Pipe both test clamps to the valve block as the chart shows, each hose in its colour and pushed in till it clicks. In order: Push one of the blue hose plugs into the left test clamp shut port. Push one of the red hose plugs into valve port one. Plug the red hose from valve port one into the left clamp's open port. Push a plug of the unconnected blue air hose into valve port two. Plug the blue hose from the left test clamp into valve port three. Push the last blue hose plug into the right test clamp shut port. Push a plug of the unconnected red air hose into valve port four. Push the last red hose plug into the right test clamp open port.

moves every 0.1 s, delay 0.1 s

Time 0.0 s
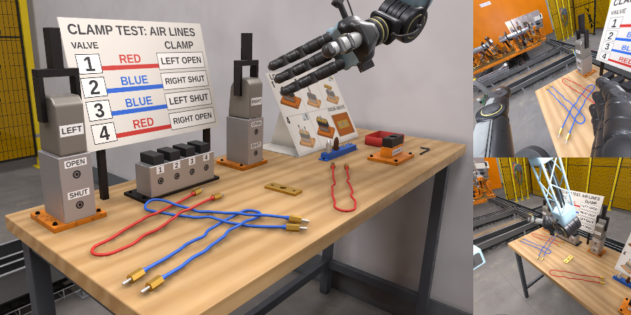C516 R533511459418533453463533587152t500408676i530590678m500590678r470590678e617386445

hold
Ri500503499r500503499
Ri500513494r500513494
Ri500520490r500520490
Ri500528482r500528482
Ri500522485r500522485
Ri500515489r500515489
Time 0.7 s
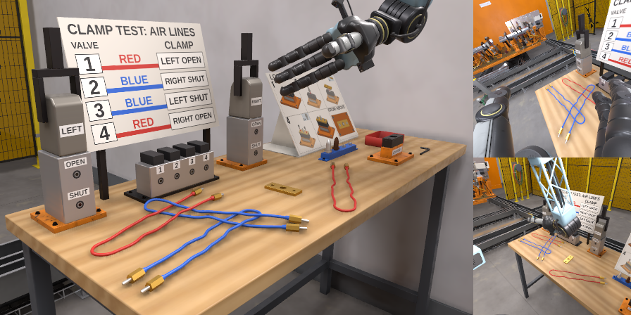C516 R533511459418533453463533587152t500407676i530613666m500590678r470613666e617386445

Ri500508494r500508494
hold
hold
R500500499503499500500t500504500m500497500
R499501499507498500500t500507500m500493500
R497502497513497500500t500510500m500490500
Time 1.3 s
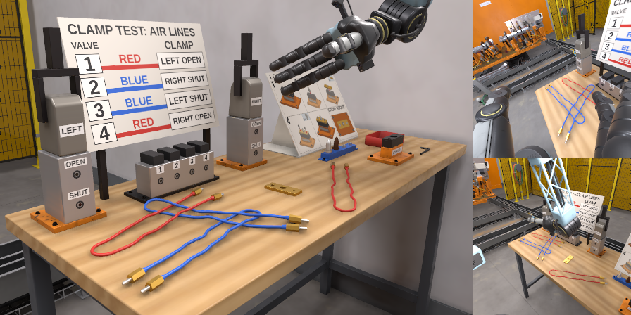C516 R533511459419534453463532587152t500408676i530625657m500590678r470625657e617386444

R494504495518495499500t500511500m500489500
R491507492524493496500t500510499m500490499
R488511490530492494500t500508499m500490499
R485514486535490491500t500506499m500490499
R482517484538488489500t500506500m500489500
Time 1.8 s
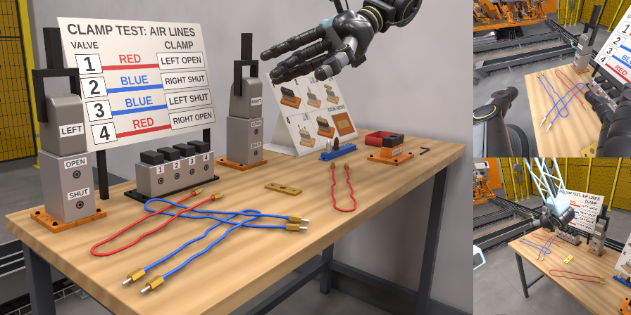C516 R529515456425553461454501589127t500423676i530625657m500573678r470625657e613378435

R479519483539486487500t500507500m500489500
R478521482538485486500t500508500m500488500
R478521481536482486500t500508500m500488500
R478522480533480486500t500509500m500488500
R476523480531477487500t500509500m500488498
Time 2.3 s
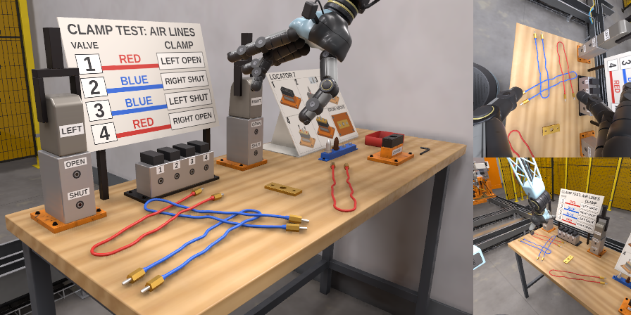C516 R519526448445583490429461559101t500432676i530625657m500556678r470625657e602369418

R474524479529474487500t500509500m500488492
R474524479526472488500t500509500m500488488
R475522480521472490500t500509500m500490485e458511498
R477520482517473492500t500509500m500490489
R479520484515473492500t500510496m500490494
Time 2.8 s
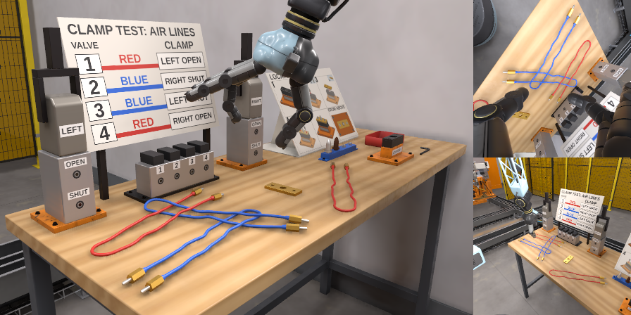C516 R506538438463592512407462499070t500444676i530625657m500537666r470625657e585372417

R478520483514471492500t500511491m500490498
R475521480513469492500t500512487m500495500
R474522480512467493500t500511485m500495500
R474523480510464493500t500510489m500496500e460517488
R471524479509462493500t500508494m500496500
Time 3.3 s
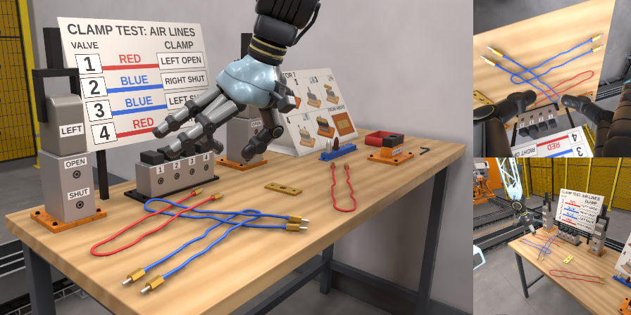C516 R494549428467593516420482443041t500461664i530625657m500526660r470625657e563379411

R469524478508460493500t500507498
R468524476505459493500t500506500
R468524477503458492500t500505501
R468523478500458492500t500506501
R467523477497458493500e467528493
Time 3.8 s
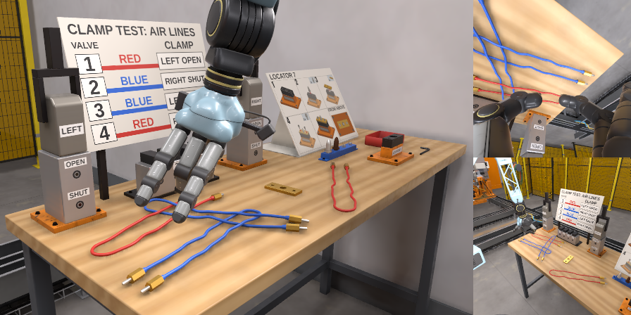C516 R478562416472596504480498402027t500472657i530625657m500522660r470625657e541389401

R470522480494460493500t500502499i500498501m500496498r500498501e474531509
R473521482493462494500t500499500i500499500m500499500r500499500e481534524
R479519487494467495500t500500499m500499499e488533532
R485518491496473497500t500501500i500502499m500502501r500502499e492530532
R491516494498480498500e495524525
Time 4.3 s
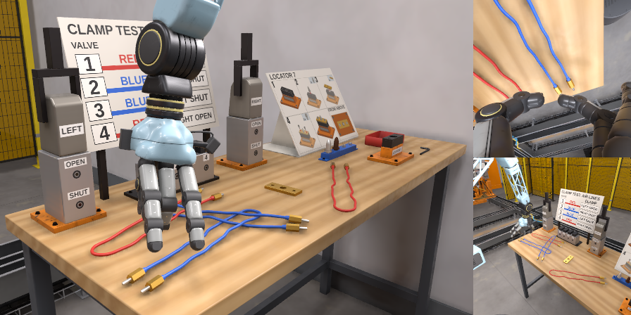C516 R464574405490598482549489413022t500475658i530623658m500520659r470623657e528406405

R496514497499488499500e497518517
R499510499499494500500e499511511
R500507500e500507508
Re501503505
R500502500
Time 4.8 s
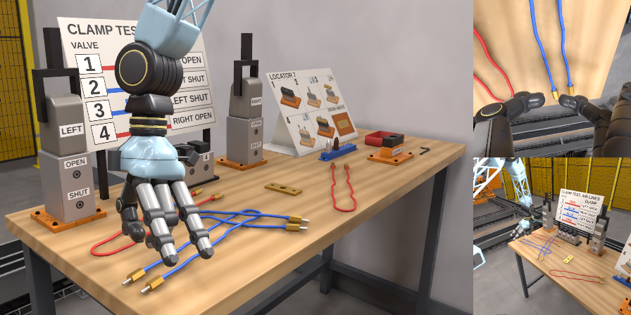C516 R461580404496598479566486426023t500476658i530624657m500521660r470624657e526414414

hold
R500500500
hold
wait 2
R500501499500496500500
R501502496500491500500e501504507
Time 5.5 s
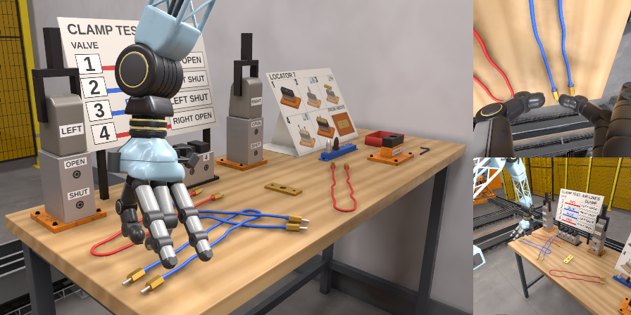C516 R461581403496598479566487426023t500476658i530624657m500522660r470624657e526415414

R501502495500488500500e502506510
R500503496500489500500e501507510
R500504496500491500500e500507508
R500505496500493500500e500507508
R500505497500494500500e500507507
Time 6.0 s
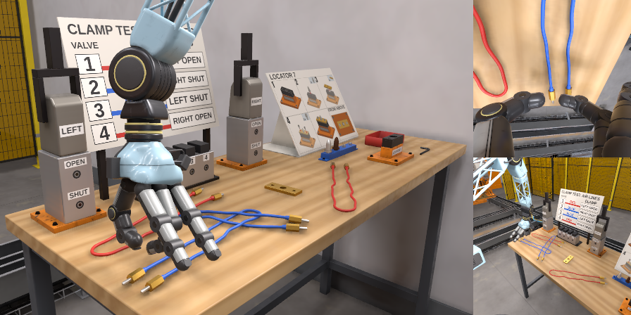C516 R461582401500598478578487438023t500476658i530624657m500522660r470624657e526418418

R500505497500495500500e500507506
R500505498500496500500
R500506499500497500500
R500506499500497500500
R501506498500497500500
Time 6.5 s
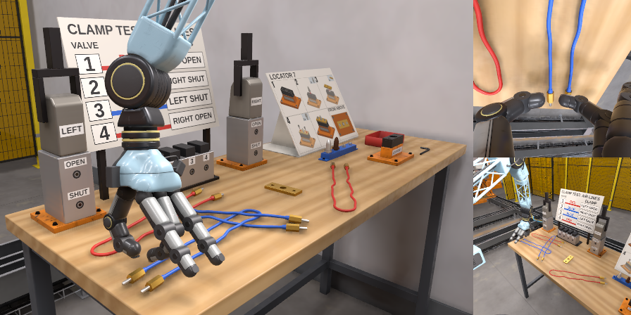C516 R461585400501598479583487445023t500476658i530624657m500522660r470624657e525421421

R501505499e500506506
R500505500
R500506501
R500506499500499500500
R500506499e501506505
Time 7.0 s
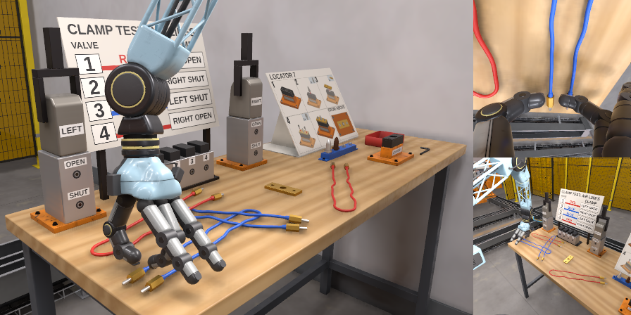C516 R462588400502598479584487448023t500476658i530624657m500522660r470624657e525424422

R500505500e501507507
R500505501
R500504500
R500505499e502506507
R500500500e500500500
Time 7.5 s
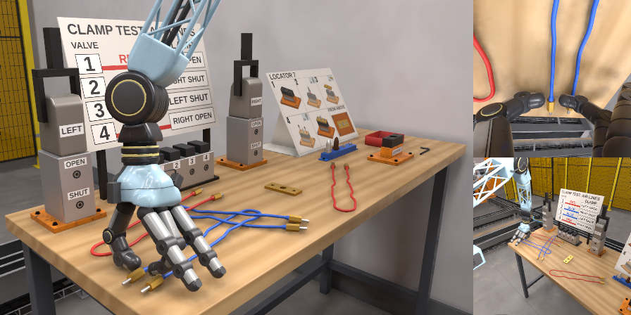C516 R461591400502598479585487448022t500476657i530624657m500522660r470624657e525427424

R501499500t500500501
hold
hold
hold
hold
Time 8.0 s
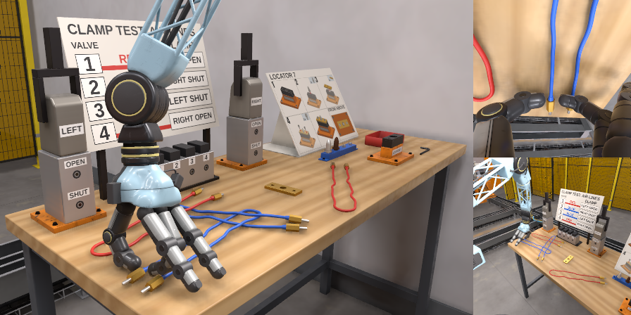C516 R462591400502598479585487448022t500476657i530624657m500522660r470624657e525427424

R499500498
R498500497
R498500497
R499500497t500499501
Rt500500501
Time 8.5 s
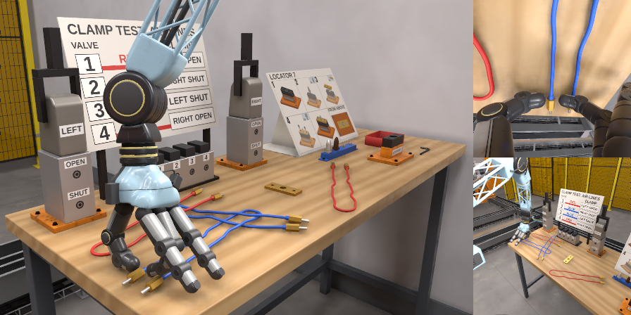C516 R461591399502598479585487448022t500476658i530624657m500522660r470624657e524427424

hold
hold
Rt500501500m500499500
R500500500t500505500m500495500
hold
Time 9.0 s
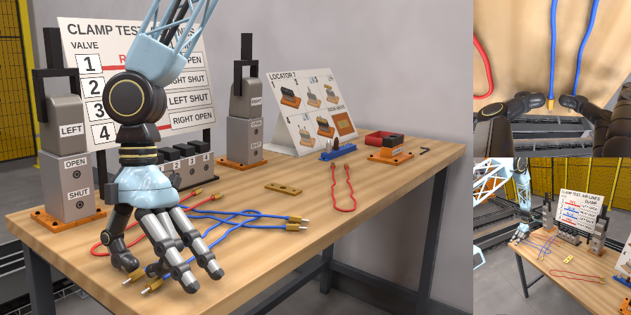C516 R461591399502598479585487448022t500477658i530624657m500521660r470624657e524427424

Rm500495500
Rt500504500m500495500
Rm500495500
Rt500504500m500495500
Rt500501498m500496498
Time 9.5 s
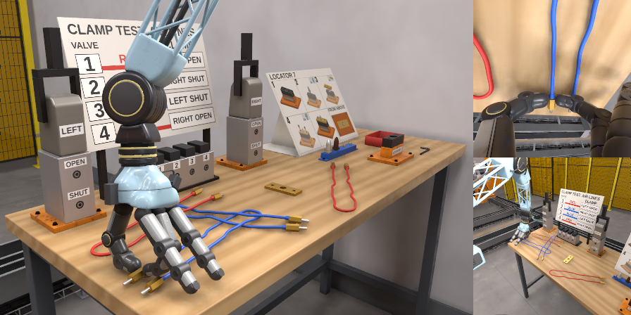C516 R461591399502598479585487448009t500482658i530624657m500515660r470624657e524427424

Rt500502498i500499501m500495497r500499501
R500498500t500503497i500497502m500493496r500497502
R500494500t500504498i500497503r500497503
R500489500i500497502m500493497r500497502
R500486500t500505498i500495504m500492496r500495504
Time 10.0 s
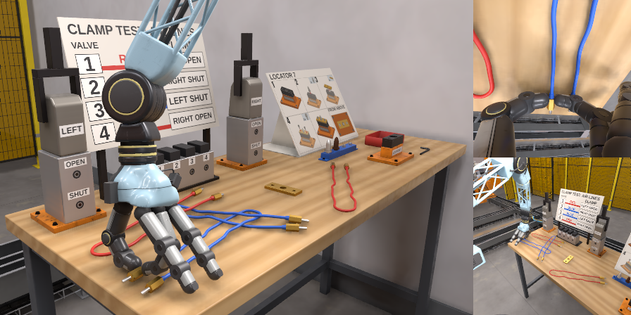C516 R461590399502598479585487448007t500483657i530621660m500513660r470621660e524427424

R500487500
R500491500t500506497i500494504m500491495r500494504
R500495500
Rt500507497i500496503m500489494r500496503
hold
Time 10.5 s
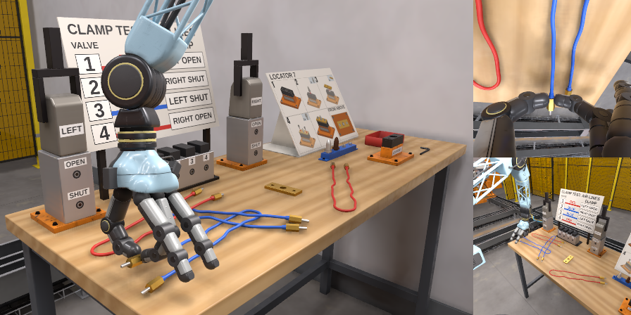C516 R461584399502598479585487448006t500483658i530614665m500513660r470614665e526423423

Rt500508496i500498502m500487493r500498502
R500499500
R500495500500502500500t500508496i500497502m500485492r500497502
R500490501501504501500
R498486503504509504500t500509495m500484491
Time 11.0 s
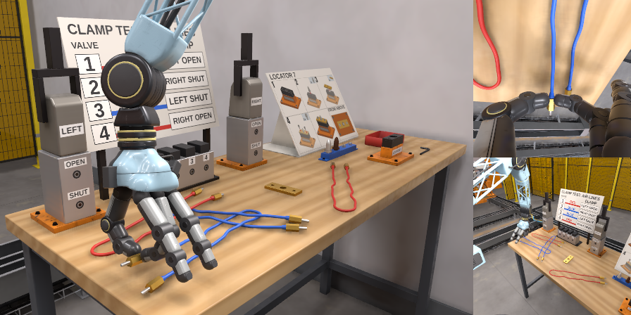C516 R461584399502598479584487448006t500483658i530612667m500513660r470612667e527422423

R496485506507515507500t500510495i500498501m500484490r500498501
R494484509510520511500t500510494i500497501m500483489r500497501
R492485513512524516500
R489486517510526518500t500511493i500498501m500481488r500498501
R487488519507528518500
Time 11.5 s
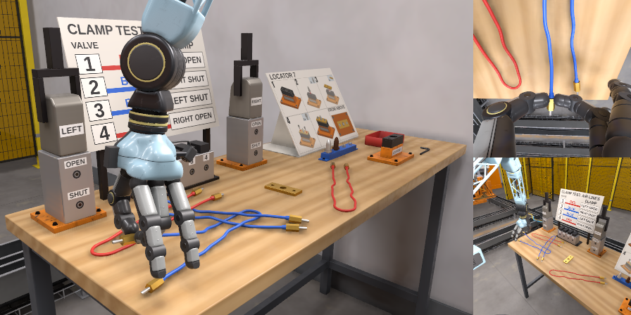C516 R458576403482598494566507425006t500483658i530607669m500512661r470607669e527408408

R485491524503531516500t500512493i500498502m500480487r500498502
R482493526498535514500
R479496529493538510500t500513493i500497502m500479486r500497502
R478501531489539504500
R478505530487537497500t500514492i500497501m500477485r500497501
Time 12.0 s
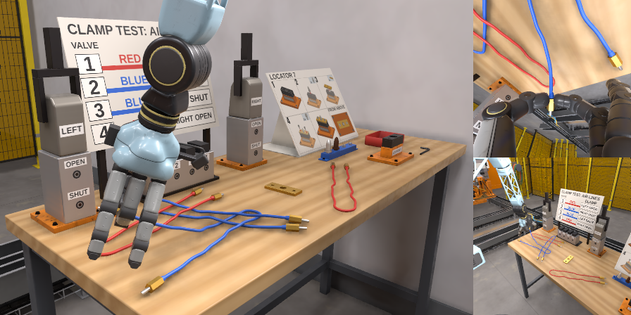C516 R449572415460591512509517402006t500484658i530605671m500512661r470605671e523404393

R479507526487533491500
R479508524489530486500t500514491i500498501m500476483r500498501
R480510522491527483500
R480511519493524482500t500515491i500498501m500475482r500498501e472544489
R482512518496519486500e477544498
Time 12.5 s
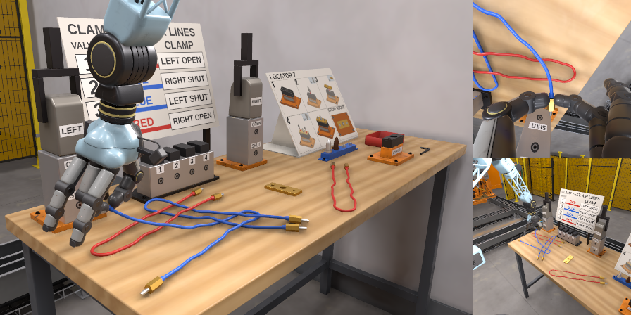C516 R438576429483598510452501412005t500484658i530602673m500512661r470602673e513417388

R485512518499515491500t500516490i500497501m500474481r500497501e482539500
R488510513500510495500i500498501m500473480r500498501
R491507508
R494504505501501500500t500517489i500498501m500472479r500498501
R496502504
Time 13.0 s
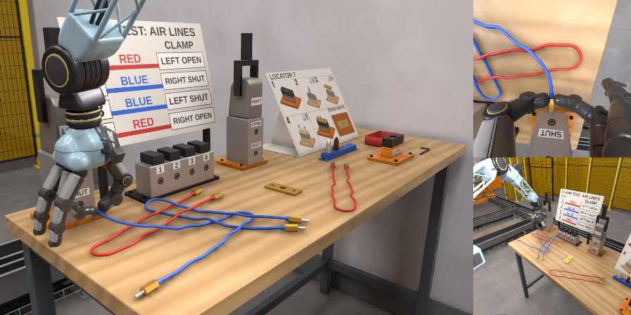C516 R431581436502600507434507426005t500484658i530599674m500512661r470599674e505435389

Rt500518488i500497502m500471477r500497502
R500501501
hold
hold
hold
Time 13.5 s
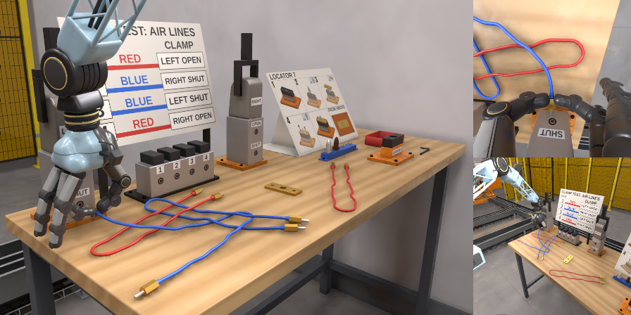C516 R430582437501600508433507426005t500484658i530596676m500512661r470596676e505436389

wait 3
R499500500
R497500500
R495500500
R494500501
R495500502
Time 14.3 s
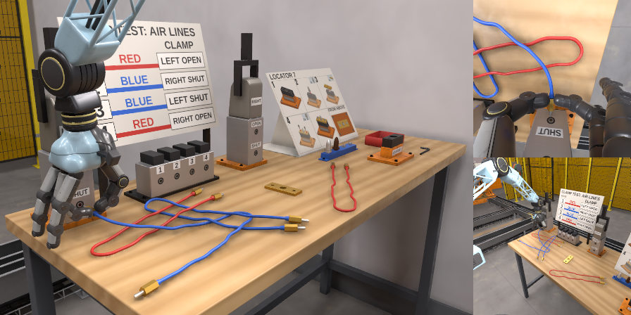C516 R428582437501600508433507426005t500484658i530596676m500512661r470596676e504437389

R496499503
R496499504
R496499504500500501500
R497500503501500502500
R497498503502500503500
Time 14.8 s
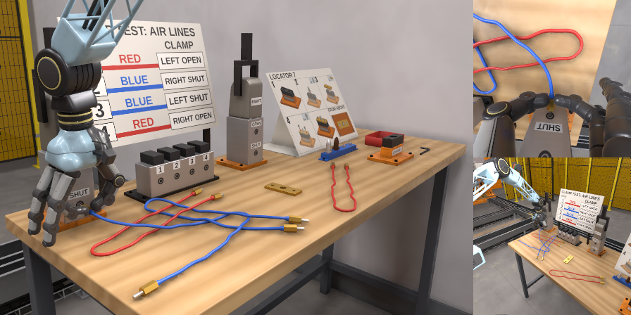C516 R426582439500600508433506426005t500484658i530596676m500512661r470596676e504439390

R497496503503500503500
R496496503503500503500
R495495504503500503500
hold
hold
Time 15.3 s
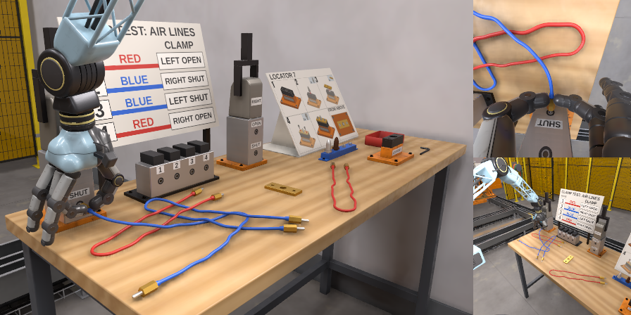C516 R425582440496599513433507426005t500484658i530596676m500512661r470596676e504437388

hold
hold
hold
hold
R499497501
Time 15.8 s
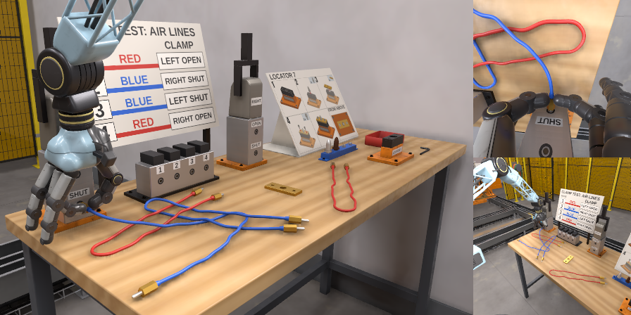C516 R425581440496599513433507426005t500484658i530596676m500512661r470596676e504437388

hold
hold
hold
R498496502501500502500
R497496503502500503500
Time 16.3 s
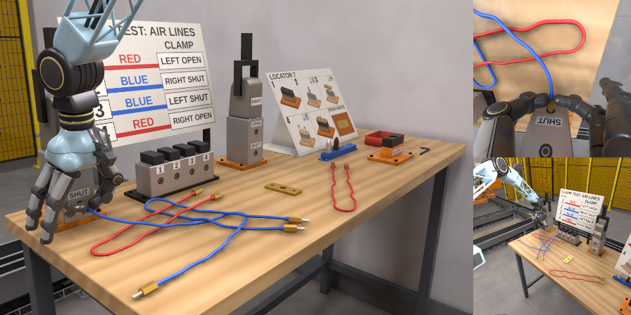C516 R425581440495599513433507426005t500484658i530596676m500512661r470596676e504437388

R496495504503499503500
R494495505504499504500
R493495506
R492496507
R492496508i500499500m500471479r500499500
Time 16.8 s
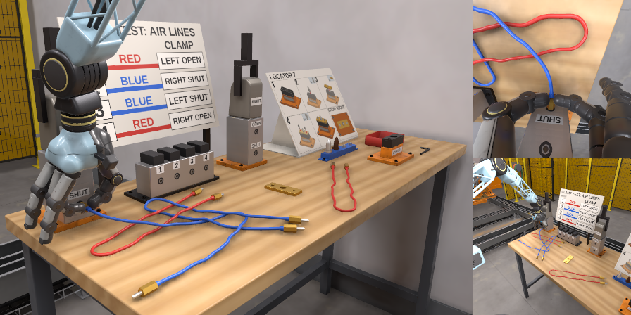C516 R424581441491598516434507426005t500484659i530596676m500512661r470596676e504436386

R492496508
R494496506501500501500
hold
hold
R497496503
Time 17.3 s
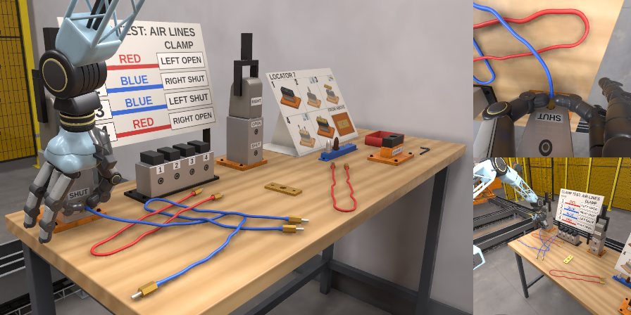C516 R423581442491598517434507426005t500484659i530595676m500512661r470595676e504436387

R499496501
R501496499
hold
R501497499
hold
hold
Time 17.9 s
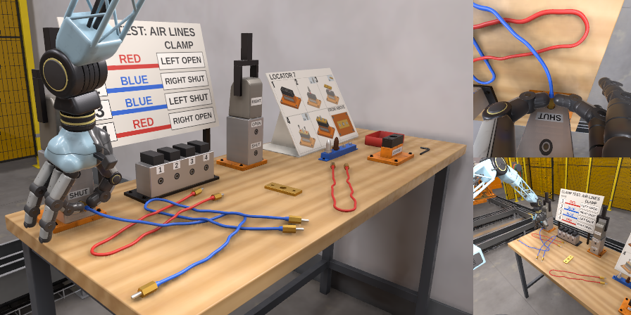C516 R423581442491598517434507426005t500484659i530595676m500512661r470595676e504436386

R501497500t500510494m500484490
Rt500501500m500499500
Rt500499500m500501500
R501498499
Rt500499499m500501499
R502499498t500498499
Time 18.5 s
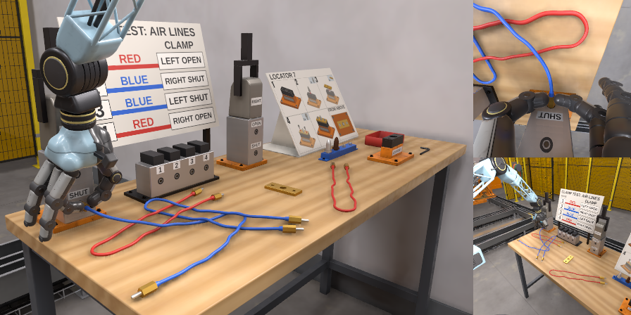C516 R423580441490598517433507426008t500482659i530595676m500513661r470595676e504435386

R504497497t500495499i500502499m500505500r500502499
R506494495500502501500t500492499i500515492m500508499r500515492
R511490492499505502500t500491499i500517491m500510499r500517491
R517487491499509504500t500490499i500517490m500511499r500517490
R528485493498514508500t500489501i500515490m500511500r500515490
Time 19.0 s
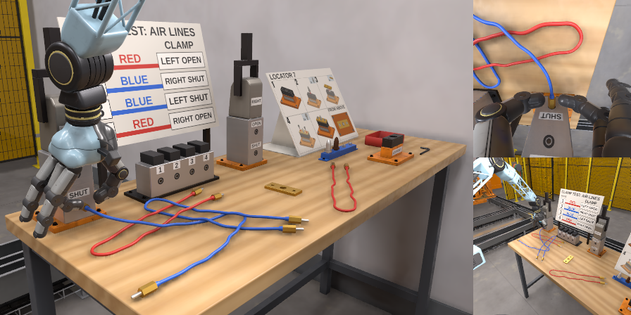C516 R427577439489598517430505429024t500475658i530608669m500522660r470608669e506431385

R538485495497518513500t500489502i500513490m500512500r500513490
R546486500497521516500t500488508i500510492m500512506r500510492
R550487503496523517500t500488512m500512511
R546489506495522515500t500488515m500507512
R540491508495520512500t500488512m500511512
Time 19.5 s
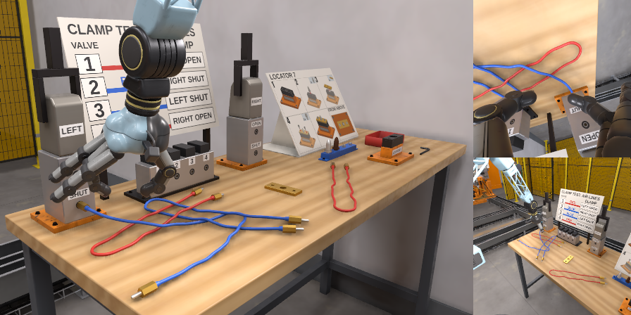C516 R448570438470594519411480459059t500458667i530624658m500540668r470624658e519409390

R536494509494520510500t500491507m500509508
R540495512491525509500
R547494519488531508500e536486540
R548495526486535506500e531488530
R546498529484537502500e523491521
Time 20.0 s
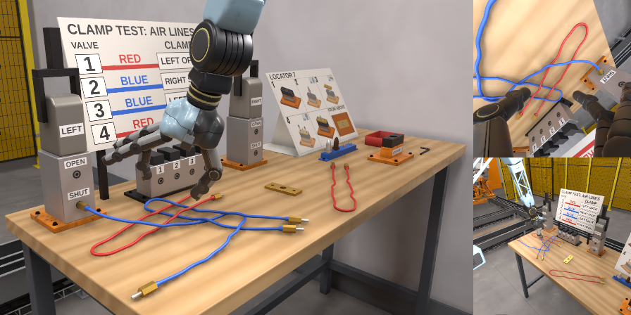C516 R470566446464591521408461507081t500446677i530624657m500551678r470624657e537399411

R540502533482537496500e505497503
R535504536481535490500e485506487
R525506536481532486500e470517481
R519507535482529483500e467528490
R514511530485524483500e472534504
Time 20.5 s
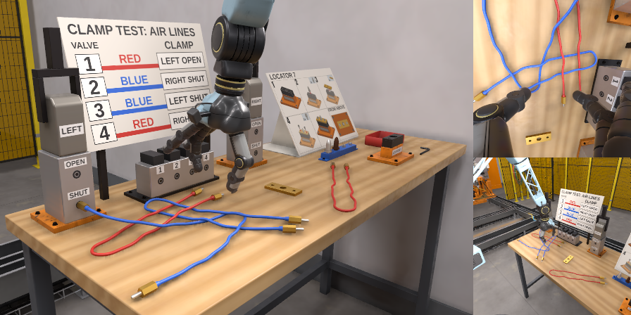C516 R488568463486599508430485569080t500447676i530624657m500550678r470624657e538399413

R510514524489520485500e477536509
R505516516493515489500e480532507
R502515507496510494500
R501511502499505498500
R501508501
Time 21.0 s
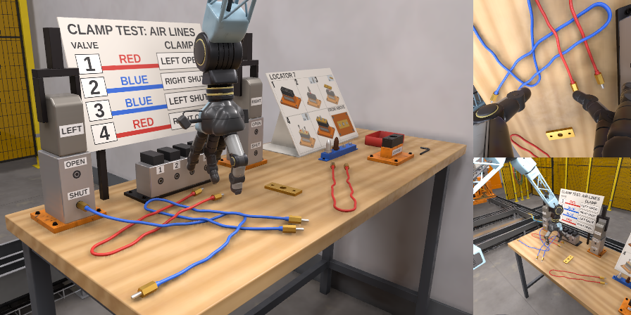C516 R492576471505600492453509588080t500447676i530624657m500550678r470624657e527415417

R499505500
hold
hold
R501499500
hold
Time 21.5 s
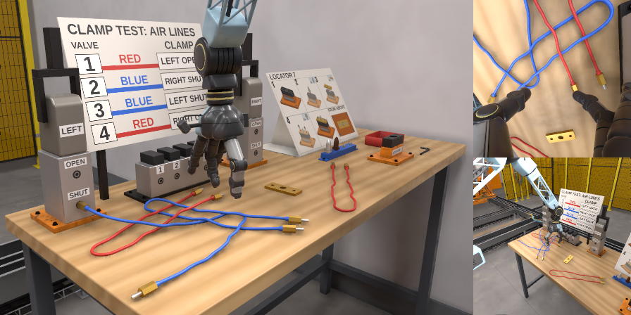C516 R492578472505600493453508588080t500447676i530624657m500550678r470624657e526417417

hold
Ri500495504r500495505
Ri500484512r500484512
Ri500484512r500484512
Ri500483511r500483511
Ri500485509r500486508
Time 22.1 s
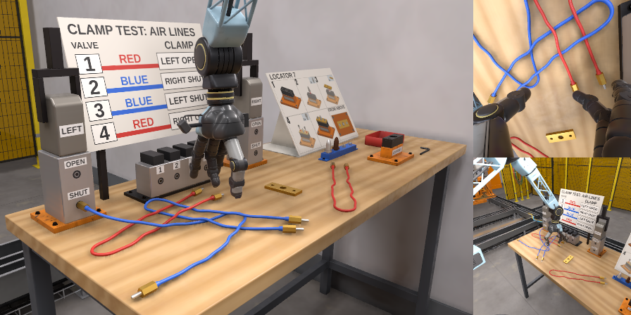C516 R492577472505600493453508588080t500447676i530610668m500550678r470610668e526417417

Ri500488507r500488506
Ri500489505r500490505
Rr500492503
Rr500493502
Ri500495501r500494501
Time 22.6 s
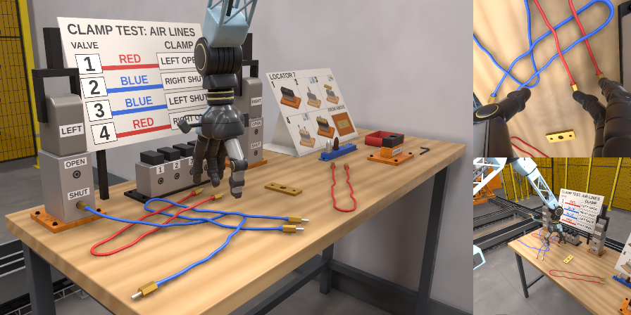C516 R492577472505600493453508588080t500447676i530593677m500550678r470594677e526417417

Ri500495501r500494501
Ri500495501
hold
R498501503
R494501505
R490503508500500499500
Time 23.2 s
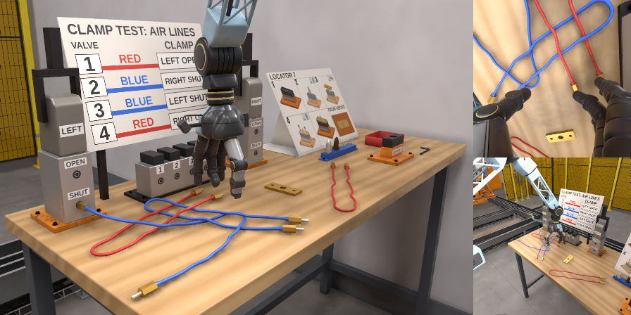C516 R492578472505600493453508588080t500447676i530587678m500550678r470587678e526417417

R488504509
R488506508
R490506507
R494508505
R497510503
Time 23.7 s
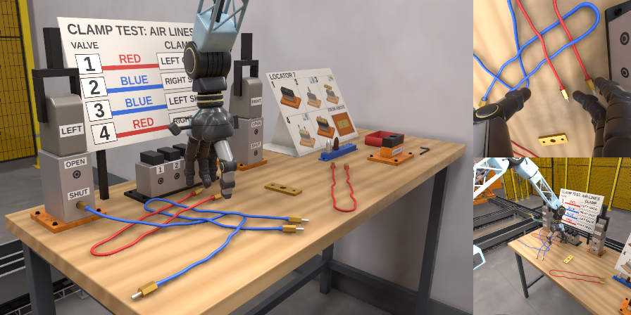C516 R486580476506600493453509588080t500447676i530587678m500550678r470587678e523423419

R499509501
R500508500
R501506499
R502504498
R505501496
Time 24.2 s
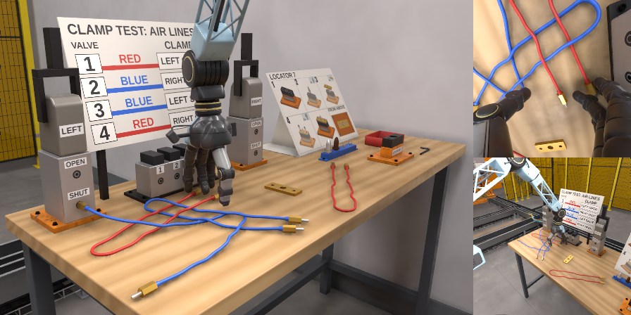C516 R485584477506600493453509588080t500447676i530587678m500550678r470587678e522426420

R508499492
R512499488
R516500484
R519500482
R520499481i500499500
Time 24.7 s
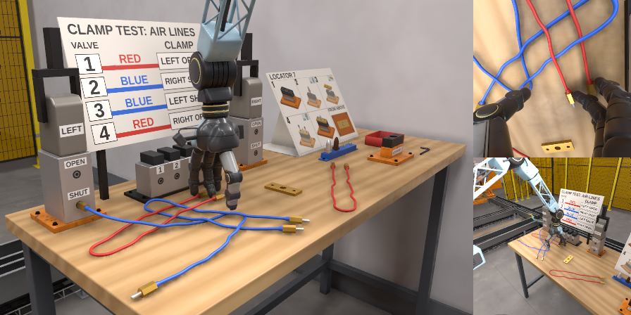C516 R491585472506600493453509588080t500447676i530587678m500551678r470587678e524422419

R520500480
R519499481
R517500484
R513500488
R509500491
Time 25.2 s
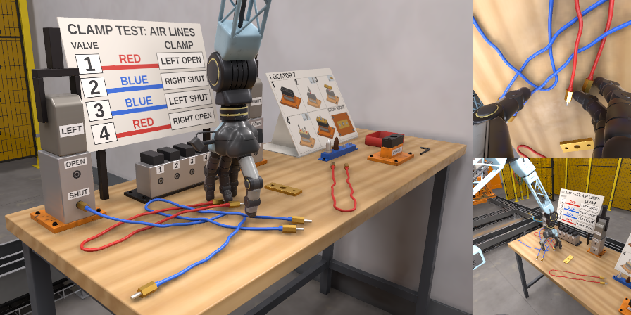C516 R500585462505600494453508588080t500447676i530586678m500551678r470587678e527416417

R506499494
R503497497
R501494500
R499490501
R498487501
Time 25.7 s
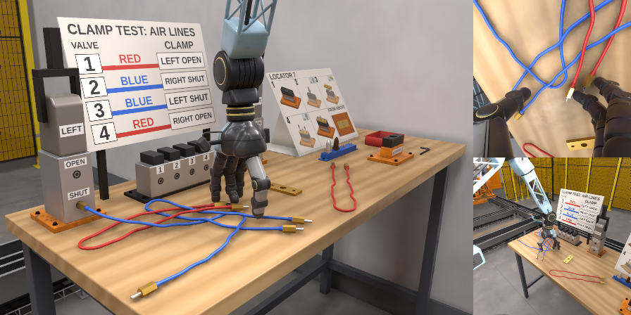C516 R503583460506600493453509588080t500447676i530586678m500551678r470587678e528413416

R498488501
R500492501e500496495
Re499498497
hold
hold
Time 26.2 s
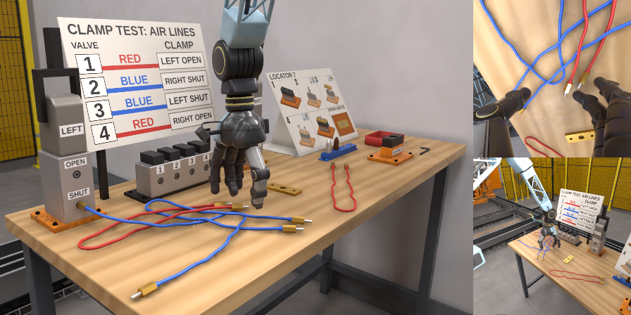C516 R503579460506600493453509588080t500447676i530586678m500551678r470587678e529410414

R500500500
Rt500487500i500535482m500498500r500535482
R500499501t500490500i500538479m500495498r500538479
R500499502501500501500t500495500m500491493
R500500503t500503500m500490488
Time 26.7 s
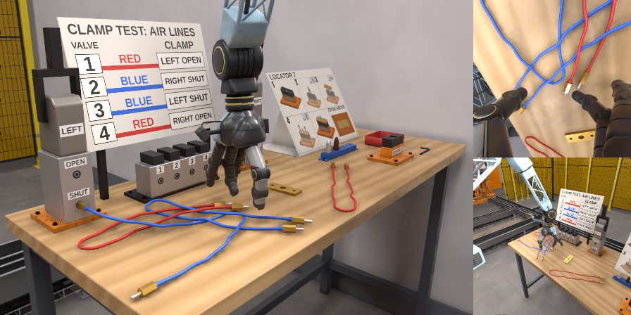C516 R503578460506600493453509588085t500439676i530617663m500547677r470618663e529410414

R500501503502501501500t500504500m500490485
R500501505503501502500t500502500m500490488
R500501506503501502500t500505499i500501499m500490493
R501501507503501502500t500508500m500490498
R501502507504502502500t500511498m500494500
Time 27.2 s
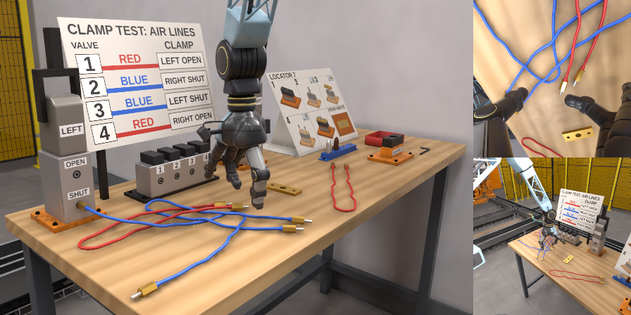C516 R503579463503600497454504589064t500443676i530624657m500531660r470624657e530410415

R500503506504502503500t500512493m500495500
R500503507504501503500t500510490m500496500
R500504507504501502500t500506493
R500504506503501502500t500497503
R500504505503501502500t500499501
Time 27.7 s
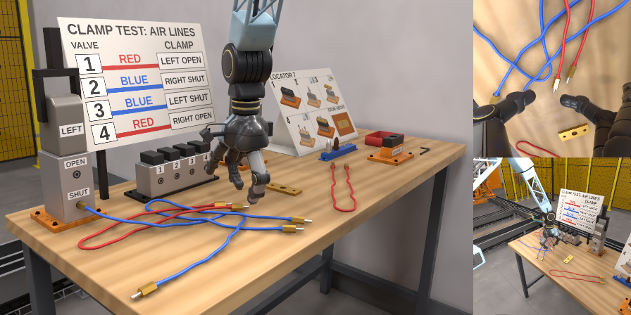C516 R502581467499600504456496590042t500458667i530625657m500523660r470624657e530410416

R501504505503501502500t500502496
R501503503t500508488
R500502502t500510490
Rt500511493
Rt500511497
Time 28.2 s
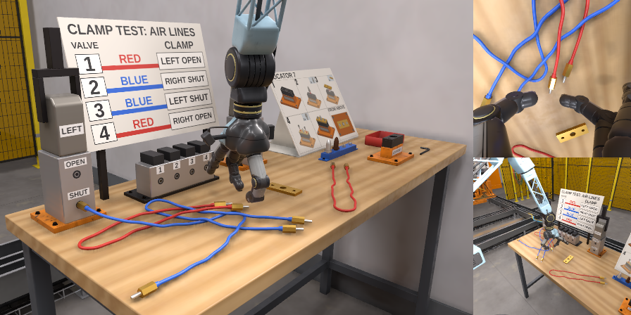C516 R503582469496600507457492590036t500464659i530625657m500523660r470624657e531410418

hold
Rt500506500
hold
Rt500500499i500499501m500497498r500500501
Rt500499500i500501500m500499500r500501500
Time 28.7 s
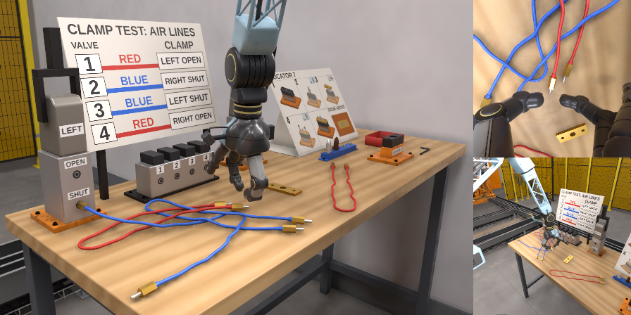C516 R503582469496600507457492590026t500474658i530625657m500523660r470624657e531410418

R501505500501500501500t500500499i500500501m500498499
R501510500t500504498i500495504m500493497r500497503
R502512501500499500500t500502500i500499501m500501500r500500499
R501512501i500502498
R501511500i500505496r500502499
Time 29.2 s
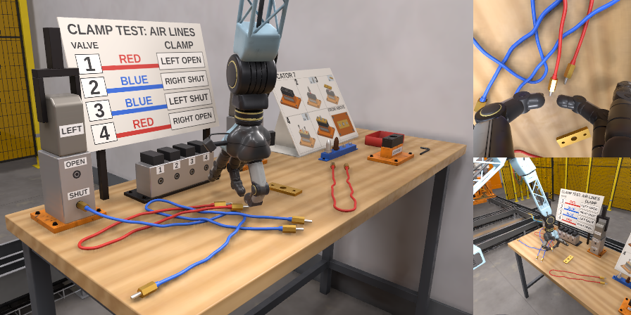C516 R503586469496600508457491590020t500475657i530620661m500519658r470623658e531412420

R501510500i500504496m500502501
R501509500
R500507500i500501499
R500505500
R500503500
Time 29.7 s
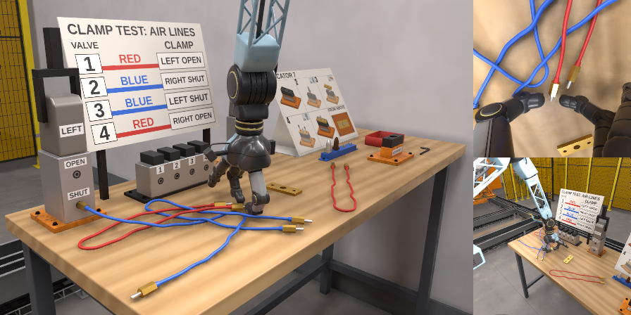C516 R503591469496600507457492590024t500475658i530625657m500522660r470625657e530416423

hold
hold
R498500500500501500500
R497500499501503500500t500500501
R494501499501505500500
R492500498500507500500
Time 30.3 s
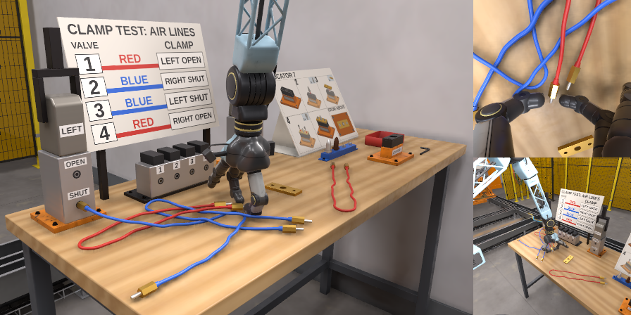C516 R503591469496600508459491591024t500475657i530625657m500522660r470625657e529417422

R491501498500509500500
R490501497500509500500
R491501497500509500500
R491501497500508500500
R493501499501507500500t500499501
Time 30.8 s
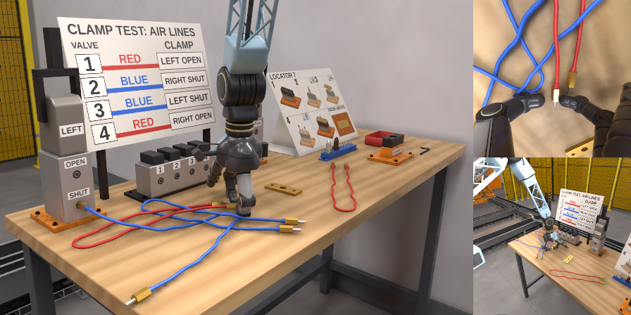C516 R498591467497600508472492596023t500476658i530625657m500522660r470625657e524419417

R494501499501505500500
hold
hold
hold
hold
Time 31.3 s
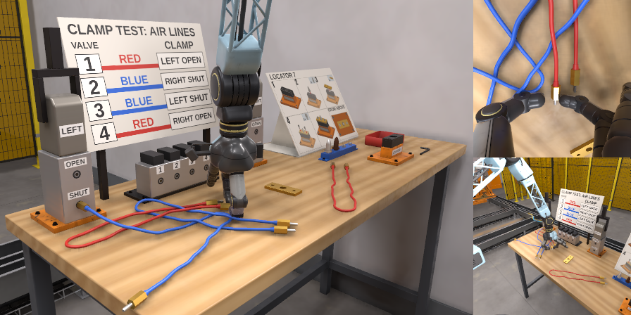C516 R496591467498600508479491597023t500476658i530625657m500522660r470625657e522420414

R499501501500498500500t500498501
R498501502500496500500
R497501503500495500500
R496501503500495500500
R497501503501496500500
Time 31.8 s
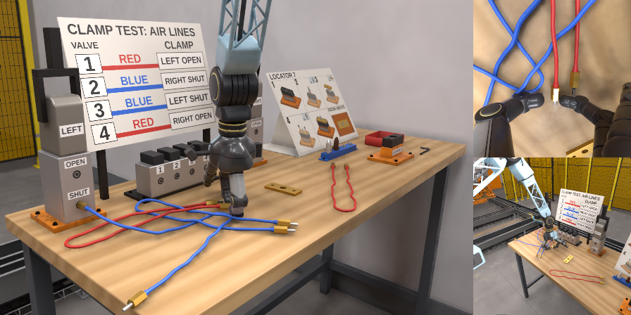C516 R495591468498600508474492596025t500474658i530625657m500522660r470625657e522420415

R498501502501497500500t500500501
hold
hold
Rt500501501
Rt500503500m500498500
Rt500505500m500495500
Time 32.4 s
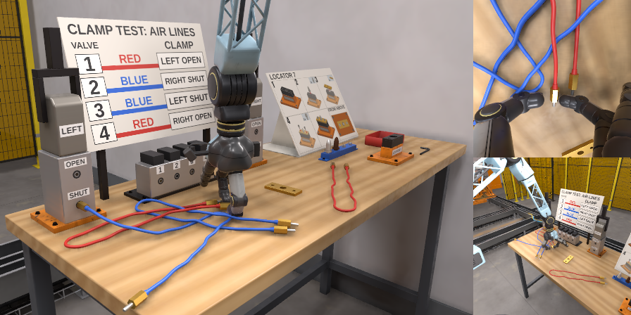C516 R494591468498600508471492595025t500474658i530625657m500522660r470625657e522420415

Rt500505500
Rt500504500m500495500
R500501501t500503500m500495500
Rt500503500
Rt500503500m500495500
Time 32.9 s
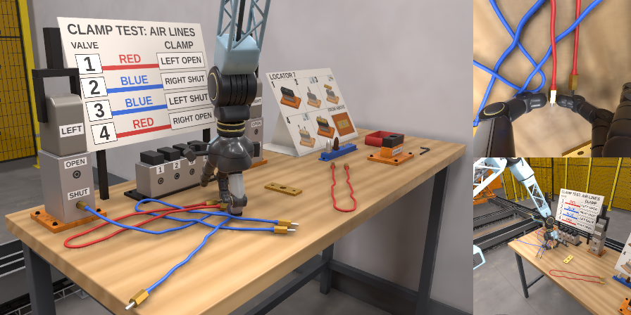C516 R494591468497600508471491595014t500479658i530625657m500516660r470625657e522420415

Rt500504500m500500501
Rt500502499i500498501m500495498r500498502
Rt500503498i500496503m500495497r500496504
R500500501i500495504m500494497r500495504
R500497501r500495504
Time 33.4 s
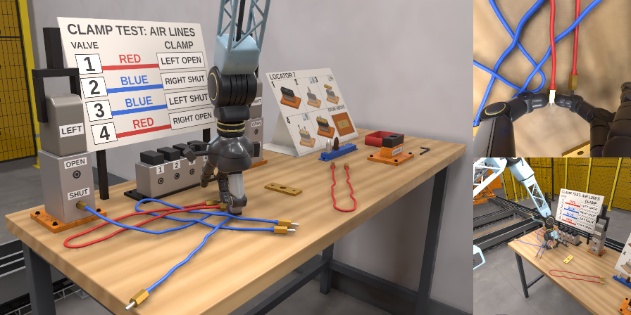C516 R494591468497600508471491595010t500481658i530622659m500514660r470623658e522420415

R500494501i500497503
R500492500i500498502r500498502
R500492500
R500494500t500504499i500497502m500494498r500497502
Ri500497502m500494497r500497502
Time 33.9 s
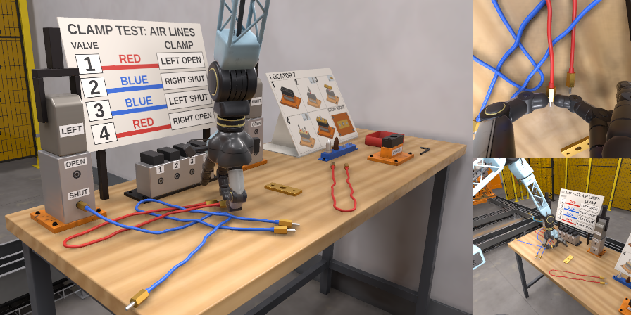C516 R494589468497600509470491595007t500482657i530618662m500512659r470618662e523418414

Rt500505498i500497502m500493496r500497502
Rt500506498i500498502m500491496
Rt500506497i500498502m500490495r500498502
Ri500497502r500498502
R502499500t500507497i500499501m500488494r500497502
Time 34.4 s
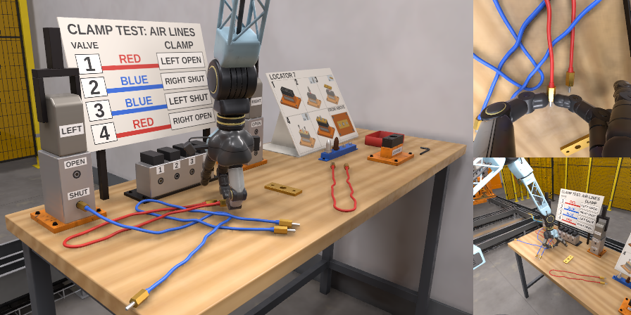C516 R494588468497600509470491595006t500482658i530615665m500512660r470615665e523418414

R505499502500499500500
R510499504t500508496i500498501m500487493r500499500
R517500507499498501500t500509495i500500499m500486492r500498501
R522500509499496501500t500510495i500500499m500485491
R526500511500496500500i500497501m500484490r500498502
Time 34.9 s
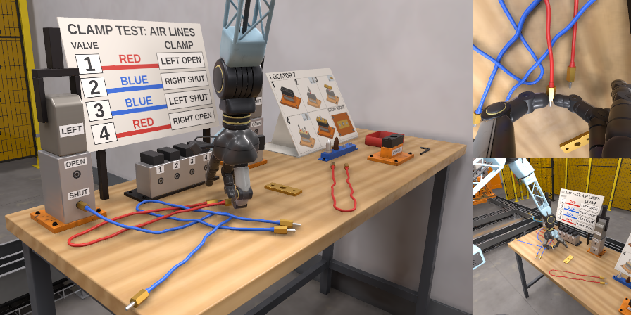C516 R498588470497600508469491595006t500482658i530612667m500512660r470612667e526417417

R526501510500496500500
R524503509500496500500t500511494i500496503m500483489r500498502
R522504509500497500500
R516505507500498500500t500512493i500497502m500481488r500499500
R510505504
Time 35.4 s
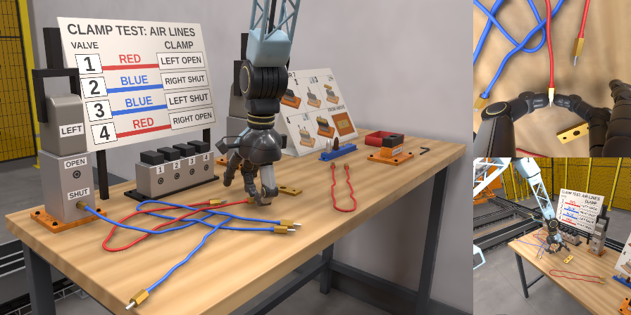C516 R511589475496600508462491592006t500483658i530609668m500512660r470609669e535414427

R504505502t500513493i500497502m500480487
Rt500513492m500479486r500497502
R499501500
Rt500513492i500498501m500478485r500496503
hold
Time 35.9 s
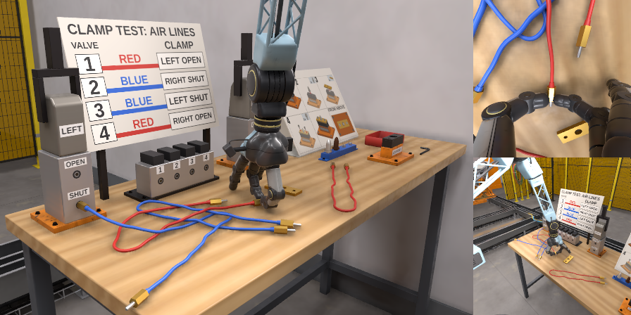C516 R513591477496600508461491592005t500483658i530606671m500512660r470607670e536415430

Rt500514491i500497502m500476484r500498501
R500501500500499500500t500509495i500499501m500485491r500499500
Rt500502499i500501500m500497499r500501499
Rt500499500m500501500r500502499
Ri500501499
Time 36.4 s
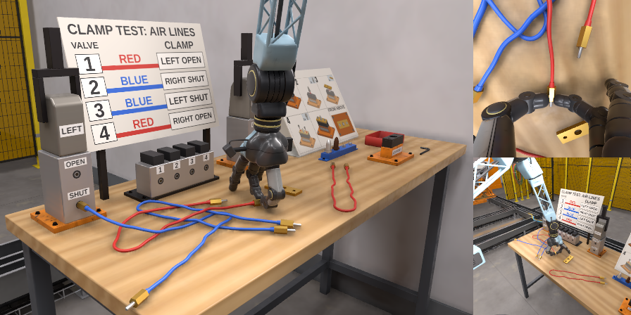C516 R513591477496600508461491591006t500483658i530604672m500512661r470604672e537416430

Rt500498500m500501500
Rt500498500m500501500
Rt500495500m500504500
Rt500491501i500509494m500510500r500508494
Rt500490500i500513491m500512499r500513491
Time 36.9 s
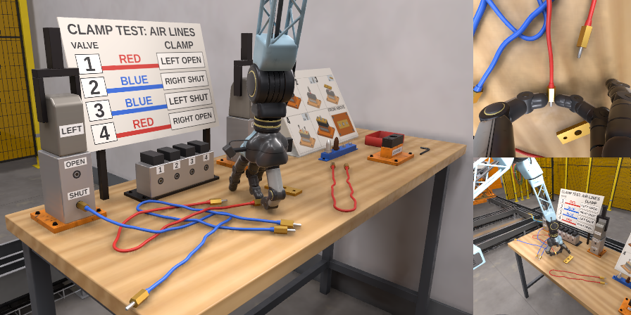C516 R513591477496600508461491591012t500480658i530605671m500515660r470606671e537416431

Rt500495500i500516489m500507500r500515489
Rt500499500i500512491r500512491
Ri500508494r500507494
R500497500m500499500
R500492499500501500500t500501500i500502498r500502498
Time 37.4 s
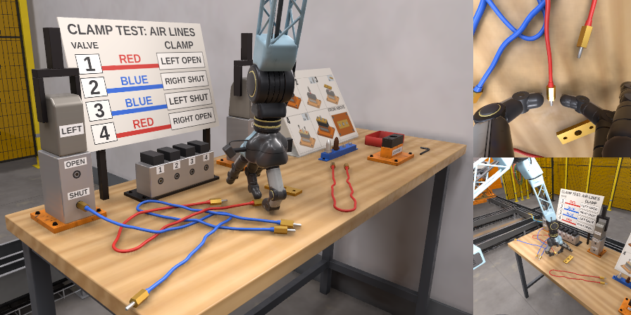C516 R513591477496600508461491591027t500474658i530623658m500524660r470623659e537416431

R500486498501502501500
R501481495503503504500
R502478492505504507500i500501499
R503477489506506509500
R500477486507507511500
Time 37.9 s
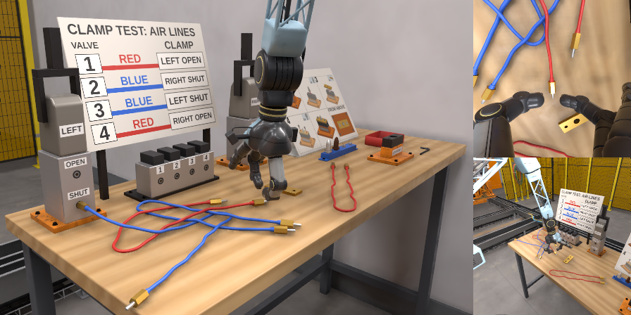C516 R514582474490599514466484593026t500474658i530624657m500523660r470624657e542408429

R496477485508508513500
R490479487507510514500
R479485491502513512500
R470493496498514509500
R469501502495511503500
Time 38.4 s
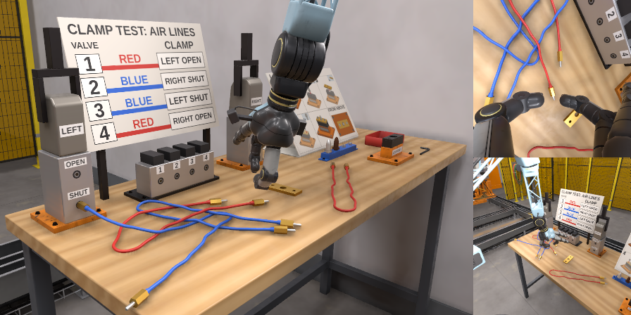C516 R507572468473593527490470595026t500474658i530625657m500523660r470624657e561398437

R475504505494508499500
R477504507494506498500
R477504507494506498500
R478505509494506496500e455513464
R479506509495505495500e456518464
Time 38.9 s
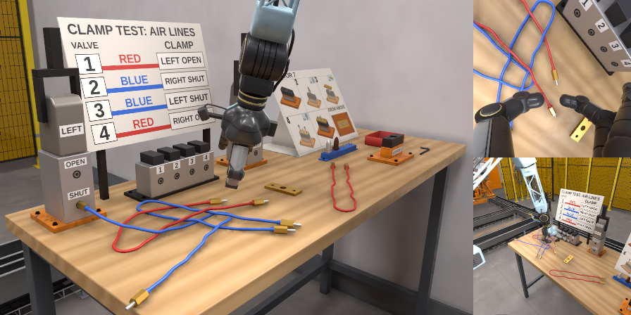C516 R494574471478596519504481598026t500474658i530625657m500523660r470624657e546401427

R481506509495504494500e461521470
R482508509495504494500e467523478
R483513509495504495500e470527485
R486517507496504496500e475528491
R492516504498503497500e485521498
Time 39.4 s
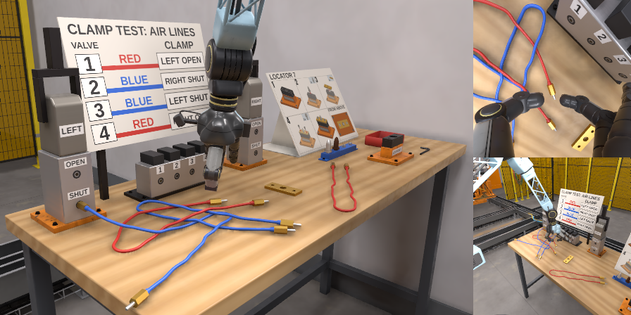C516 R485579475489599511510491599026t500474658i530625657m500523660r470624657e527413414

R498512502e494512502
R500508501e498506503
R500505500e499503502
Re500501501
hold
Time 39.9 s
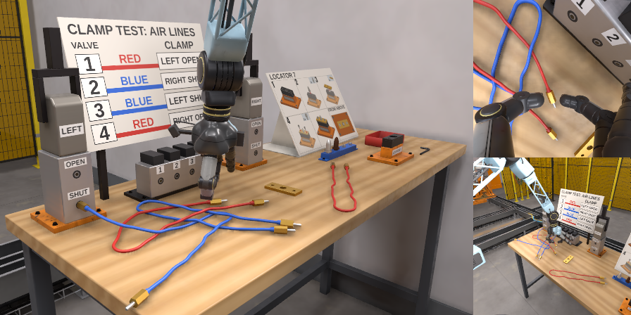C516 R483584476491599510511491599026t500474658i530625657m500523660r470624657e522420414

R500500500
hold
R500502499500501500500
R501506499500502500500
R502510499500503500500
R502511499
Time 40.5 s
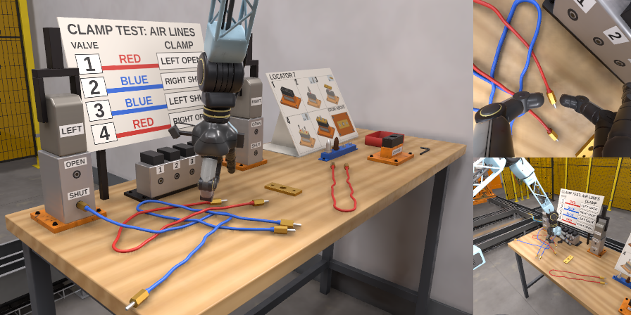C516 R484586476491599510513491599026t500474658i530625657m500523660r470624657e522420414

R502510499500501501500
R501509499500501501500
R501508500
R500506500
R500504500
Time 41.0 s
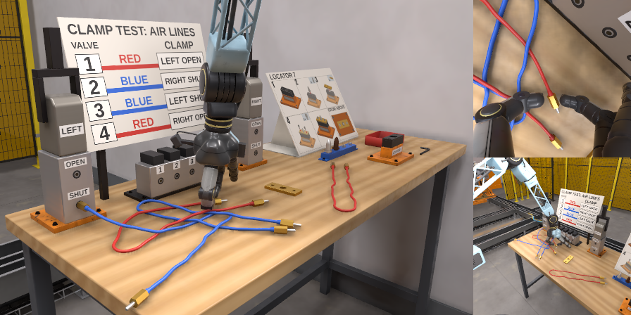C516 R484590475490599510516492598026t500474658i530625657m500523660r470624657e521423416

hold
R500503500
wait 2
Rt500503501m500497500
Rt500505501m500495500
Rt500505500m500495500
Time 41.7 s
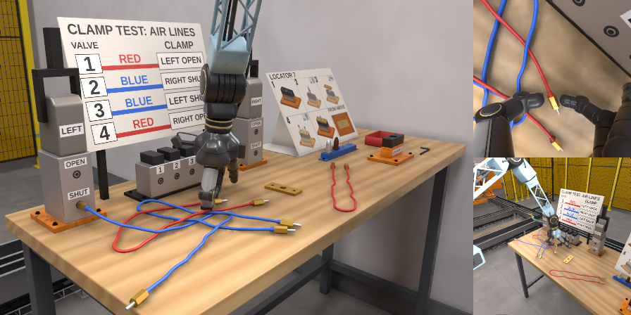C516 R484591475490599509516493599025t500475658i530625657m500523660r470624657e522424417

Rt500504500m500495500
Rt500504500m500495500
Rm500495500
Rt500504500m500495500
Rt500502498i500498502m500494497r500499501
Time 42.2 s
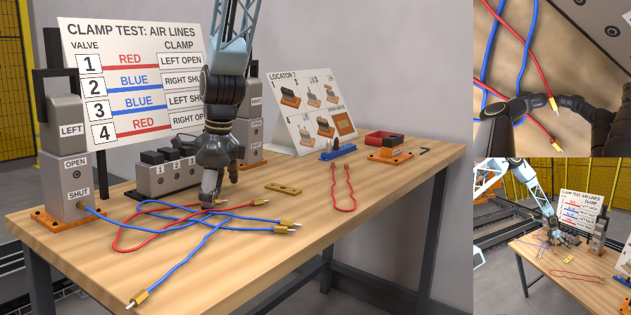C516 R484591475490599510516492598013t500480658i530625657m500516661r470624657e521424417

R500500500t500503498i500496504m500494497r500496503
R500497500t500503498i500495504m500494497r500495504
R501493500i500495504r500495504
R501488500t500503499i500497502m500496498r500497503
R500486500i500497502m500495498r500497503
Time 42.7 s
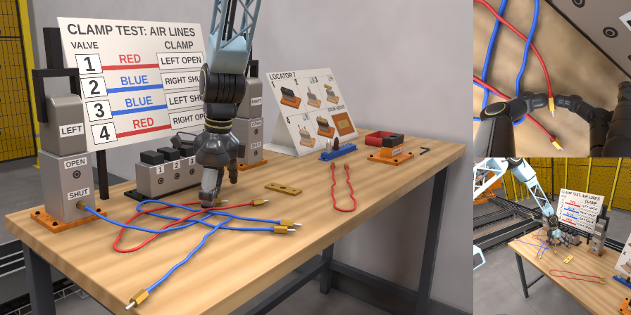C516 R484590475490599510516492598008t500481657i530619661m500512659r470620661e522423416

R500488500t500504498i500495504m500494497r500495504
R500493500t500505498i500494505m500493497
Ri500493505m500492496r500495503
R500499500t500506497i500493505m500491496r500494504
Rt500507497m500490495r500493504
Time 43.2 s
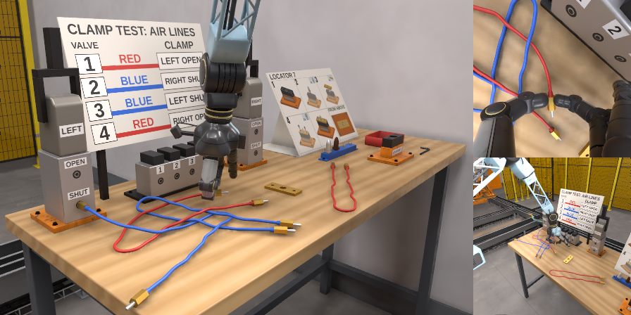C516 R484585475490599510515491598007t500482658i530613666m500512660r470614666e523420414

Ri500494503m500489494r500492505
Rt500508496i500495503m500488494r500492505
Ri500495503m500487493r500493504
R502497498t500509495i500494503r500494503
R505493496i500494503m500486492r500495502
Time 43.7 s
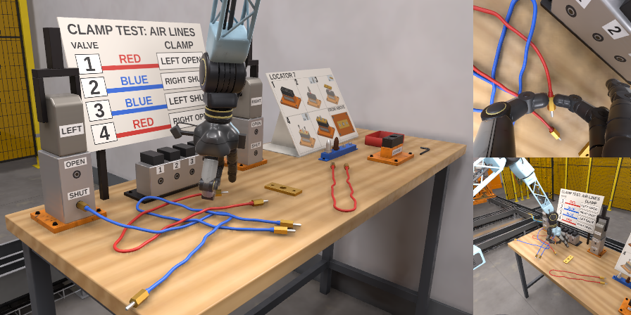C516 R484585475490599510515491598006t500482658i530605671m500512660r470603672e523420414

R510488491501497500500i500495503r500495502
R514486486502494501500i500495502r500496502
R514485484504487503500t500510495i500496502m500485491r500497502
R511485486507479504500t500511494m500483490
R504485489511472504500i500501500m500483489r500501500
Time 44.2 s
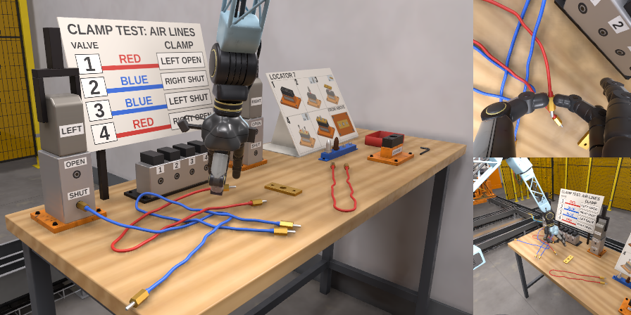C516 R489579470487598513506488599006t500482658i530596676m500512660r470597675e529410415

R496486493514466504500t500511493i500503499m500482488r500503499
R490488497515463503500t500512493i500504498m500481488r500504498
R487491500516462500500i500504497r500504498
R486494500516461497500t500513492i500504497m500480487r500504498
R485496500515461495500m500479486r500503498
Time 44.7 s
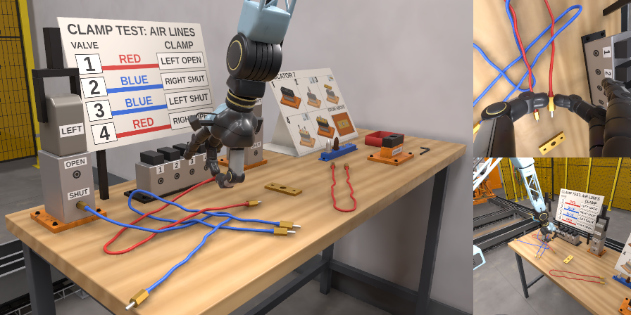C516 R487572468471593524451464579006t500483658i530599674m500512660r470600674e544402424

R486498501513462493500t500514492
R486500502512462490500t500514491i500501500m500478485
R485502501509462489500
R484502502506462488500t500515491i500499501m500476484r500499501
R485504504502462486500
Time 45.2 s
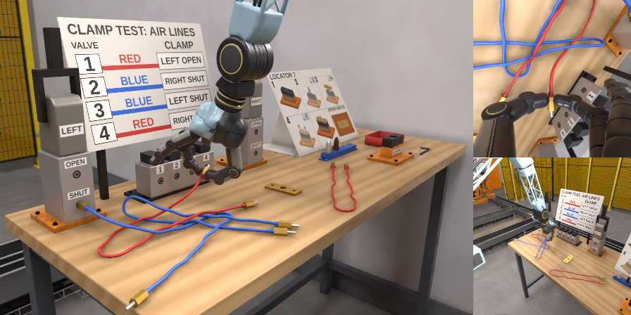C516 R479572467467591524409463517006t500483658i530603672m500512660r470603672e541403424

R484507504498463485500t500516490i500498501m500475483r500498501
R483509504494465486500e517528544
R483509506490468488500i500497501m500474481r500497501e518536548
R484510508489472490500e514541544
R485511509491476494500t500517489i500497501m500473480r500498501e509541536
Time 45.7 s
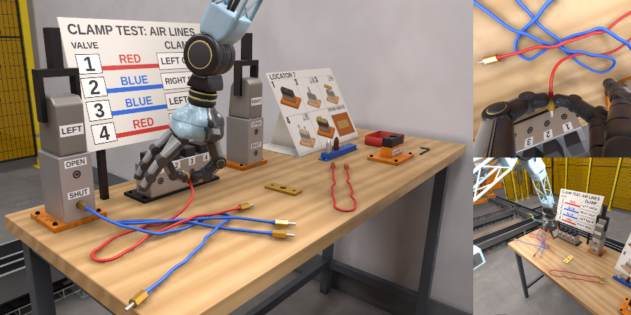C516 R471575469482598502412485456005t500483658i530601673m500512660r470600674e547415440

R486511509494483497500e504534524
R489509508497490499500t500518488i500498501m500472479r500498501e500525514
R492507506e499515507
R494504504500499501500i500497502r500497502
R497502503t500514491i500495503m500477484r500494503
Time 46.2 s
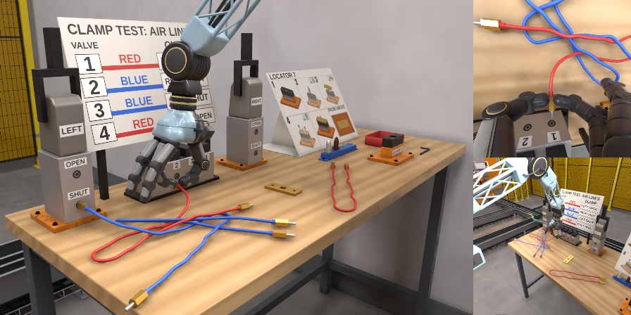C516 R465581473490599490426486434005t500483658i530597675m500512660r470598675e548430451

Rt500511493i500493503m500481488r500492504
Rt500509495i500495502m500485491r500495502
Ri500499500r500499500
Ri500502499r500502499
hold
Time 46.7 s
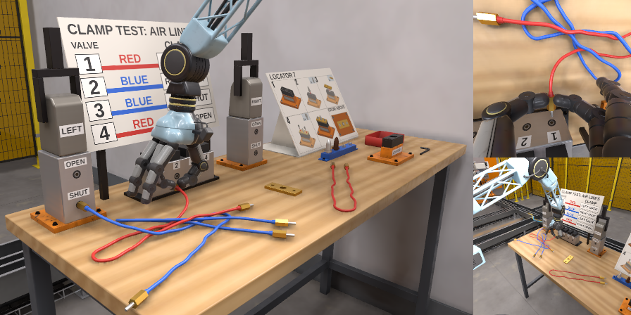C516 R464581474490599490426485434006t500483658i530591678m500512660r470591678e548431452

R499500501499498498500
R497500504496496496500i500502499r500502499
R496500505495496495500
R497500506495497496500m500484490
R497500505496497497500m500485491
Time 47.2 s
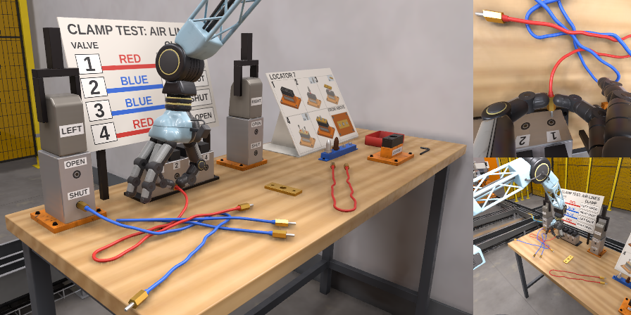C516 R463581475495599485428486432006t500483658i530593676m500512660r470594677e547436453

R497500505497498497500
R496500504
R496500503
R496499503500499500500
R496500503
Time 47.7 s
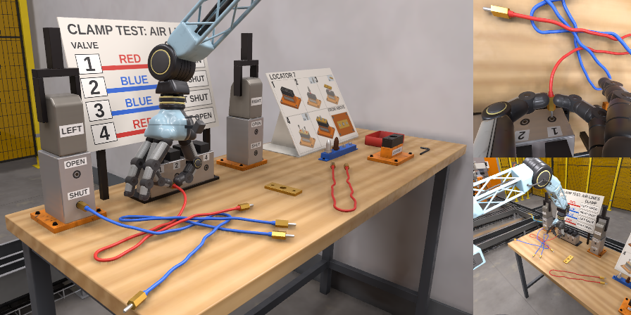C516 R461581478499598481430486430006t500483658i530594676m500512660r470594676e546441454

R495500503
R496499502
R496498502m500485490
R495498503t500511493i500501500m500482488
R495499503t500513492m500479485
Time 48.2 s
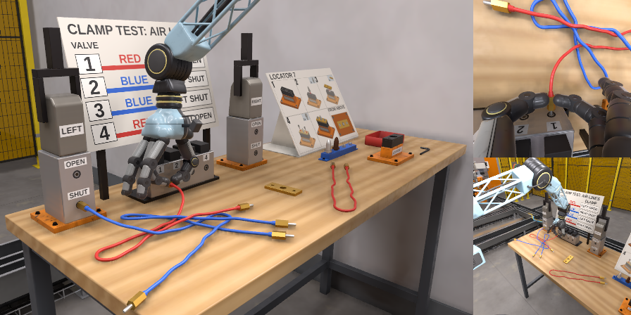C516 R460581479500598481430486430006t500483658i530594676m500512660r470594676e545443454

Rt500515491m500476483
Rt500517489m500474480
Rt500518488m500471478
hold
hold
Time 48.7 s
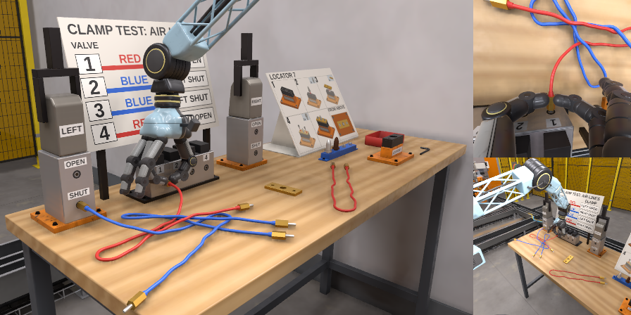C516 R459581479499598481430486430005t500483658i530595676m500512660r470594676e544444454

R498499502
R497499503
R495498504
R494498505
R493498506
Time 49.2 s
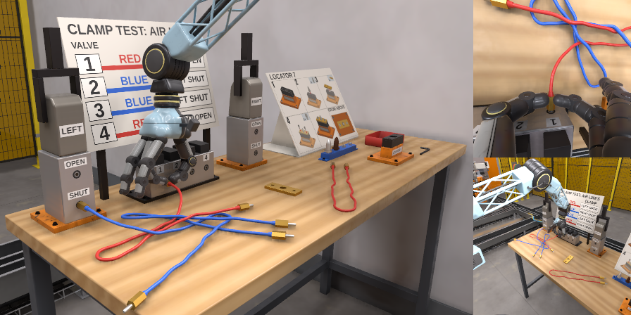C516 R458581480500598481430486430005t500483658i530595676m500512660r470594676e544445454

R493499507
R492499508
R493499506
R493498506
hold
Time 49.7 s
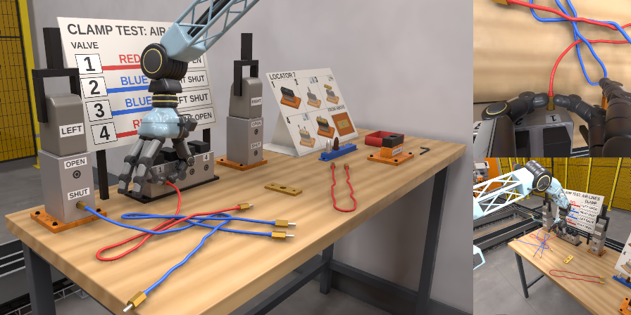C516 R457581481500598480430486430005t500483658i530595676m500511660r470594676e543447454

hold
R497498503
R500498501
R501498499
R502498499
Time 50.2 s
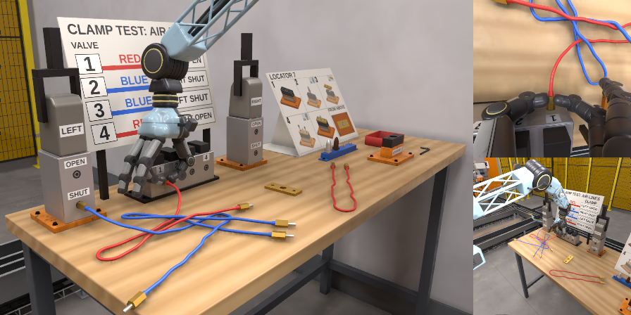C516 R457581481499598481430486430005t500483658i530595676m500511661r470594676e544445454

hold
hold
R501499499t500510494m500484490
Rt500500499m500499500
Rt500499500m500501500
Rt500499500
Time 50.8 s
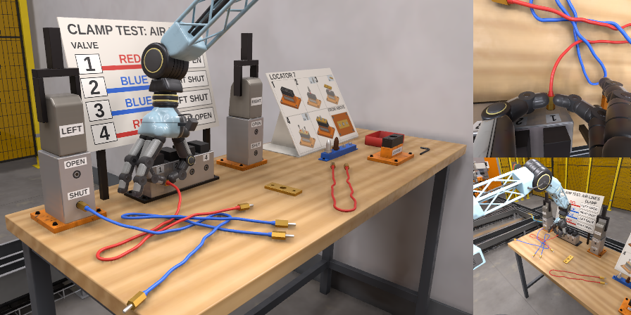C516 R457581481499598481430486430006t500482658i530595676m500512661r470594676e544445454

R501500499t500499500m500501500
R502499499t500498500m500501500
R504497498500501500500t500494500i500502499m500506500r500502499
R506493496501502500500t500492500i500515492m500509500r500515492
R509489494503506501500t500495499i500520489m500508499r500517491
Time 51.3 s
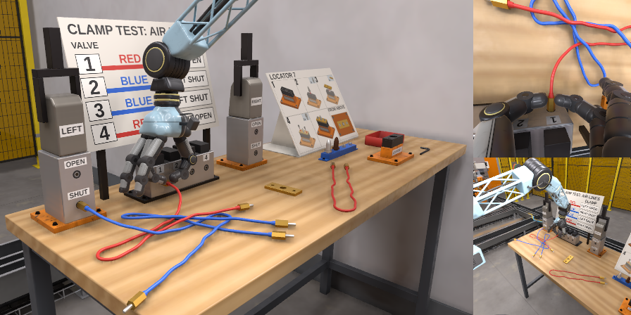C516 R459580480499598481430486430013t500479658i530596676m500515661r470595676e544444454

R513486492506510503500t500498499i500520488r500517490
R517486493510514506500t500501500i500516489r500516489
R518488493513517509500t500501500i500510491r500514490e512449481
R518490493513518511500i500507494r500510492
R519492493513519512500r500505495
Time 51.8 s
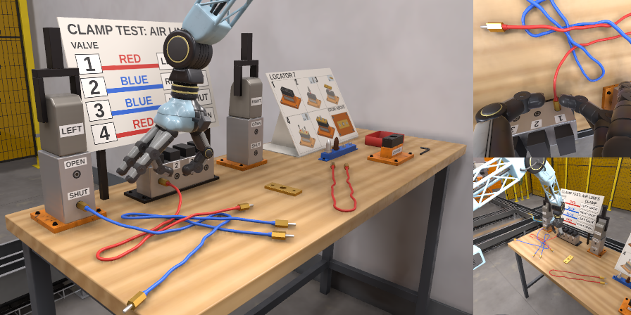C516 R466574477486599498417487446022t500476658i530621660m500522660r470621660e549424448

R520493494512519513500
R522494492510523514500
R528495492505531515500r500502499
R533497492499537514500r500501500
R535500493493538511500
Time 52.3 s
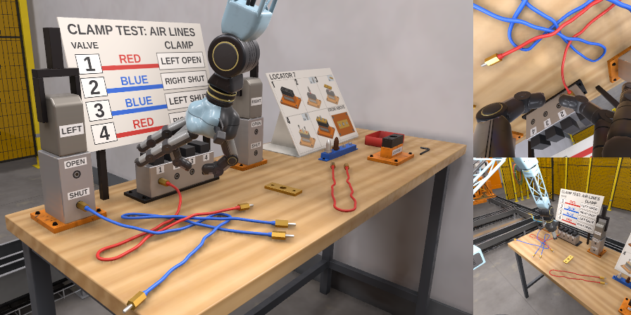C516 R477570473467592523406470486022t500476658i530624657m500522660r470625656e543405428

R534505494487537506500r500499501
R532509494481536501500
R528512494478533497500
R525514495477528493500
R519517496480523492500
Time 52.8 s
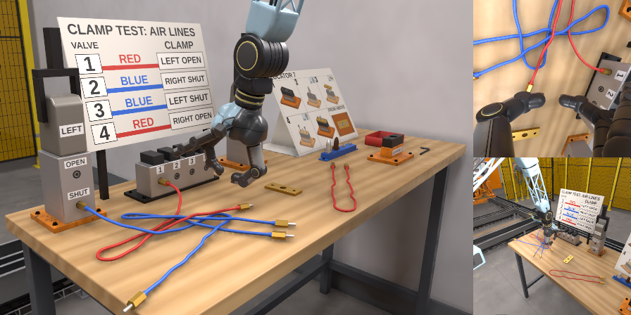C516 R494574470477596515421472554022t500476658i530624657m500522660r470625657e549402430

R513519498484520494500
R507519498490514496500
R504516499495508498500
R501511499
R500507500500501500500
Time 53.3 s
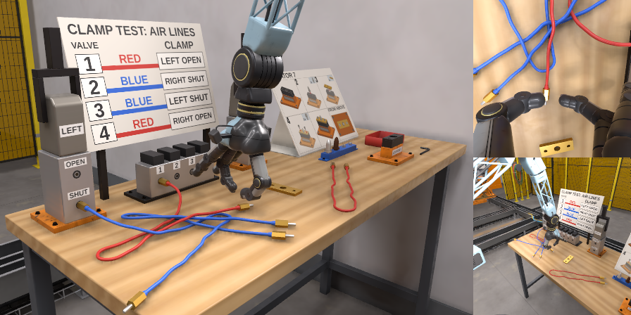C516 R500583469486599500438491578022t500476658i530624657m500522660r470625657e549410437

R500504500
hold
hold
hold
R501502497
R501504495500499500500
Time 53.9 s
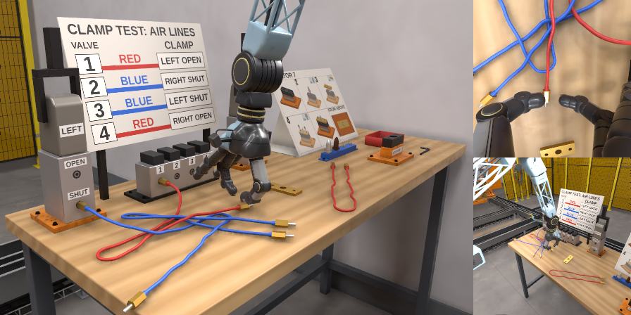C516 R500585469486599500438491578022t500476658i530624657m500522660r470625657e548411438

R501507494
R501509496500499500500
R501511498
R500510499
R500508499
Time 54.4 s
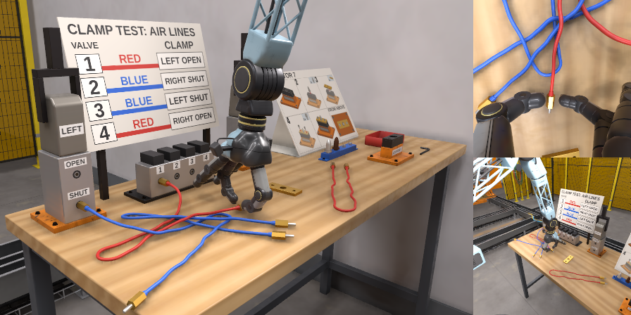C516 R500589467486599500437491577022t500476658i530624657m500522660r470625657e547414439

R500506499
R500503500
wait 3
Rt500503500m500497500
Rt500504500m500495500
Rt500504500
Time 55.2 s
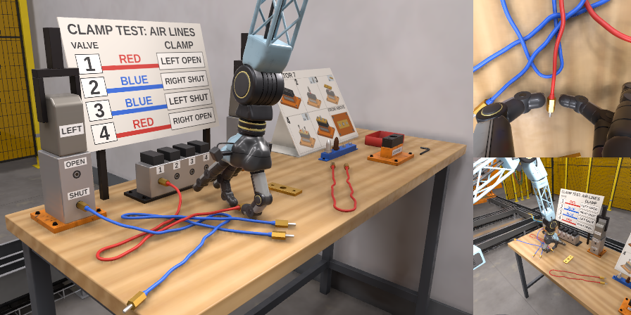C516 R500591466486599500437491577022t500477657i530624657m500521660r470625657e546416440

Rt500504500m500495500
Rm500495500
Rt500500501m500499500
Rt500504497i500497502m500490494r500498502
Rt500511493i500494505m500480487r500495504
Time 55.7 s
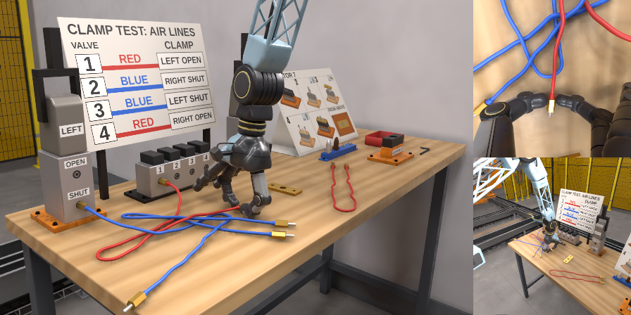C516 R500591467486599500437491577012t500481658i530624657m500516661r470625657e546416440

Rt500517489i500493506m500472481r500491507
Ri500492506m500475484r500492507
R500499500t500517491i500492506m500475485r500492506
R500495500i500492506m500475484r500492506
R500491500t500517490i500492505r500492505
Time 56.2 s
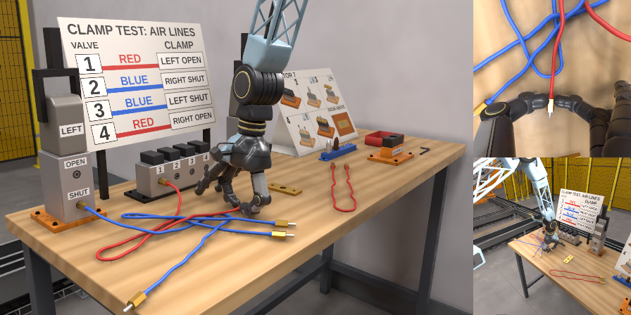C516 R500591467486599500437491577006t500483656i530614665m500512658r470615665e546416440

R500487500i500492505m500474482r500492505
R500487500i500492505r500492505
R500489500i500492505r500492505
R500494500i500492504
R500497500
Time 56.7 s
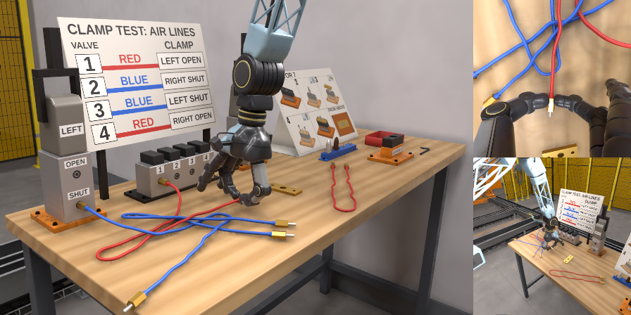C516 R500586467486599500437491577006t500483657i530603673m500512659r470603673e548411438

hold
Ri500497501
hold
R500502500
R500505500
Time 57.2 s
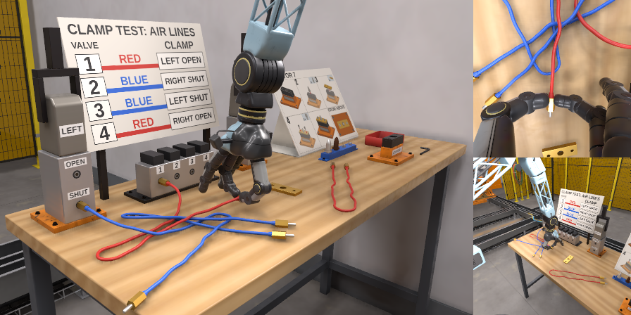C516 R500585467486599500437491577006t500483657i530595676m500512659r470600675e548411438

R500508500
R500510500
R500510500
R500508500
R501505500
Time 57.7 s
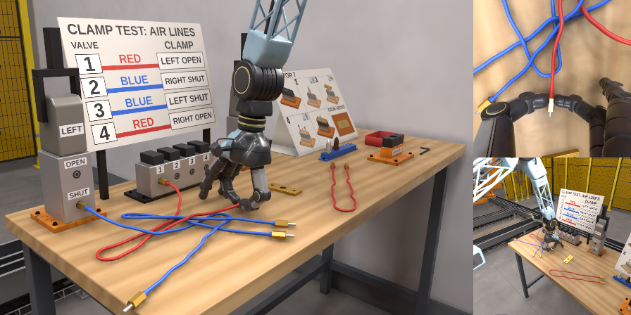C516 R500589467486599500437491577006t500483657i530595676m500512659r470600675e547414439

R501504499
hold
hold
hold
R500500500500500500500
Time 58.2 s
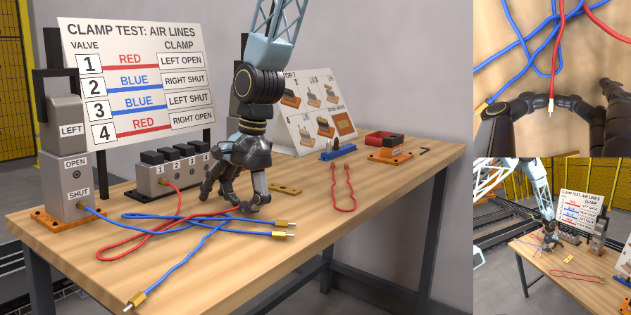C516 R500590467486599501437490577006t500483657i530595676m500512659r470601674e546415440

hold
hold
hold
Rt500510494m500484491r500499500
Rt500502499m500497499r500499500
Rt500499500m500500501r500501500
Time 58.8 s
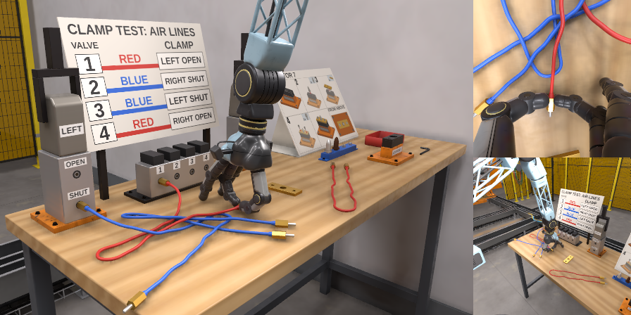C516 R500590467485599502437489577006t500483657i530595676m500512659r470601674e546415439

Rm500501500r500499501
Rt500499500r500499501
Rt500498500m500501499r500499500
Rt500495500m500504499
Rt500493500i500513493m500508500r500505497
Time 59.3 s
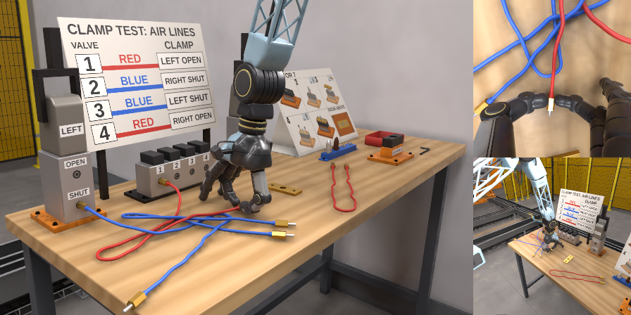C516 R500590467486599502437490577008t500482657i530595676m500514660r470602674e546415439

Rt500495500i500520489r500515490
Ri500520488r500516489
Rt500499501i500517488r500514490
Rt500500501i500511491r500511491
R500501500500500499500i500508494
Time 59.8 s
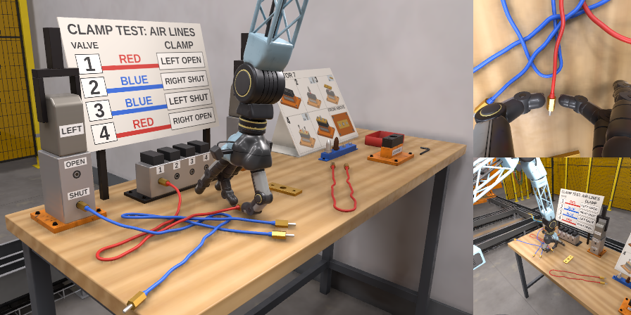C516 R500590467486599501437490577022t500476657i530616664m500521660r470617663e546415440

R500502500502501496500
R500503500504502493500i500502498r500503497
R499502499505503492500
R500501499506503492500r500504496
R500501500506502493500
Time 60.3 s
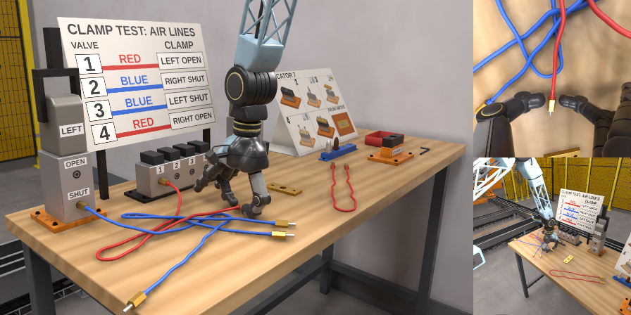C516 R500591466493600505438492578022t500476658i530624658m500521660r470622660e537416431

R499501500506502494500
R499501501504501496500
R499501501503501497500
hold
Rt500499501
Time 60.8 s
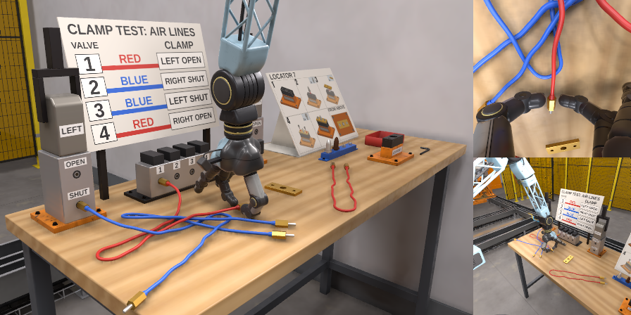C516 R500592467502599513440491579021t500477657i530624657m500521660r470622660e526418417

hold
hold
Rt500502500m500498500r500503497
R500501500t500504500m500495500
hold
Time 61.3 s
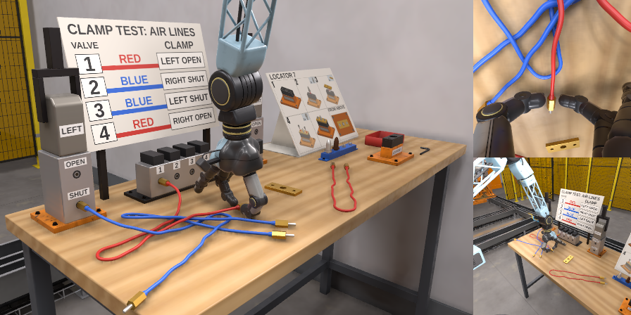C516 R500591467503599513440491579021t500477658i530624657m500521660r470622660e525418416

Rt500504500m500495500
Rm500495500
Rt500499500m500499500
Rt500503498i500498502m500492496r500502498
Rt500510494i500495505m500482488r500499501
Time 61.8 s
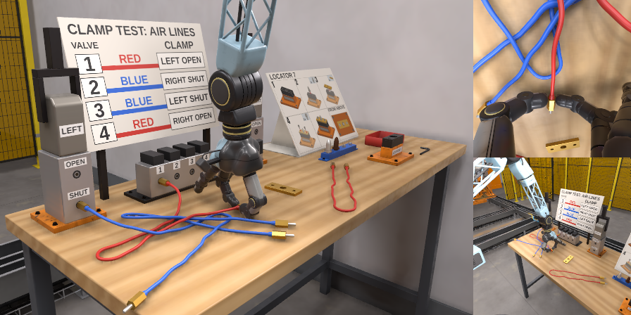C516 R500592467503599513440491579012t500480658i530624657m500516660r470621660e525418416

Rt500517490i500493506m500473481r500495504
Rt500515491i500492506m500478486r500493505
R500499500t500517491i500492506m500475485r500492506
R500496500i500492506m500474484r500492506
R500492500t500518490i500492505r500492505
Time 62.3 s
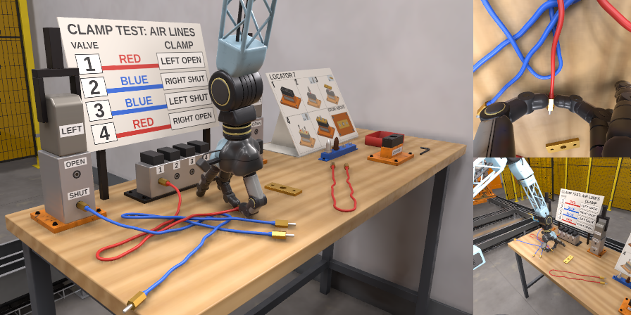C516 R500591467503599513440491579007t500482656i530615664m500512658r470614666e525418416

R500488500i500492505m500473481
R500486500i500492505r500497501
R500488500i500492505r500495503
R500493500i500492505r500493504
R500497500
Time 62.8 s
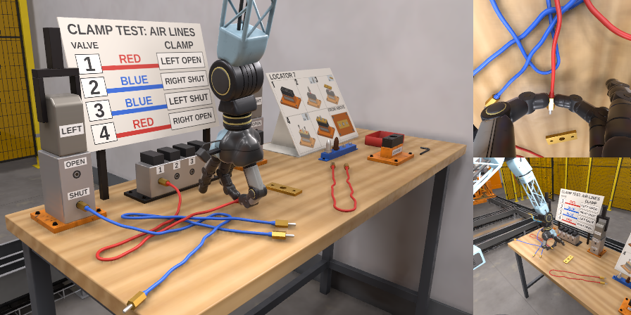C516 R500586467503599514440491579006t500483657i530604672m500512660r470605671e526414414

hold
hold
R500494500
R500488500
R498480499500497501500
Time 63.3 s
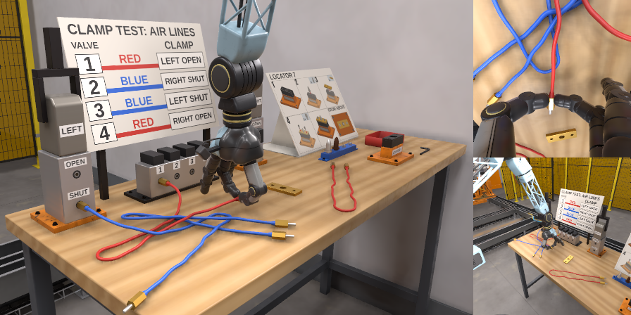C516 R500585467503599513440491579006t500483657i530598675m500512660r470599675e527413414

R495476496501494503500
R486473492503487507500
R477473486506480511500
R468475481508473513500
R462479477510469512500
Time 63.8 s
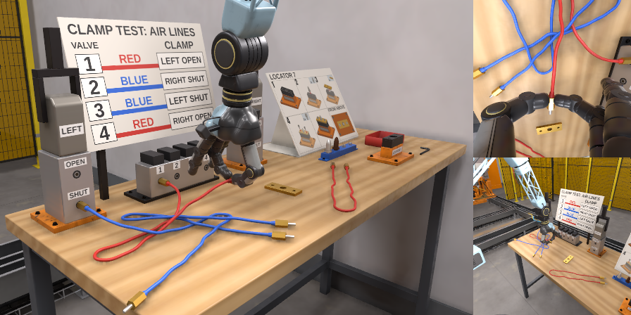C516 R494572463491598518428481567006t500484657i530598675m500512660r470599675e535401412

R458483476511467509500
R455485475511466506500
R454488475511466502500
R454490476511467498500
R453492475510467493500
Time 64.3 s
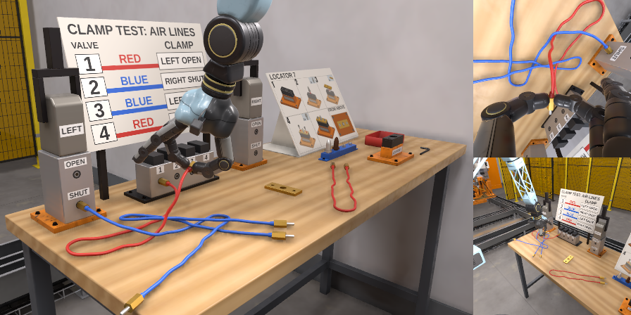C516 R472563451466591522408463510006t500484657i530598675m500512660r470599675e538395408

R452494476508468489500
R452497477505470484500
R453499479503472480500e481522501
R456502483500474479500e475530499
R460505485498477479500e470538498
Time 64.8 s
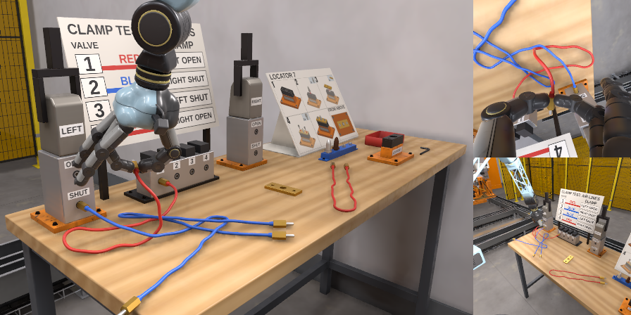C516 R448560438477596517412487454006t500484657i530598675m500513660r470599675e529402403

R466507491497481482500e472540503
R472509499497484487500e478539509
R481509504498489493500
R489508506499494497500
R493505505
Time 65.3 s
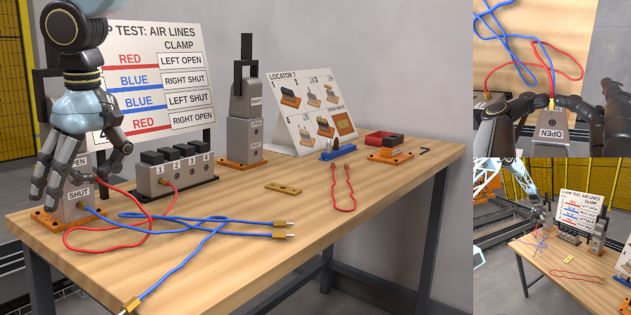C516 R432564435500600509432507427006t500484657i530598675m500513660r470599675e517421404

R496504504
R497502503
hold
hold
hold
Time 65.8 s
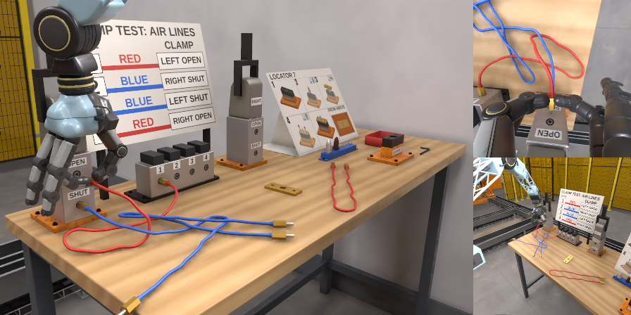C516 R429566436501600509433507426006t500484657i530598675m500513660r470599675e516424406

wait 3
R499500502
R497499503
R496499504
R495499504
R496500503
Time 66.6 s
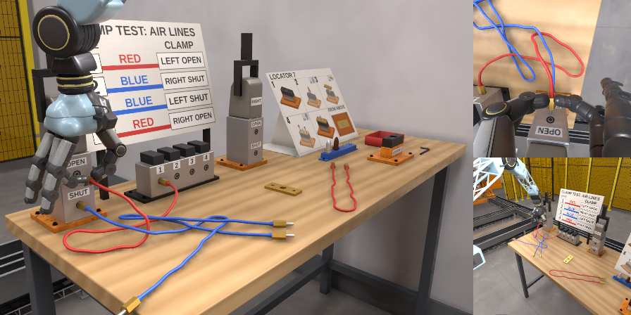C516 R428565438501600509433507426006t500484657i530598675m500513660r470599675e516425406

R496500503
R496500504
R496499504501500501500
R496499503502500503500t500517490i500500499m500472479r500499500
R496497503502500503500
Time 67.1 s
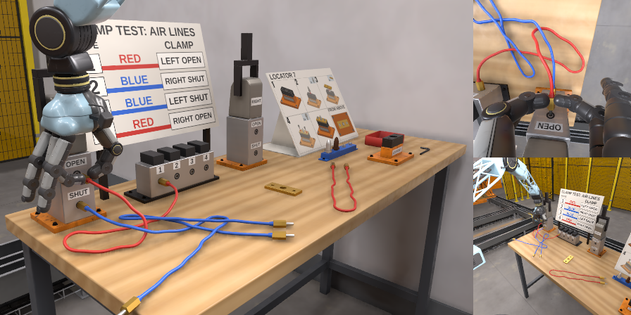C516 R426566439500600510433507426006t500484657i530598675m500513660r470599675e515427407

R497496503502500503500
R496495504503499503500i500497501r500497501
R496495504503500503500
hold
hold
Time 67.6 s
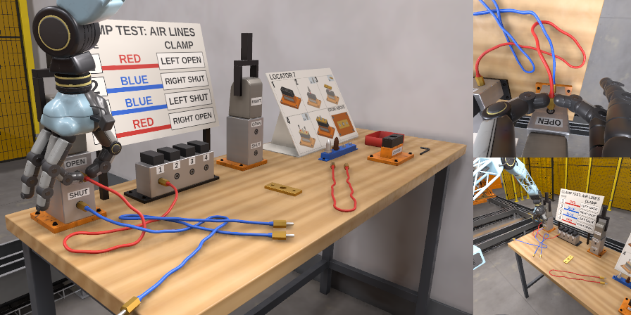C516 R425565440495599514433507426006t500484658i530596676m500513660r470596676e515424405

hold
hold
hold
hold
R498495502501500501500
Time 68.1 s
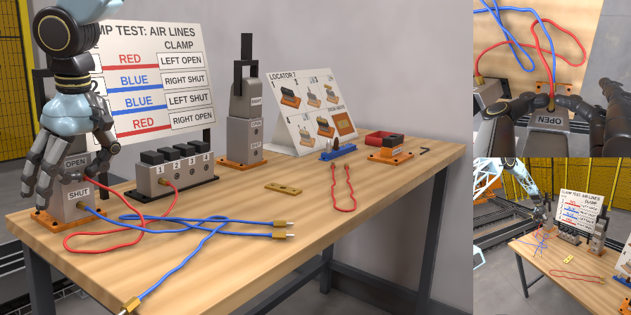C516 R424565441495599514433507426006t500484658i530595676m500513660r470595676e515424405

R497495503502500502500
R496494504503499504500
R495494505503499504500
R494495505503500503500
R492495506
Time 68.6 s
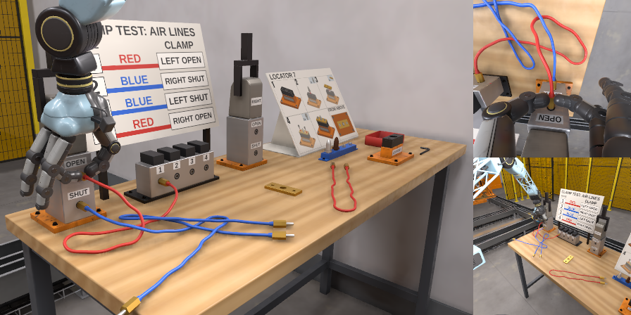C516 R424565441492598517434507425006t500484658i530595676m500513661r470595676e515423403

R492495507
R492495508
R493495507
R495495505500500501500
hold
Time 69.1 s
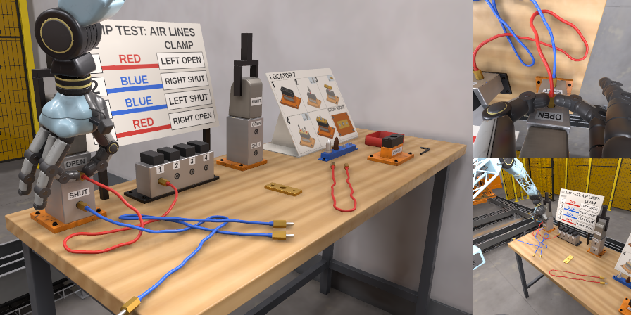C516 R423565442490598519433508426006t500484658i530595676m500513661r470595676e515424402

hold
R497495503
R500495501
R501495500
R501495499
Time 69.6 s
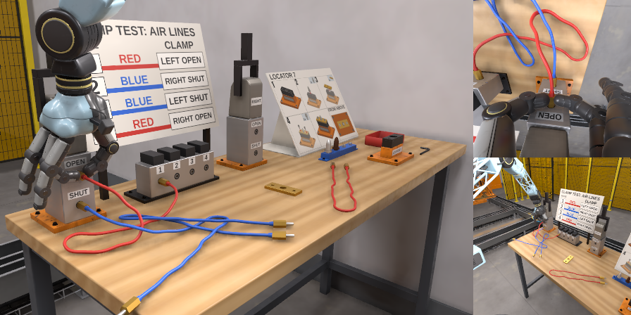C516 R423565442490598519433507426006t500484658i530595676m500513661r470595676e515423402

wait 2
R501495500t500509494m500484490
Rt500500499m500499500
Rt500499500m500501500
hold
R501499499t500499500m500501499
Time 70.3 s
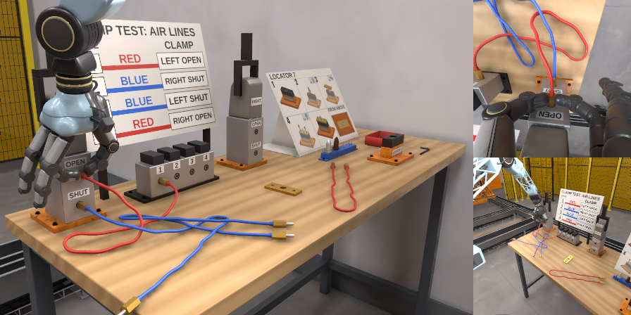C516 R423564442489598519433507426008t500483659i530595676m500514662r470595676e515422402

R502501498t500497500i500510495m500503500r500510495
R504498496t500494500i500519489m500506500r500517491
R507494495500502500500t500494499i500520488m500507499r500517490
R513491492499507502500i500519487r500516489
R519490490498512504500i500513491r500514489
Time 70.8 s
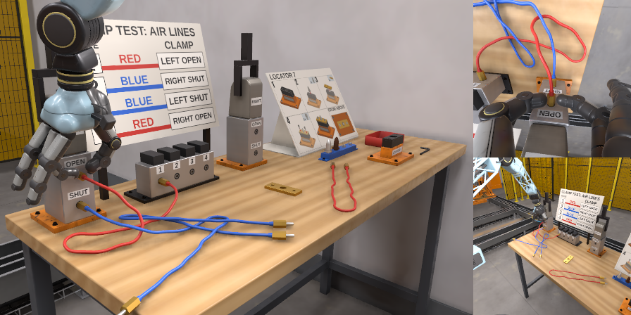C516 R424562441490598519433507426017t500479658i530610668m500519661r470609669e516420401

R529490488497518508500t500499500i500508494r500511491
R538492488496523512500i500504496r500507494
R549495490495527514500
R555497491494529516500r500502499
R557500493492531516500
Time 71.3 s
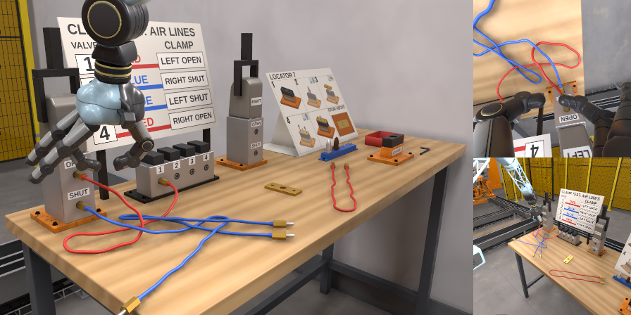C516 R441558435479596518412489454022t500476658i530623658m500522660r470623657e525404395

R557502494491532515500i500501500
R557505497489534512500i500501500
R557506499488536510500
R556508501487538509500
R554509503486539507500
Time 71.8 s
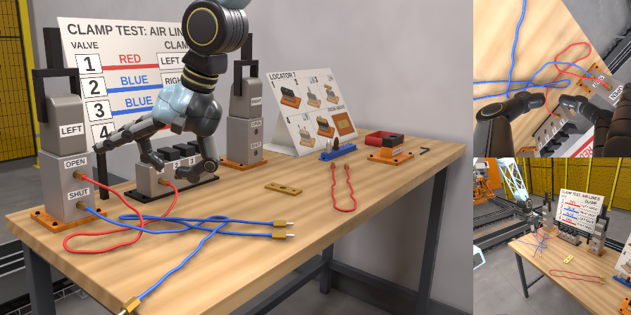C516 R470559433466592519409463516022t500476658i530625656m500522660r470625657e537391397

R552511505485540505500
R549512507484540503500
R547514509484540500500
R545515512484540496500
R541517514484539492500
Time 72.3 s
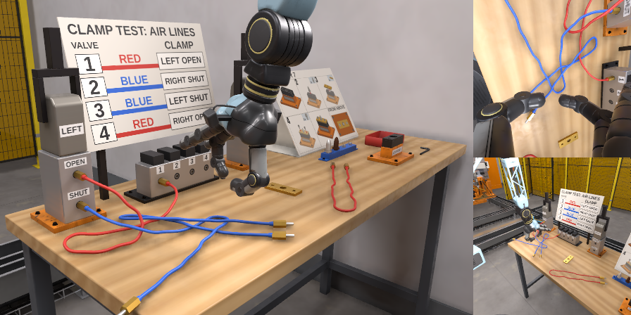C516 R497565437472594518450470581022t500476658i530625657m500522660r470625657e548389413

R537519516484538489500
R531521517485536487500e465520484
R525521518487533486500e457527480
R518520515491528487500e458531481
R511519510495523489500e464530485
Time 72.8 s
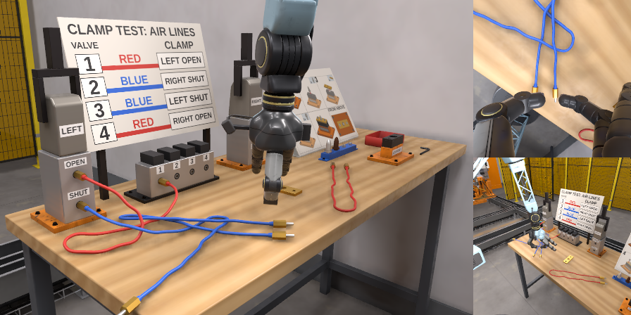C516 R516576445497600501512499599022t500476658i530625657m500522660r470625657e539397412

R506517506498515493500e475524491
R502514503499508496500e484517496
R501510501500504498500e491511499
R500506500
R500503500
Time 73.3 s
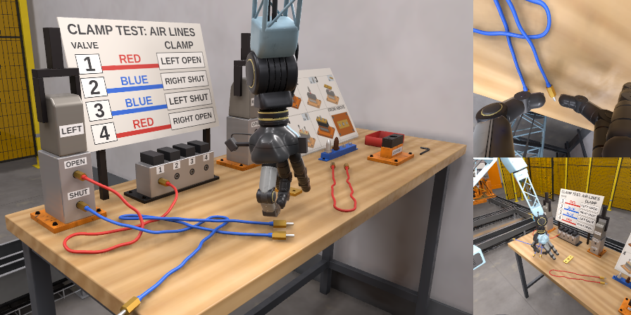C516 R520584448507600495538502593022t500476658i530625657m500522660r470625657e527408409

R500501500
hold
hold
R498502499500499500500t500499500m500501500
R497504498500498500500
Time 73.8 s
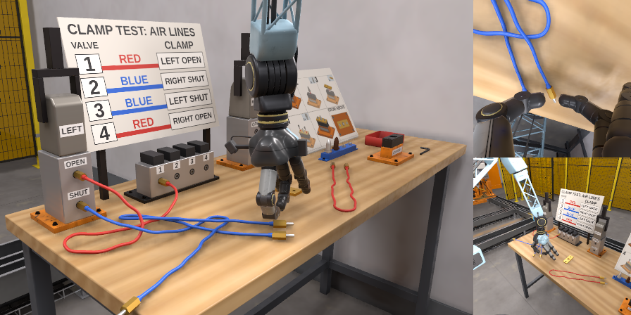C516 R520585447507600495537502593022t500476658i530625657m500522660r470625657e527409409

R497507498500498500500
R498509498
R499510499500499500500
R500510499
R500508500
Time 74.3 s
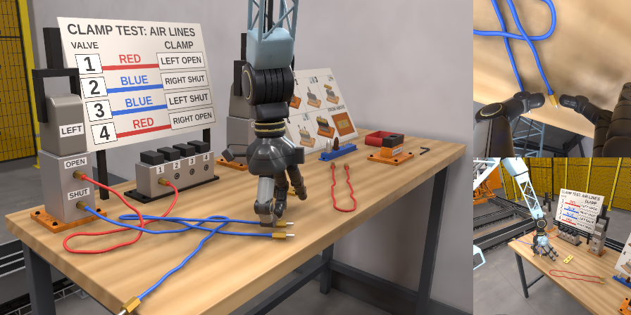C516 R518589447508600495535502594024t500475658i530625657m500522660r470625657e525412410

R500505501
R500503500
R500501500
hold
hold
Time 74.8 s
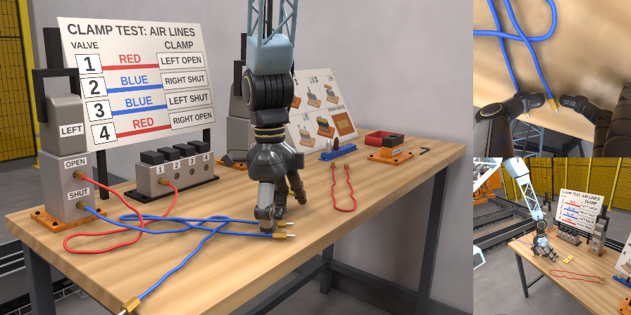C516 R519591447508600496535501594024t500475658i530625657m500522660r470625657e525414411

hold
R500501499
hold
R500502500
R500502500
R500503500i500502498
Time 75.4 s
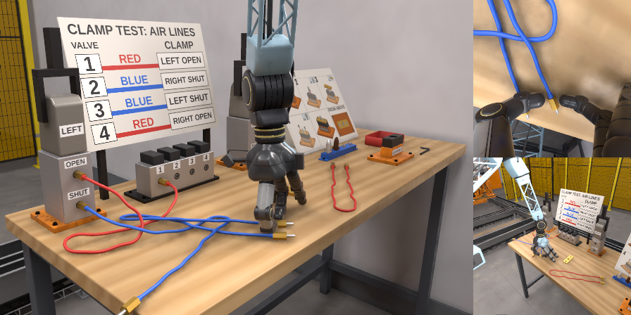C516 R518592447508600496535501594024t500475658i530625657m500522660r470625657e525414412

hold
R500500500
Rm500501501
hold
Ri500499501m500501501
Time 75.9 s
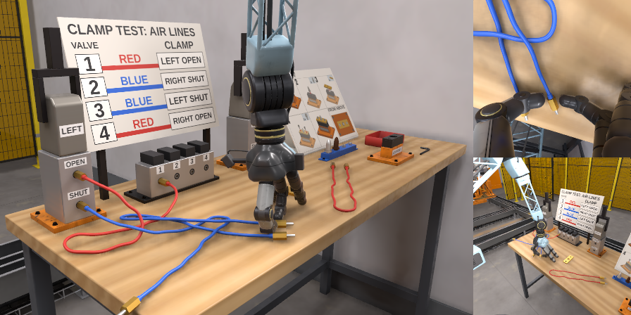C516 R518592447508600496535501594024t500475657i530625657m500522660r470625657e524414412

hold
hold
Ri500499501
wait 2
R501501500m500502501
hold
R502500499
Rm500502502
R501501500i500499500
Ri500499500
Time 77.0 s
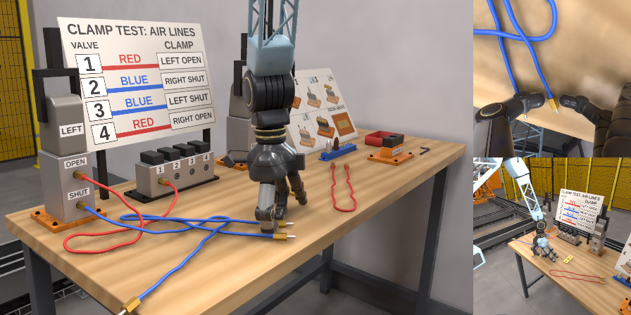C516 R519592446508600496535501594024t500475657i530625657m500523660r470625657e525414412

Ri500498501
Ri500496502
Rt500502500i500502497m500499500
Rt500505500i500503497m500495500
hold
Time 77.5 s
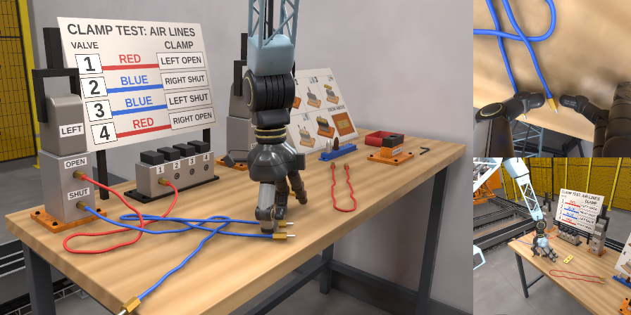C516 R519592447508600497535500594024t500476658i530621660m500523660r470625657e525414411

Rm500495500
Rt500503500m500495500
Rt500503500m500495500
Rt500501499i500502498m500495498
Ri500501500r500498502
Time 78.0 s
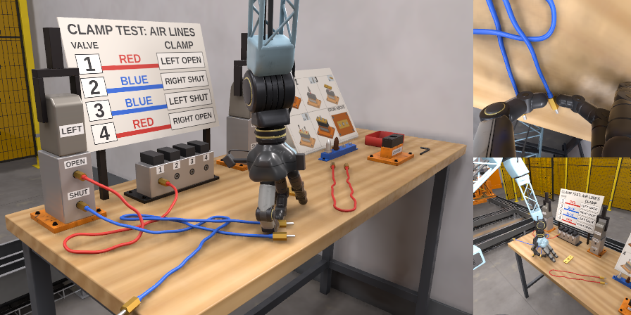C516 R519592447508600497535500594013t500480658i530622659m500516660r470625657e524414411

R500501500t500503498i500499500m500494497r500497502
R500498500i500498501m500495498r500497503
R500494500i500495504m500496499
R500489500r500496503
R500486500t500503499i500496503m500496499r500497502
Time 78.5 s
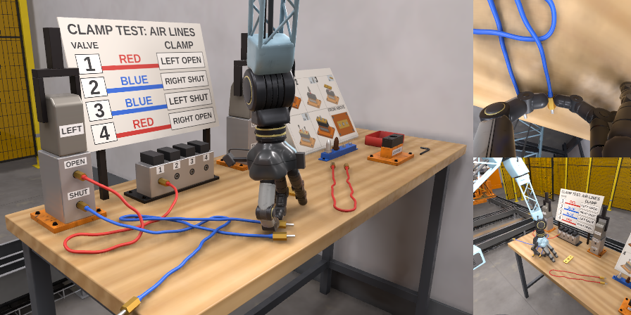C516 R519591447508600496535501594008t500481657i530621660m500513659r470622660e525413411

R500487500t500504499i500497503m500495498r500498502
R501491500i500497503m500494498r500497502
Rt500505498i500497502m500493497r500496503
Rt500506498i500499501r500499501
Rt500506497m500491495
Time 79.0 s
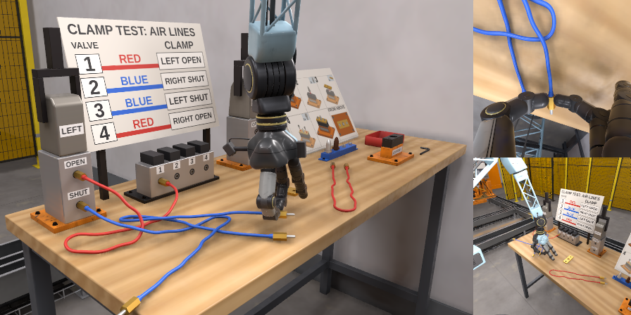C516 R519586447508600496535501594007t500482657i530616664m500512660r470615666e527409409

Rt500507497i500498501m500490495r500506495
R500499501i500500499m500489494
R501495505
R503491511500499500500t500508496i500497502m500488494r500496503
R506486520499496501500t500509495i500495504m500487493r500494504
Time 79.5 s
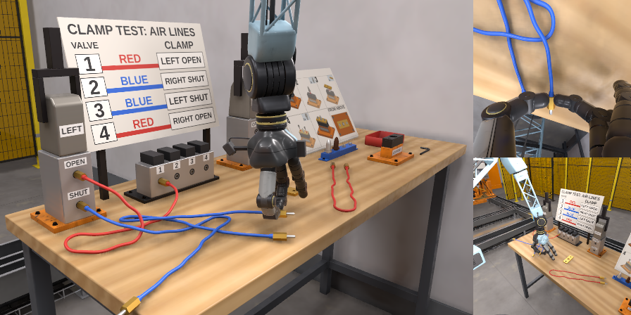C516 R519585447508600496535501594006t500483658i530615664m500513660r470617663e527409409

R507484526500492503500
R504483528503485506500t500510495i500496503m500485492r500496503
R500483527506478509500m500484491r500496502
R496485522509475509500
R493489517511474509500t500511494i500498501m500483490r500497502
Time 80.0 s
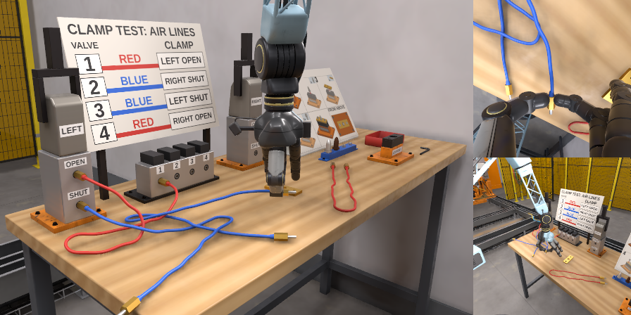C516 R521577460500600500514500599006t500484658i530610668m500513660r470611668e538402417

R489491512513474509500
R486492511515470508500t500512493i500497501m500482489r500498502
R482493512517465507500i500498501m500481488r500497502
R479496513517461503500e519502520
R478498513517459499500t500513492i500498501m500479487r500498501
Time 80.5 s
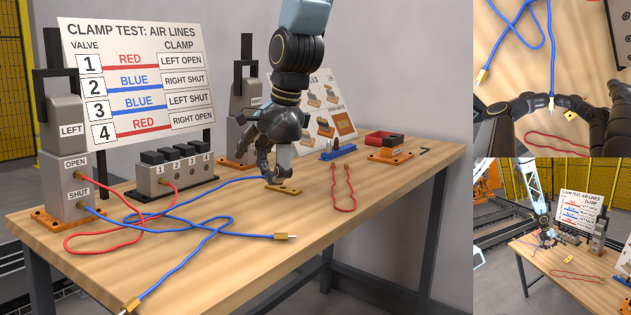C516 R514572468481596520463474589006t500484658i530606670m500513660r470607670e555396429

R478499513515459496500
R478500513513459494500t500514491i500497502m500478486r500497501
R478500515510458492500
R478501515507458492500i500498502m500477485r500497501
R481502514503463493500
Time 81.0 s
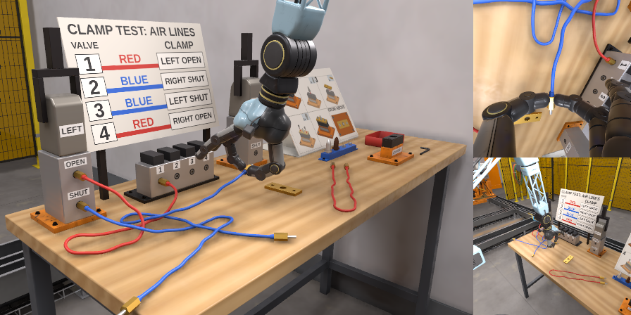C516 R502571475471592525412464531005t500484658i530604672m500513661r470603672e555399432

R485502512499470496500t500515490i500497501m500476484r500498501
R486502510497475497500
R487503510495477498500t500516489m500475482r500498501e535521540
R486503509493477500500i500498501m500474482r500498502e537527542
R487504508491478501500e537533542
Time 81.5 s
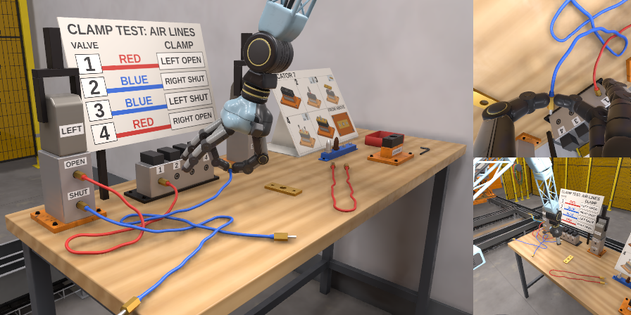C516 R494572481470595509406472478005t500484658i530600673m500512660r470601673e567407448

R487505508490479501500t500517488i500497501m500473481r500497502e534539540
R483507508489478503500e528546538
R478510507488475505500t500518488i500498501m500472480e517553534
R474512506488474507500t500518487i500498501m500471479r500498501e504556527
R471513502492480507500e494549518
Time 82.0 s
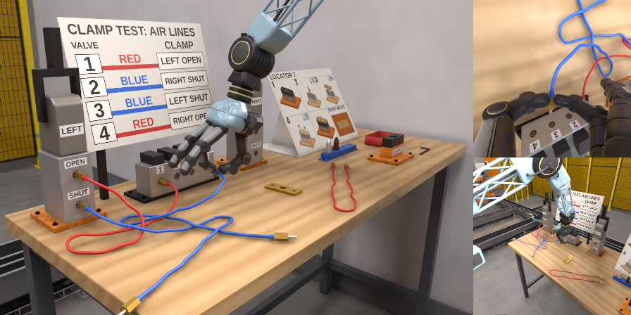C516 R486575485470593480424464446005t500484658i530597675m500512660r470598675e580427467

R472513498496487506500e489538510
R478510496499493504500i500499501r500498501
R484507497
R490504498
R494503499
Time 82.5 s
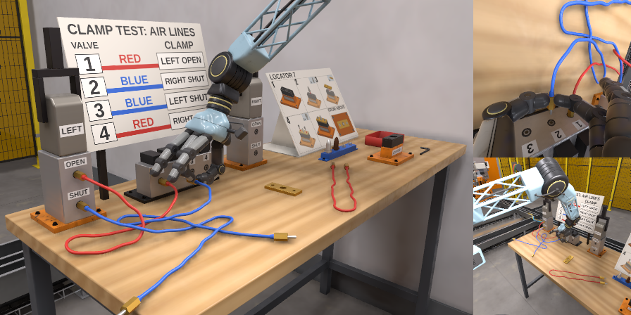C516 R473581484469589466441454434005t500484658i530596676m500512660r470596676e576444472

hold
hold
hold
hold
Ri500515492r500515491
Ri500518490r500518490
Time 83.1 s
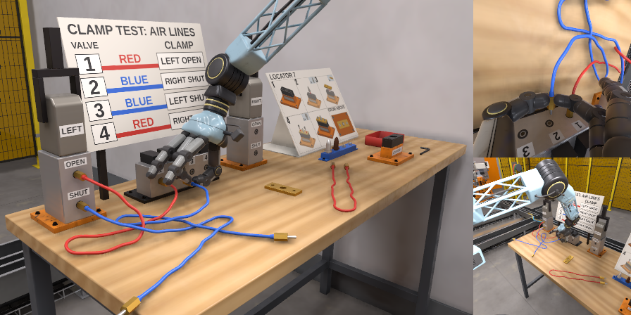C516 R472582484469589466440454434005t500484658i530595676m500512660r470595676e574445472

Ri500517490r500517490
Ri500516488r500517488
Ri500515488r500514488
Rr500512490
hold
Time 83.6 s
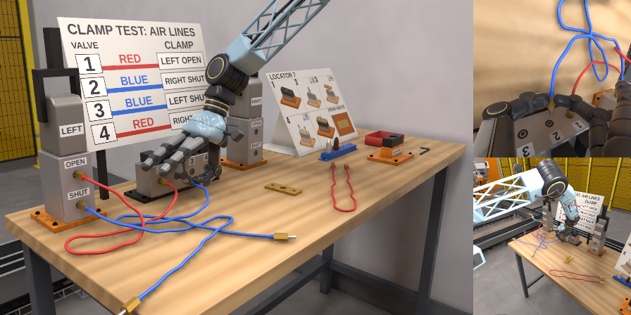C516 R472582484469589466440454434005t500484658i530620661m500512660r470620661e574445472

hold
hold
R499499501
R498498503
R498497504
R498498505
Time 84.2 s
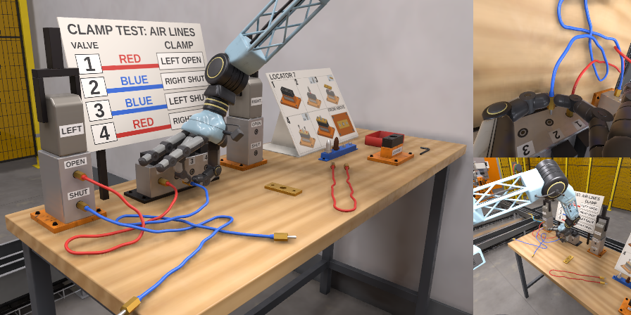C516 R471582485469589466440454434005t500484658i530626656m500512660r470627655e574445472

R497498505
R496499505
R496499504
R497500503
R496499503
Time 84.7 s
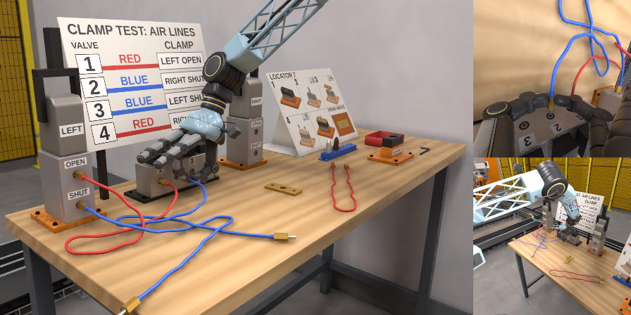C516 R470581487469589466440454434005t500484658i530626656m500512660r470627655e573447472

R496499504
R495500504
R496500504
R496499504
hold
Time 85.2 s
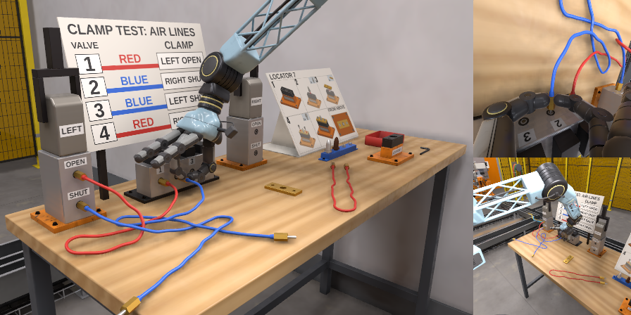C516 R468581489469589466440454434005t500484658i530626656m500512660r470627655e572448472

hold
R499499501
hold
hold
R498499502
R497498503
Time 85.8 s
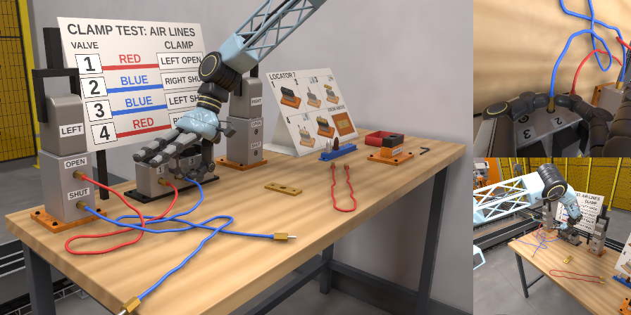C516 R467581489469589466440454434005t500484658i530626656m500512660r470627655e571449472

R496498504
R494498505
R493498506
R493499507
R492499508
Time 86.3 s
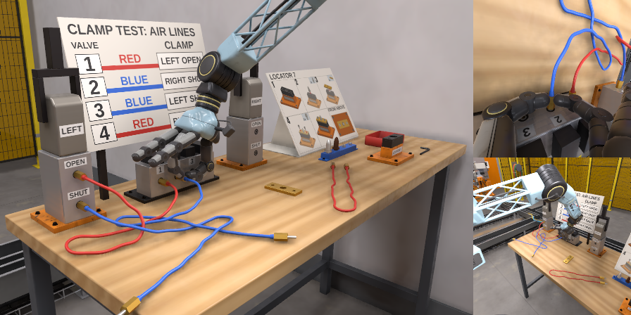C516 R467581490469589466440454434005t500484658i530626656m500512660r470627655e571450471

R493498506
hold
R493498506501500501500
hold
R494498506
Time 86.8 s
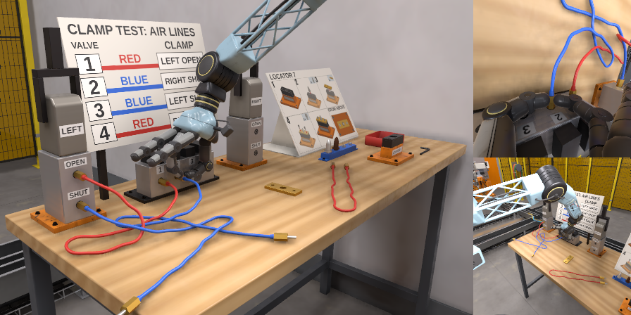C516 R466581491469589466440454434005t500484658i530626656m500512660r470627655e570451471

hold
hold
R497498503
R499498501
R501498499
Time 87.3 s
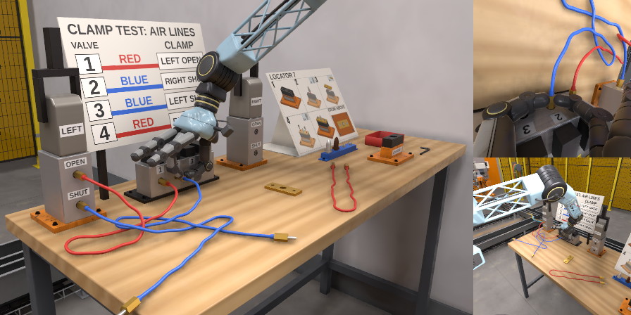C516 R466581491469589466440454434005t500484658i530626656m500512661r470627655e570450472

R501498499
hold
R501498499
hold
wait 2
Rt500516489m500475483
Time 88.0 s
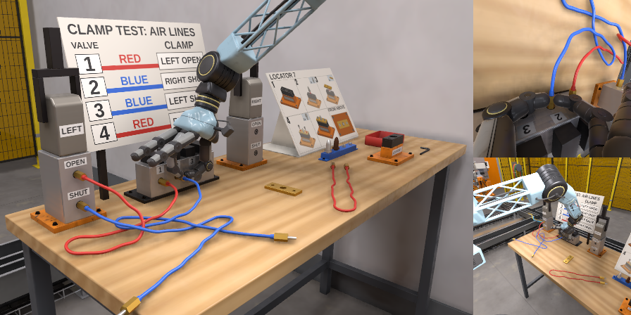C516 R466581491469589467440454434005t500484658i530626656m500512661r470627655e571450472

R501499499t500507496m500488494
Rt500499500m500499500
Rm500501500
R502499498t500499500
Rt500499500m500502500
R504497498500499500500t500498500m500503500
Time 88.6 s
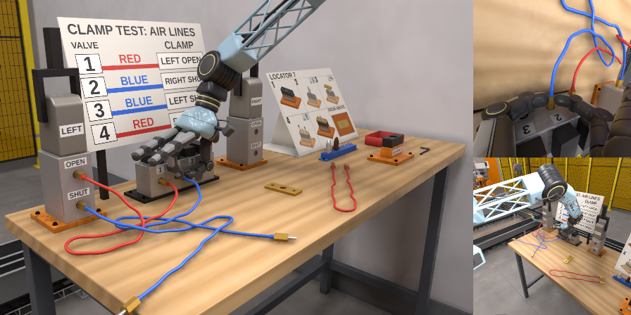C516 R466580490469589467441454434008t500482658i530626656m500513661r470627655e571449472

R507494496501498500500t500494499m500507499
R511490491505495501500t500491500i500499500m500508499r500499501
R512487484510492503500t500494499i500499501
R508487474517489504500t500498500m500503500e504455486
R504488465522488504500r500499501e493446475
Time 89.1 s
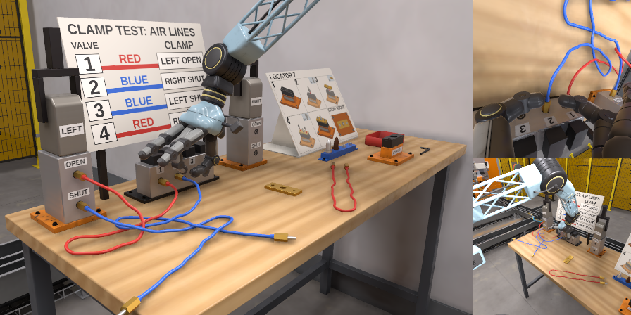C516 R471576486469591473448460425023t500475658i530625656m500521660r470626656e574441470

R501490463521488504500e481449468
R499493468517490503500e475457465
R499495473515491502500e470465464
R499496474514491501500
R499496473513492501500
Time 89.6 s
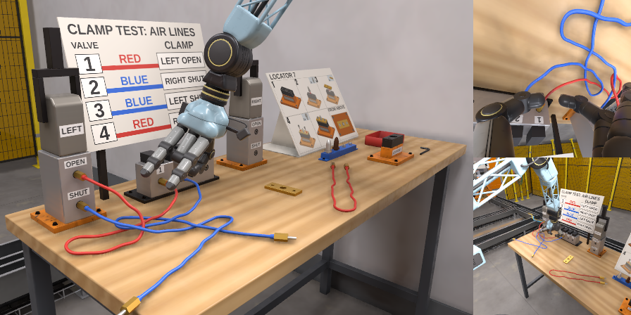C516 R471573470465594498466485407022t500476658i530625657m500521660r470625657e565418455

R499496475512492501500
R499497477510492500500
R499498477509492499500
R498498477509492500500
R497497475510491500500
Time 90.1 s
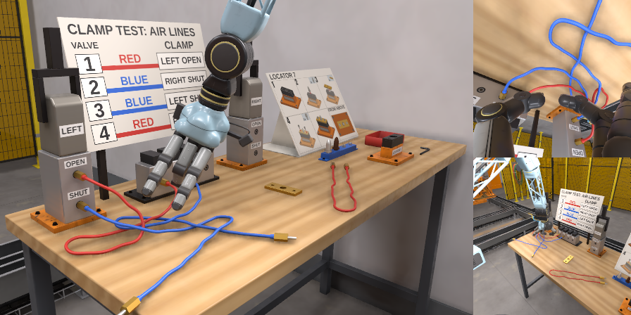C516 R470571457463593510481503402022t500476658i530625657m500521660r470625657e549406434

R498498469510488499500e468489448
R497498464510486498500e472491449
R497499460509484497500
R496500453509481496500
R495500448508478495500
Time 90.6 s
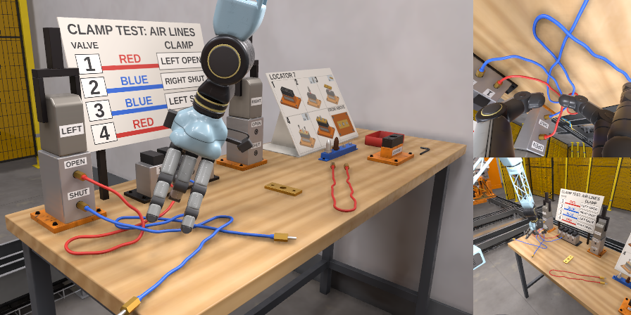C516 R469570439462591516506520402022t500476658i530625657m500521660r470625657e534400409

R495501445507477494500e484496457
R495503445505476492500e490497468
R495505445502476490500
R493506445499476488500
R493508445497476486500
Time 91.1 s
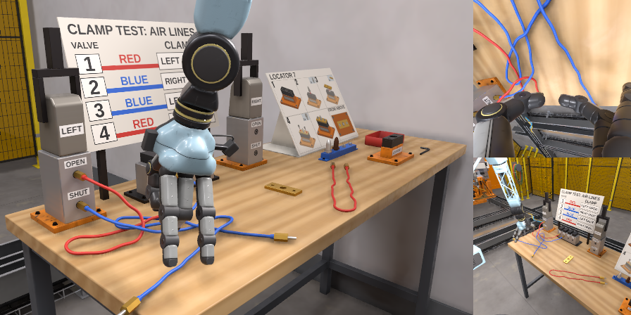C516 R466572409469595509549524416022t500476658i530625657m500521660r470625657e527398389

R494510448494476484500
R493511451492477484500
R493512458491479485500
R494514466492481487500e490537535
R495516476494484490500e488534523
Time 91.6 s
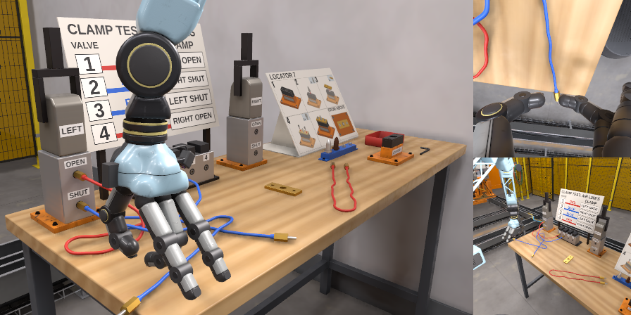C516 R464578384495600492582500443022t500476658i530625657m500521660r470625657e525408405

R497515487496490495500
R500513496498495498500
R500509500
R500506500
hold
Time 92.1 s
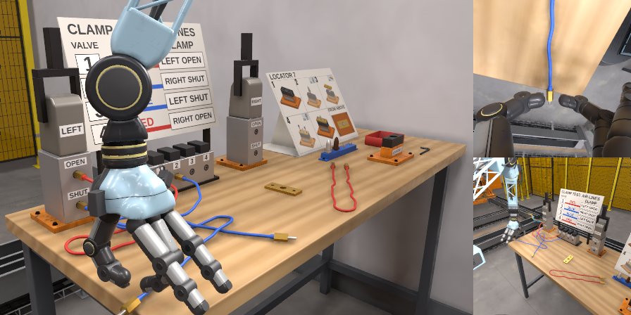C516 R463585379504599488589491455022t500476658i530625657m500521660r470625657e521419411

hold
hold
R500500500500499500500
hold
R500500500500500500500
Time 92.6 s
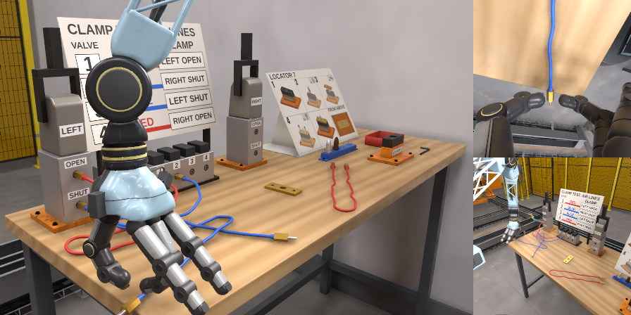C516 R463585379504599488589491456022t500476658i530625657m500521660r470625657e521420411

R500501500500500500500
R500506499500499500500
R500510499500498500500
R500511499
R500510500500499500500
R500508500
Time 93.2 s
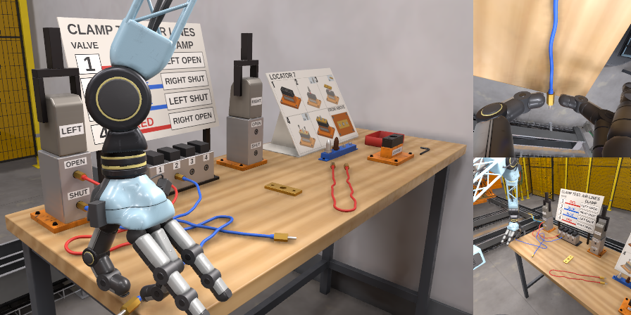C516 R463588379504599488590491457022t500476658i530625657m500521660r470625657e519423411

R500507500
R500505500
R501503500
hold
hold
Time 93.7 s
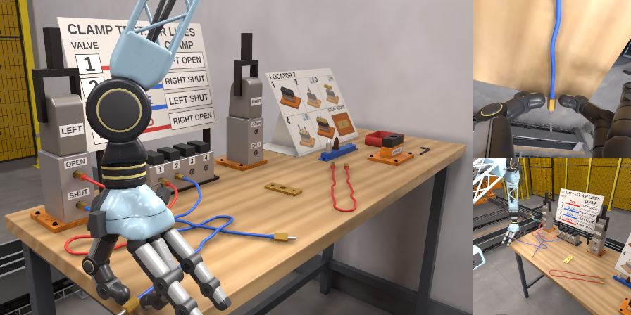C516 R463591379504599488590491458022t500476657i530625657m500521660r470625657e518425411

Rt500502500m500497500
Rt500505500m500495500
Rm500495500
Rm500495500
R500501500t500503501m500495500
Rt500503501m500495500
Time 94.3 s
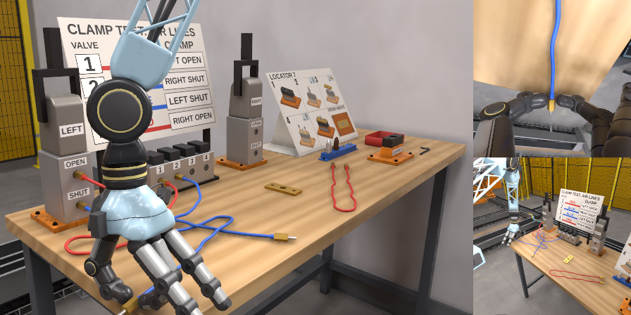C516 R463591379504599488590491458012t500481657i530625657m500516660r470625657e518425411

Rt500499500m500497499
Rt500500499i500497502m500495497r500498502
R501500500t500502499i500496504m500493497r500497503
R500496500i500495504m500494497
R500492500t500503499i500496503m500495498r500497502
R500488500t500503499
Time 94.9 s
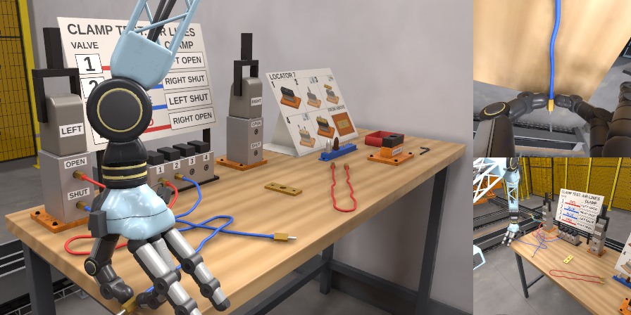C516 R463591379504599488590491458007t500481657i530621660m500512659r470623659e518425411

R500487500t500504498i500498502m500496498r500498501
R500488500i500498502m500495498r500496503
R500492500t500505498i500497502m500494497r500495504
Ri500497502m500493497
Rt500506497i500497502m500492496r500496503
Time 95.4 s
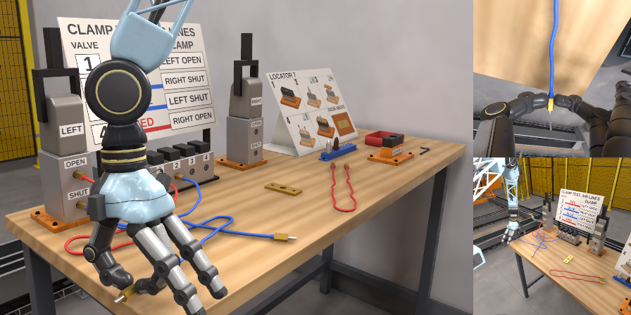C516 R463585379504599488590491458007t500482657i530617664m500512660r470618663e520421411

Rt500506497m500491495
Rt500507497i500498502m500490495r500497502
R500497500
R500492500t500508496i500498502m500488494r500498502
R500485502500502501500
R501478504501505502500t500509495i500500499m500486492r500498502
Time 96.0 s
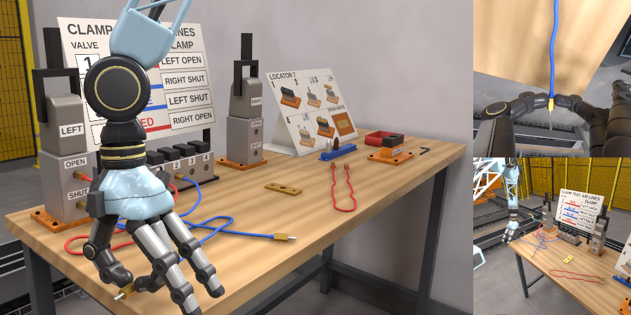C516 R463584379504599488590491458006t500483658i530613666m500512660r470613666e521420412

R504475511502510504500
R507475522505516509500i500501499m500485491r500499500
R511479534506520513500t500510494i500497502m500484491
R513483541507521515500i500495503m500483490r500499500
R514488546507522514500t500511494i500495503r500497502
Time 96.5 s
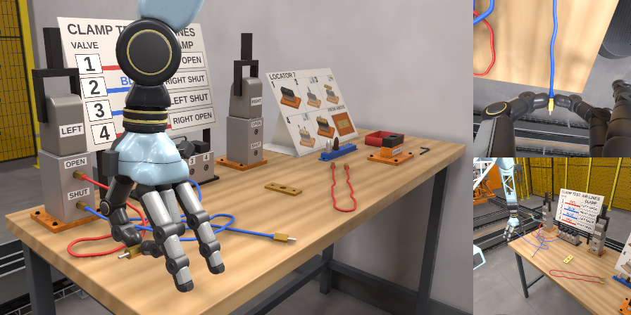C516 R465572387490599494579505439006t500483658i530613666m500512660r470610668e529403405

R513491549505523513500
R514493551504523513500t500512493i500498502m500481489r500496502
R515495554502524511500
R513496553501524509500t500513492i500497502m500480487r500497501
R513499554498524507500
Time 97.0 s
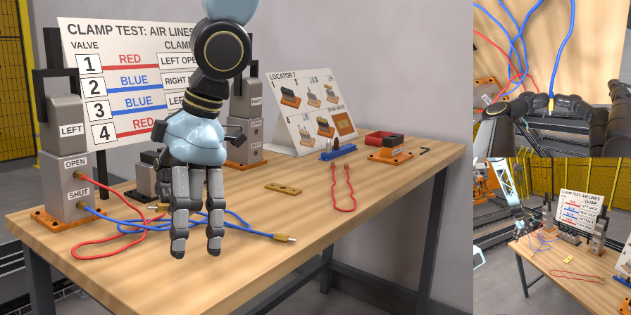C516 R472568413468594510544524414006t500483658i530608670m500512661r470606670e531394390

R513500552496524506500m500479486r500498501
R512501549494522505500t500514491i500498501m500478486r500498502
R511501543494519504500
R509502538493516503500t500515491i500497501m500477485r500498502
R507502532492513502500
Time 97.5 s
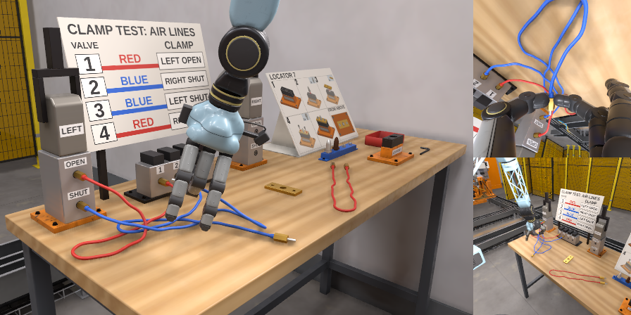C516 R477567440464592516503519402006t500483658i530604672m500512661r470604672e537396406

R507502528492511501500t500516490i500497501m500475484r500497501
R506501527492510501500
R506502524492509501500t500516489i500498501m500474482r500498501
R505502523491508501500
R505503521491507501500t500517488i500498502m500473481r500498501
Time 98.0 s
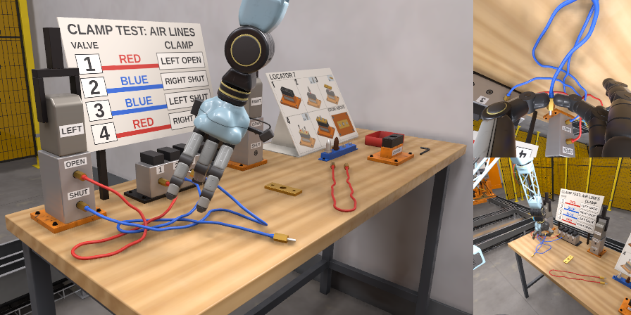C516 R481568455465593511482505402005t500484658i530600673m500512661r470600674e551399429

R504502520491506501500e535515542
R504502519491506500500t500518488i500497502m500472480r500497501e533517537
R504502521490507500500e532519535
R505505525487508500500t500519487m500471479r500498501e536526540
R505505529483509500500e537532542
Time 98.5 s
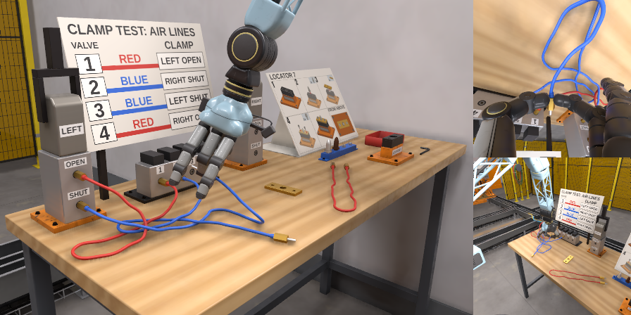C516 R483570465466594501469489405005t500484658i530598675m500512661r470597675e567407448

R506507532481509499500i500498501r500498501e533536538
R504509535479510499500e523540533
R502513539476512498500e509547529
R497515538477512497500e500550524
R492517530483509498500e493547518
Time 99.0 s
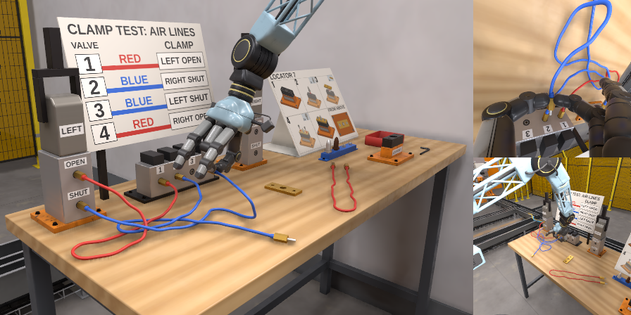C516 R486574482466590474452460422005t500484658i530596676m500512661r470595676e580425466

R490515520490506499500e492536511
R490511512496504499500e492522505
R492508507e494513502
R495505504e496507501
R497503503e497505501
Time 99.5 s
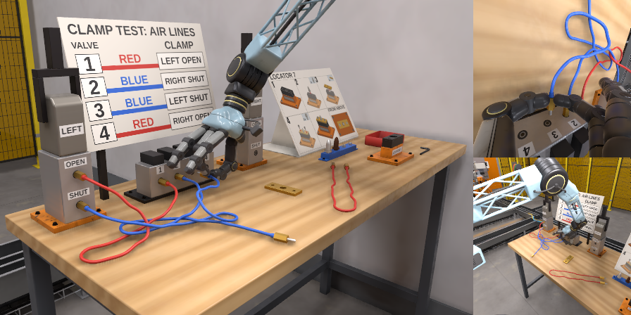C516 R481580492465586462443449436005t500484658i530595676m500512661r470595676e576442471

Re499501500
hold
hold
Ri500507496r500507497
Ri500518490r500518490
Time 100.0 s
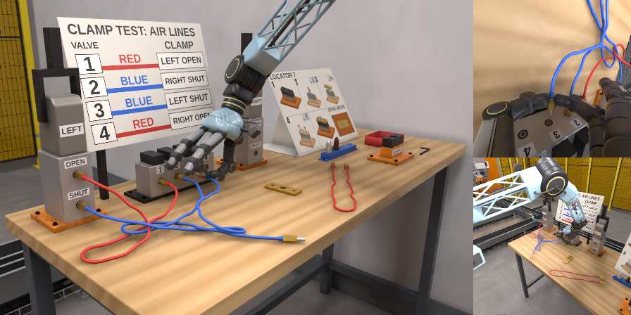C516 R481581493465586462443449436005t500484658i530595676m500512661r470595676e576443472

Ri500518490
Ri500517489r500517489
Ri500513490r500516488
Ri500507494r500513489
Ri500506495
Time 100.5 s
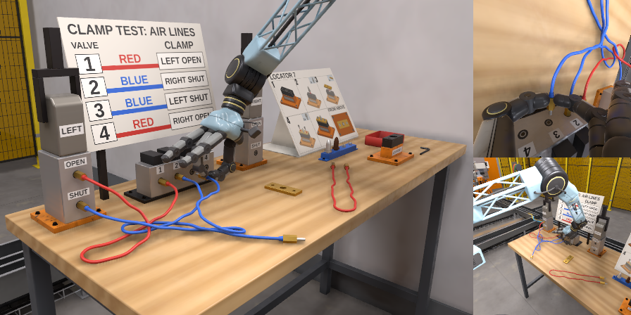C516 R481581493465586463443449436005t500484658i530617664m500512661r470618663e576443472

Ri500506494
hold
hold
R499500501
R498499503
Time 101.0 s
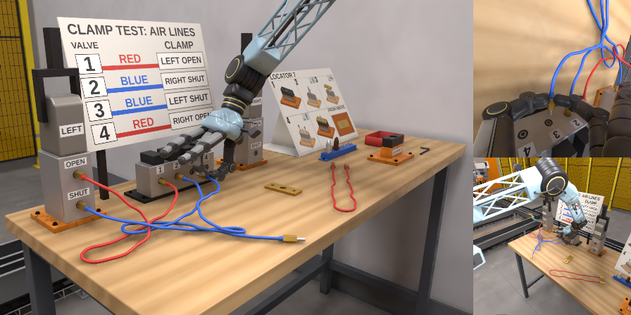C516 R481581493465586463443449436005t500484658i530622660m500512661r470626655e576443472

R498499504
R497499504
R497500504
R497500504
R497500504
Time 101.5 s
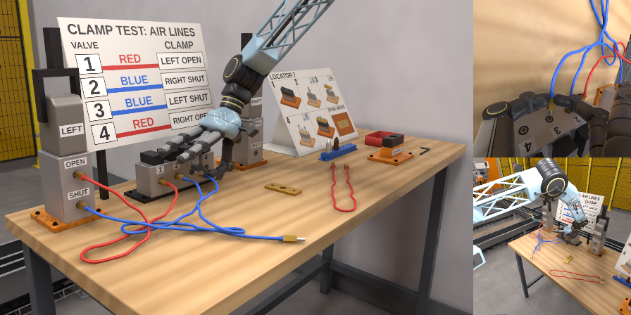C516 R479581495465586462443449436005t500484658i530621660m500512661r470626655e575444472

R496499504
R496499503
R496500503
R497500503
R496500503
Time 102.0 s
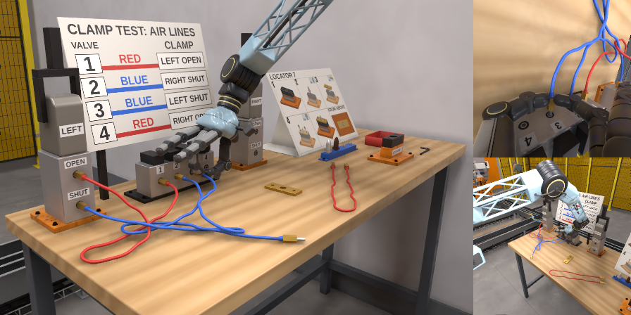C516 R477581497465586462443449436005t500484658i530621660m500512661r470626655e573446472

R496499503500501501500
R495499504
R496499504500500500500
hold
hold
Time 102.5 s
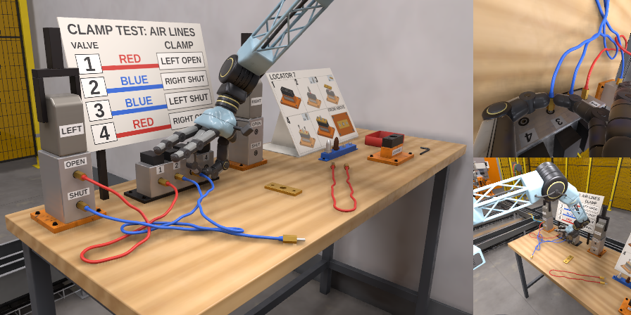C516 R476581498465586462443448436005t500484658i530621660m500512661r470626655e572448472

R498499502
R497499503
R495498504
R494498506
R493498507
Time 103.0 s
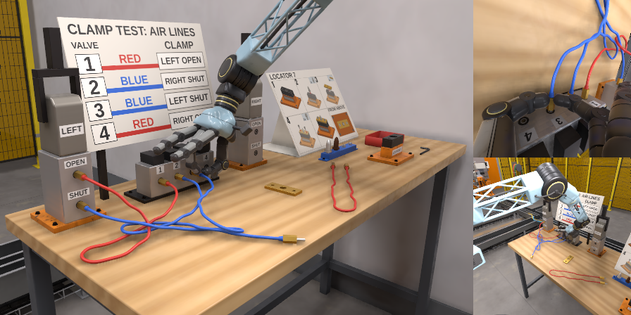C516 R476581498465586462443448436005t500484658i530621660m500512661r470626655e572448472

R492498508
R492499507
R492498507
hold
hold
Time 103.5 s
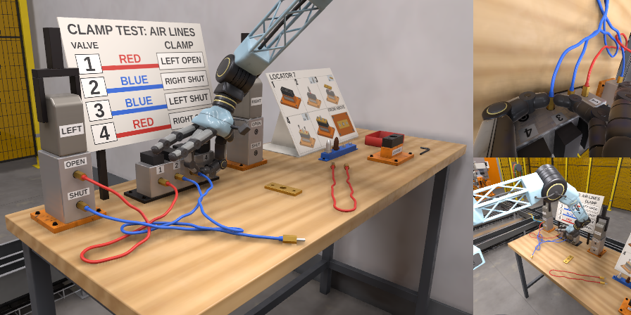C516 R474581500465586462443448436005t500484658i530621660m500512661r470626655e571450472

hold
R497498503
R500498500
R501498499
R501499498
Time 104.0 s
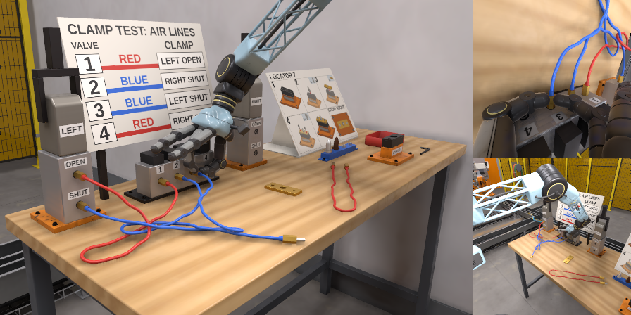C516 R474581500465586462443449436005t500484658i530621660m500512661r470626655e571449472

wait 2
R501499499t500510494i500503497m500484491
Rt500499500i500501500m500499500
Rm500501500
Rt500499500i500501499
R501500498t500499500i500500501m500501500
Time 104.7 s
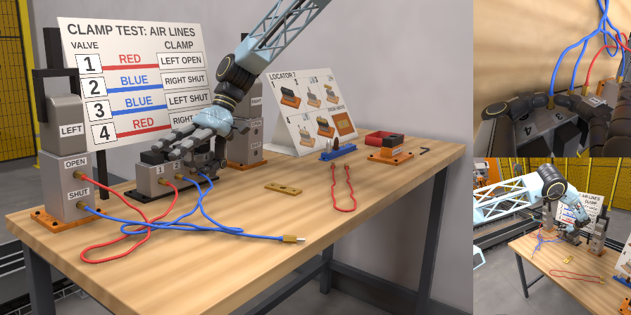C516 R474580500465586462443449436007t500482658i530621660m500512661r470626655e571449472

R502499498i500498502m500501500
R504497498500501500500t500495500i500499500m500506500
R507494497500502499500t500491500i500503497m500509499r500500501
R512491494501506497500t500492499i500505495r500499501
R516489490503512494500t500497499i500505496
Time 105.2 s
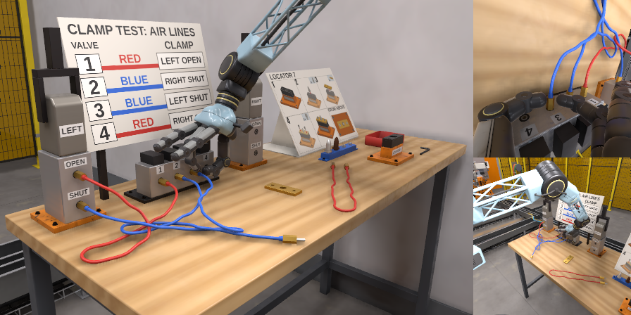C516 R477579499465586463441449437019t500477658i530618663m500519661r470626655e573446471

R517488485506518493500
R516488480510521493500t500502500i500505496
R517490476512524493500i500504496
R517491472513526495500i500503497
R518492470513528497500i500503497
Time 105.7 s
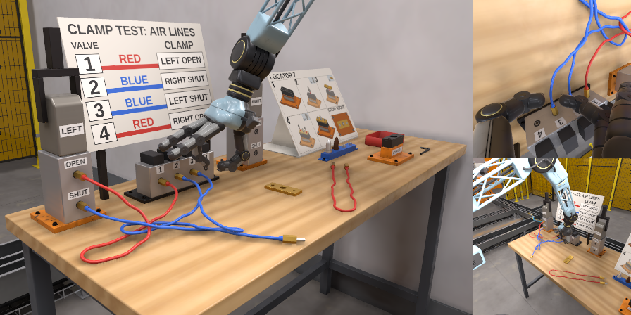C516 R485574490466593489417464458023t500476658i530622660m500522660r470625656e571421460

R521492465511533499500i500505496
R523493459508539501500
R526495456503541504500i500503497
R526498457497542505500
R526501459491541506500
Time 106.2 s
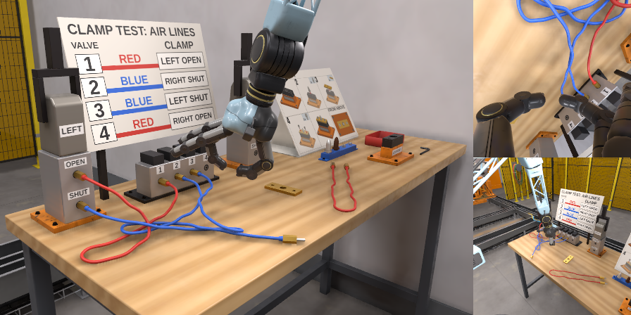C516 R497570471468592523408464515022t500476658i530625657m500522660r470625656e560401439

R524502459488540506500
R524504458486540504500e504495498
R523505460485538501500e498495493
R517505467487531499500
R513505476491522497500
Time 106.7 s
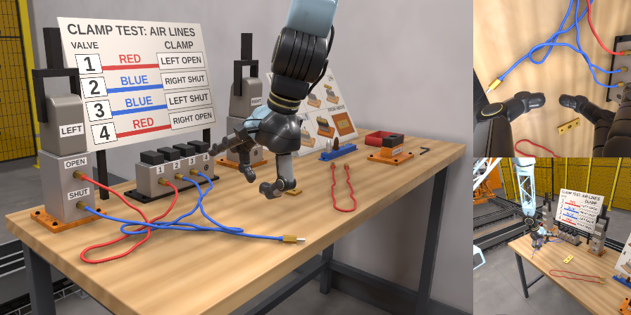C516 R510572450477595521446469579022t500476658i530625657m500522660r470625656e563397436

R510505481492517495500
R510505482493517495500
R508504484494515495500e468496463
R508504488495511496500e468498464
R503503493497508497500e473500470
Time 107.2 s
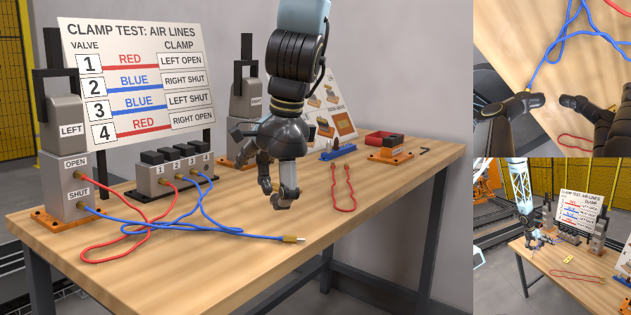C516 R516574440490598514473484595022t500476658i530625657m500522660r470625656e552394424

R501504494499506497500
R503504493499507497500
R505504493498507496500e514505522
R505503494497507496500e514505523
R504504493497507497500e510506519
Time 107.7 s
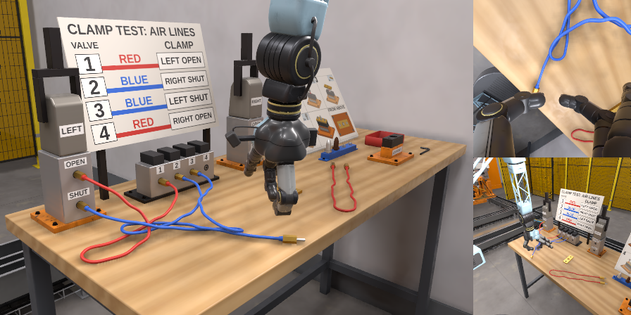C516 R518576437497599512485488598022t500476658i530625657m500522660r470625656e548395421

R503504493498507497500
R504506492498510496500
R505511490498516494500
R506515490499517494500
R503515493500512496500
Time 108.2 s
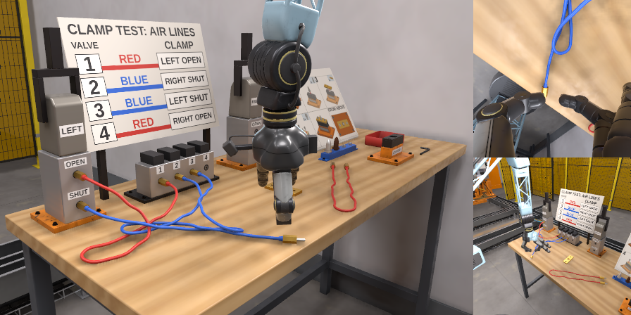C516 R520580432507600507505492600022t500476658i530625657m500522660r470625656e550399428

R501511497501506499500
R501508499
R500505500500501500500
hold
hold
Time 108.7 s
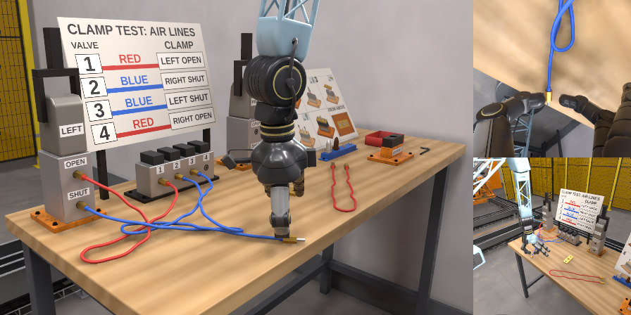C516 R521585431509599507514492599022t500476658i530625657m500522660r470625656e544404428

hold
R500502499496499500500
R500505498493499501500
R501507499493499501500
R500508498494499501500
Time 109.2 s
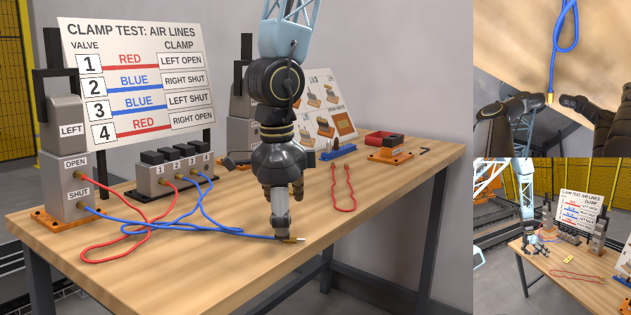C516 R521586431509600501513498599022t500476658i530625657m500522660r470625656e548406434

R499510498
R500511500
R500508500
R500505499
hold
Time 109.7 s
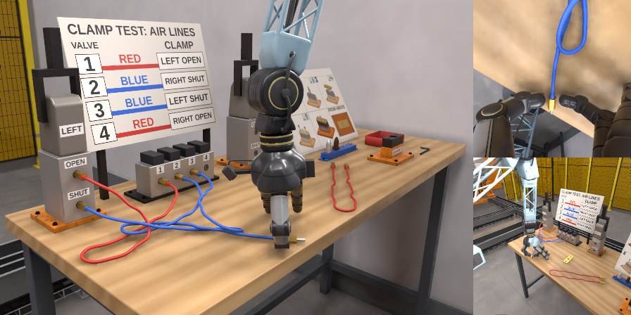C516 R521591430509600497512502599022t500476658i530625657m500522660r470625656e550412441

hold
R500500500
hold
hold
R500501500
hold
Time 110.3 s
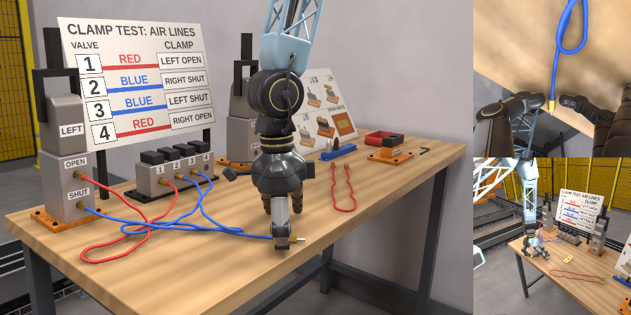C516 R521591430508600497512502599022t500476658i530625657m500522660r470625656e550412441

R500502500e498501499
R500502500e498501499
R500503500e498502500
R500503500i500499501e498503501
R500500500m500500501e502500502
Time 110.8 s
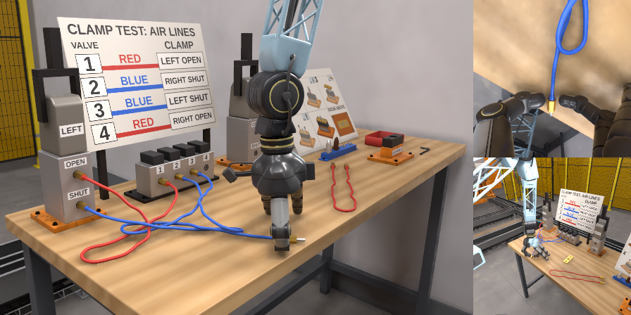C516 R521592430508600498512501599022t500476658i530625656m500521659r470625656e549412440

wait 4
Ri500499501
hold
Rm500501501
hold
hold
R501501499499500500500
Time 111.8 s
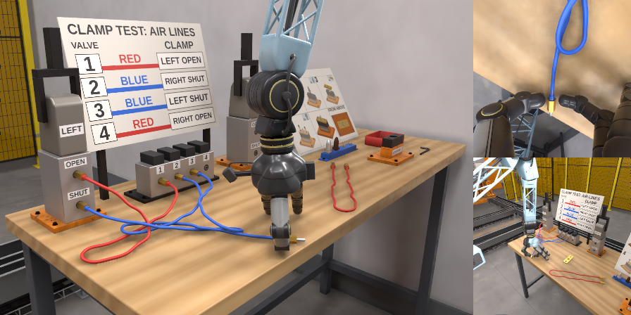C516 R521592430508600498512501599022t500476658i530625657m500521660r470625656e549412440

hold
R502501500i500498501
hold
hold
Ri500497503
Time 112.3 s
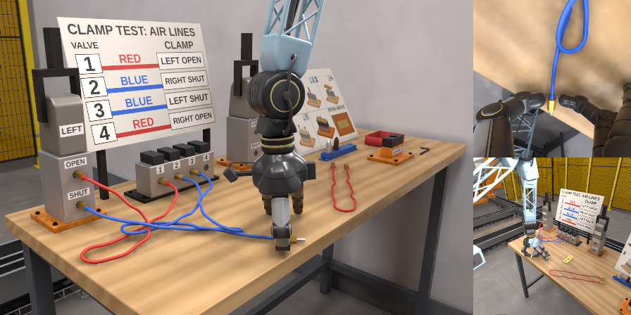C516 R521592430508600497512502599022t500476658i530624656m500521660r470625656e549412440

hold
hold
Rt500503500i500500501m500497500
Rt500505500m500495500
hold
Rt500504500m500495500
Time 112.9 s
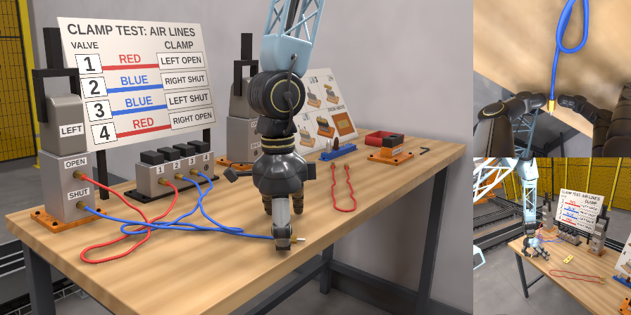C516 R521592430508600498512501599016t500479658i530625657m500518660r470625656e549412440

Rt500503500i500500499m500495500
Rt500499500m500495500
Rt500501499i500499500m500496498r500499501
Rt500501498i500499501r500497503
R500499499t500504498i500499501m500496497
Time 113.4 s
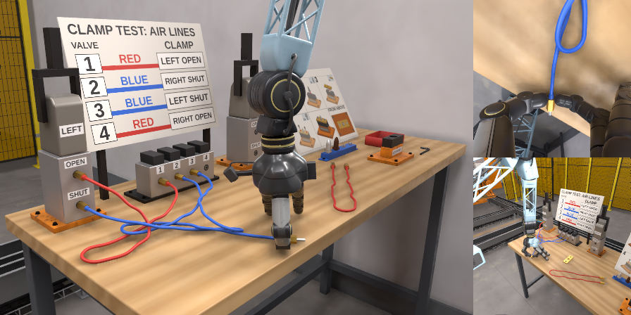C516 R521592430508600498512501599010t500480658i530623658m500514660r470624657e549412440

R500496499i500498502m500496499r500496504
R501492499m500497499r500495504
R501488500t500503499m500497499
R501487500t500504499i500499500m500495498r500496503
R500490500i500499501r500497502
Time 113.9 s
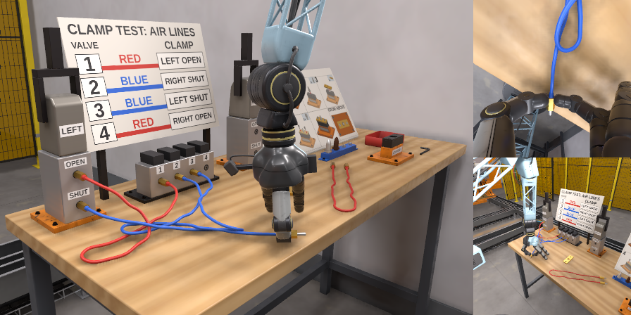C516 R521588430508600497512502599007t500482657i530621661m500513659r470618662e552410441

R500494500t500505498i500499501m500493497r500497502
Ri500496503m500492496r500497502
Rt500506497i500498501m500491495r500498502
Ri500499501m500490495r500498502
Rt500507497i500497502m500489495r500498502
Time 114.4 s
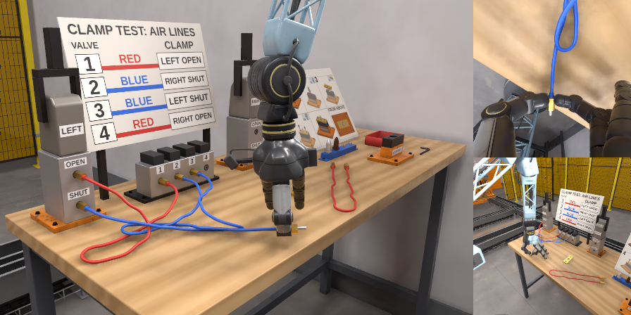C516 R521586430508600497512502599006t500483658i530617664m500513660r470615665e555408441

R500499500
R500494500500499500500t500508496i500497502m500488493r500498501
R500488501500497501500t500509495i500497502m500486492
R501482506501491503500i500496502r500498501
R502479512503484505500t500510494i500496503m500485491r500498501
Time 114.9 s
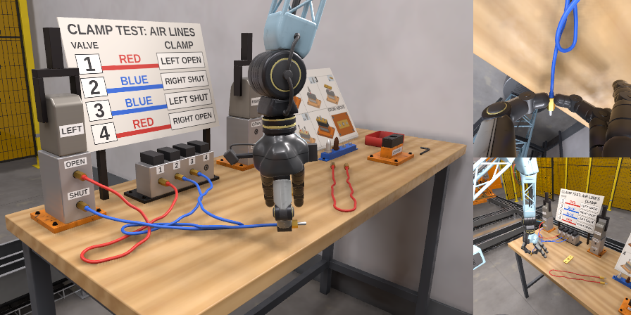C516 R521582430508600497509502600006t500483658i530613666m500513660r470611667e557406441

R503482519505481506500e508478484
R503487524507481507500t500511494i500498502m500483490r500497502e498479477
R503490526508482507500e489481471
R503493523507485506500e483485469
R503495517505489504500t500512493m500481488r500498501e480490470
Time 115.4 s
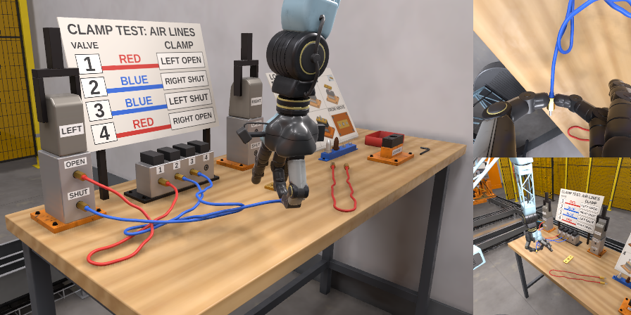C516 R523575442495599509476490597006t500484658i530609669m500513660r470608669e559396433

R503496512504492502500e489494483
R502496512504493501500m500480487r500497502e505497501
R501497513504492502500t500513492m500479487e517500515
R501498514504492502500e521501520
R501497513504492502500t500514492i500499500m500478486r500498501e522502520
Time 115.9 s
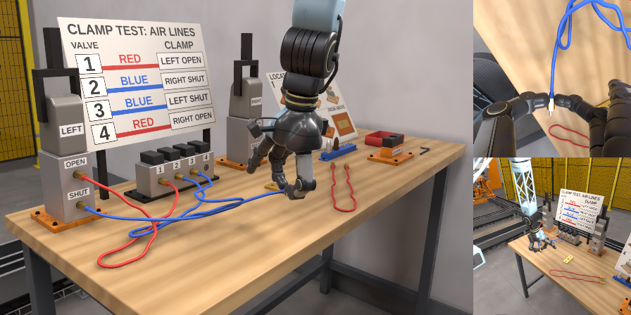C516 R524573449489598515462482591006t500484658i530609670m500513660r470605671e558393428

R501497513505493502500e521502518
R502497518506489502500t500515491i500498501m500477485r500497501e522502518
R503496533509479502500t500515490i500495503m500476483r500498501e528504523
R505495548512471500500e531505525
R507495555514467497500i500495502m500475482r500498501e523505519
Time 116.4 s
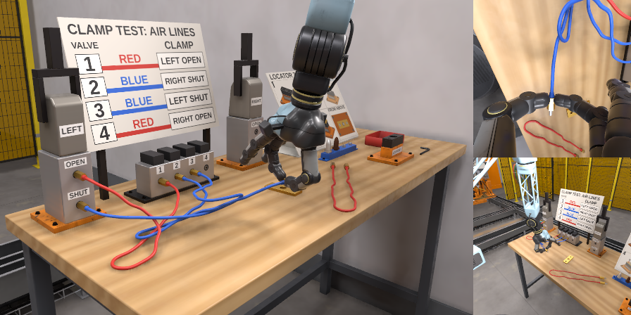C516 R524571461482596523440471575005t500484658i530605671m500513661r470602672e568394437

R506497554514466495500t500516489i500497501m500474482e512505512
R505498551512467493500i500497501m500473481r500497502e502505506
R505499548509471491500t500517489i500497502e496505503
R505500543507475490500
R504501537506478491500t500518488i500497502m500472479r500497501
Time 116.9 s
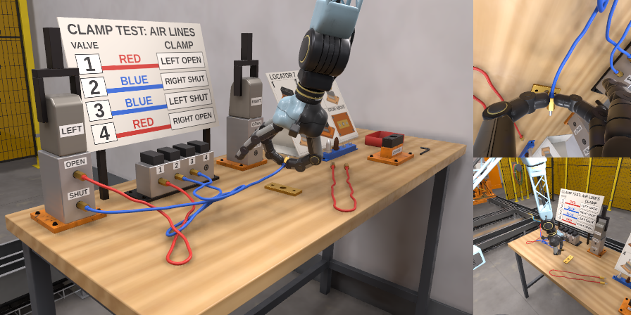C516 R527570488478593530407470523005t500484658i530600674m500513661r470600674e573397443

R503500530505482492500
R503500524503487494500t500518487i500497501m500470478r500497501
R502500515502492496500
R502500508501496498500
hold
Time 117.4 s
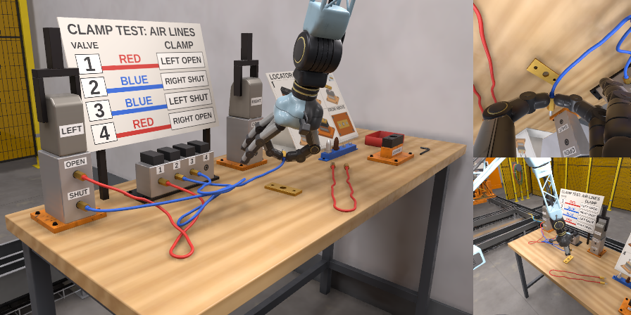C516 R528571500480593530402480496005t500484658i530595676m500513661r470596675e569399443

hold
Ri500499500r500498501
hold
R501499501500500500500
R501500503500499500500
R502500505500498499500
R503501506
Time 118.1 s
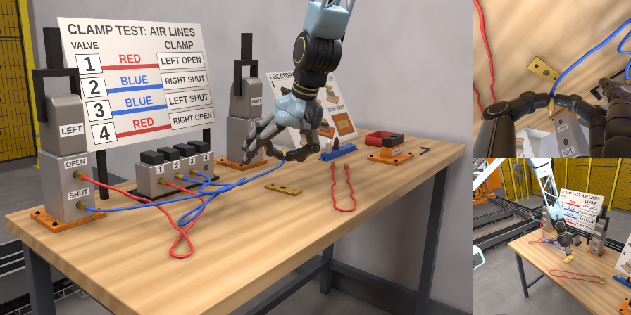C516 R528571501480593530402481495005t500484658i530594676m500513661r470595676e569400444

R502500506500499499500
R503501506499498499500
R503501506499498498500
R503501506500498498500
R501500505500498499500
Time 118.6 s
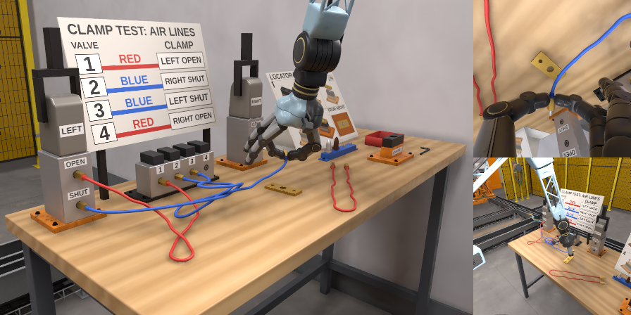C516 R530571505482594529402484491005t500484658i530594676m500513661r470595676e569401444

R502500505499498499500
R503501506499498499500
R501501505
R501501505500498499500
R502500505500498498500
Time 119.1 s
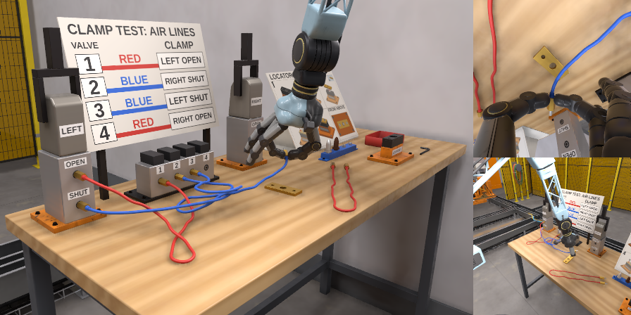C516 R530572507483595527402485488005t500484658i530594676m500513661r470595676e569402445

R503501506499498498500
R502501506499498499500
R503501506499498499500
R502500506500498499500
R501500506500498499500
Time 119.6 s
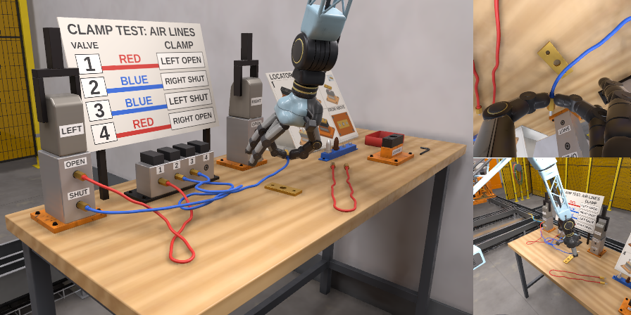C516 R532572510484595525402488485005t500484658i530594676m500513661r470595676e568403446

R502501506500498499500
R503501506499498498500
R502501505499498498500
R501500505500498499500
R503501506500498499500
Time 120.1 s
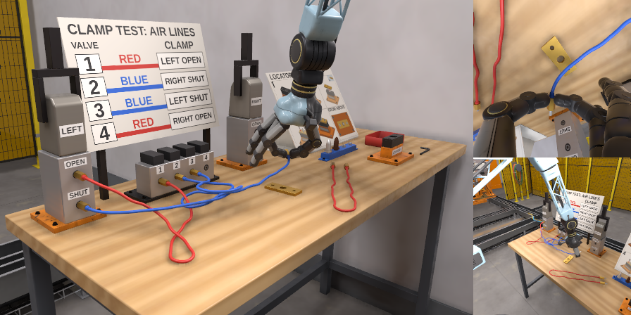C516 R532573513486596524402490482005t500484658i530594676m500513661r470595676e568405447

R503501506499498499500
R502501506499498499500
R502500506500498499500
R503500506500498499500
R502501506499498499500
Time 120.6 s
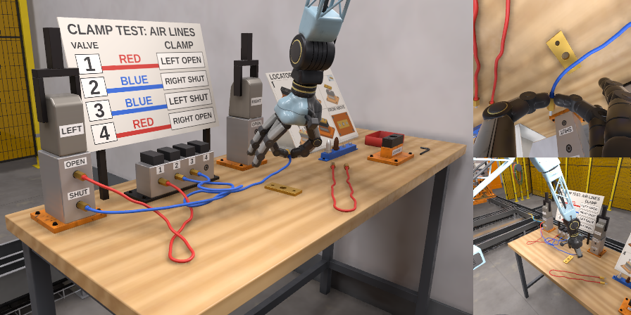C516 R533573516487596523403492478005t500484658i530594676m500513661r470595676e568406449

R502501506499498499500
R502501506500497498500
R503500505
R502500506499498499500
R502501506499498499500
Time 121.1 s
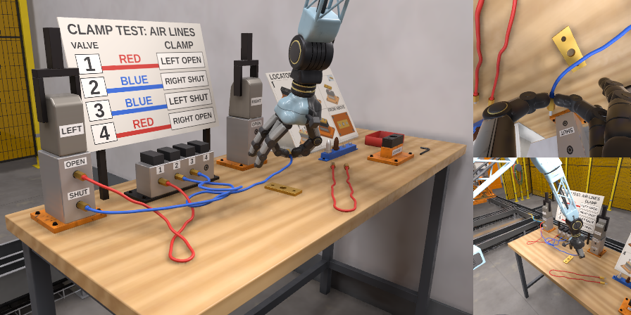C516 R534574519488597522403494475005t500484658i530594676m500513661r470595676e568408450

R502501505
R501501502500499499500
hold
R500500500
hold
hold
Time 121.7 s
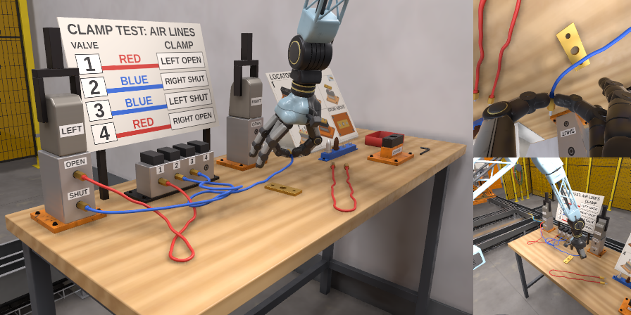C516 R535574521489597521404495473005t500484658i530594676m500513661r470595676e568409451

R500500502500498500500
R501500504499496499500
R502501507499494498500
R501502509499492497500
R500503511499490496500
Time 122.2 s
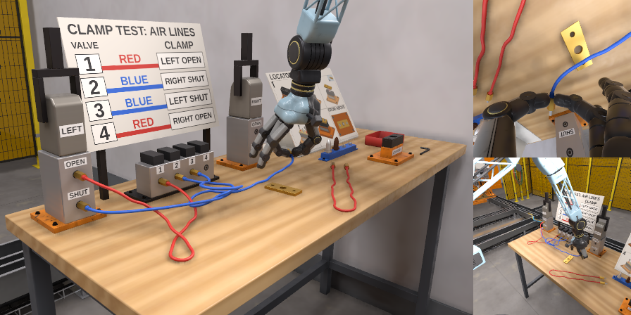C516 R535575522490598519406497467005t500484658i530594676m500513661r470595676e569410452

R499503514498488495500
R498505516497486494500
R496506518497484494500t500518488m500470477e496518509
R493507519497483494500
R490507518497483494500
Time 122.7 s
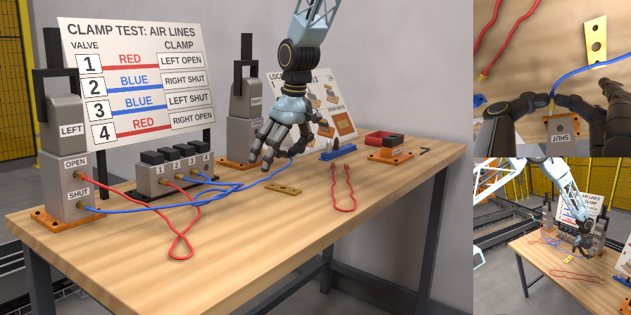C516 R534577530496599513416504445005t500484658i530594676m500513661r470595676e568417456

R488508517497485495500
R486508515497487496500
R485508513498491498500
R486506511499494499500
R490504509500497499500
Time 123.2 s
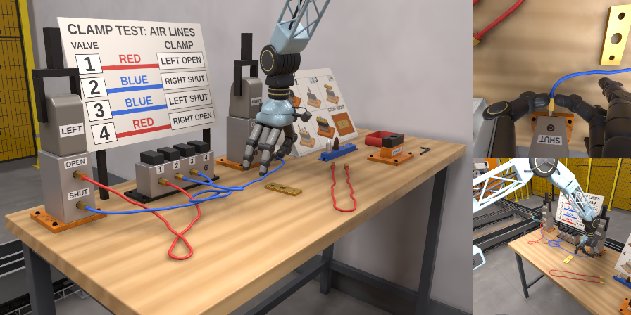C516 R527581538501600508431506428005t500484658i530594676m500513661r470595676e566428461

R492503507
R494502505500499500500
R496502504
hold
hold
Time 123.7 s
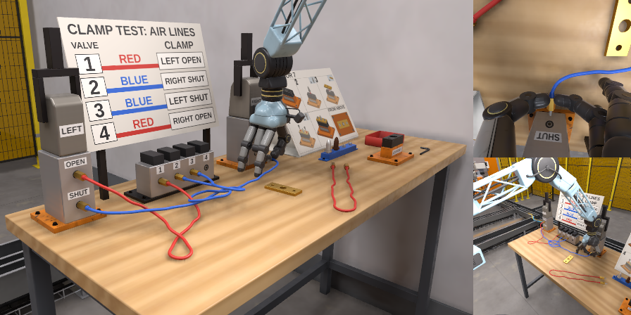C516 R524583541501600507433506426005t500484658i530594676m500513661r470595676e564434463

hold
R500499500
R499499502
R497498503501499500500
R497498504
R497498504
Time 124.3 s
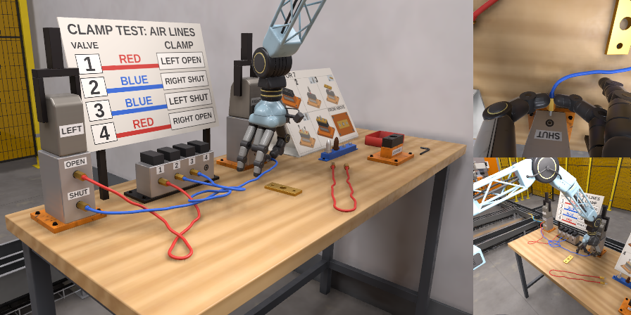C516 R523583541501600508433507426005t500484658i530594676m500513661r470595676e563434463

R497499504
R496499503500499500500
R496499503
R496499504
R497500504500500501500
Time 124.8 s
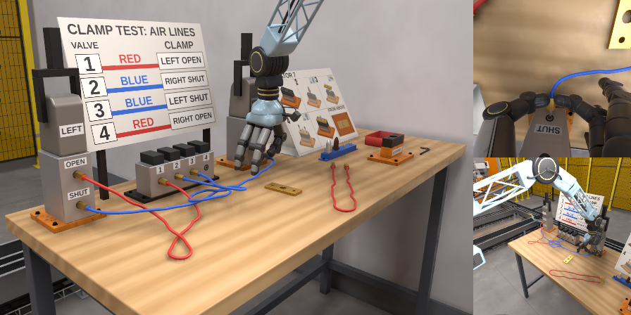C516 R521582543501600508434507425005t500484658i530594676m500513661r470595676e563435463

R497500503501500502500
R497498503502500502500
R497496503502499502500
R496495503502499502500
R496495504502499503500
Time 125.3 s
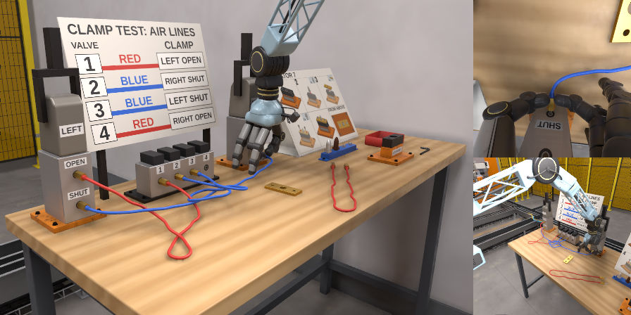C516 R520582545498599511434507425005t500484658i530594676m500513661r470595676e564435463

R495495504502500503500
R496495504
hold
hold
hold
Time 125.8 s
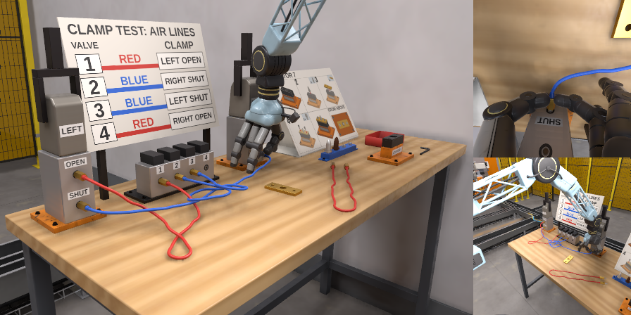C516 R518581545495599513434507425005t500484659i530594676m500513661r470595676e565434463

R498495503502499501500
R497494503502499502500
R496494505503499503500
R495495506504500504500
R494495507
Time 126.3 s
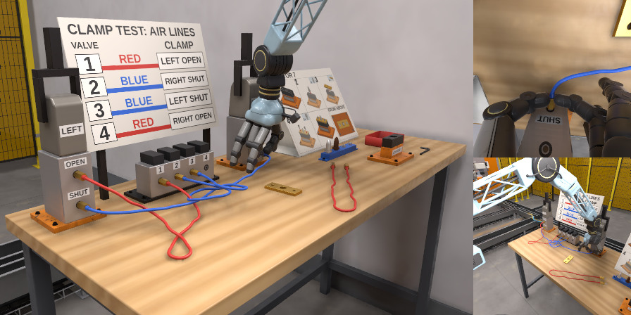C516 R518581546493599515434507425005t500484659i530594676m500513661r470595676e566433463

R492495508
R491495508502499502500
R491495508
R493495506
hold
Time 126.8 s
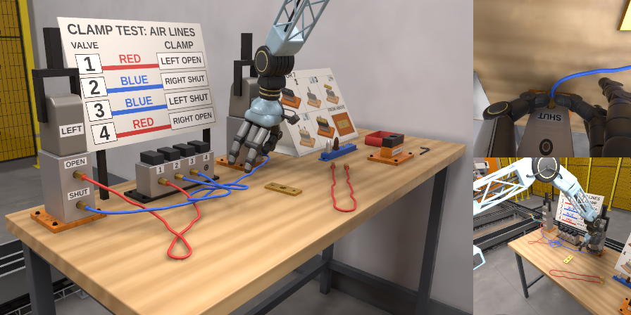C516 R517581547490598517434507425006t500484659i530594676m500513661r470595676e566433464

hold
R496495504
R499495501
R500495500500500500500
R501495499
hold
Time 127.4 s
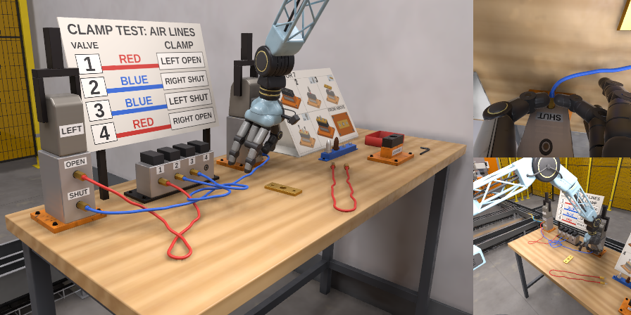C516 R517581547490598517434507425005t500484659i530594676m500513661r470595676e567432464

hold
Rt500515490m500476484
R500496500t500505497m500491496
Rt500499500m500500501
R501496499m500501500
Rt500499499m500501499
R502499498t500498500
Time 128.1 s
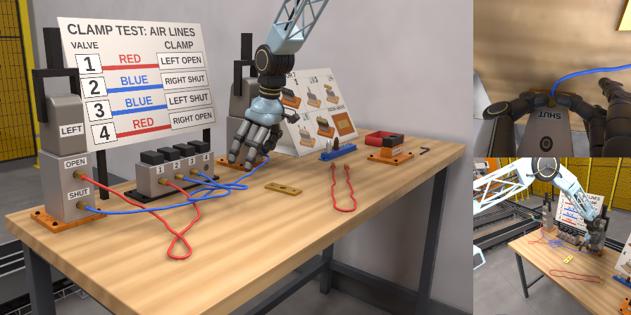C516 R517580547490598518434507425008t500483659i530594676m500514663r470595676e567431463

R504498497t500496500i500502499m500503499r500502499
R506494494500501500500t500494500i500511495m500506499r500511494
R512489491501504501500t500493499i500516491m500508499r500517491
R518486490503507503500t500496499i500521488m500505499r500517490
R528485492507511506500i500519487r500516490
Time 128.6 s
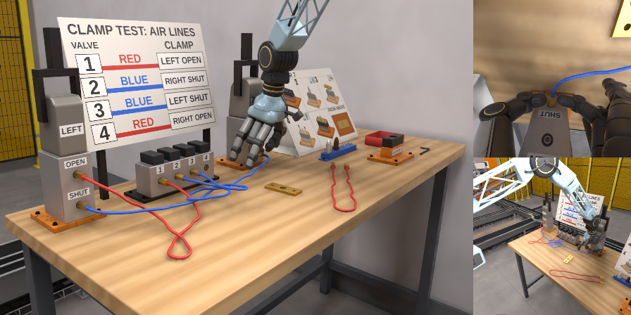C516 R520577545490598519432507427018t500478659i530603672m500519661r470603672e568427462

R538485495510516508500i500514490r500514490
R548487499511520510500i500508493r500511492
R553491502510523511500
R557496504506524511500i500502498
R557500505501525510500r500502498
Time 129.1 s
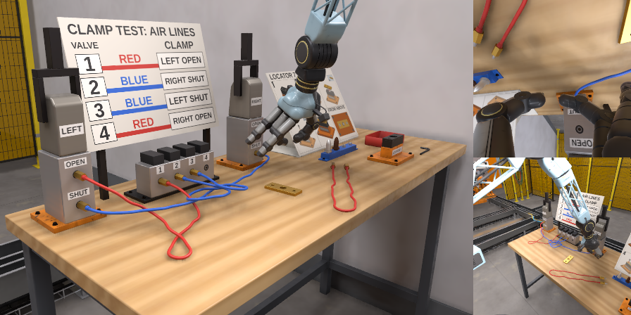C516 R540570544484591538413505452022t500476658i530623658m500522660r470623659e578412457

R557505506495525508500
R554508506490524507500r500503497
R550513507486522505500
R546516507483520504500e518516515
R535520505484517503500
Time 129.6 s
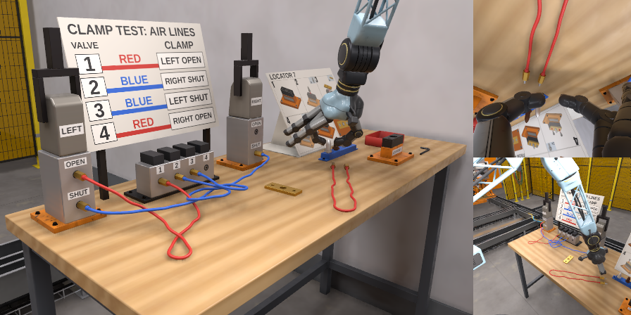C516 R569573547488593535401489495022t500476658i530624657m500522660r470622659e595411463

R522521504488513502500
R513519502493508500500
R505514501497504500500
R501510500
R500506500500501500500
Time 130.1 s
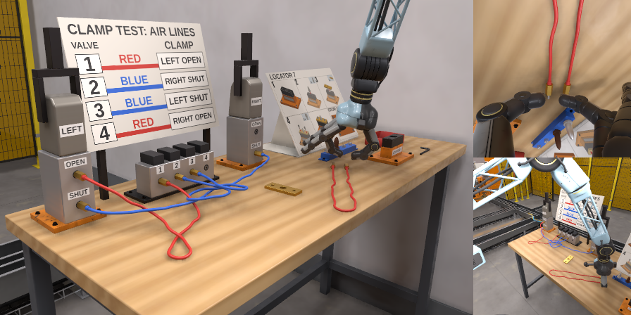C516 R581583549490598519402487517022t500476658i530624657m500522660r470622659e597421469

R500503499
hold
hold
R500500500
hold
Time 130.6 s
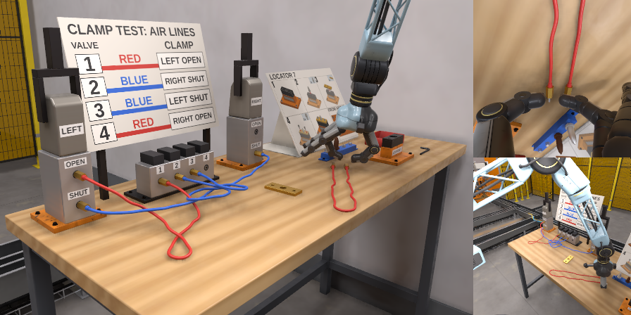C516 R581585548490598519403487518022t500476658i530624657m500522660r470622659e597422470

R500502498
R500504496500501500500
R499507496
R499509497
R500510499
R500510500
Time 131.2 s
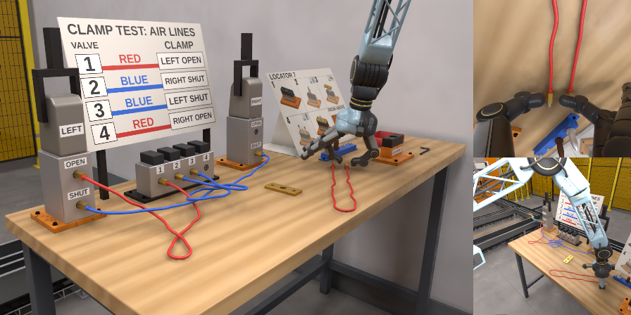C516 R580588547491598519403487519022t500476658i530624657m500522660r470622659e597424470

R500508500
R500506499
hold
R500504499
hold
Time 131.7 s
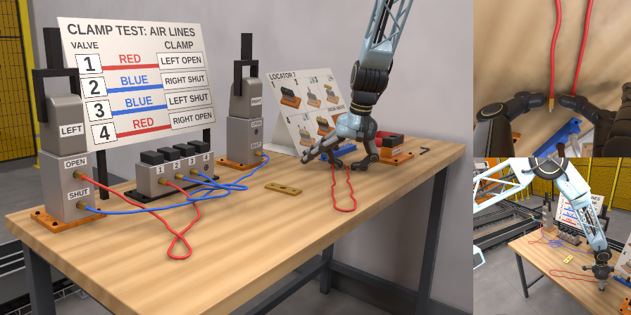C516 R581591547490598520403486519021t500476658i530624657m500521659r470622659e598426471

Rm500502502
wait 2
Rt500503500m500499501r500503497
Rt500505500m500496501
hold
Rt500504500m500496501r500503497
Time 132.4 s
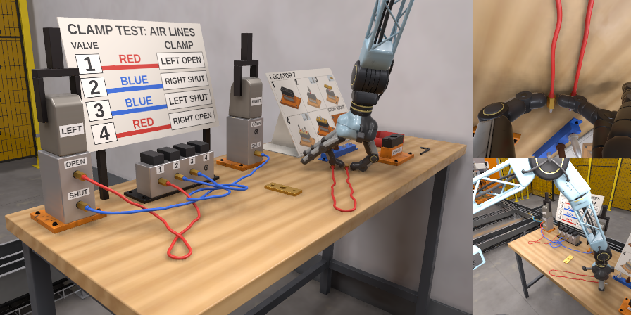C516 R581591547490598520403486519016t500479658i530624657m500518659r470622660e598426472

Rt500503500m500496501
Rt500503500m500496501
Rt500504500m500496501
Rt500501498m500497498r500503497
R499501499t500501498i500497503m500497498r500502498
R499498499i500496504r500501499
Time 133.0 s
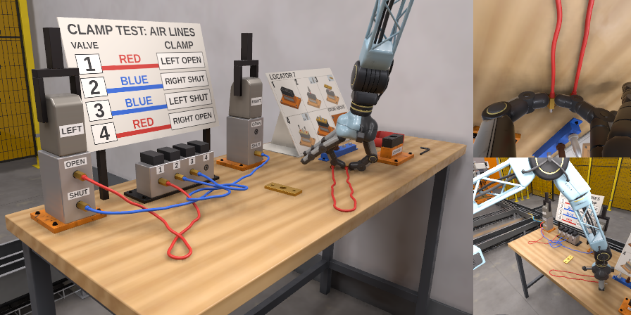C516 R581591547490598520403486519008t500483658i530624657m500514660r470621661e598426472

R499493499t500504499i500495505m500495498r500501499
R499488500t500504499i500495504m500494498r500501499
R500486500i500498502m500493497r500500499
R500488500t500505498i500498502m500492496r500499500
R500492500i500499500m500491496r500499501
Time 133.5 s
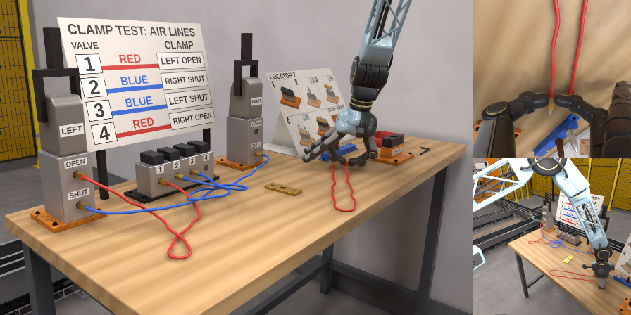C516 R580587547491598519403487519007t500483657i530617664m500513660r470617664e597423470

Rt500506497i500498501m500491495r500499500
Ri500496503m500490494r500500499
Rt500507497i500492505m500489494r500499501
Ri500492505m500488493r500493505
R500497500
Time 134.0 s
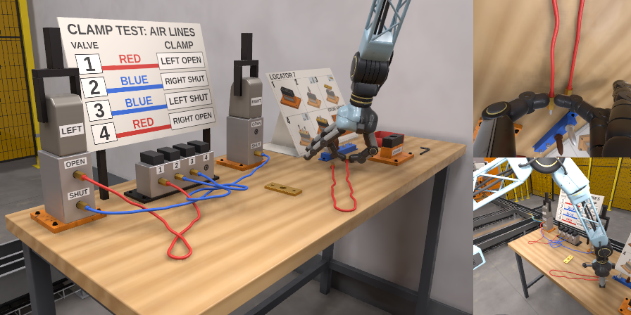C516 R580585547491598519403487519006t500483658i530613667m500513660r470613666e597422469

R499491500501500500500t500508496i500492504m500486492r500497502
R496484499502499500500i500492505m500485492r500502498
R491477498503497500500t500509495i500492505r500505497
R483471496505494500500i500493504m500485491
R473468493508490500500
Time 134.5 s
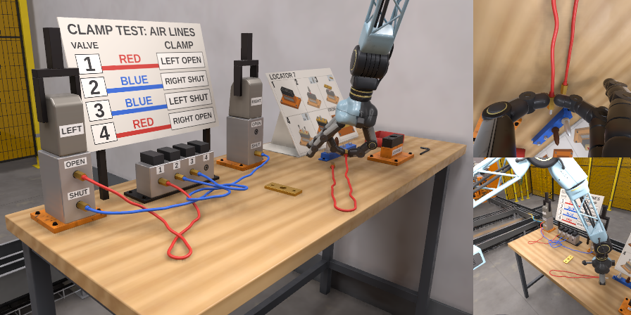C516 R579579547490597522402486517006t500484658i530601674m500513660r470605672e597417467

R464469488509487499500
R456473483510485499500
R452479479510484498500i500499500r500499500
R451484476509483498500
R450488474506483497500i500499500
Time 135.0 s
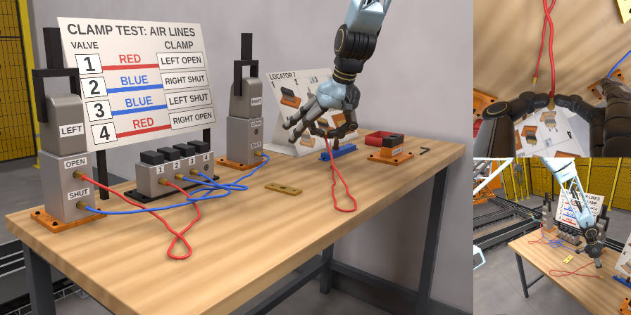C516 R559564540485593534401487491006t500484658i530596676m500513660r470608670e591403456

R451491472503482497500t500510494m500482488r500503498
R452494469500482498500t500512493m500480486
R454496468497482499500t500513492m500478485
R454498467493481500500t500514492i500501500m500477484r500506496
R454501467489481500500t500515492i500502499m500476484e506506507
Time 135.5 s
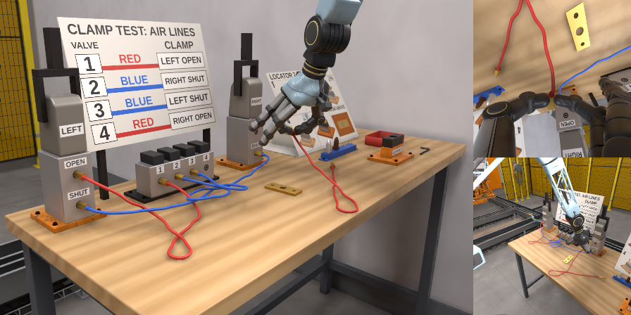C516 R534560525478592533409492460006t500484658i530595676m500513660r470604673e582399449

R456504468486482502500i500503498m500475483r500506496e510513515
R457506469483483503500t500515491i500503498m500475482e515522524
R459508473481484505500m500474481e519532531
R460513477479485506500t500516490m500473480e517543535
R461519482479487507500e506552535
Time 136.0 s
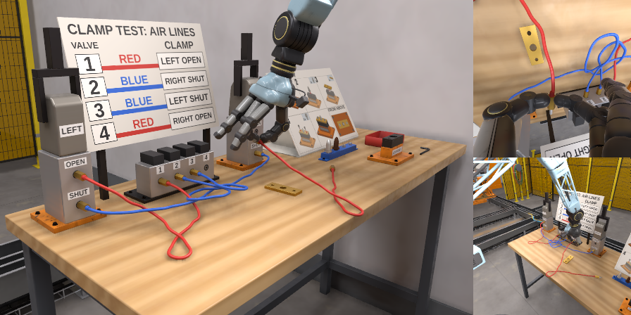C516 R511562507470595501426477437005t500484658i530598674m500513661r470607671e586406457

R463526489480489507500e489557529
R467530495483492506500t500517489i500499501m500472478r500502498e479556522
R473530501488495505500e482552518
R481525505493497503500i500498501m500470477r500502499
R489519506497499502500
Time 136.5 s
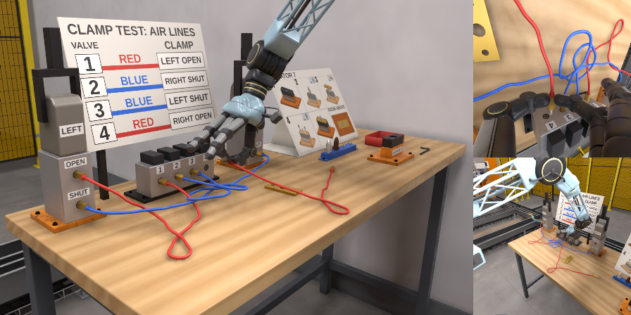C516 R493575501465587466441451435005t500484658i530598675m500513660r470605672e580433470

R493512504t500518489i500497501
R496507503t500516490i500497502m500473480r500502499
R497504503t500512493i500493503m500478485r500499501
Rt500509495m500483488r500498501
Rt500508496i500497501m500484490r500499500
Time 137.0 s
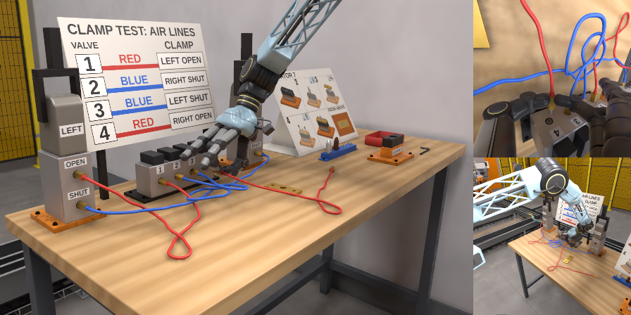C516 R489581503463586464443449436005t500484658i530594677m500513661r470607671e577442472

Ri500501499r500502499
hold
Ri500513494m500484489r500507496
Ri500518491r500507495
Ri500518490r500507495
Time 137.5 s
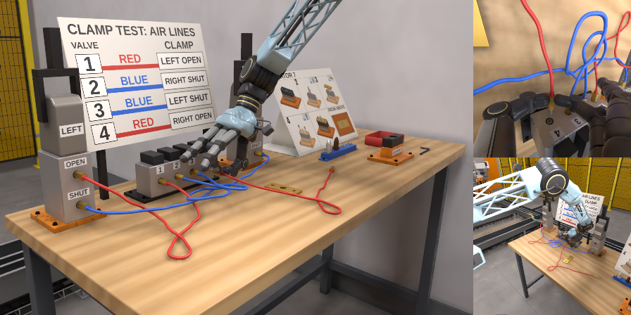C516 R489581503463586464443449436005t500484658i530594676m500513661r470605672e577442472

Ri500517489r500509493
Ri500516489r500512490
Rr500513490
Ri500509493r500512490
Ri500506495
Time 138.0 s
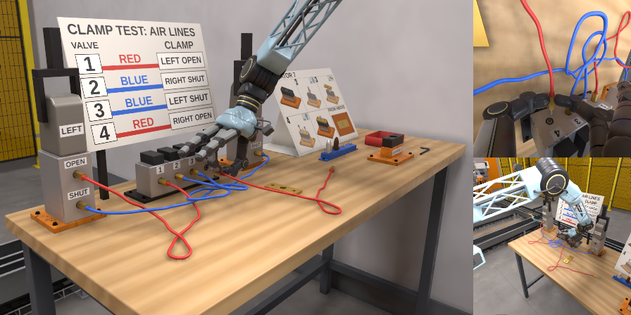C516 R489581503463586464443449436005t500484658i530621660m500513661r470619662e577442472

hold
hold
hold
R498500502
R497499504
R496499505499501500500
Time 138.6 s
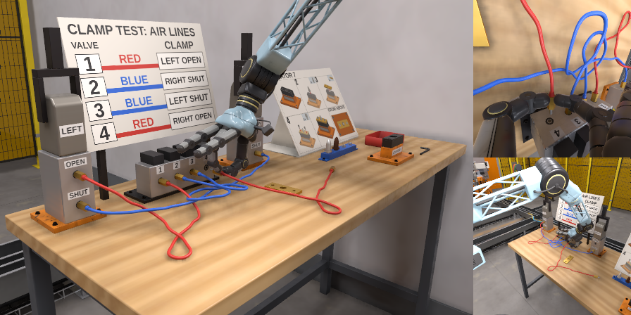C516 R488581503463586464443449436005t500484658i530627655m500513661r470626655e577443472

R496500505
R496500504
R496500504
R496499504
R496500503
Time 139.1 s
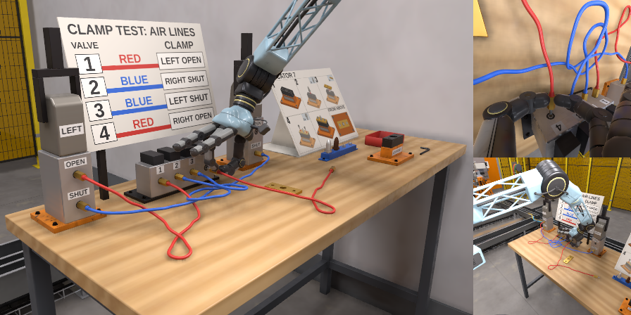C516 R486581506463585463442448437005t500484658i530627655m500513661r470626655e576445472

R496499503
R496499504
R496499504
R496499504
hold
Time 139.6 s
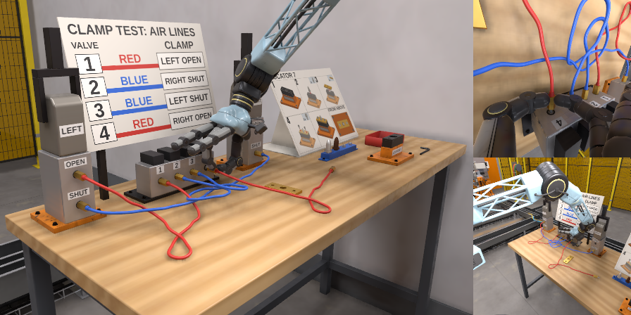C516 R485581507463585463442448437005t500484658i530627655m500513660r470626655e575447472

hold
hold
R498500502
R497499503
R496499504
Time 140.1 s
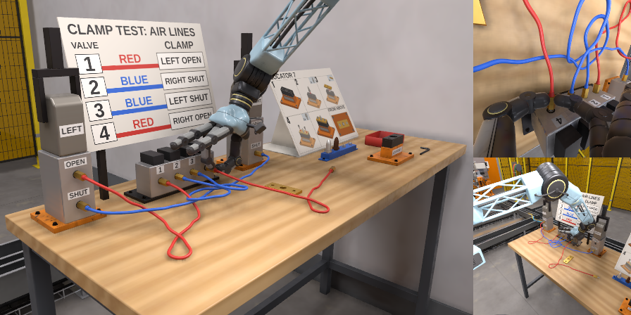C516 R484581508463585463442448437005t500484658i530627655m500513660r470626655e574447472

R495499505
R494500506
R493499506
R493499506
R494499506
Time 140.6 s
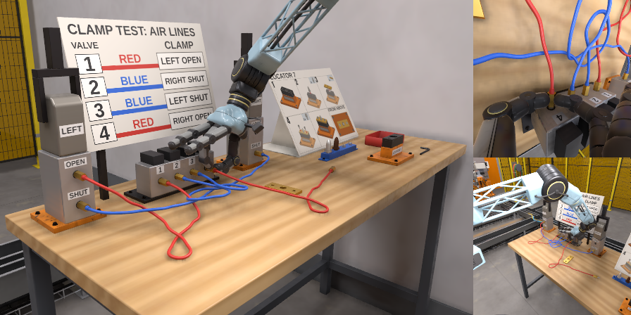C516 R483581509463585463442448437005t500484658i530627655m500513660r470626655e573449472

hold
hold
R497499503
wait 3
R499499501t500506497m500488492
R500500500t500502499m500496498
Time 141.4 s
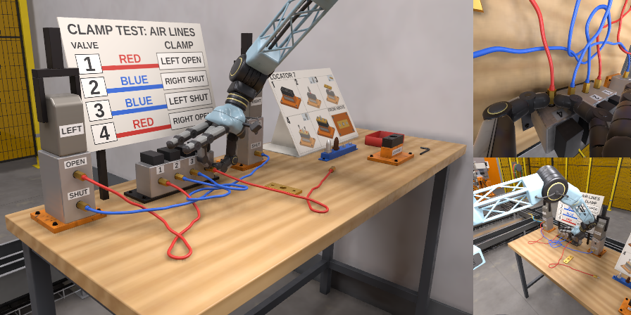C516 R482581510463585463442448437006t500484658i530627655m500513660r470626655e572450472

R501500500t500499500m500501500
R501499499
R503500497t500499500m500501500
R505500495t500498500m500501500
R506501494501500501500t500496500m500503500
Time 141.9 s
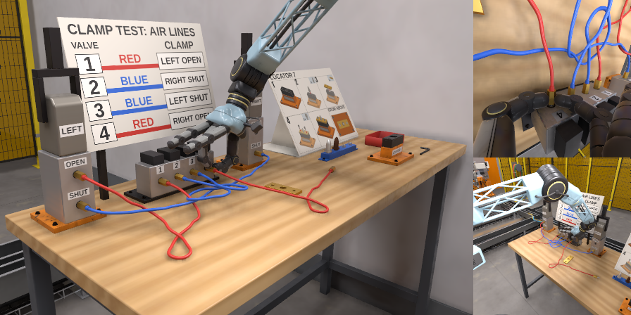C516 R482581510463585463442448437008t500483659i530627655m500514661r470626655e573449472

R505500495t500493500m500506500
R505501494501501501500t500495499i500499501r500499501
R505500495501501501500t500498499
R505500495
R504500496501500501500t500501500i500499501m500500499r500499501
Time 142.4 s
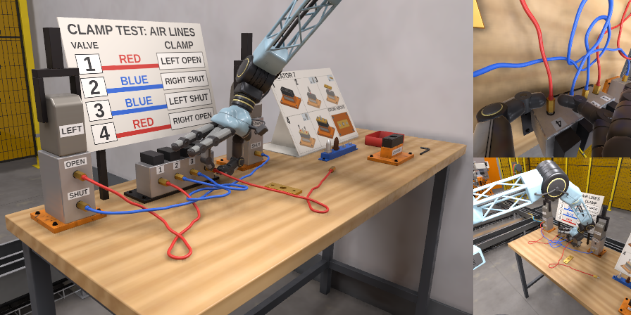C516 R485581507461585465443448437019t500477658i530626656m500520661r470626656e576445473

R503501497
hold
R501500499
hold
hold
hold
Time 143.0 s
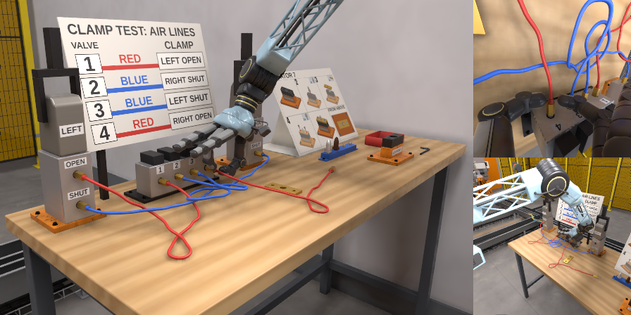C516 R486581506460585466443448436018t500478658i530625657m500519660r470625657e578444473

Rt500503500m500497500
Rt500505500m500495500
hold
Rt500504500m500495500
Rt500504500m500495500
Rm500495500
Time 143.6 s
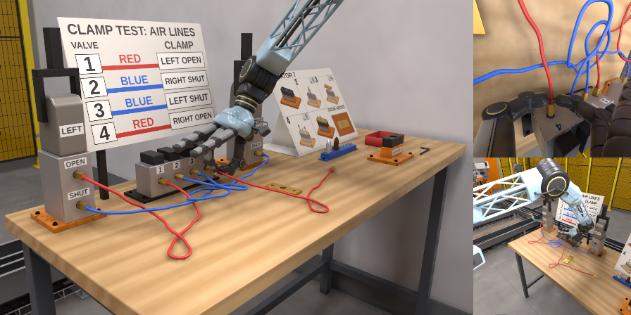C516 R486581506460585466443448436008t500483658i530625657m500514660r470625657e578444473

Rt500504500m500495500
Rt500504499m500495500
Rt500502498i500499501m500496498r500499501
Rt500503498i500498502m500494497r500496503
Rt500503498i500497503r500496504
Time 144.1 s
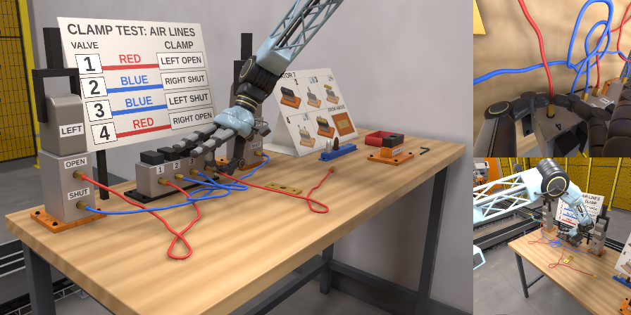C516 R486581506460585466443448436001t500486658i530625657m500510660r470625657e578444473

Rr500495504
R501500500t500504498i500497502m500494497r500495504
Ri500497502m500493496r500496503
Rt500505498i500497502m500492496r500496503
Rt500505497i500495504m500491495
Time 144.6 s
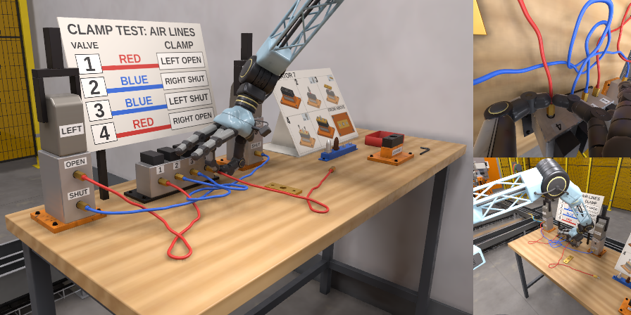C516 R486581506460585466443448436000t500486658i530620661m500509660r470618663e578444473

Rt500506497i500495504r500497502
Ri500508493r500510492
hold
hold
hold
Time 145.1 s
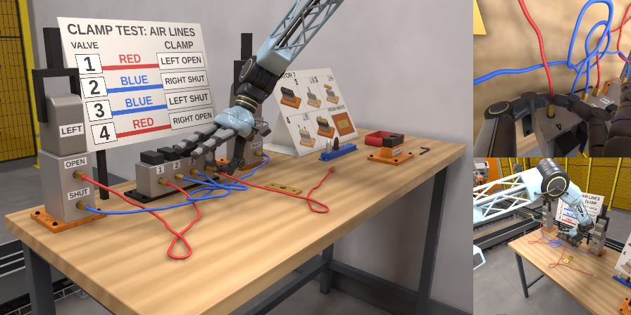C516 R486581506461585466443448436000t500486658i530624657m500510660r470624657e578444473

hold
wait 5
R498499501
R496498503
R495498504
R494497506
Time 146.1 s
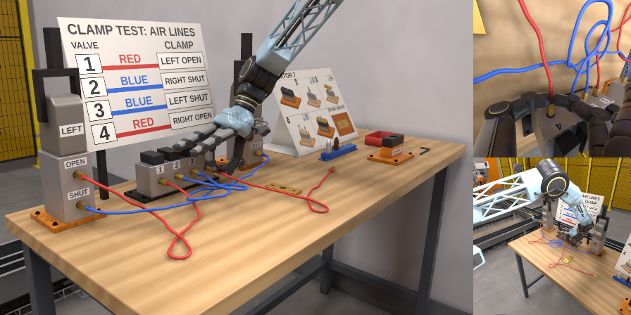C516 R486581506461585466443448436000t500486658i530626655m500510660r470626656e578444473

R493497506
R492497507
R492496507
R494497506
R493497506
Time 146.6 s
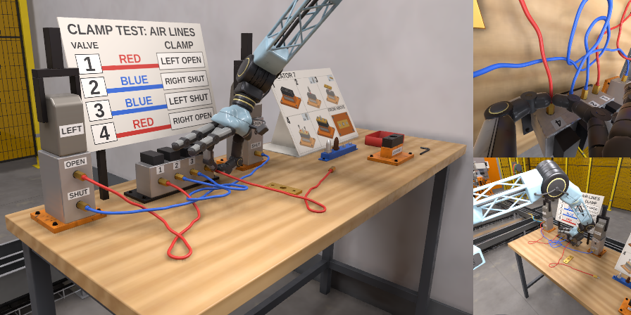C516 R485581507461585465443448437000t500486658i530626655m500509660r470626656e577445473

R492496507
hold
R491495507
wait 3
R495496504
R498496501
R500496499
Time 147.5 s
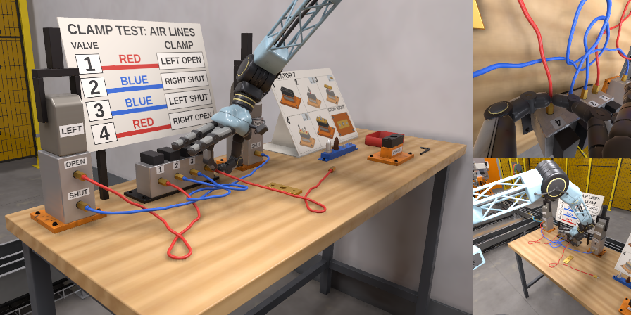C516 R485581507461585466443448437000t500485659i530626655m500509661r470626656e576445473

R501496499
hold
hold
Rt500502499i500499502m500503500r500499501
Rt500498498m500507499
R500498499t500494498m500512499
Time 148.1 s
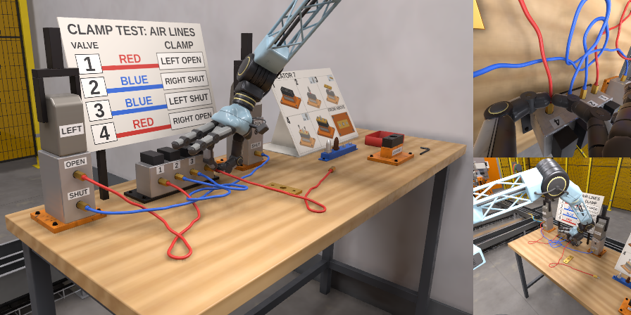C516 R485580507461585466443448436001t500485659i530627655m500509661r470626656e577444473

Rt500489499m500513500
R501500499t500490499m500508500
R502500499t500494499
R505497498t500499499
R508494497501502499500t500502500
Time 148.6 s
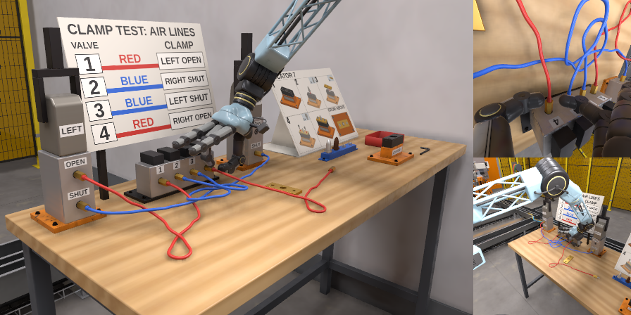C516 R485580506460585466443448436024t500474658i530624658m500522660r470625657e578443472

R515491497503505497500
R521488499507508495500m500499500
R528486502513513493500e506452482
R532486506519517492500e502445474
R538489510523520492500e491445467
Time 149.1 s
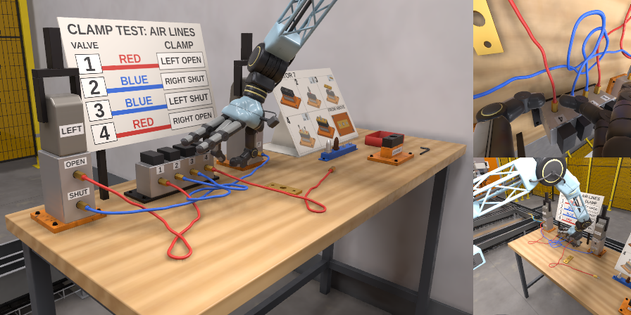C516 R494575506463590480432458439022t500476658i530624658m500522660r470625657e581429468

R540490512525521494500
R545492516522523496500
R549494519518525498500
R553497523512526500500
R553499523506525502500
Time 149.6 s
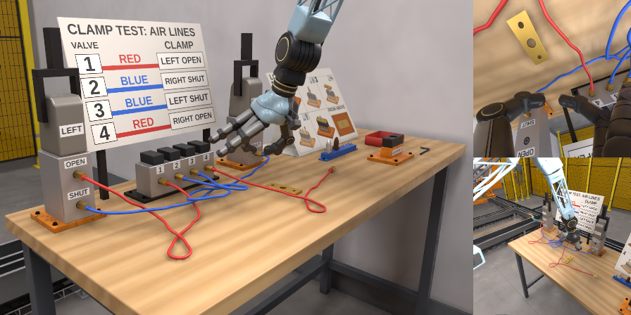C516 R516571515472592528409484461022t500476658i530624658m500521660r470625657e575407452

R553501524501525502500
R553504524497524502500
R550507524493523502500
R551509524489523501500
R549511524487522499500
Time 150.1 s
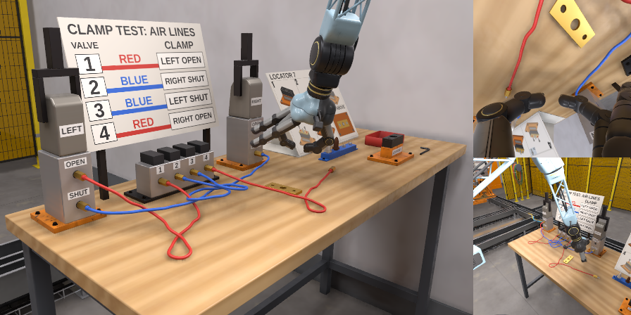C516 R544572527483591537402480504022t500476658i530624658m500521660r470625657e580406454

R544513522486520497500
R535516518488518495500
R526518514491516495500
R515518508495512496500
R508515504499507498500
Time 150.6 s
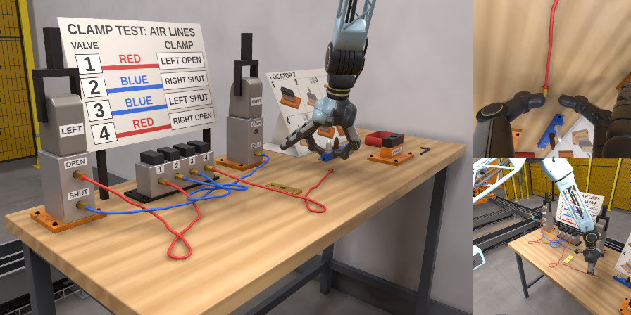C516 R565579538497598520410489541022t500476658i530624658m500521660r470625657e573416458

R502511501501503499500
R501508499501501499500
hold
R500502500
hold
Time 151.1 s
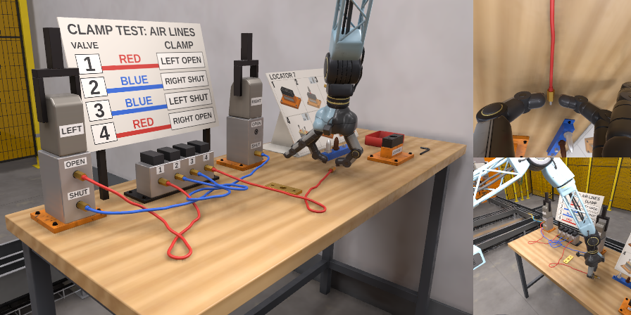C516 R567585539501598519413491548022t500476658i530624658m500521660r470625657e569422460

hold
R500504500500499500500e498504501
R500509501500498500500
R500511501500498500500
R500510501500498500500
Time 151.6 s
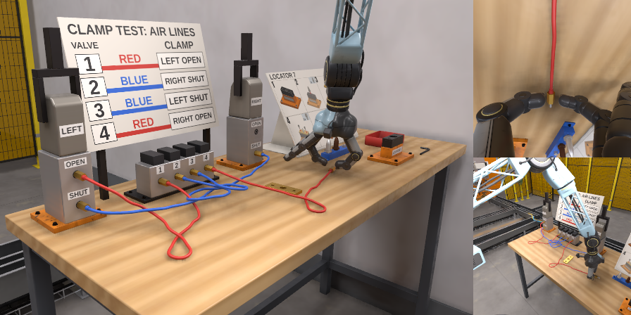C516 R567588539500598519412491546022t500476658i530624658m500521660r470625657e569423460

R501508500
R500507500
R499505500
R499503500
R500502499
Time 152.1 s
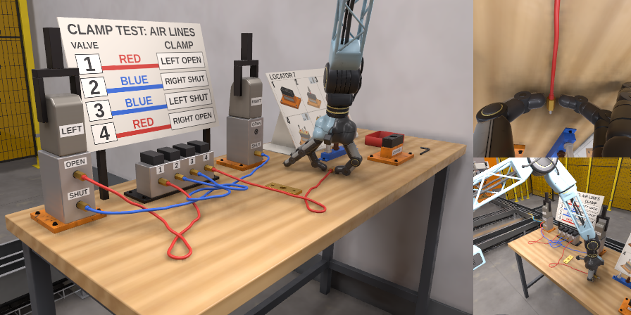C516 R567591539500598519411491545022t500476657i530624658m500521660r470625657e569427462

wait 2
R499501500t500499501
Rt500500501m500499500
Rt500503501m500496500
Rt500504501
Rm500496501
Rt500503501m500496501
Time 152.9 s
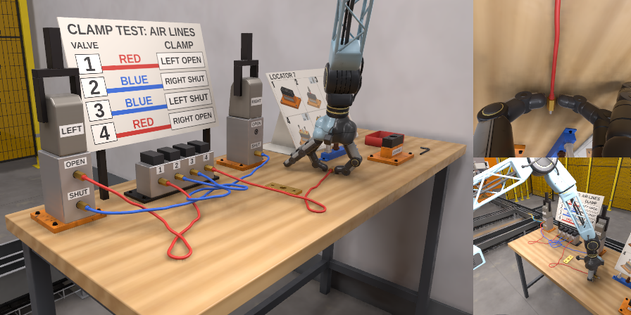C516 R567591539500598519411492545017t500479657i530624658m500519660r470625657e569427462

Rt500503500m500495500
Rt500503501m500495500
Rt500499500m500499499
Rt500501499i500499500m500495497r500498501
R500498499t500502499i500498501m500494497r500497502
R500494499t500503499i500498501r500497502
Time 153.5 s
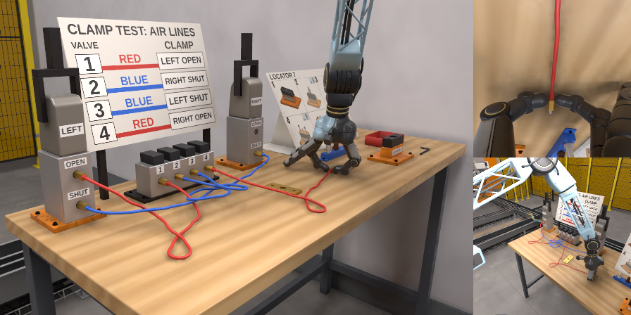C516 R567591539500598519411491545010t500481657i530623659m500515660r470624658e569427462

R500489500i500501499r500496503
R500486500t500503499r500496503
R500487500t500504498i500503497m500495498r500496503
R500491500i500502499m500494498r500496503
R500496500t500505498i500500499m500493497r500496504
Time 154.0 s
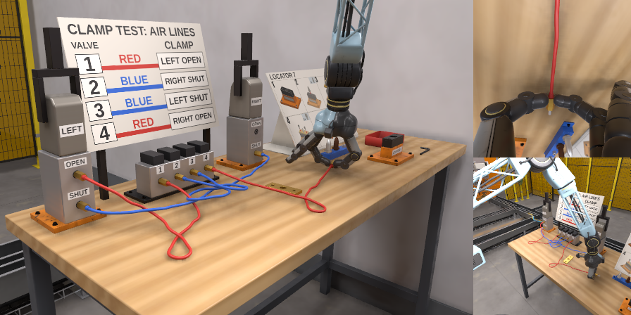C516 R567586539500598519411491545007t500482657i530617664m500512660r470618662e570423460

R500499500i500499500m500492496r500495504
Rt500506497i500497502m500491496r500493505
Rt500507497i500492505m500490495r500493505
R500499500i500492505r500492505
R500494500t500508496i500492505m500489494r500493504
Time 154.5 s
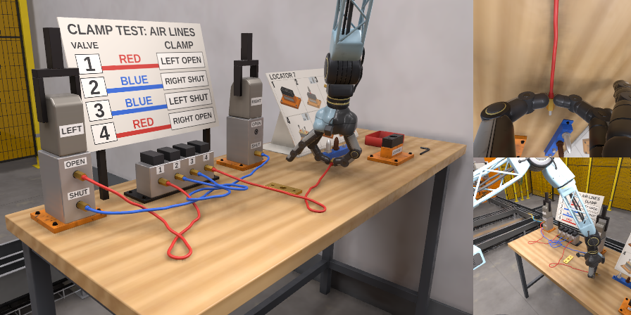C516 R567585539500598519411491545006t500482658i530613666m500512660r470611668e570422460

R499487499501498500500i500492505m500488493r500494503
R497479498502495500500t500509495i500493504m500487493r500494503
R495473497503491500500i500492504m500486492r500494503
R490470495504485499500t500510495i500494503r500494503
R485470492505479499500t500510494i500497502m500485491r500497502
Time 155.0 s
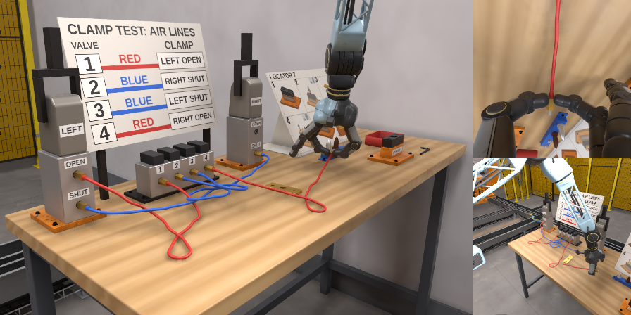C516 R566577538499598522408490538006t500483658i530601673m500512660r470601673e572415457

R480472492506475498500i500500501m500484491r500500501
R477475492506472497500t500511493i500502499m500483490r500503499
R474480493505471495500i500503498r500503498
R472485493504472494500i500504497m500482489r500504498
R470489495502472493500t500512493i500504498m500481489r500504498
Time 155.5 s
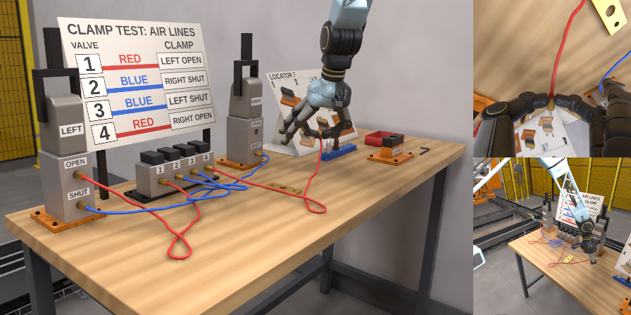C516 R555564535492595530400494493006t500483658i530600674m500512661r470600674e578402450

R470493497499473492500t500512492m500481488e487501495
R469496501495473490500t500513492m500480488e483508499
R467500502492475489500
R468504507489477489500t500514491i500499500m500479486
R468507510489480491500
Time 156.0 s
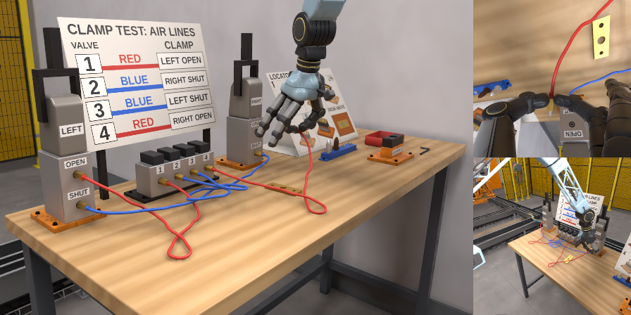C516 R539560533494597522416507446006t500483658i530604672m500512661r470604672e571404449

R472509514491485494500i500499501m500477485r500499500
R476510514494490496500
R483508512t500515490i500498501m500476484r500498501
R488506509500498500500t500516490r500497502
R493503506t500513492i500496502m500480488r500494503
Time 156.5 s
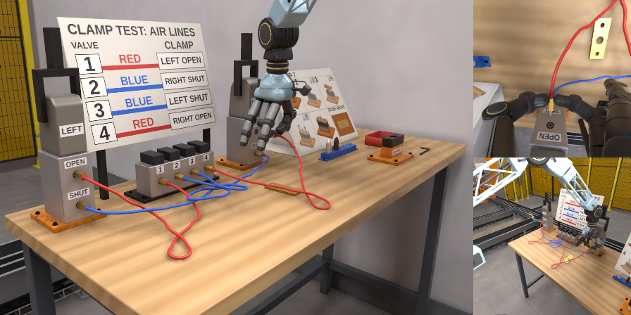C516 R526565539502600508433507426005t500483658i530603673m500512661r470603672e566419456

R496501504500500500500t500510494i500493503m500485491r500494503
R497501503500500500500t500509494m500486492
R499501501r500496502
Rr500497501
hold
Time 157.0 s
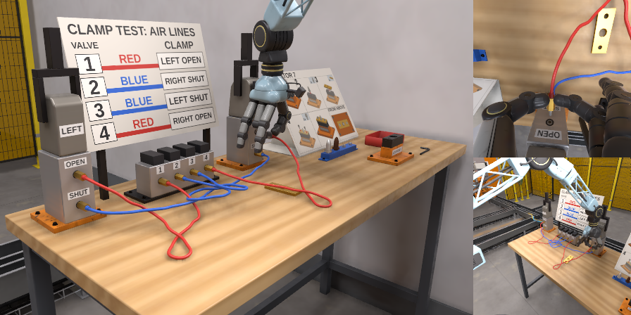C516 R523566541501600508433507426005t500484658i530595676m500512661r470597676e564422458

hold
R498500501
R497499503
R496499504
R496499504
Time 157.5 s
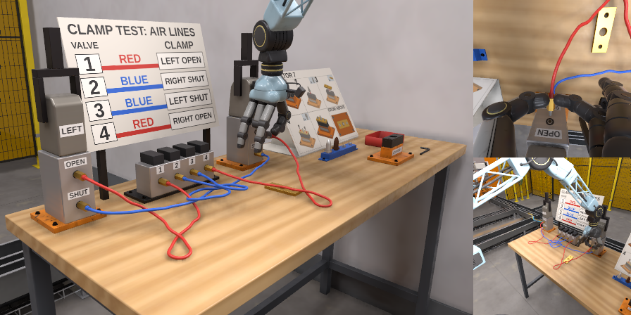C516 R523566542501600508433507426005t500484658i530594676m500512661r470594676e564423458

R495499504
R495499504
R496500504
R496500503501500501500
R496499503502500502500
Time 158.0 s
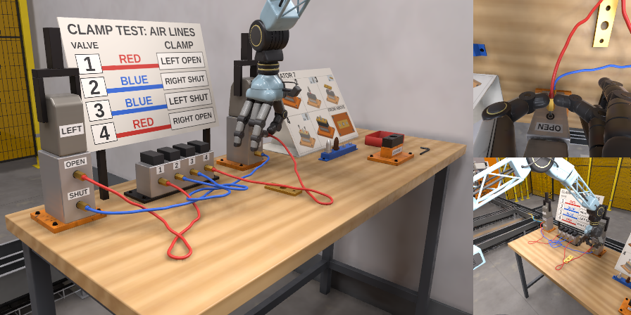C516 R521565544501600508433507426005t500484658i530594676m500512661r470594676e563425458

R496497503502500502500t500511493m500483490
R497496503502499502500t500513492m500480488
R496495504503499503500t500515490m500477485
R496495504503500503500t500517488m500473481
Rt500519487m500471479
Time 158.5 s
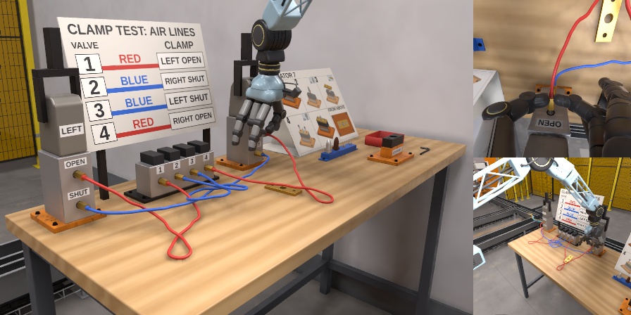C516 R519565545497599512434507426005t500484658i530594676m500512661r470594676e565423458

Rm500471478
hold
hold
R497496502501499501500
R496496502502499502500
R495495504503500503500
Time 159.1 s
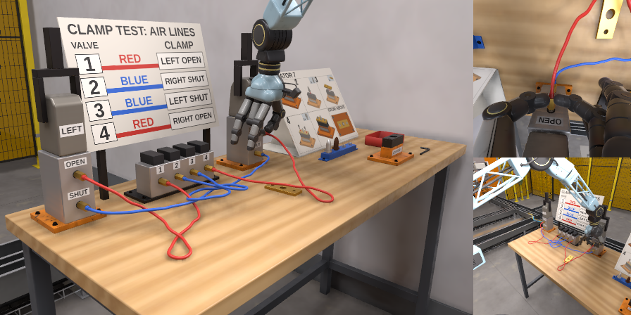C516 R519565546495599513433507426005t500484658i530594676m500512662r470594676e565422458

R494495505504500504500
R492495506
R492496506
R491496507501500502500t500518488m500470477
R491496507
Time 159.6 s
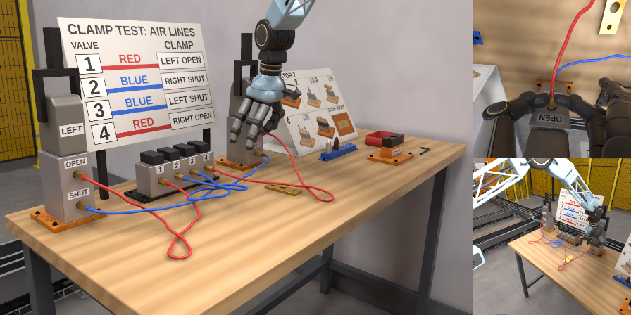C516 R518564547492598516433507426005t500484658i530594676m500513662r470594676e567422458

R493495505501500501500
hold
hold
R496495503
R499495500
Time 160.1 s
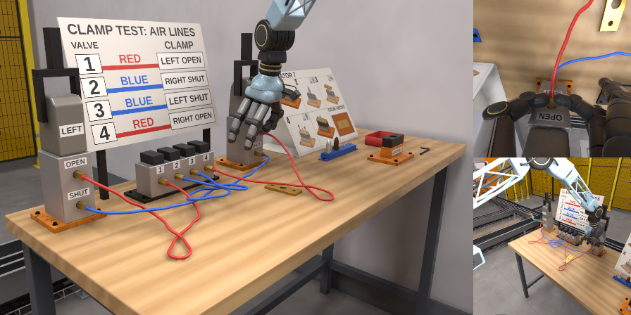C516 R517564547491598517433507426005t500484658i530594676m500513662r470594676e567422459

R500495499
R500496498
R500496499
hold
hold
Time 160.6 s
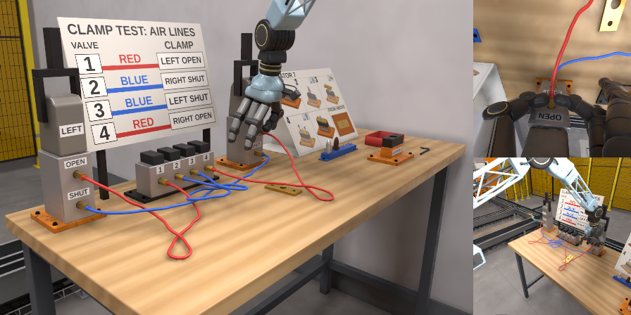C516 R517564547491598517433507426005t500484659i530594676m500512662r470594676e567421458

Rt500510494m500483490
Rt500500499m500499500
Rt500499500m500501500
R501497499
Rt500499499m500501499
R502500498t500498500m500502500
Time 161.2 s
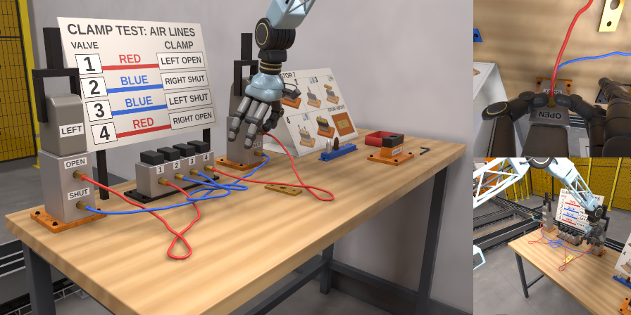C516 R517563547491598518433507426007t500483659i530594676m500513662r470594676e567420458

R503498497t500495500i500504498m500505500r500504498
R505495495t500493500i500515492m500508499r500516492
R509491491501500500500t500491499i500517491m500510498r500520489
R513488487502500501500t500490499i500516490m500510498r500519488
R518485482505500502500t500489500i500515490m500510499r500514489e509470484
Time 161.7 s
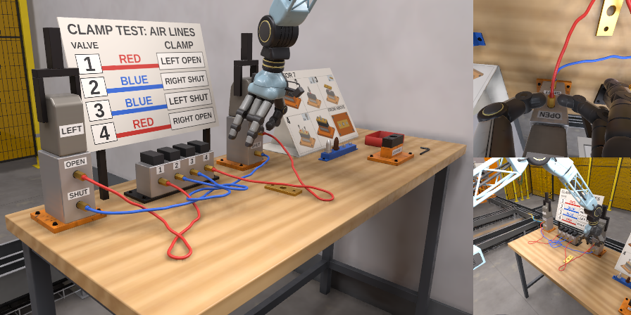C516 R519561545491598518433507426021t500477659i530606670m500520661r470607670e569417457

R524484477507500503500t500493501i500513491r500511491e511464479
R529483471509500504500t500496500i500510493r500508494
R534482468510500504500i500505496r500505496
R537483466510500504500
R536485466508500503500
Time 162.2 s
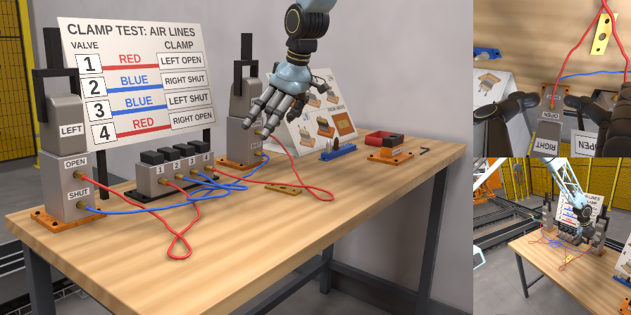C516 R532553532485594531433513427040t500467658i530623658m500530660r470625657e576398446

R534488468505500501500r500503497
R531491472
R523494479500501499500
R516495487
R509494492
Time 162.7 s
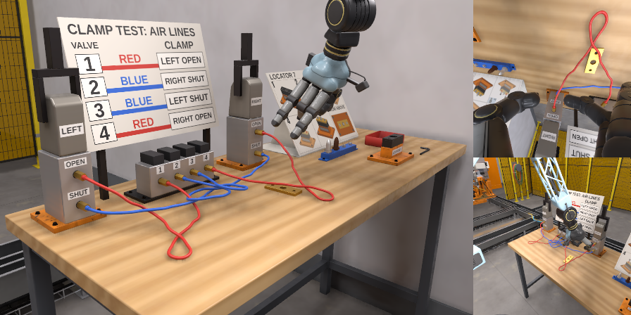C516 R549547517482590540432518429040t500467658i530623658m500530660r470622660e585385436

R507493494r500504496
R504493496
R502495498
hold
hold
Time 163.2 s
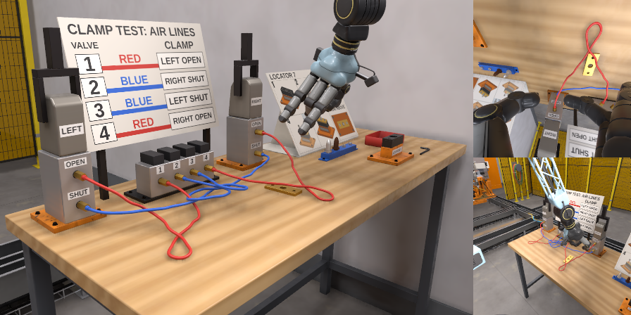C516 R553544515483590540432518429040t500467658i530623658m500530660r470622659e588382433

hold
hold
hold
hold
hold
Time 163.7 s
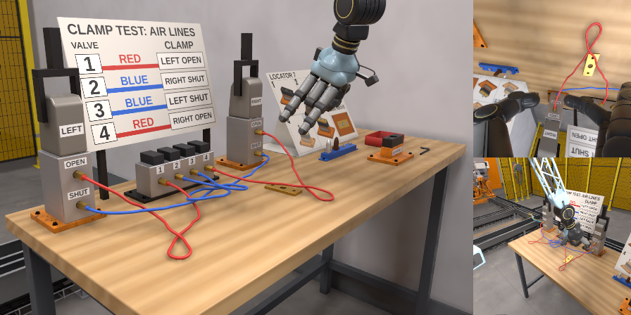C516 R553544515483590539432518429040t500467658i530623658m500530660r470622659e588382433

hold
hold
hold
hold
hold
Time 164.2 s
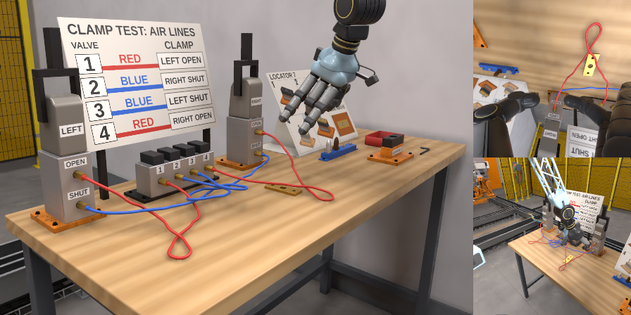C516 R553544515483590539432518429040t500467658i530623658m500530660r470622659e588382433

done
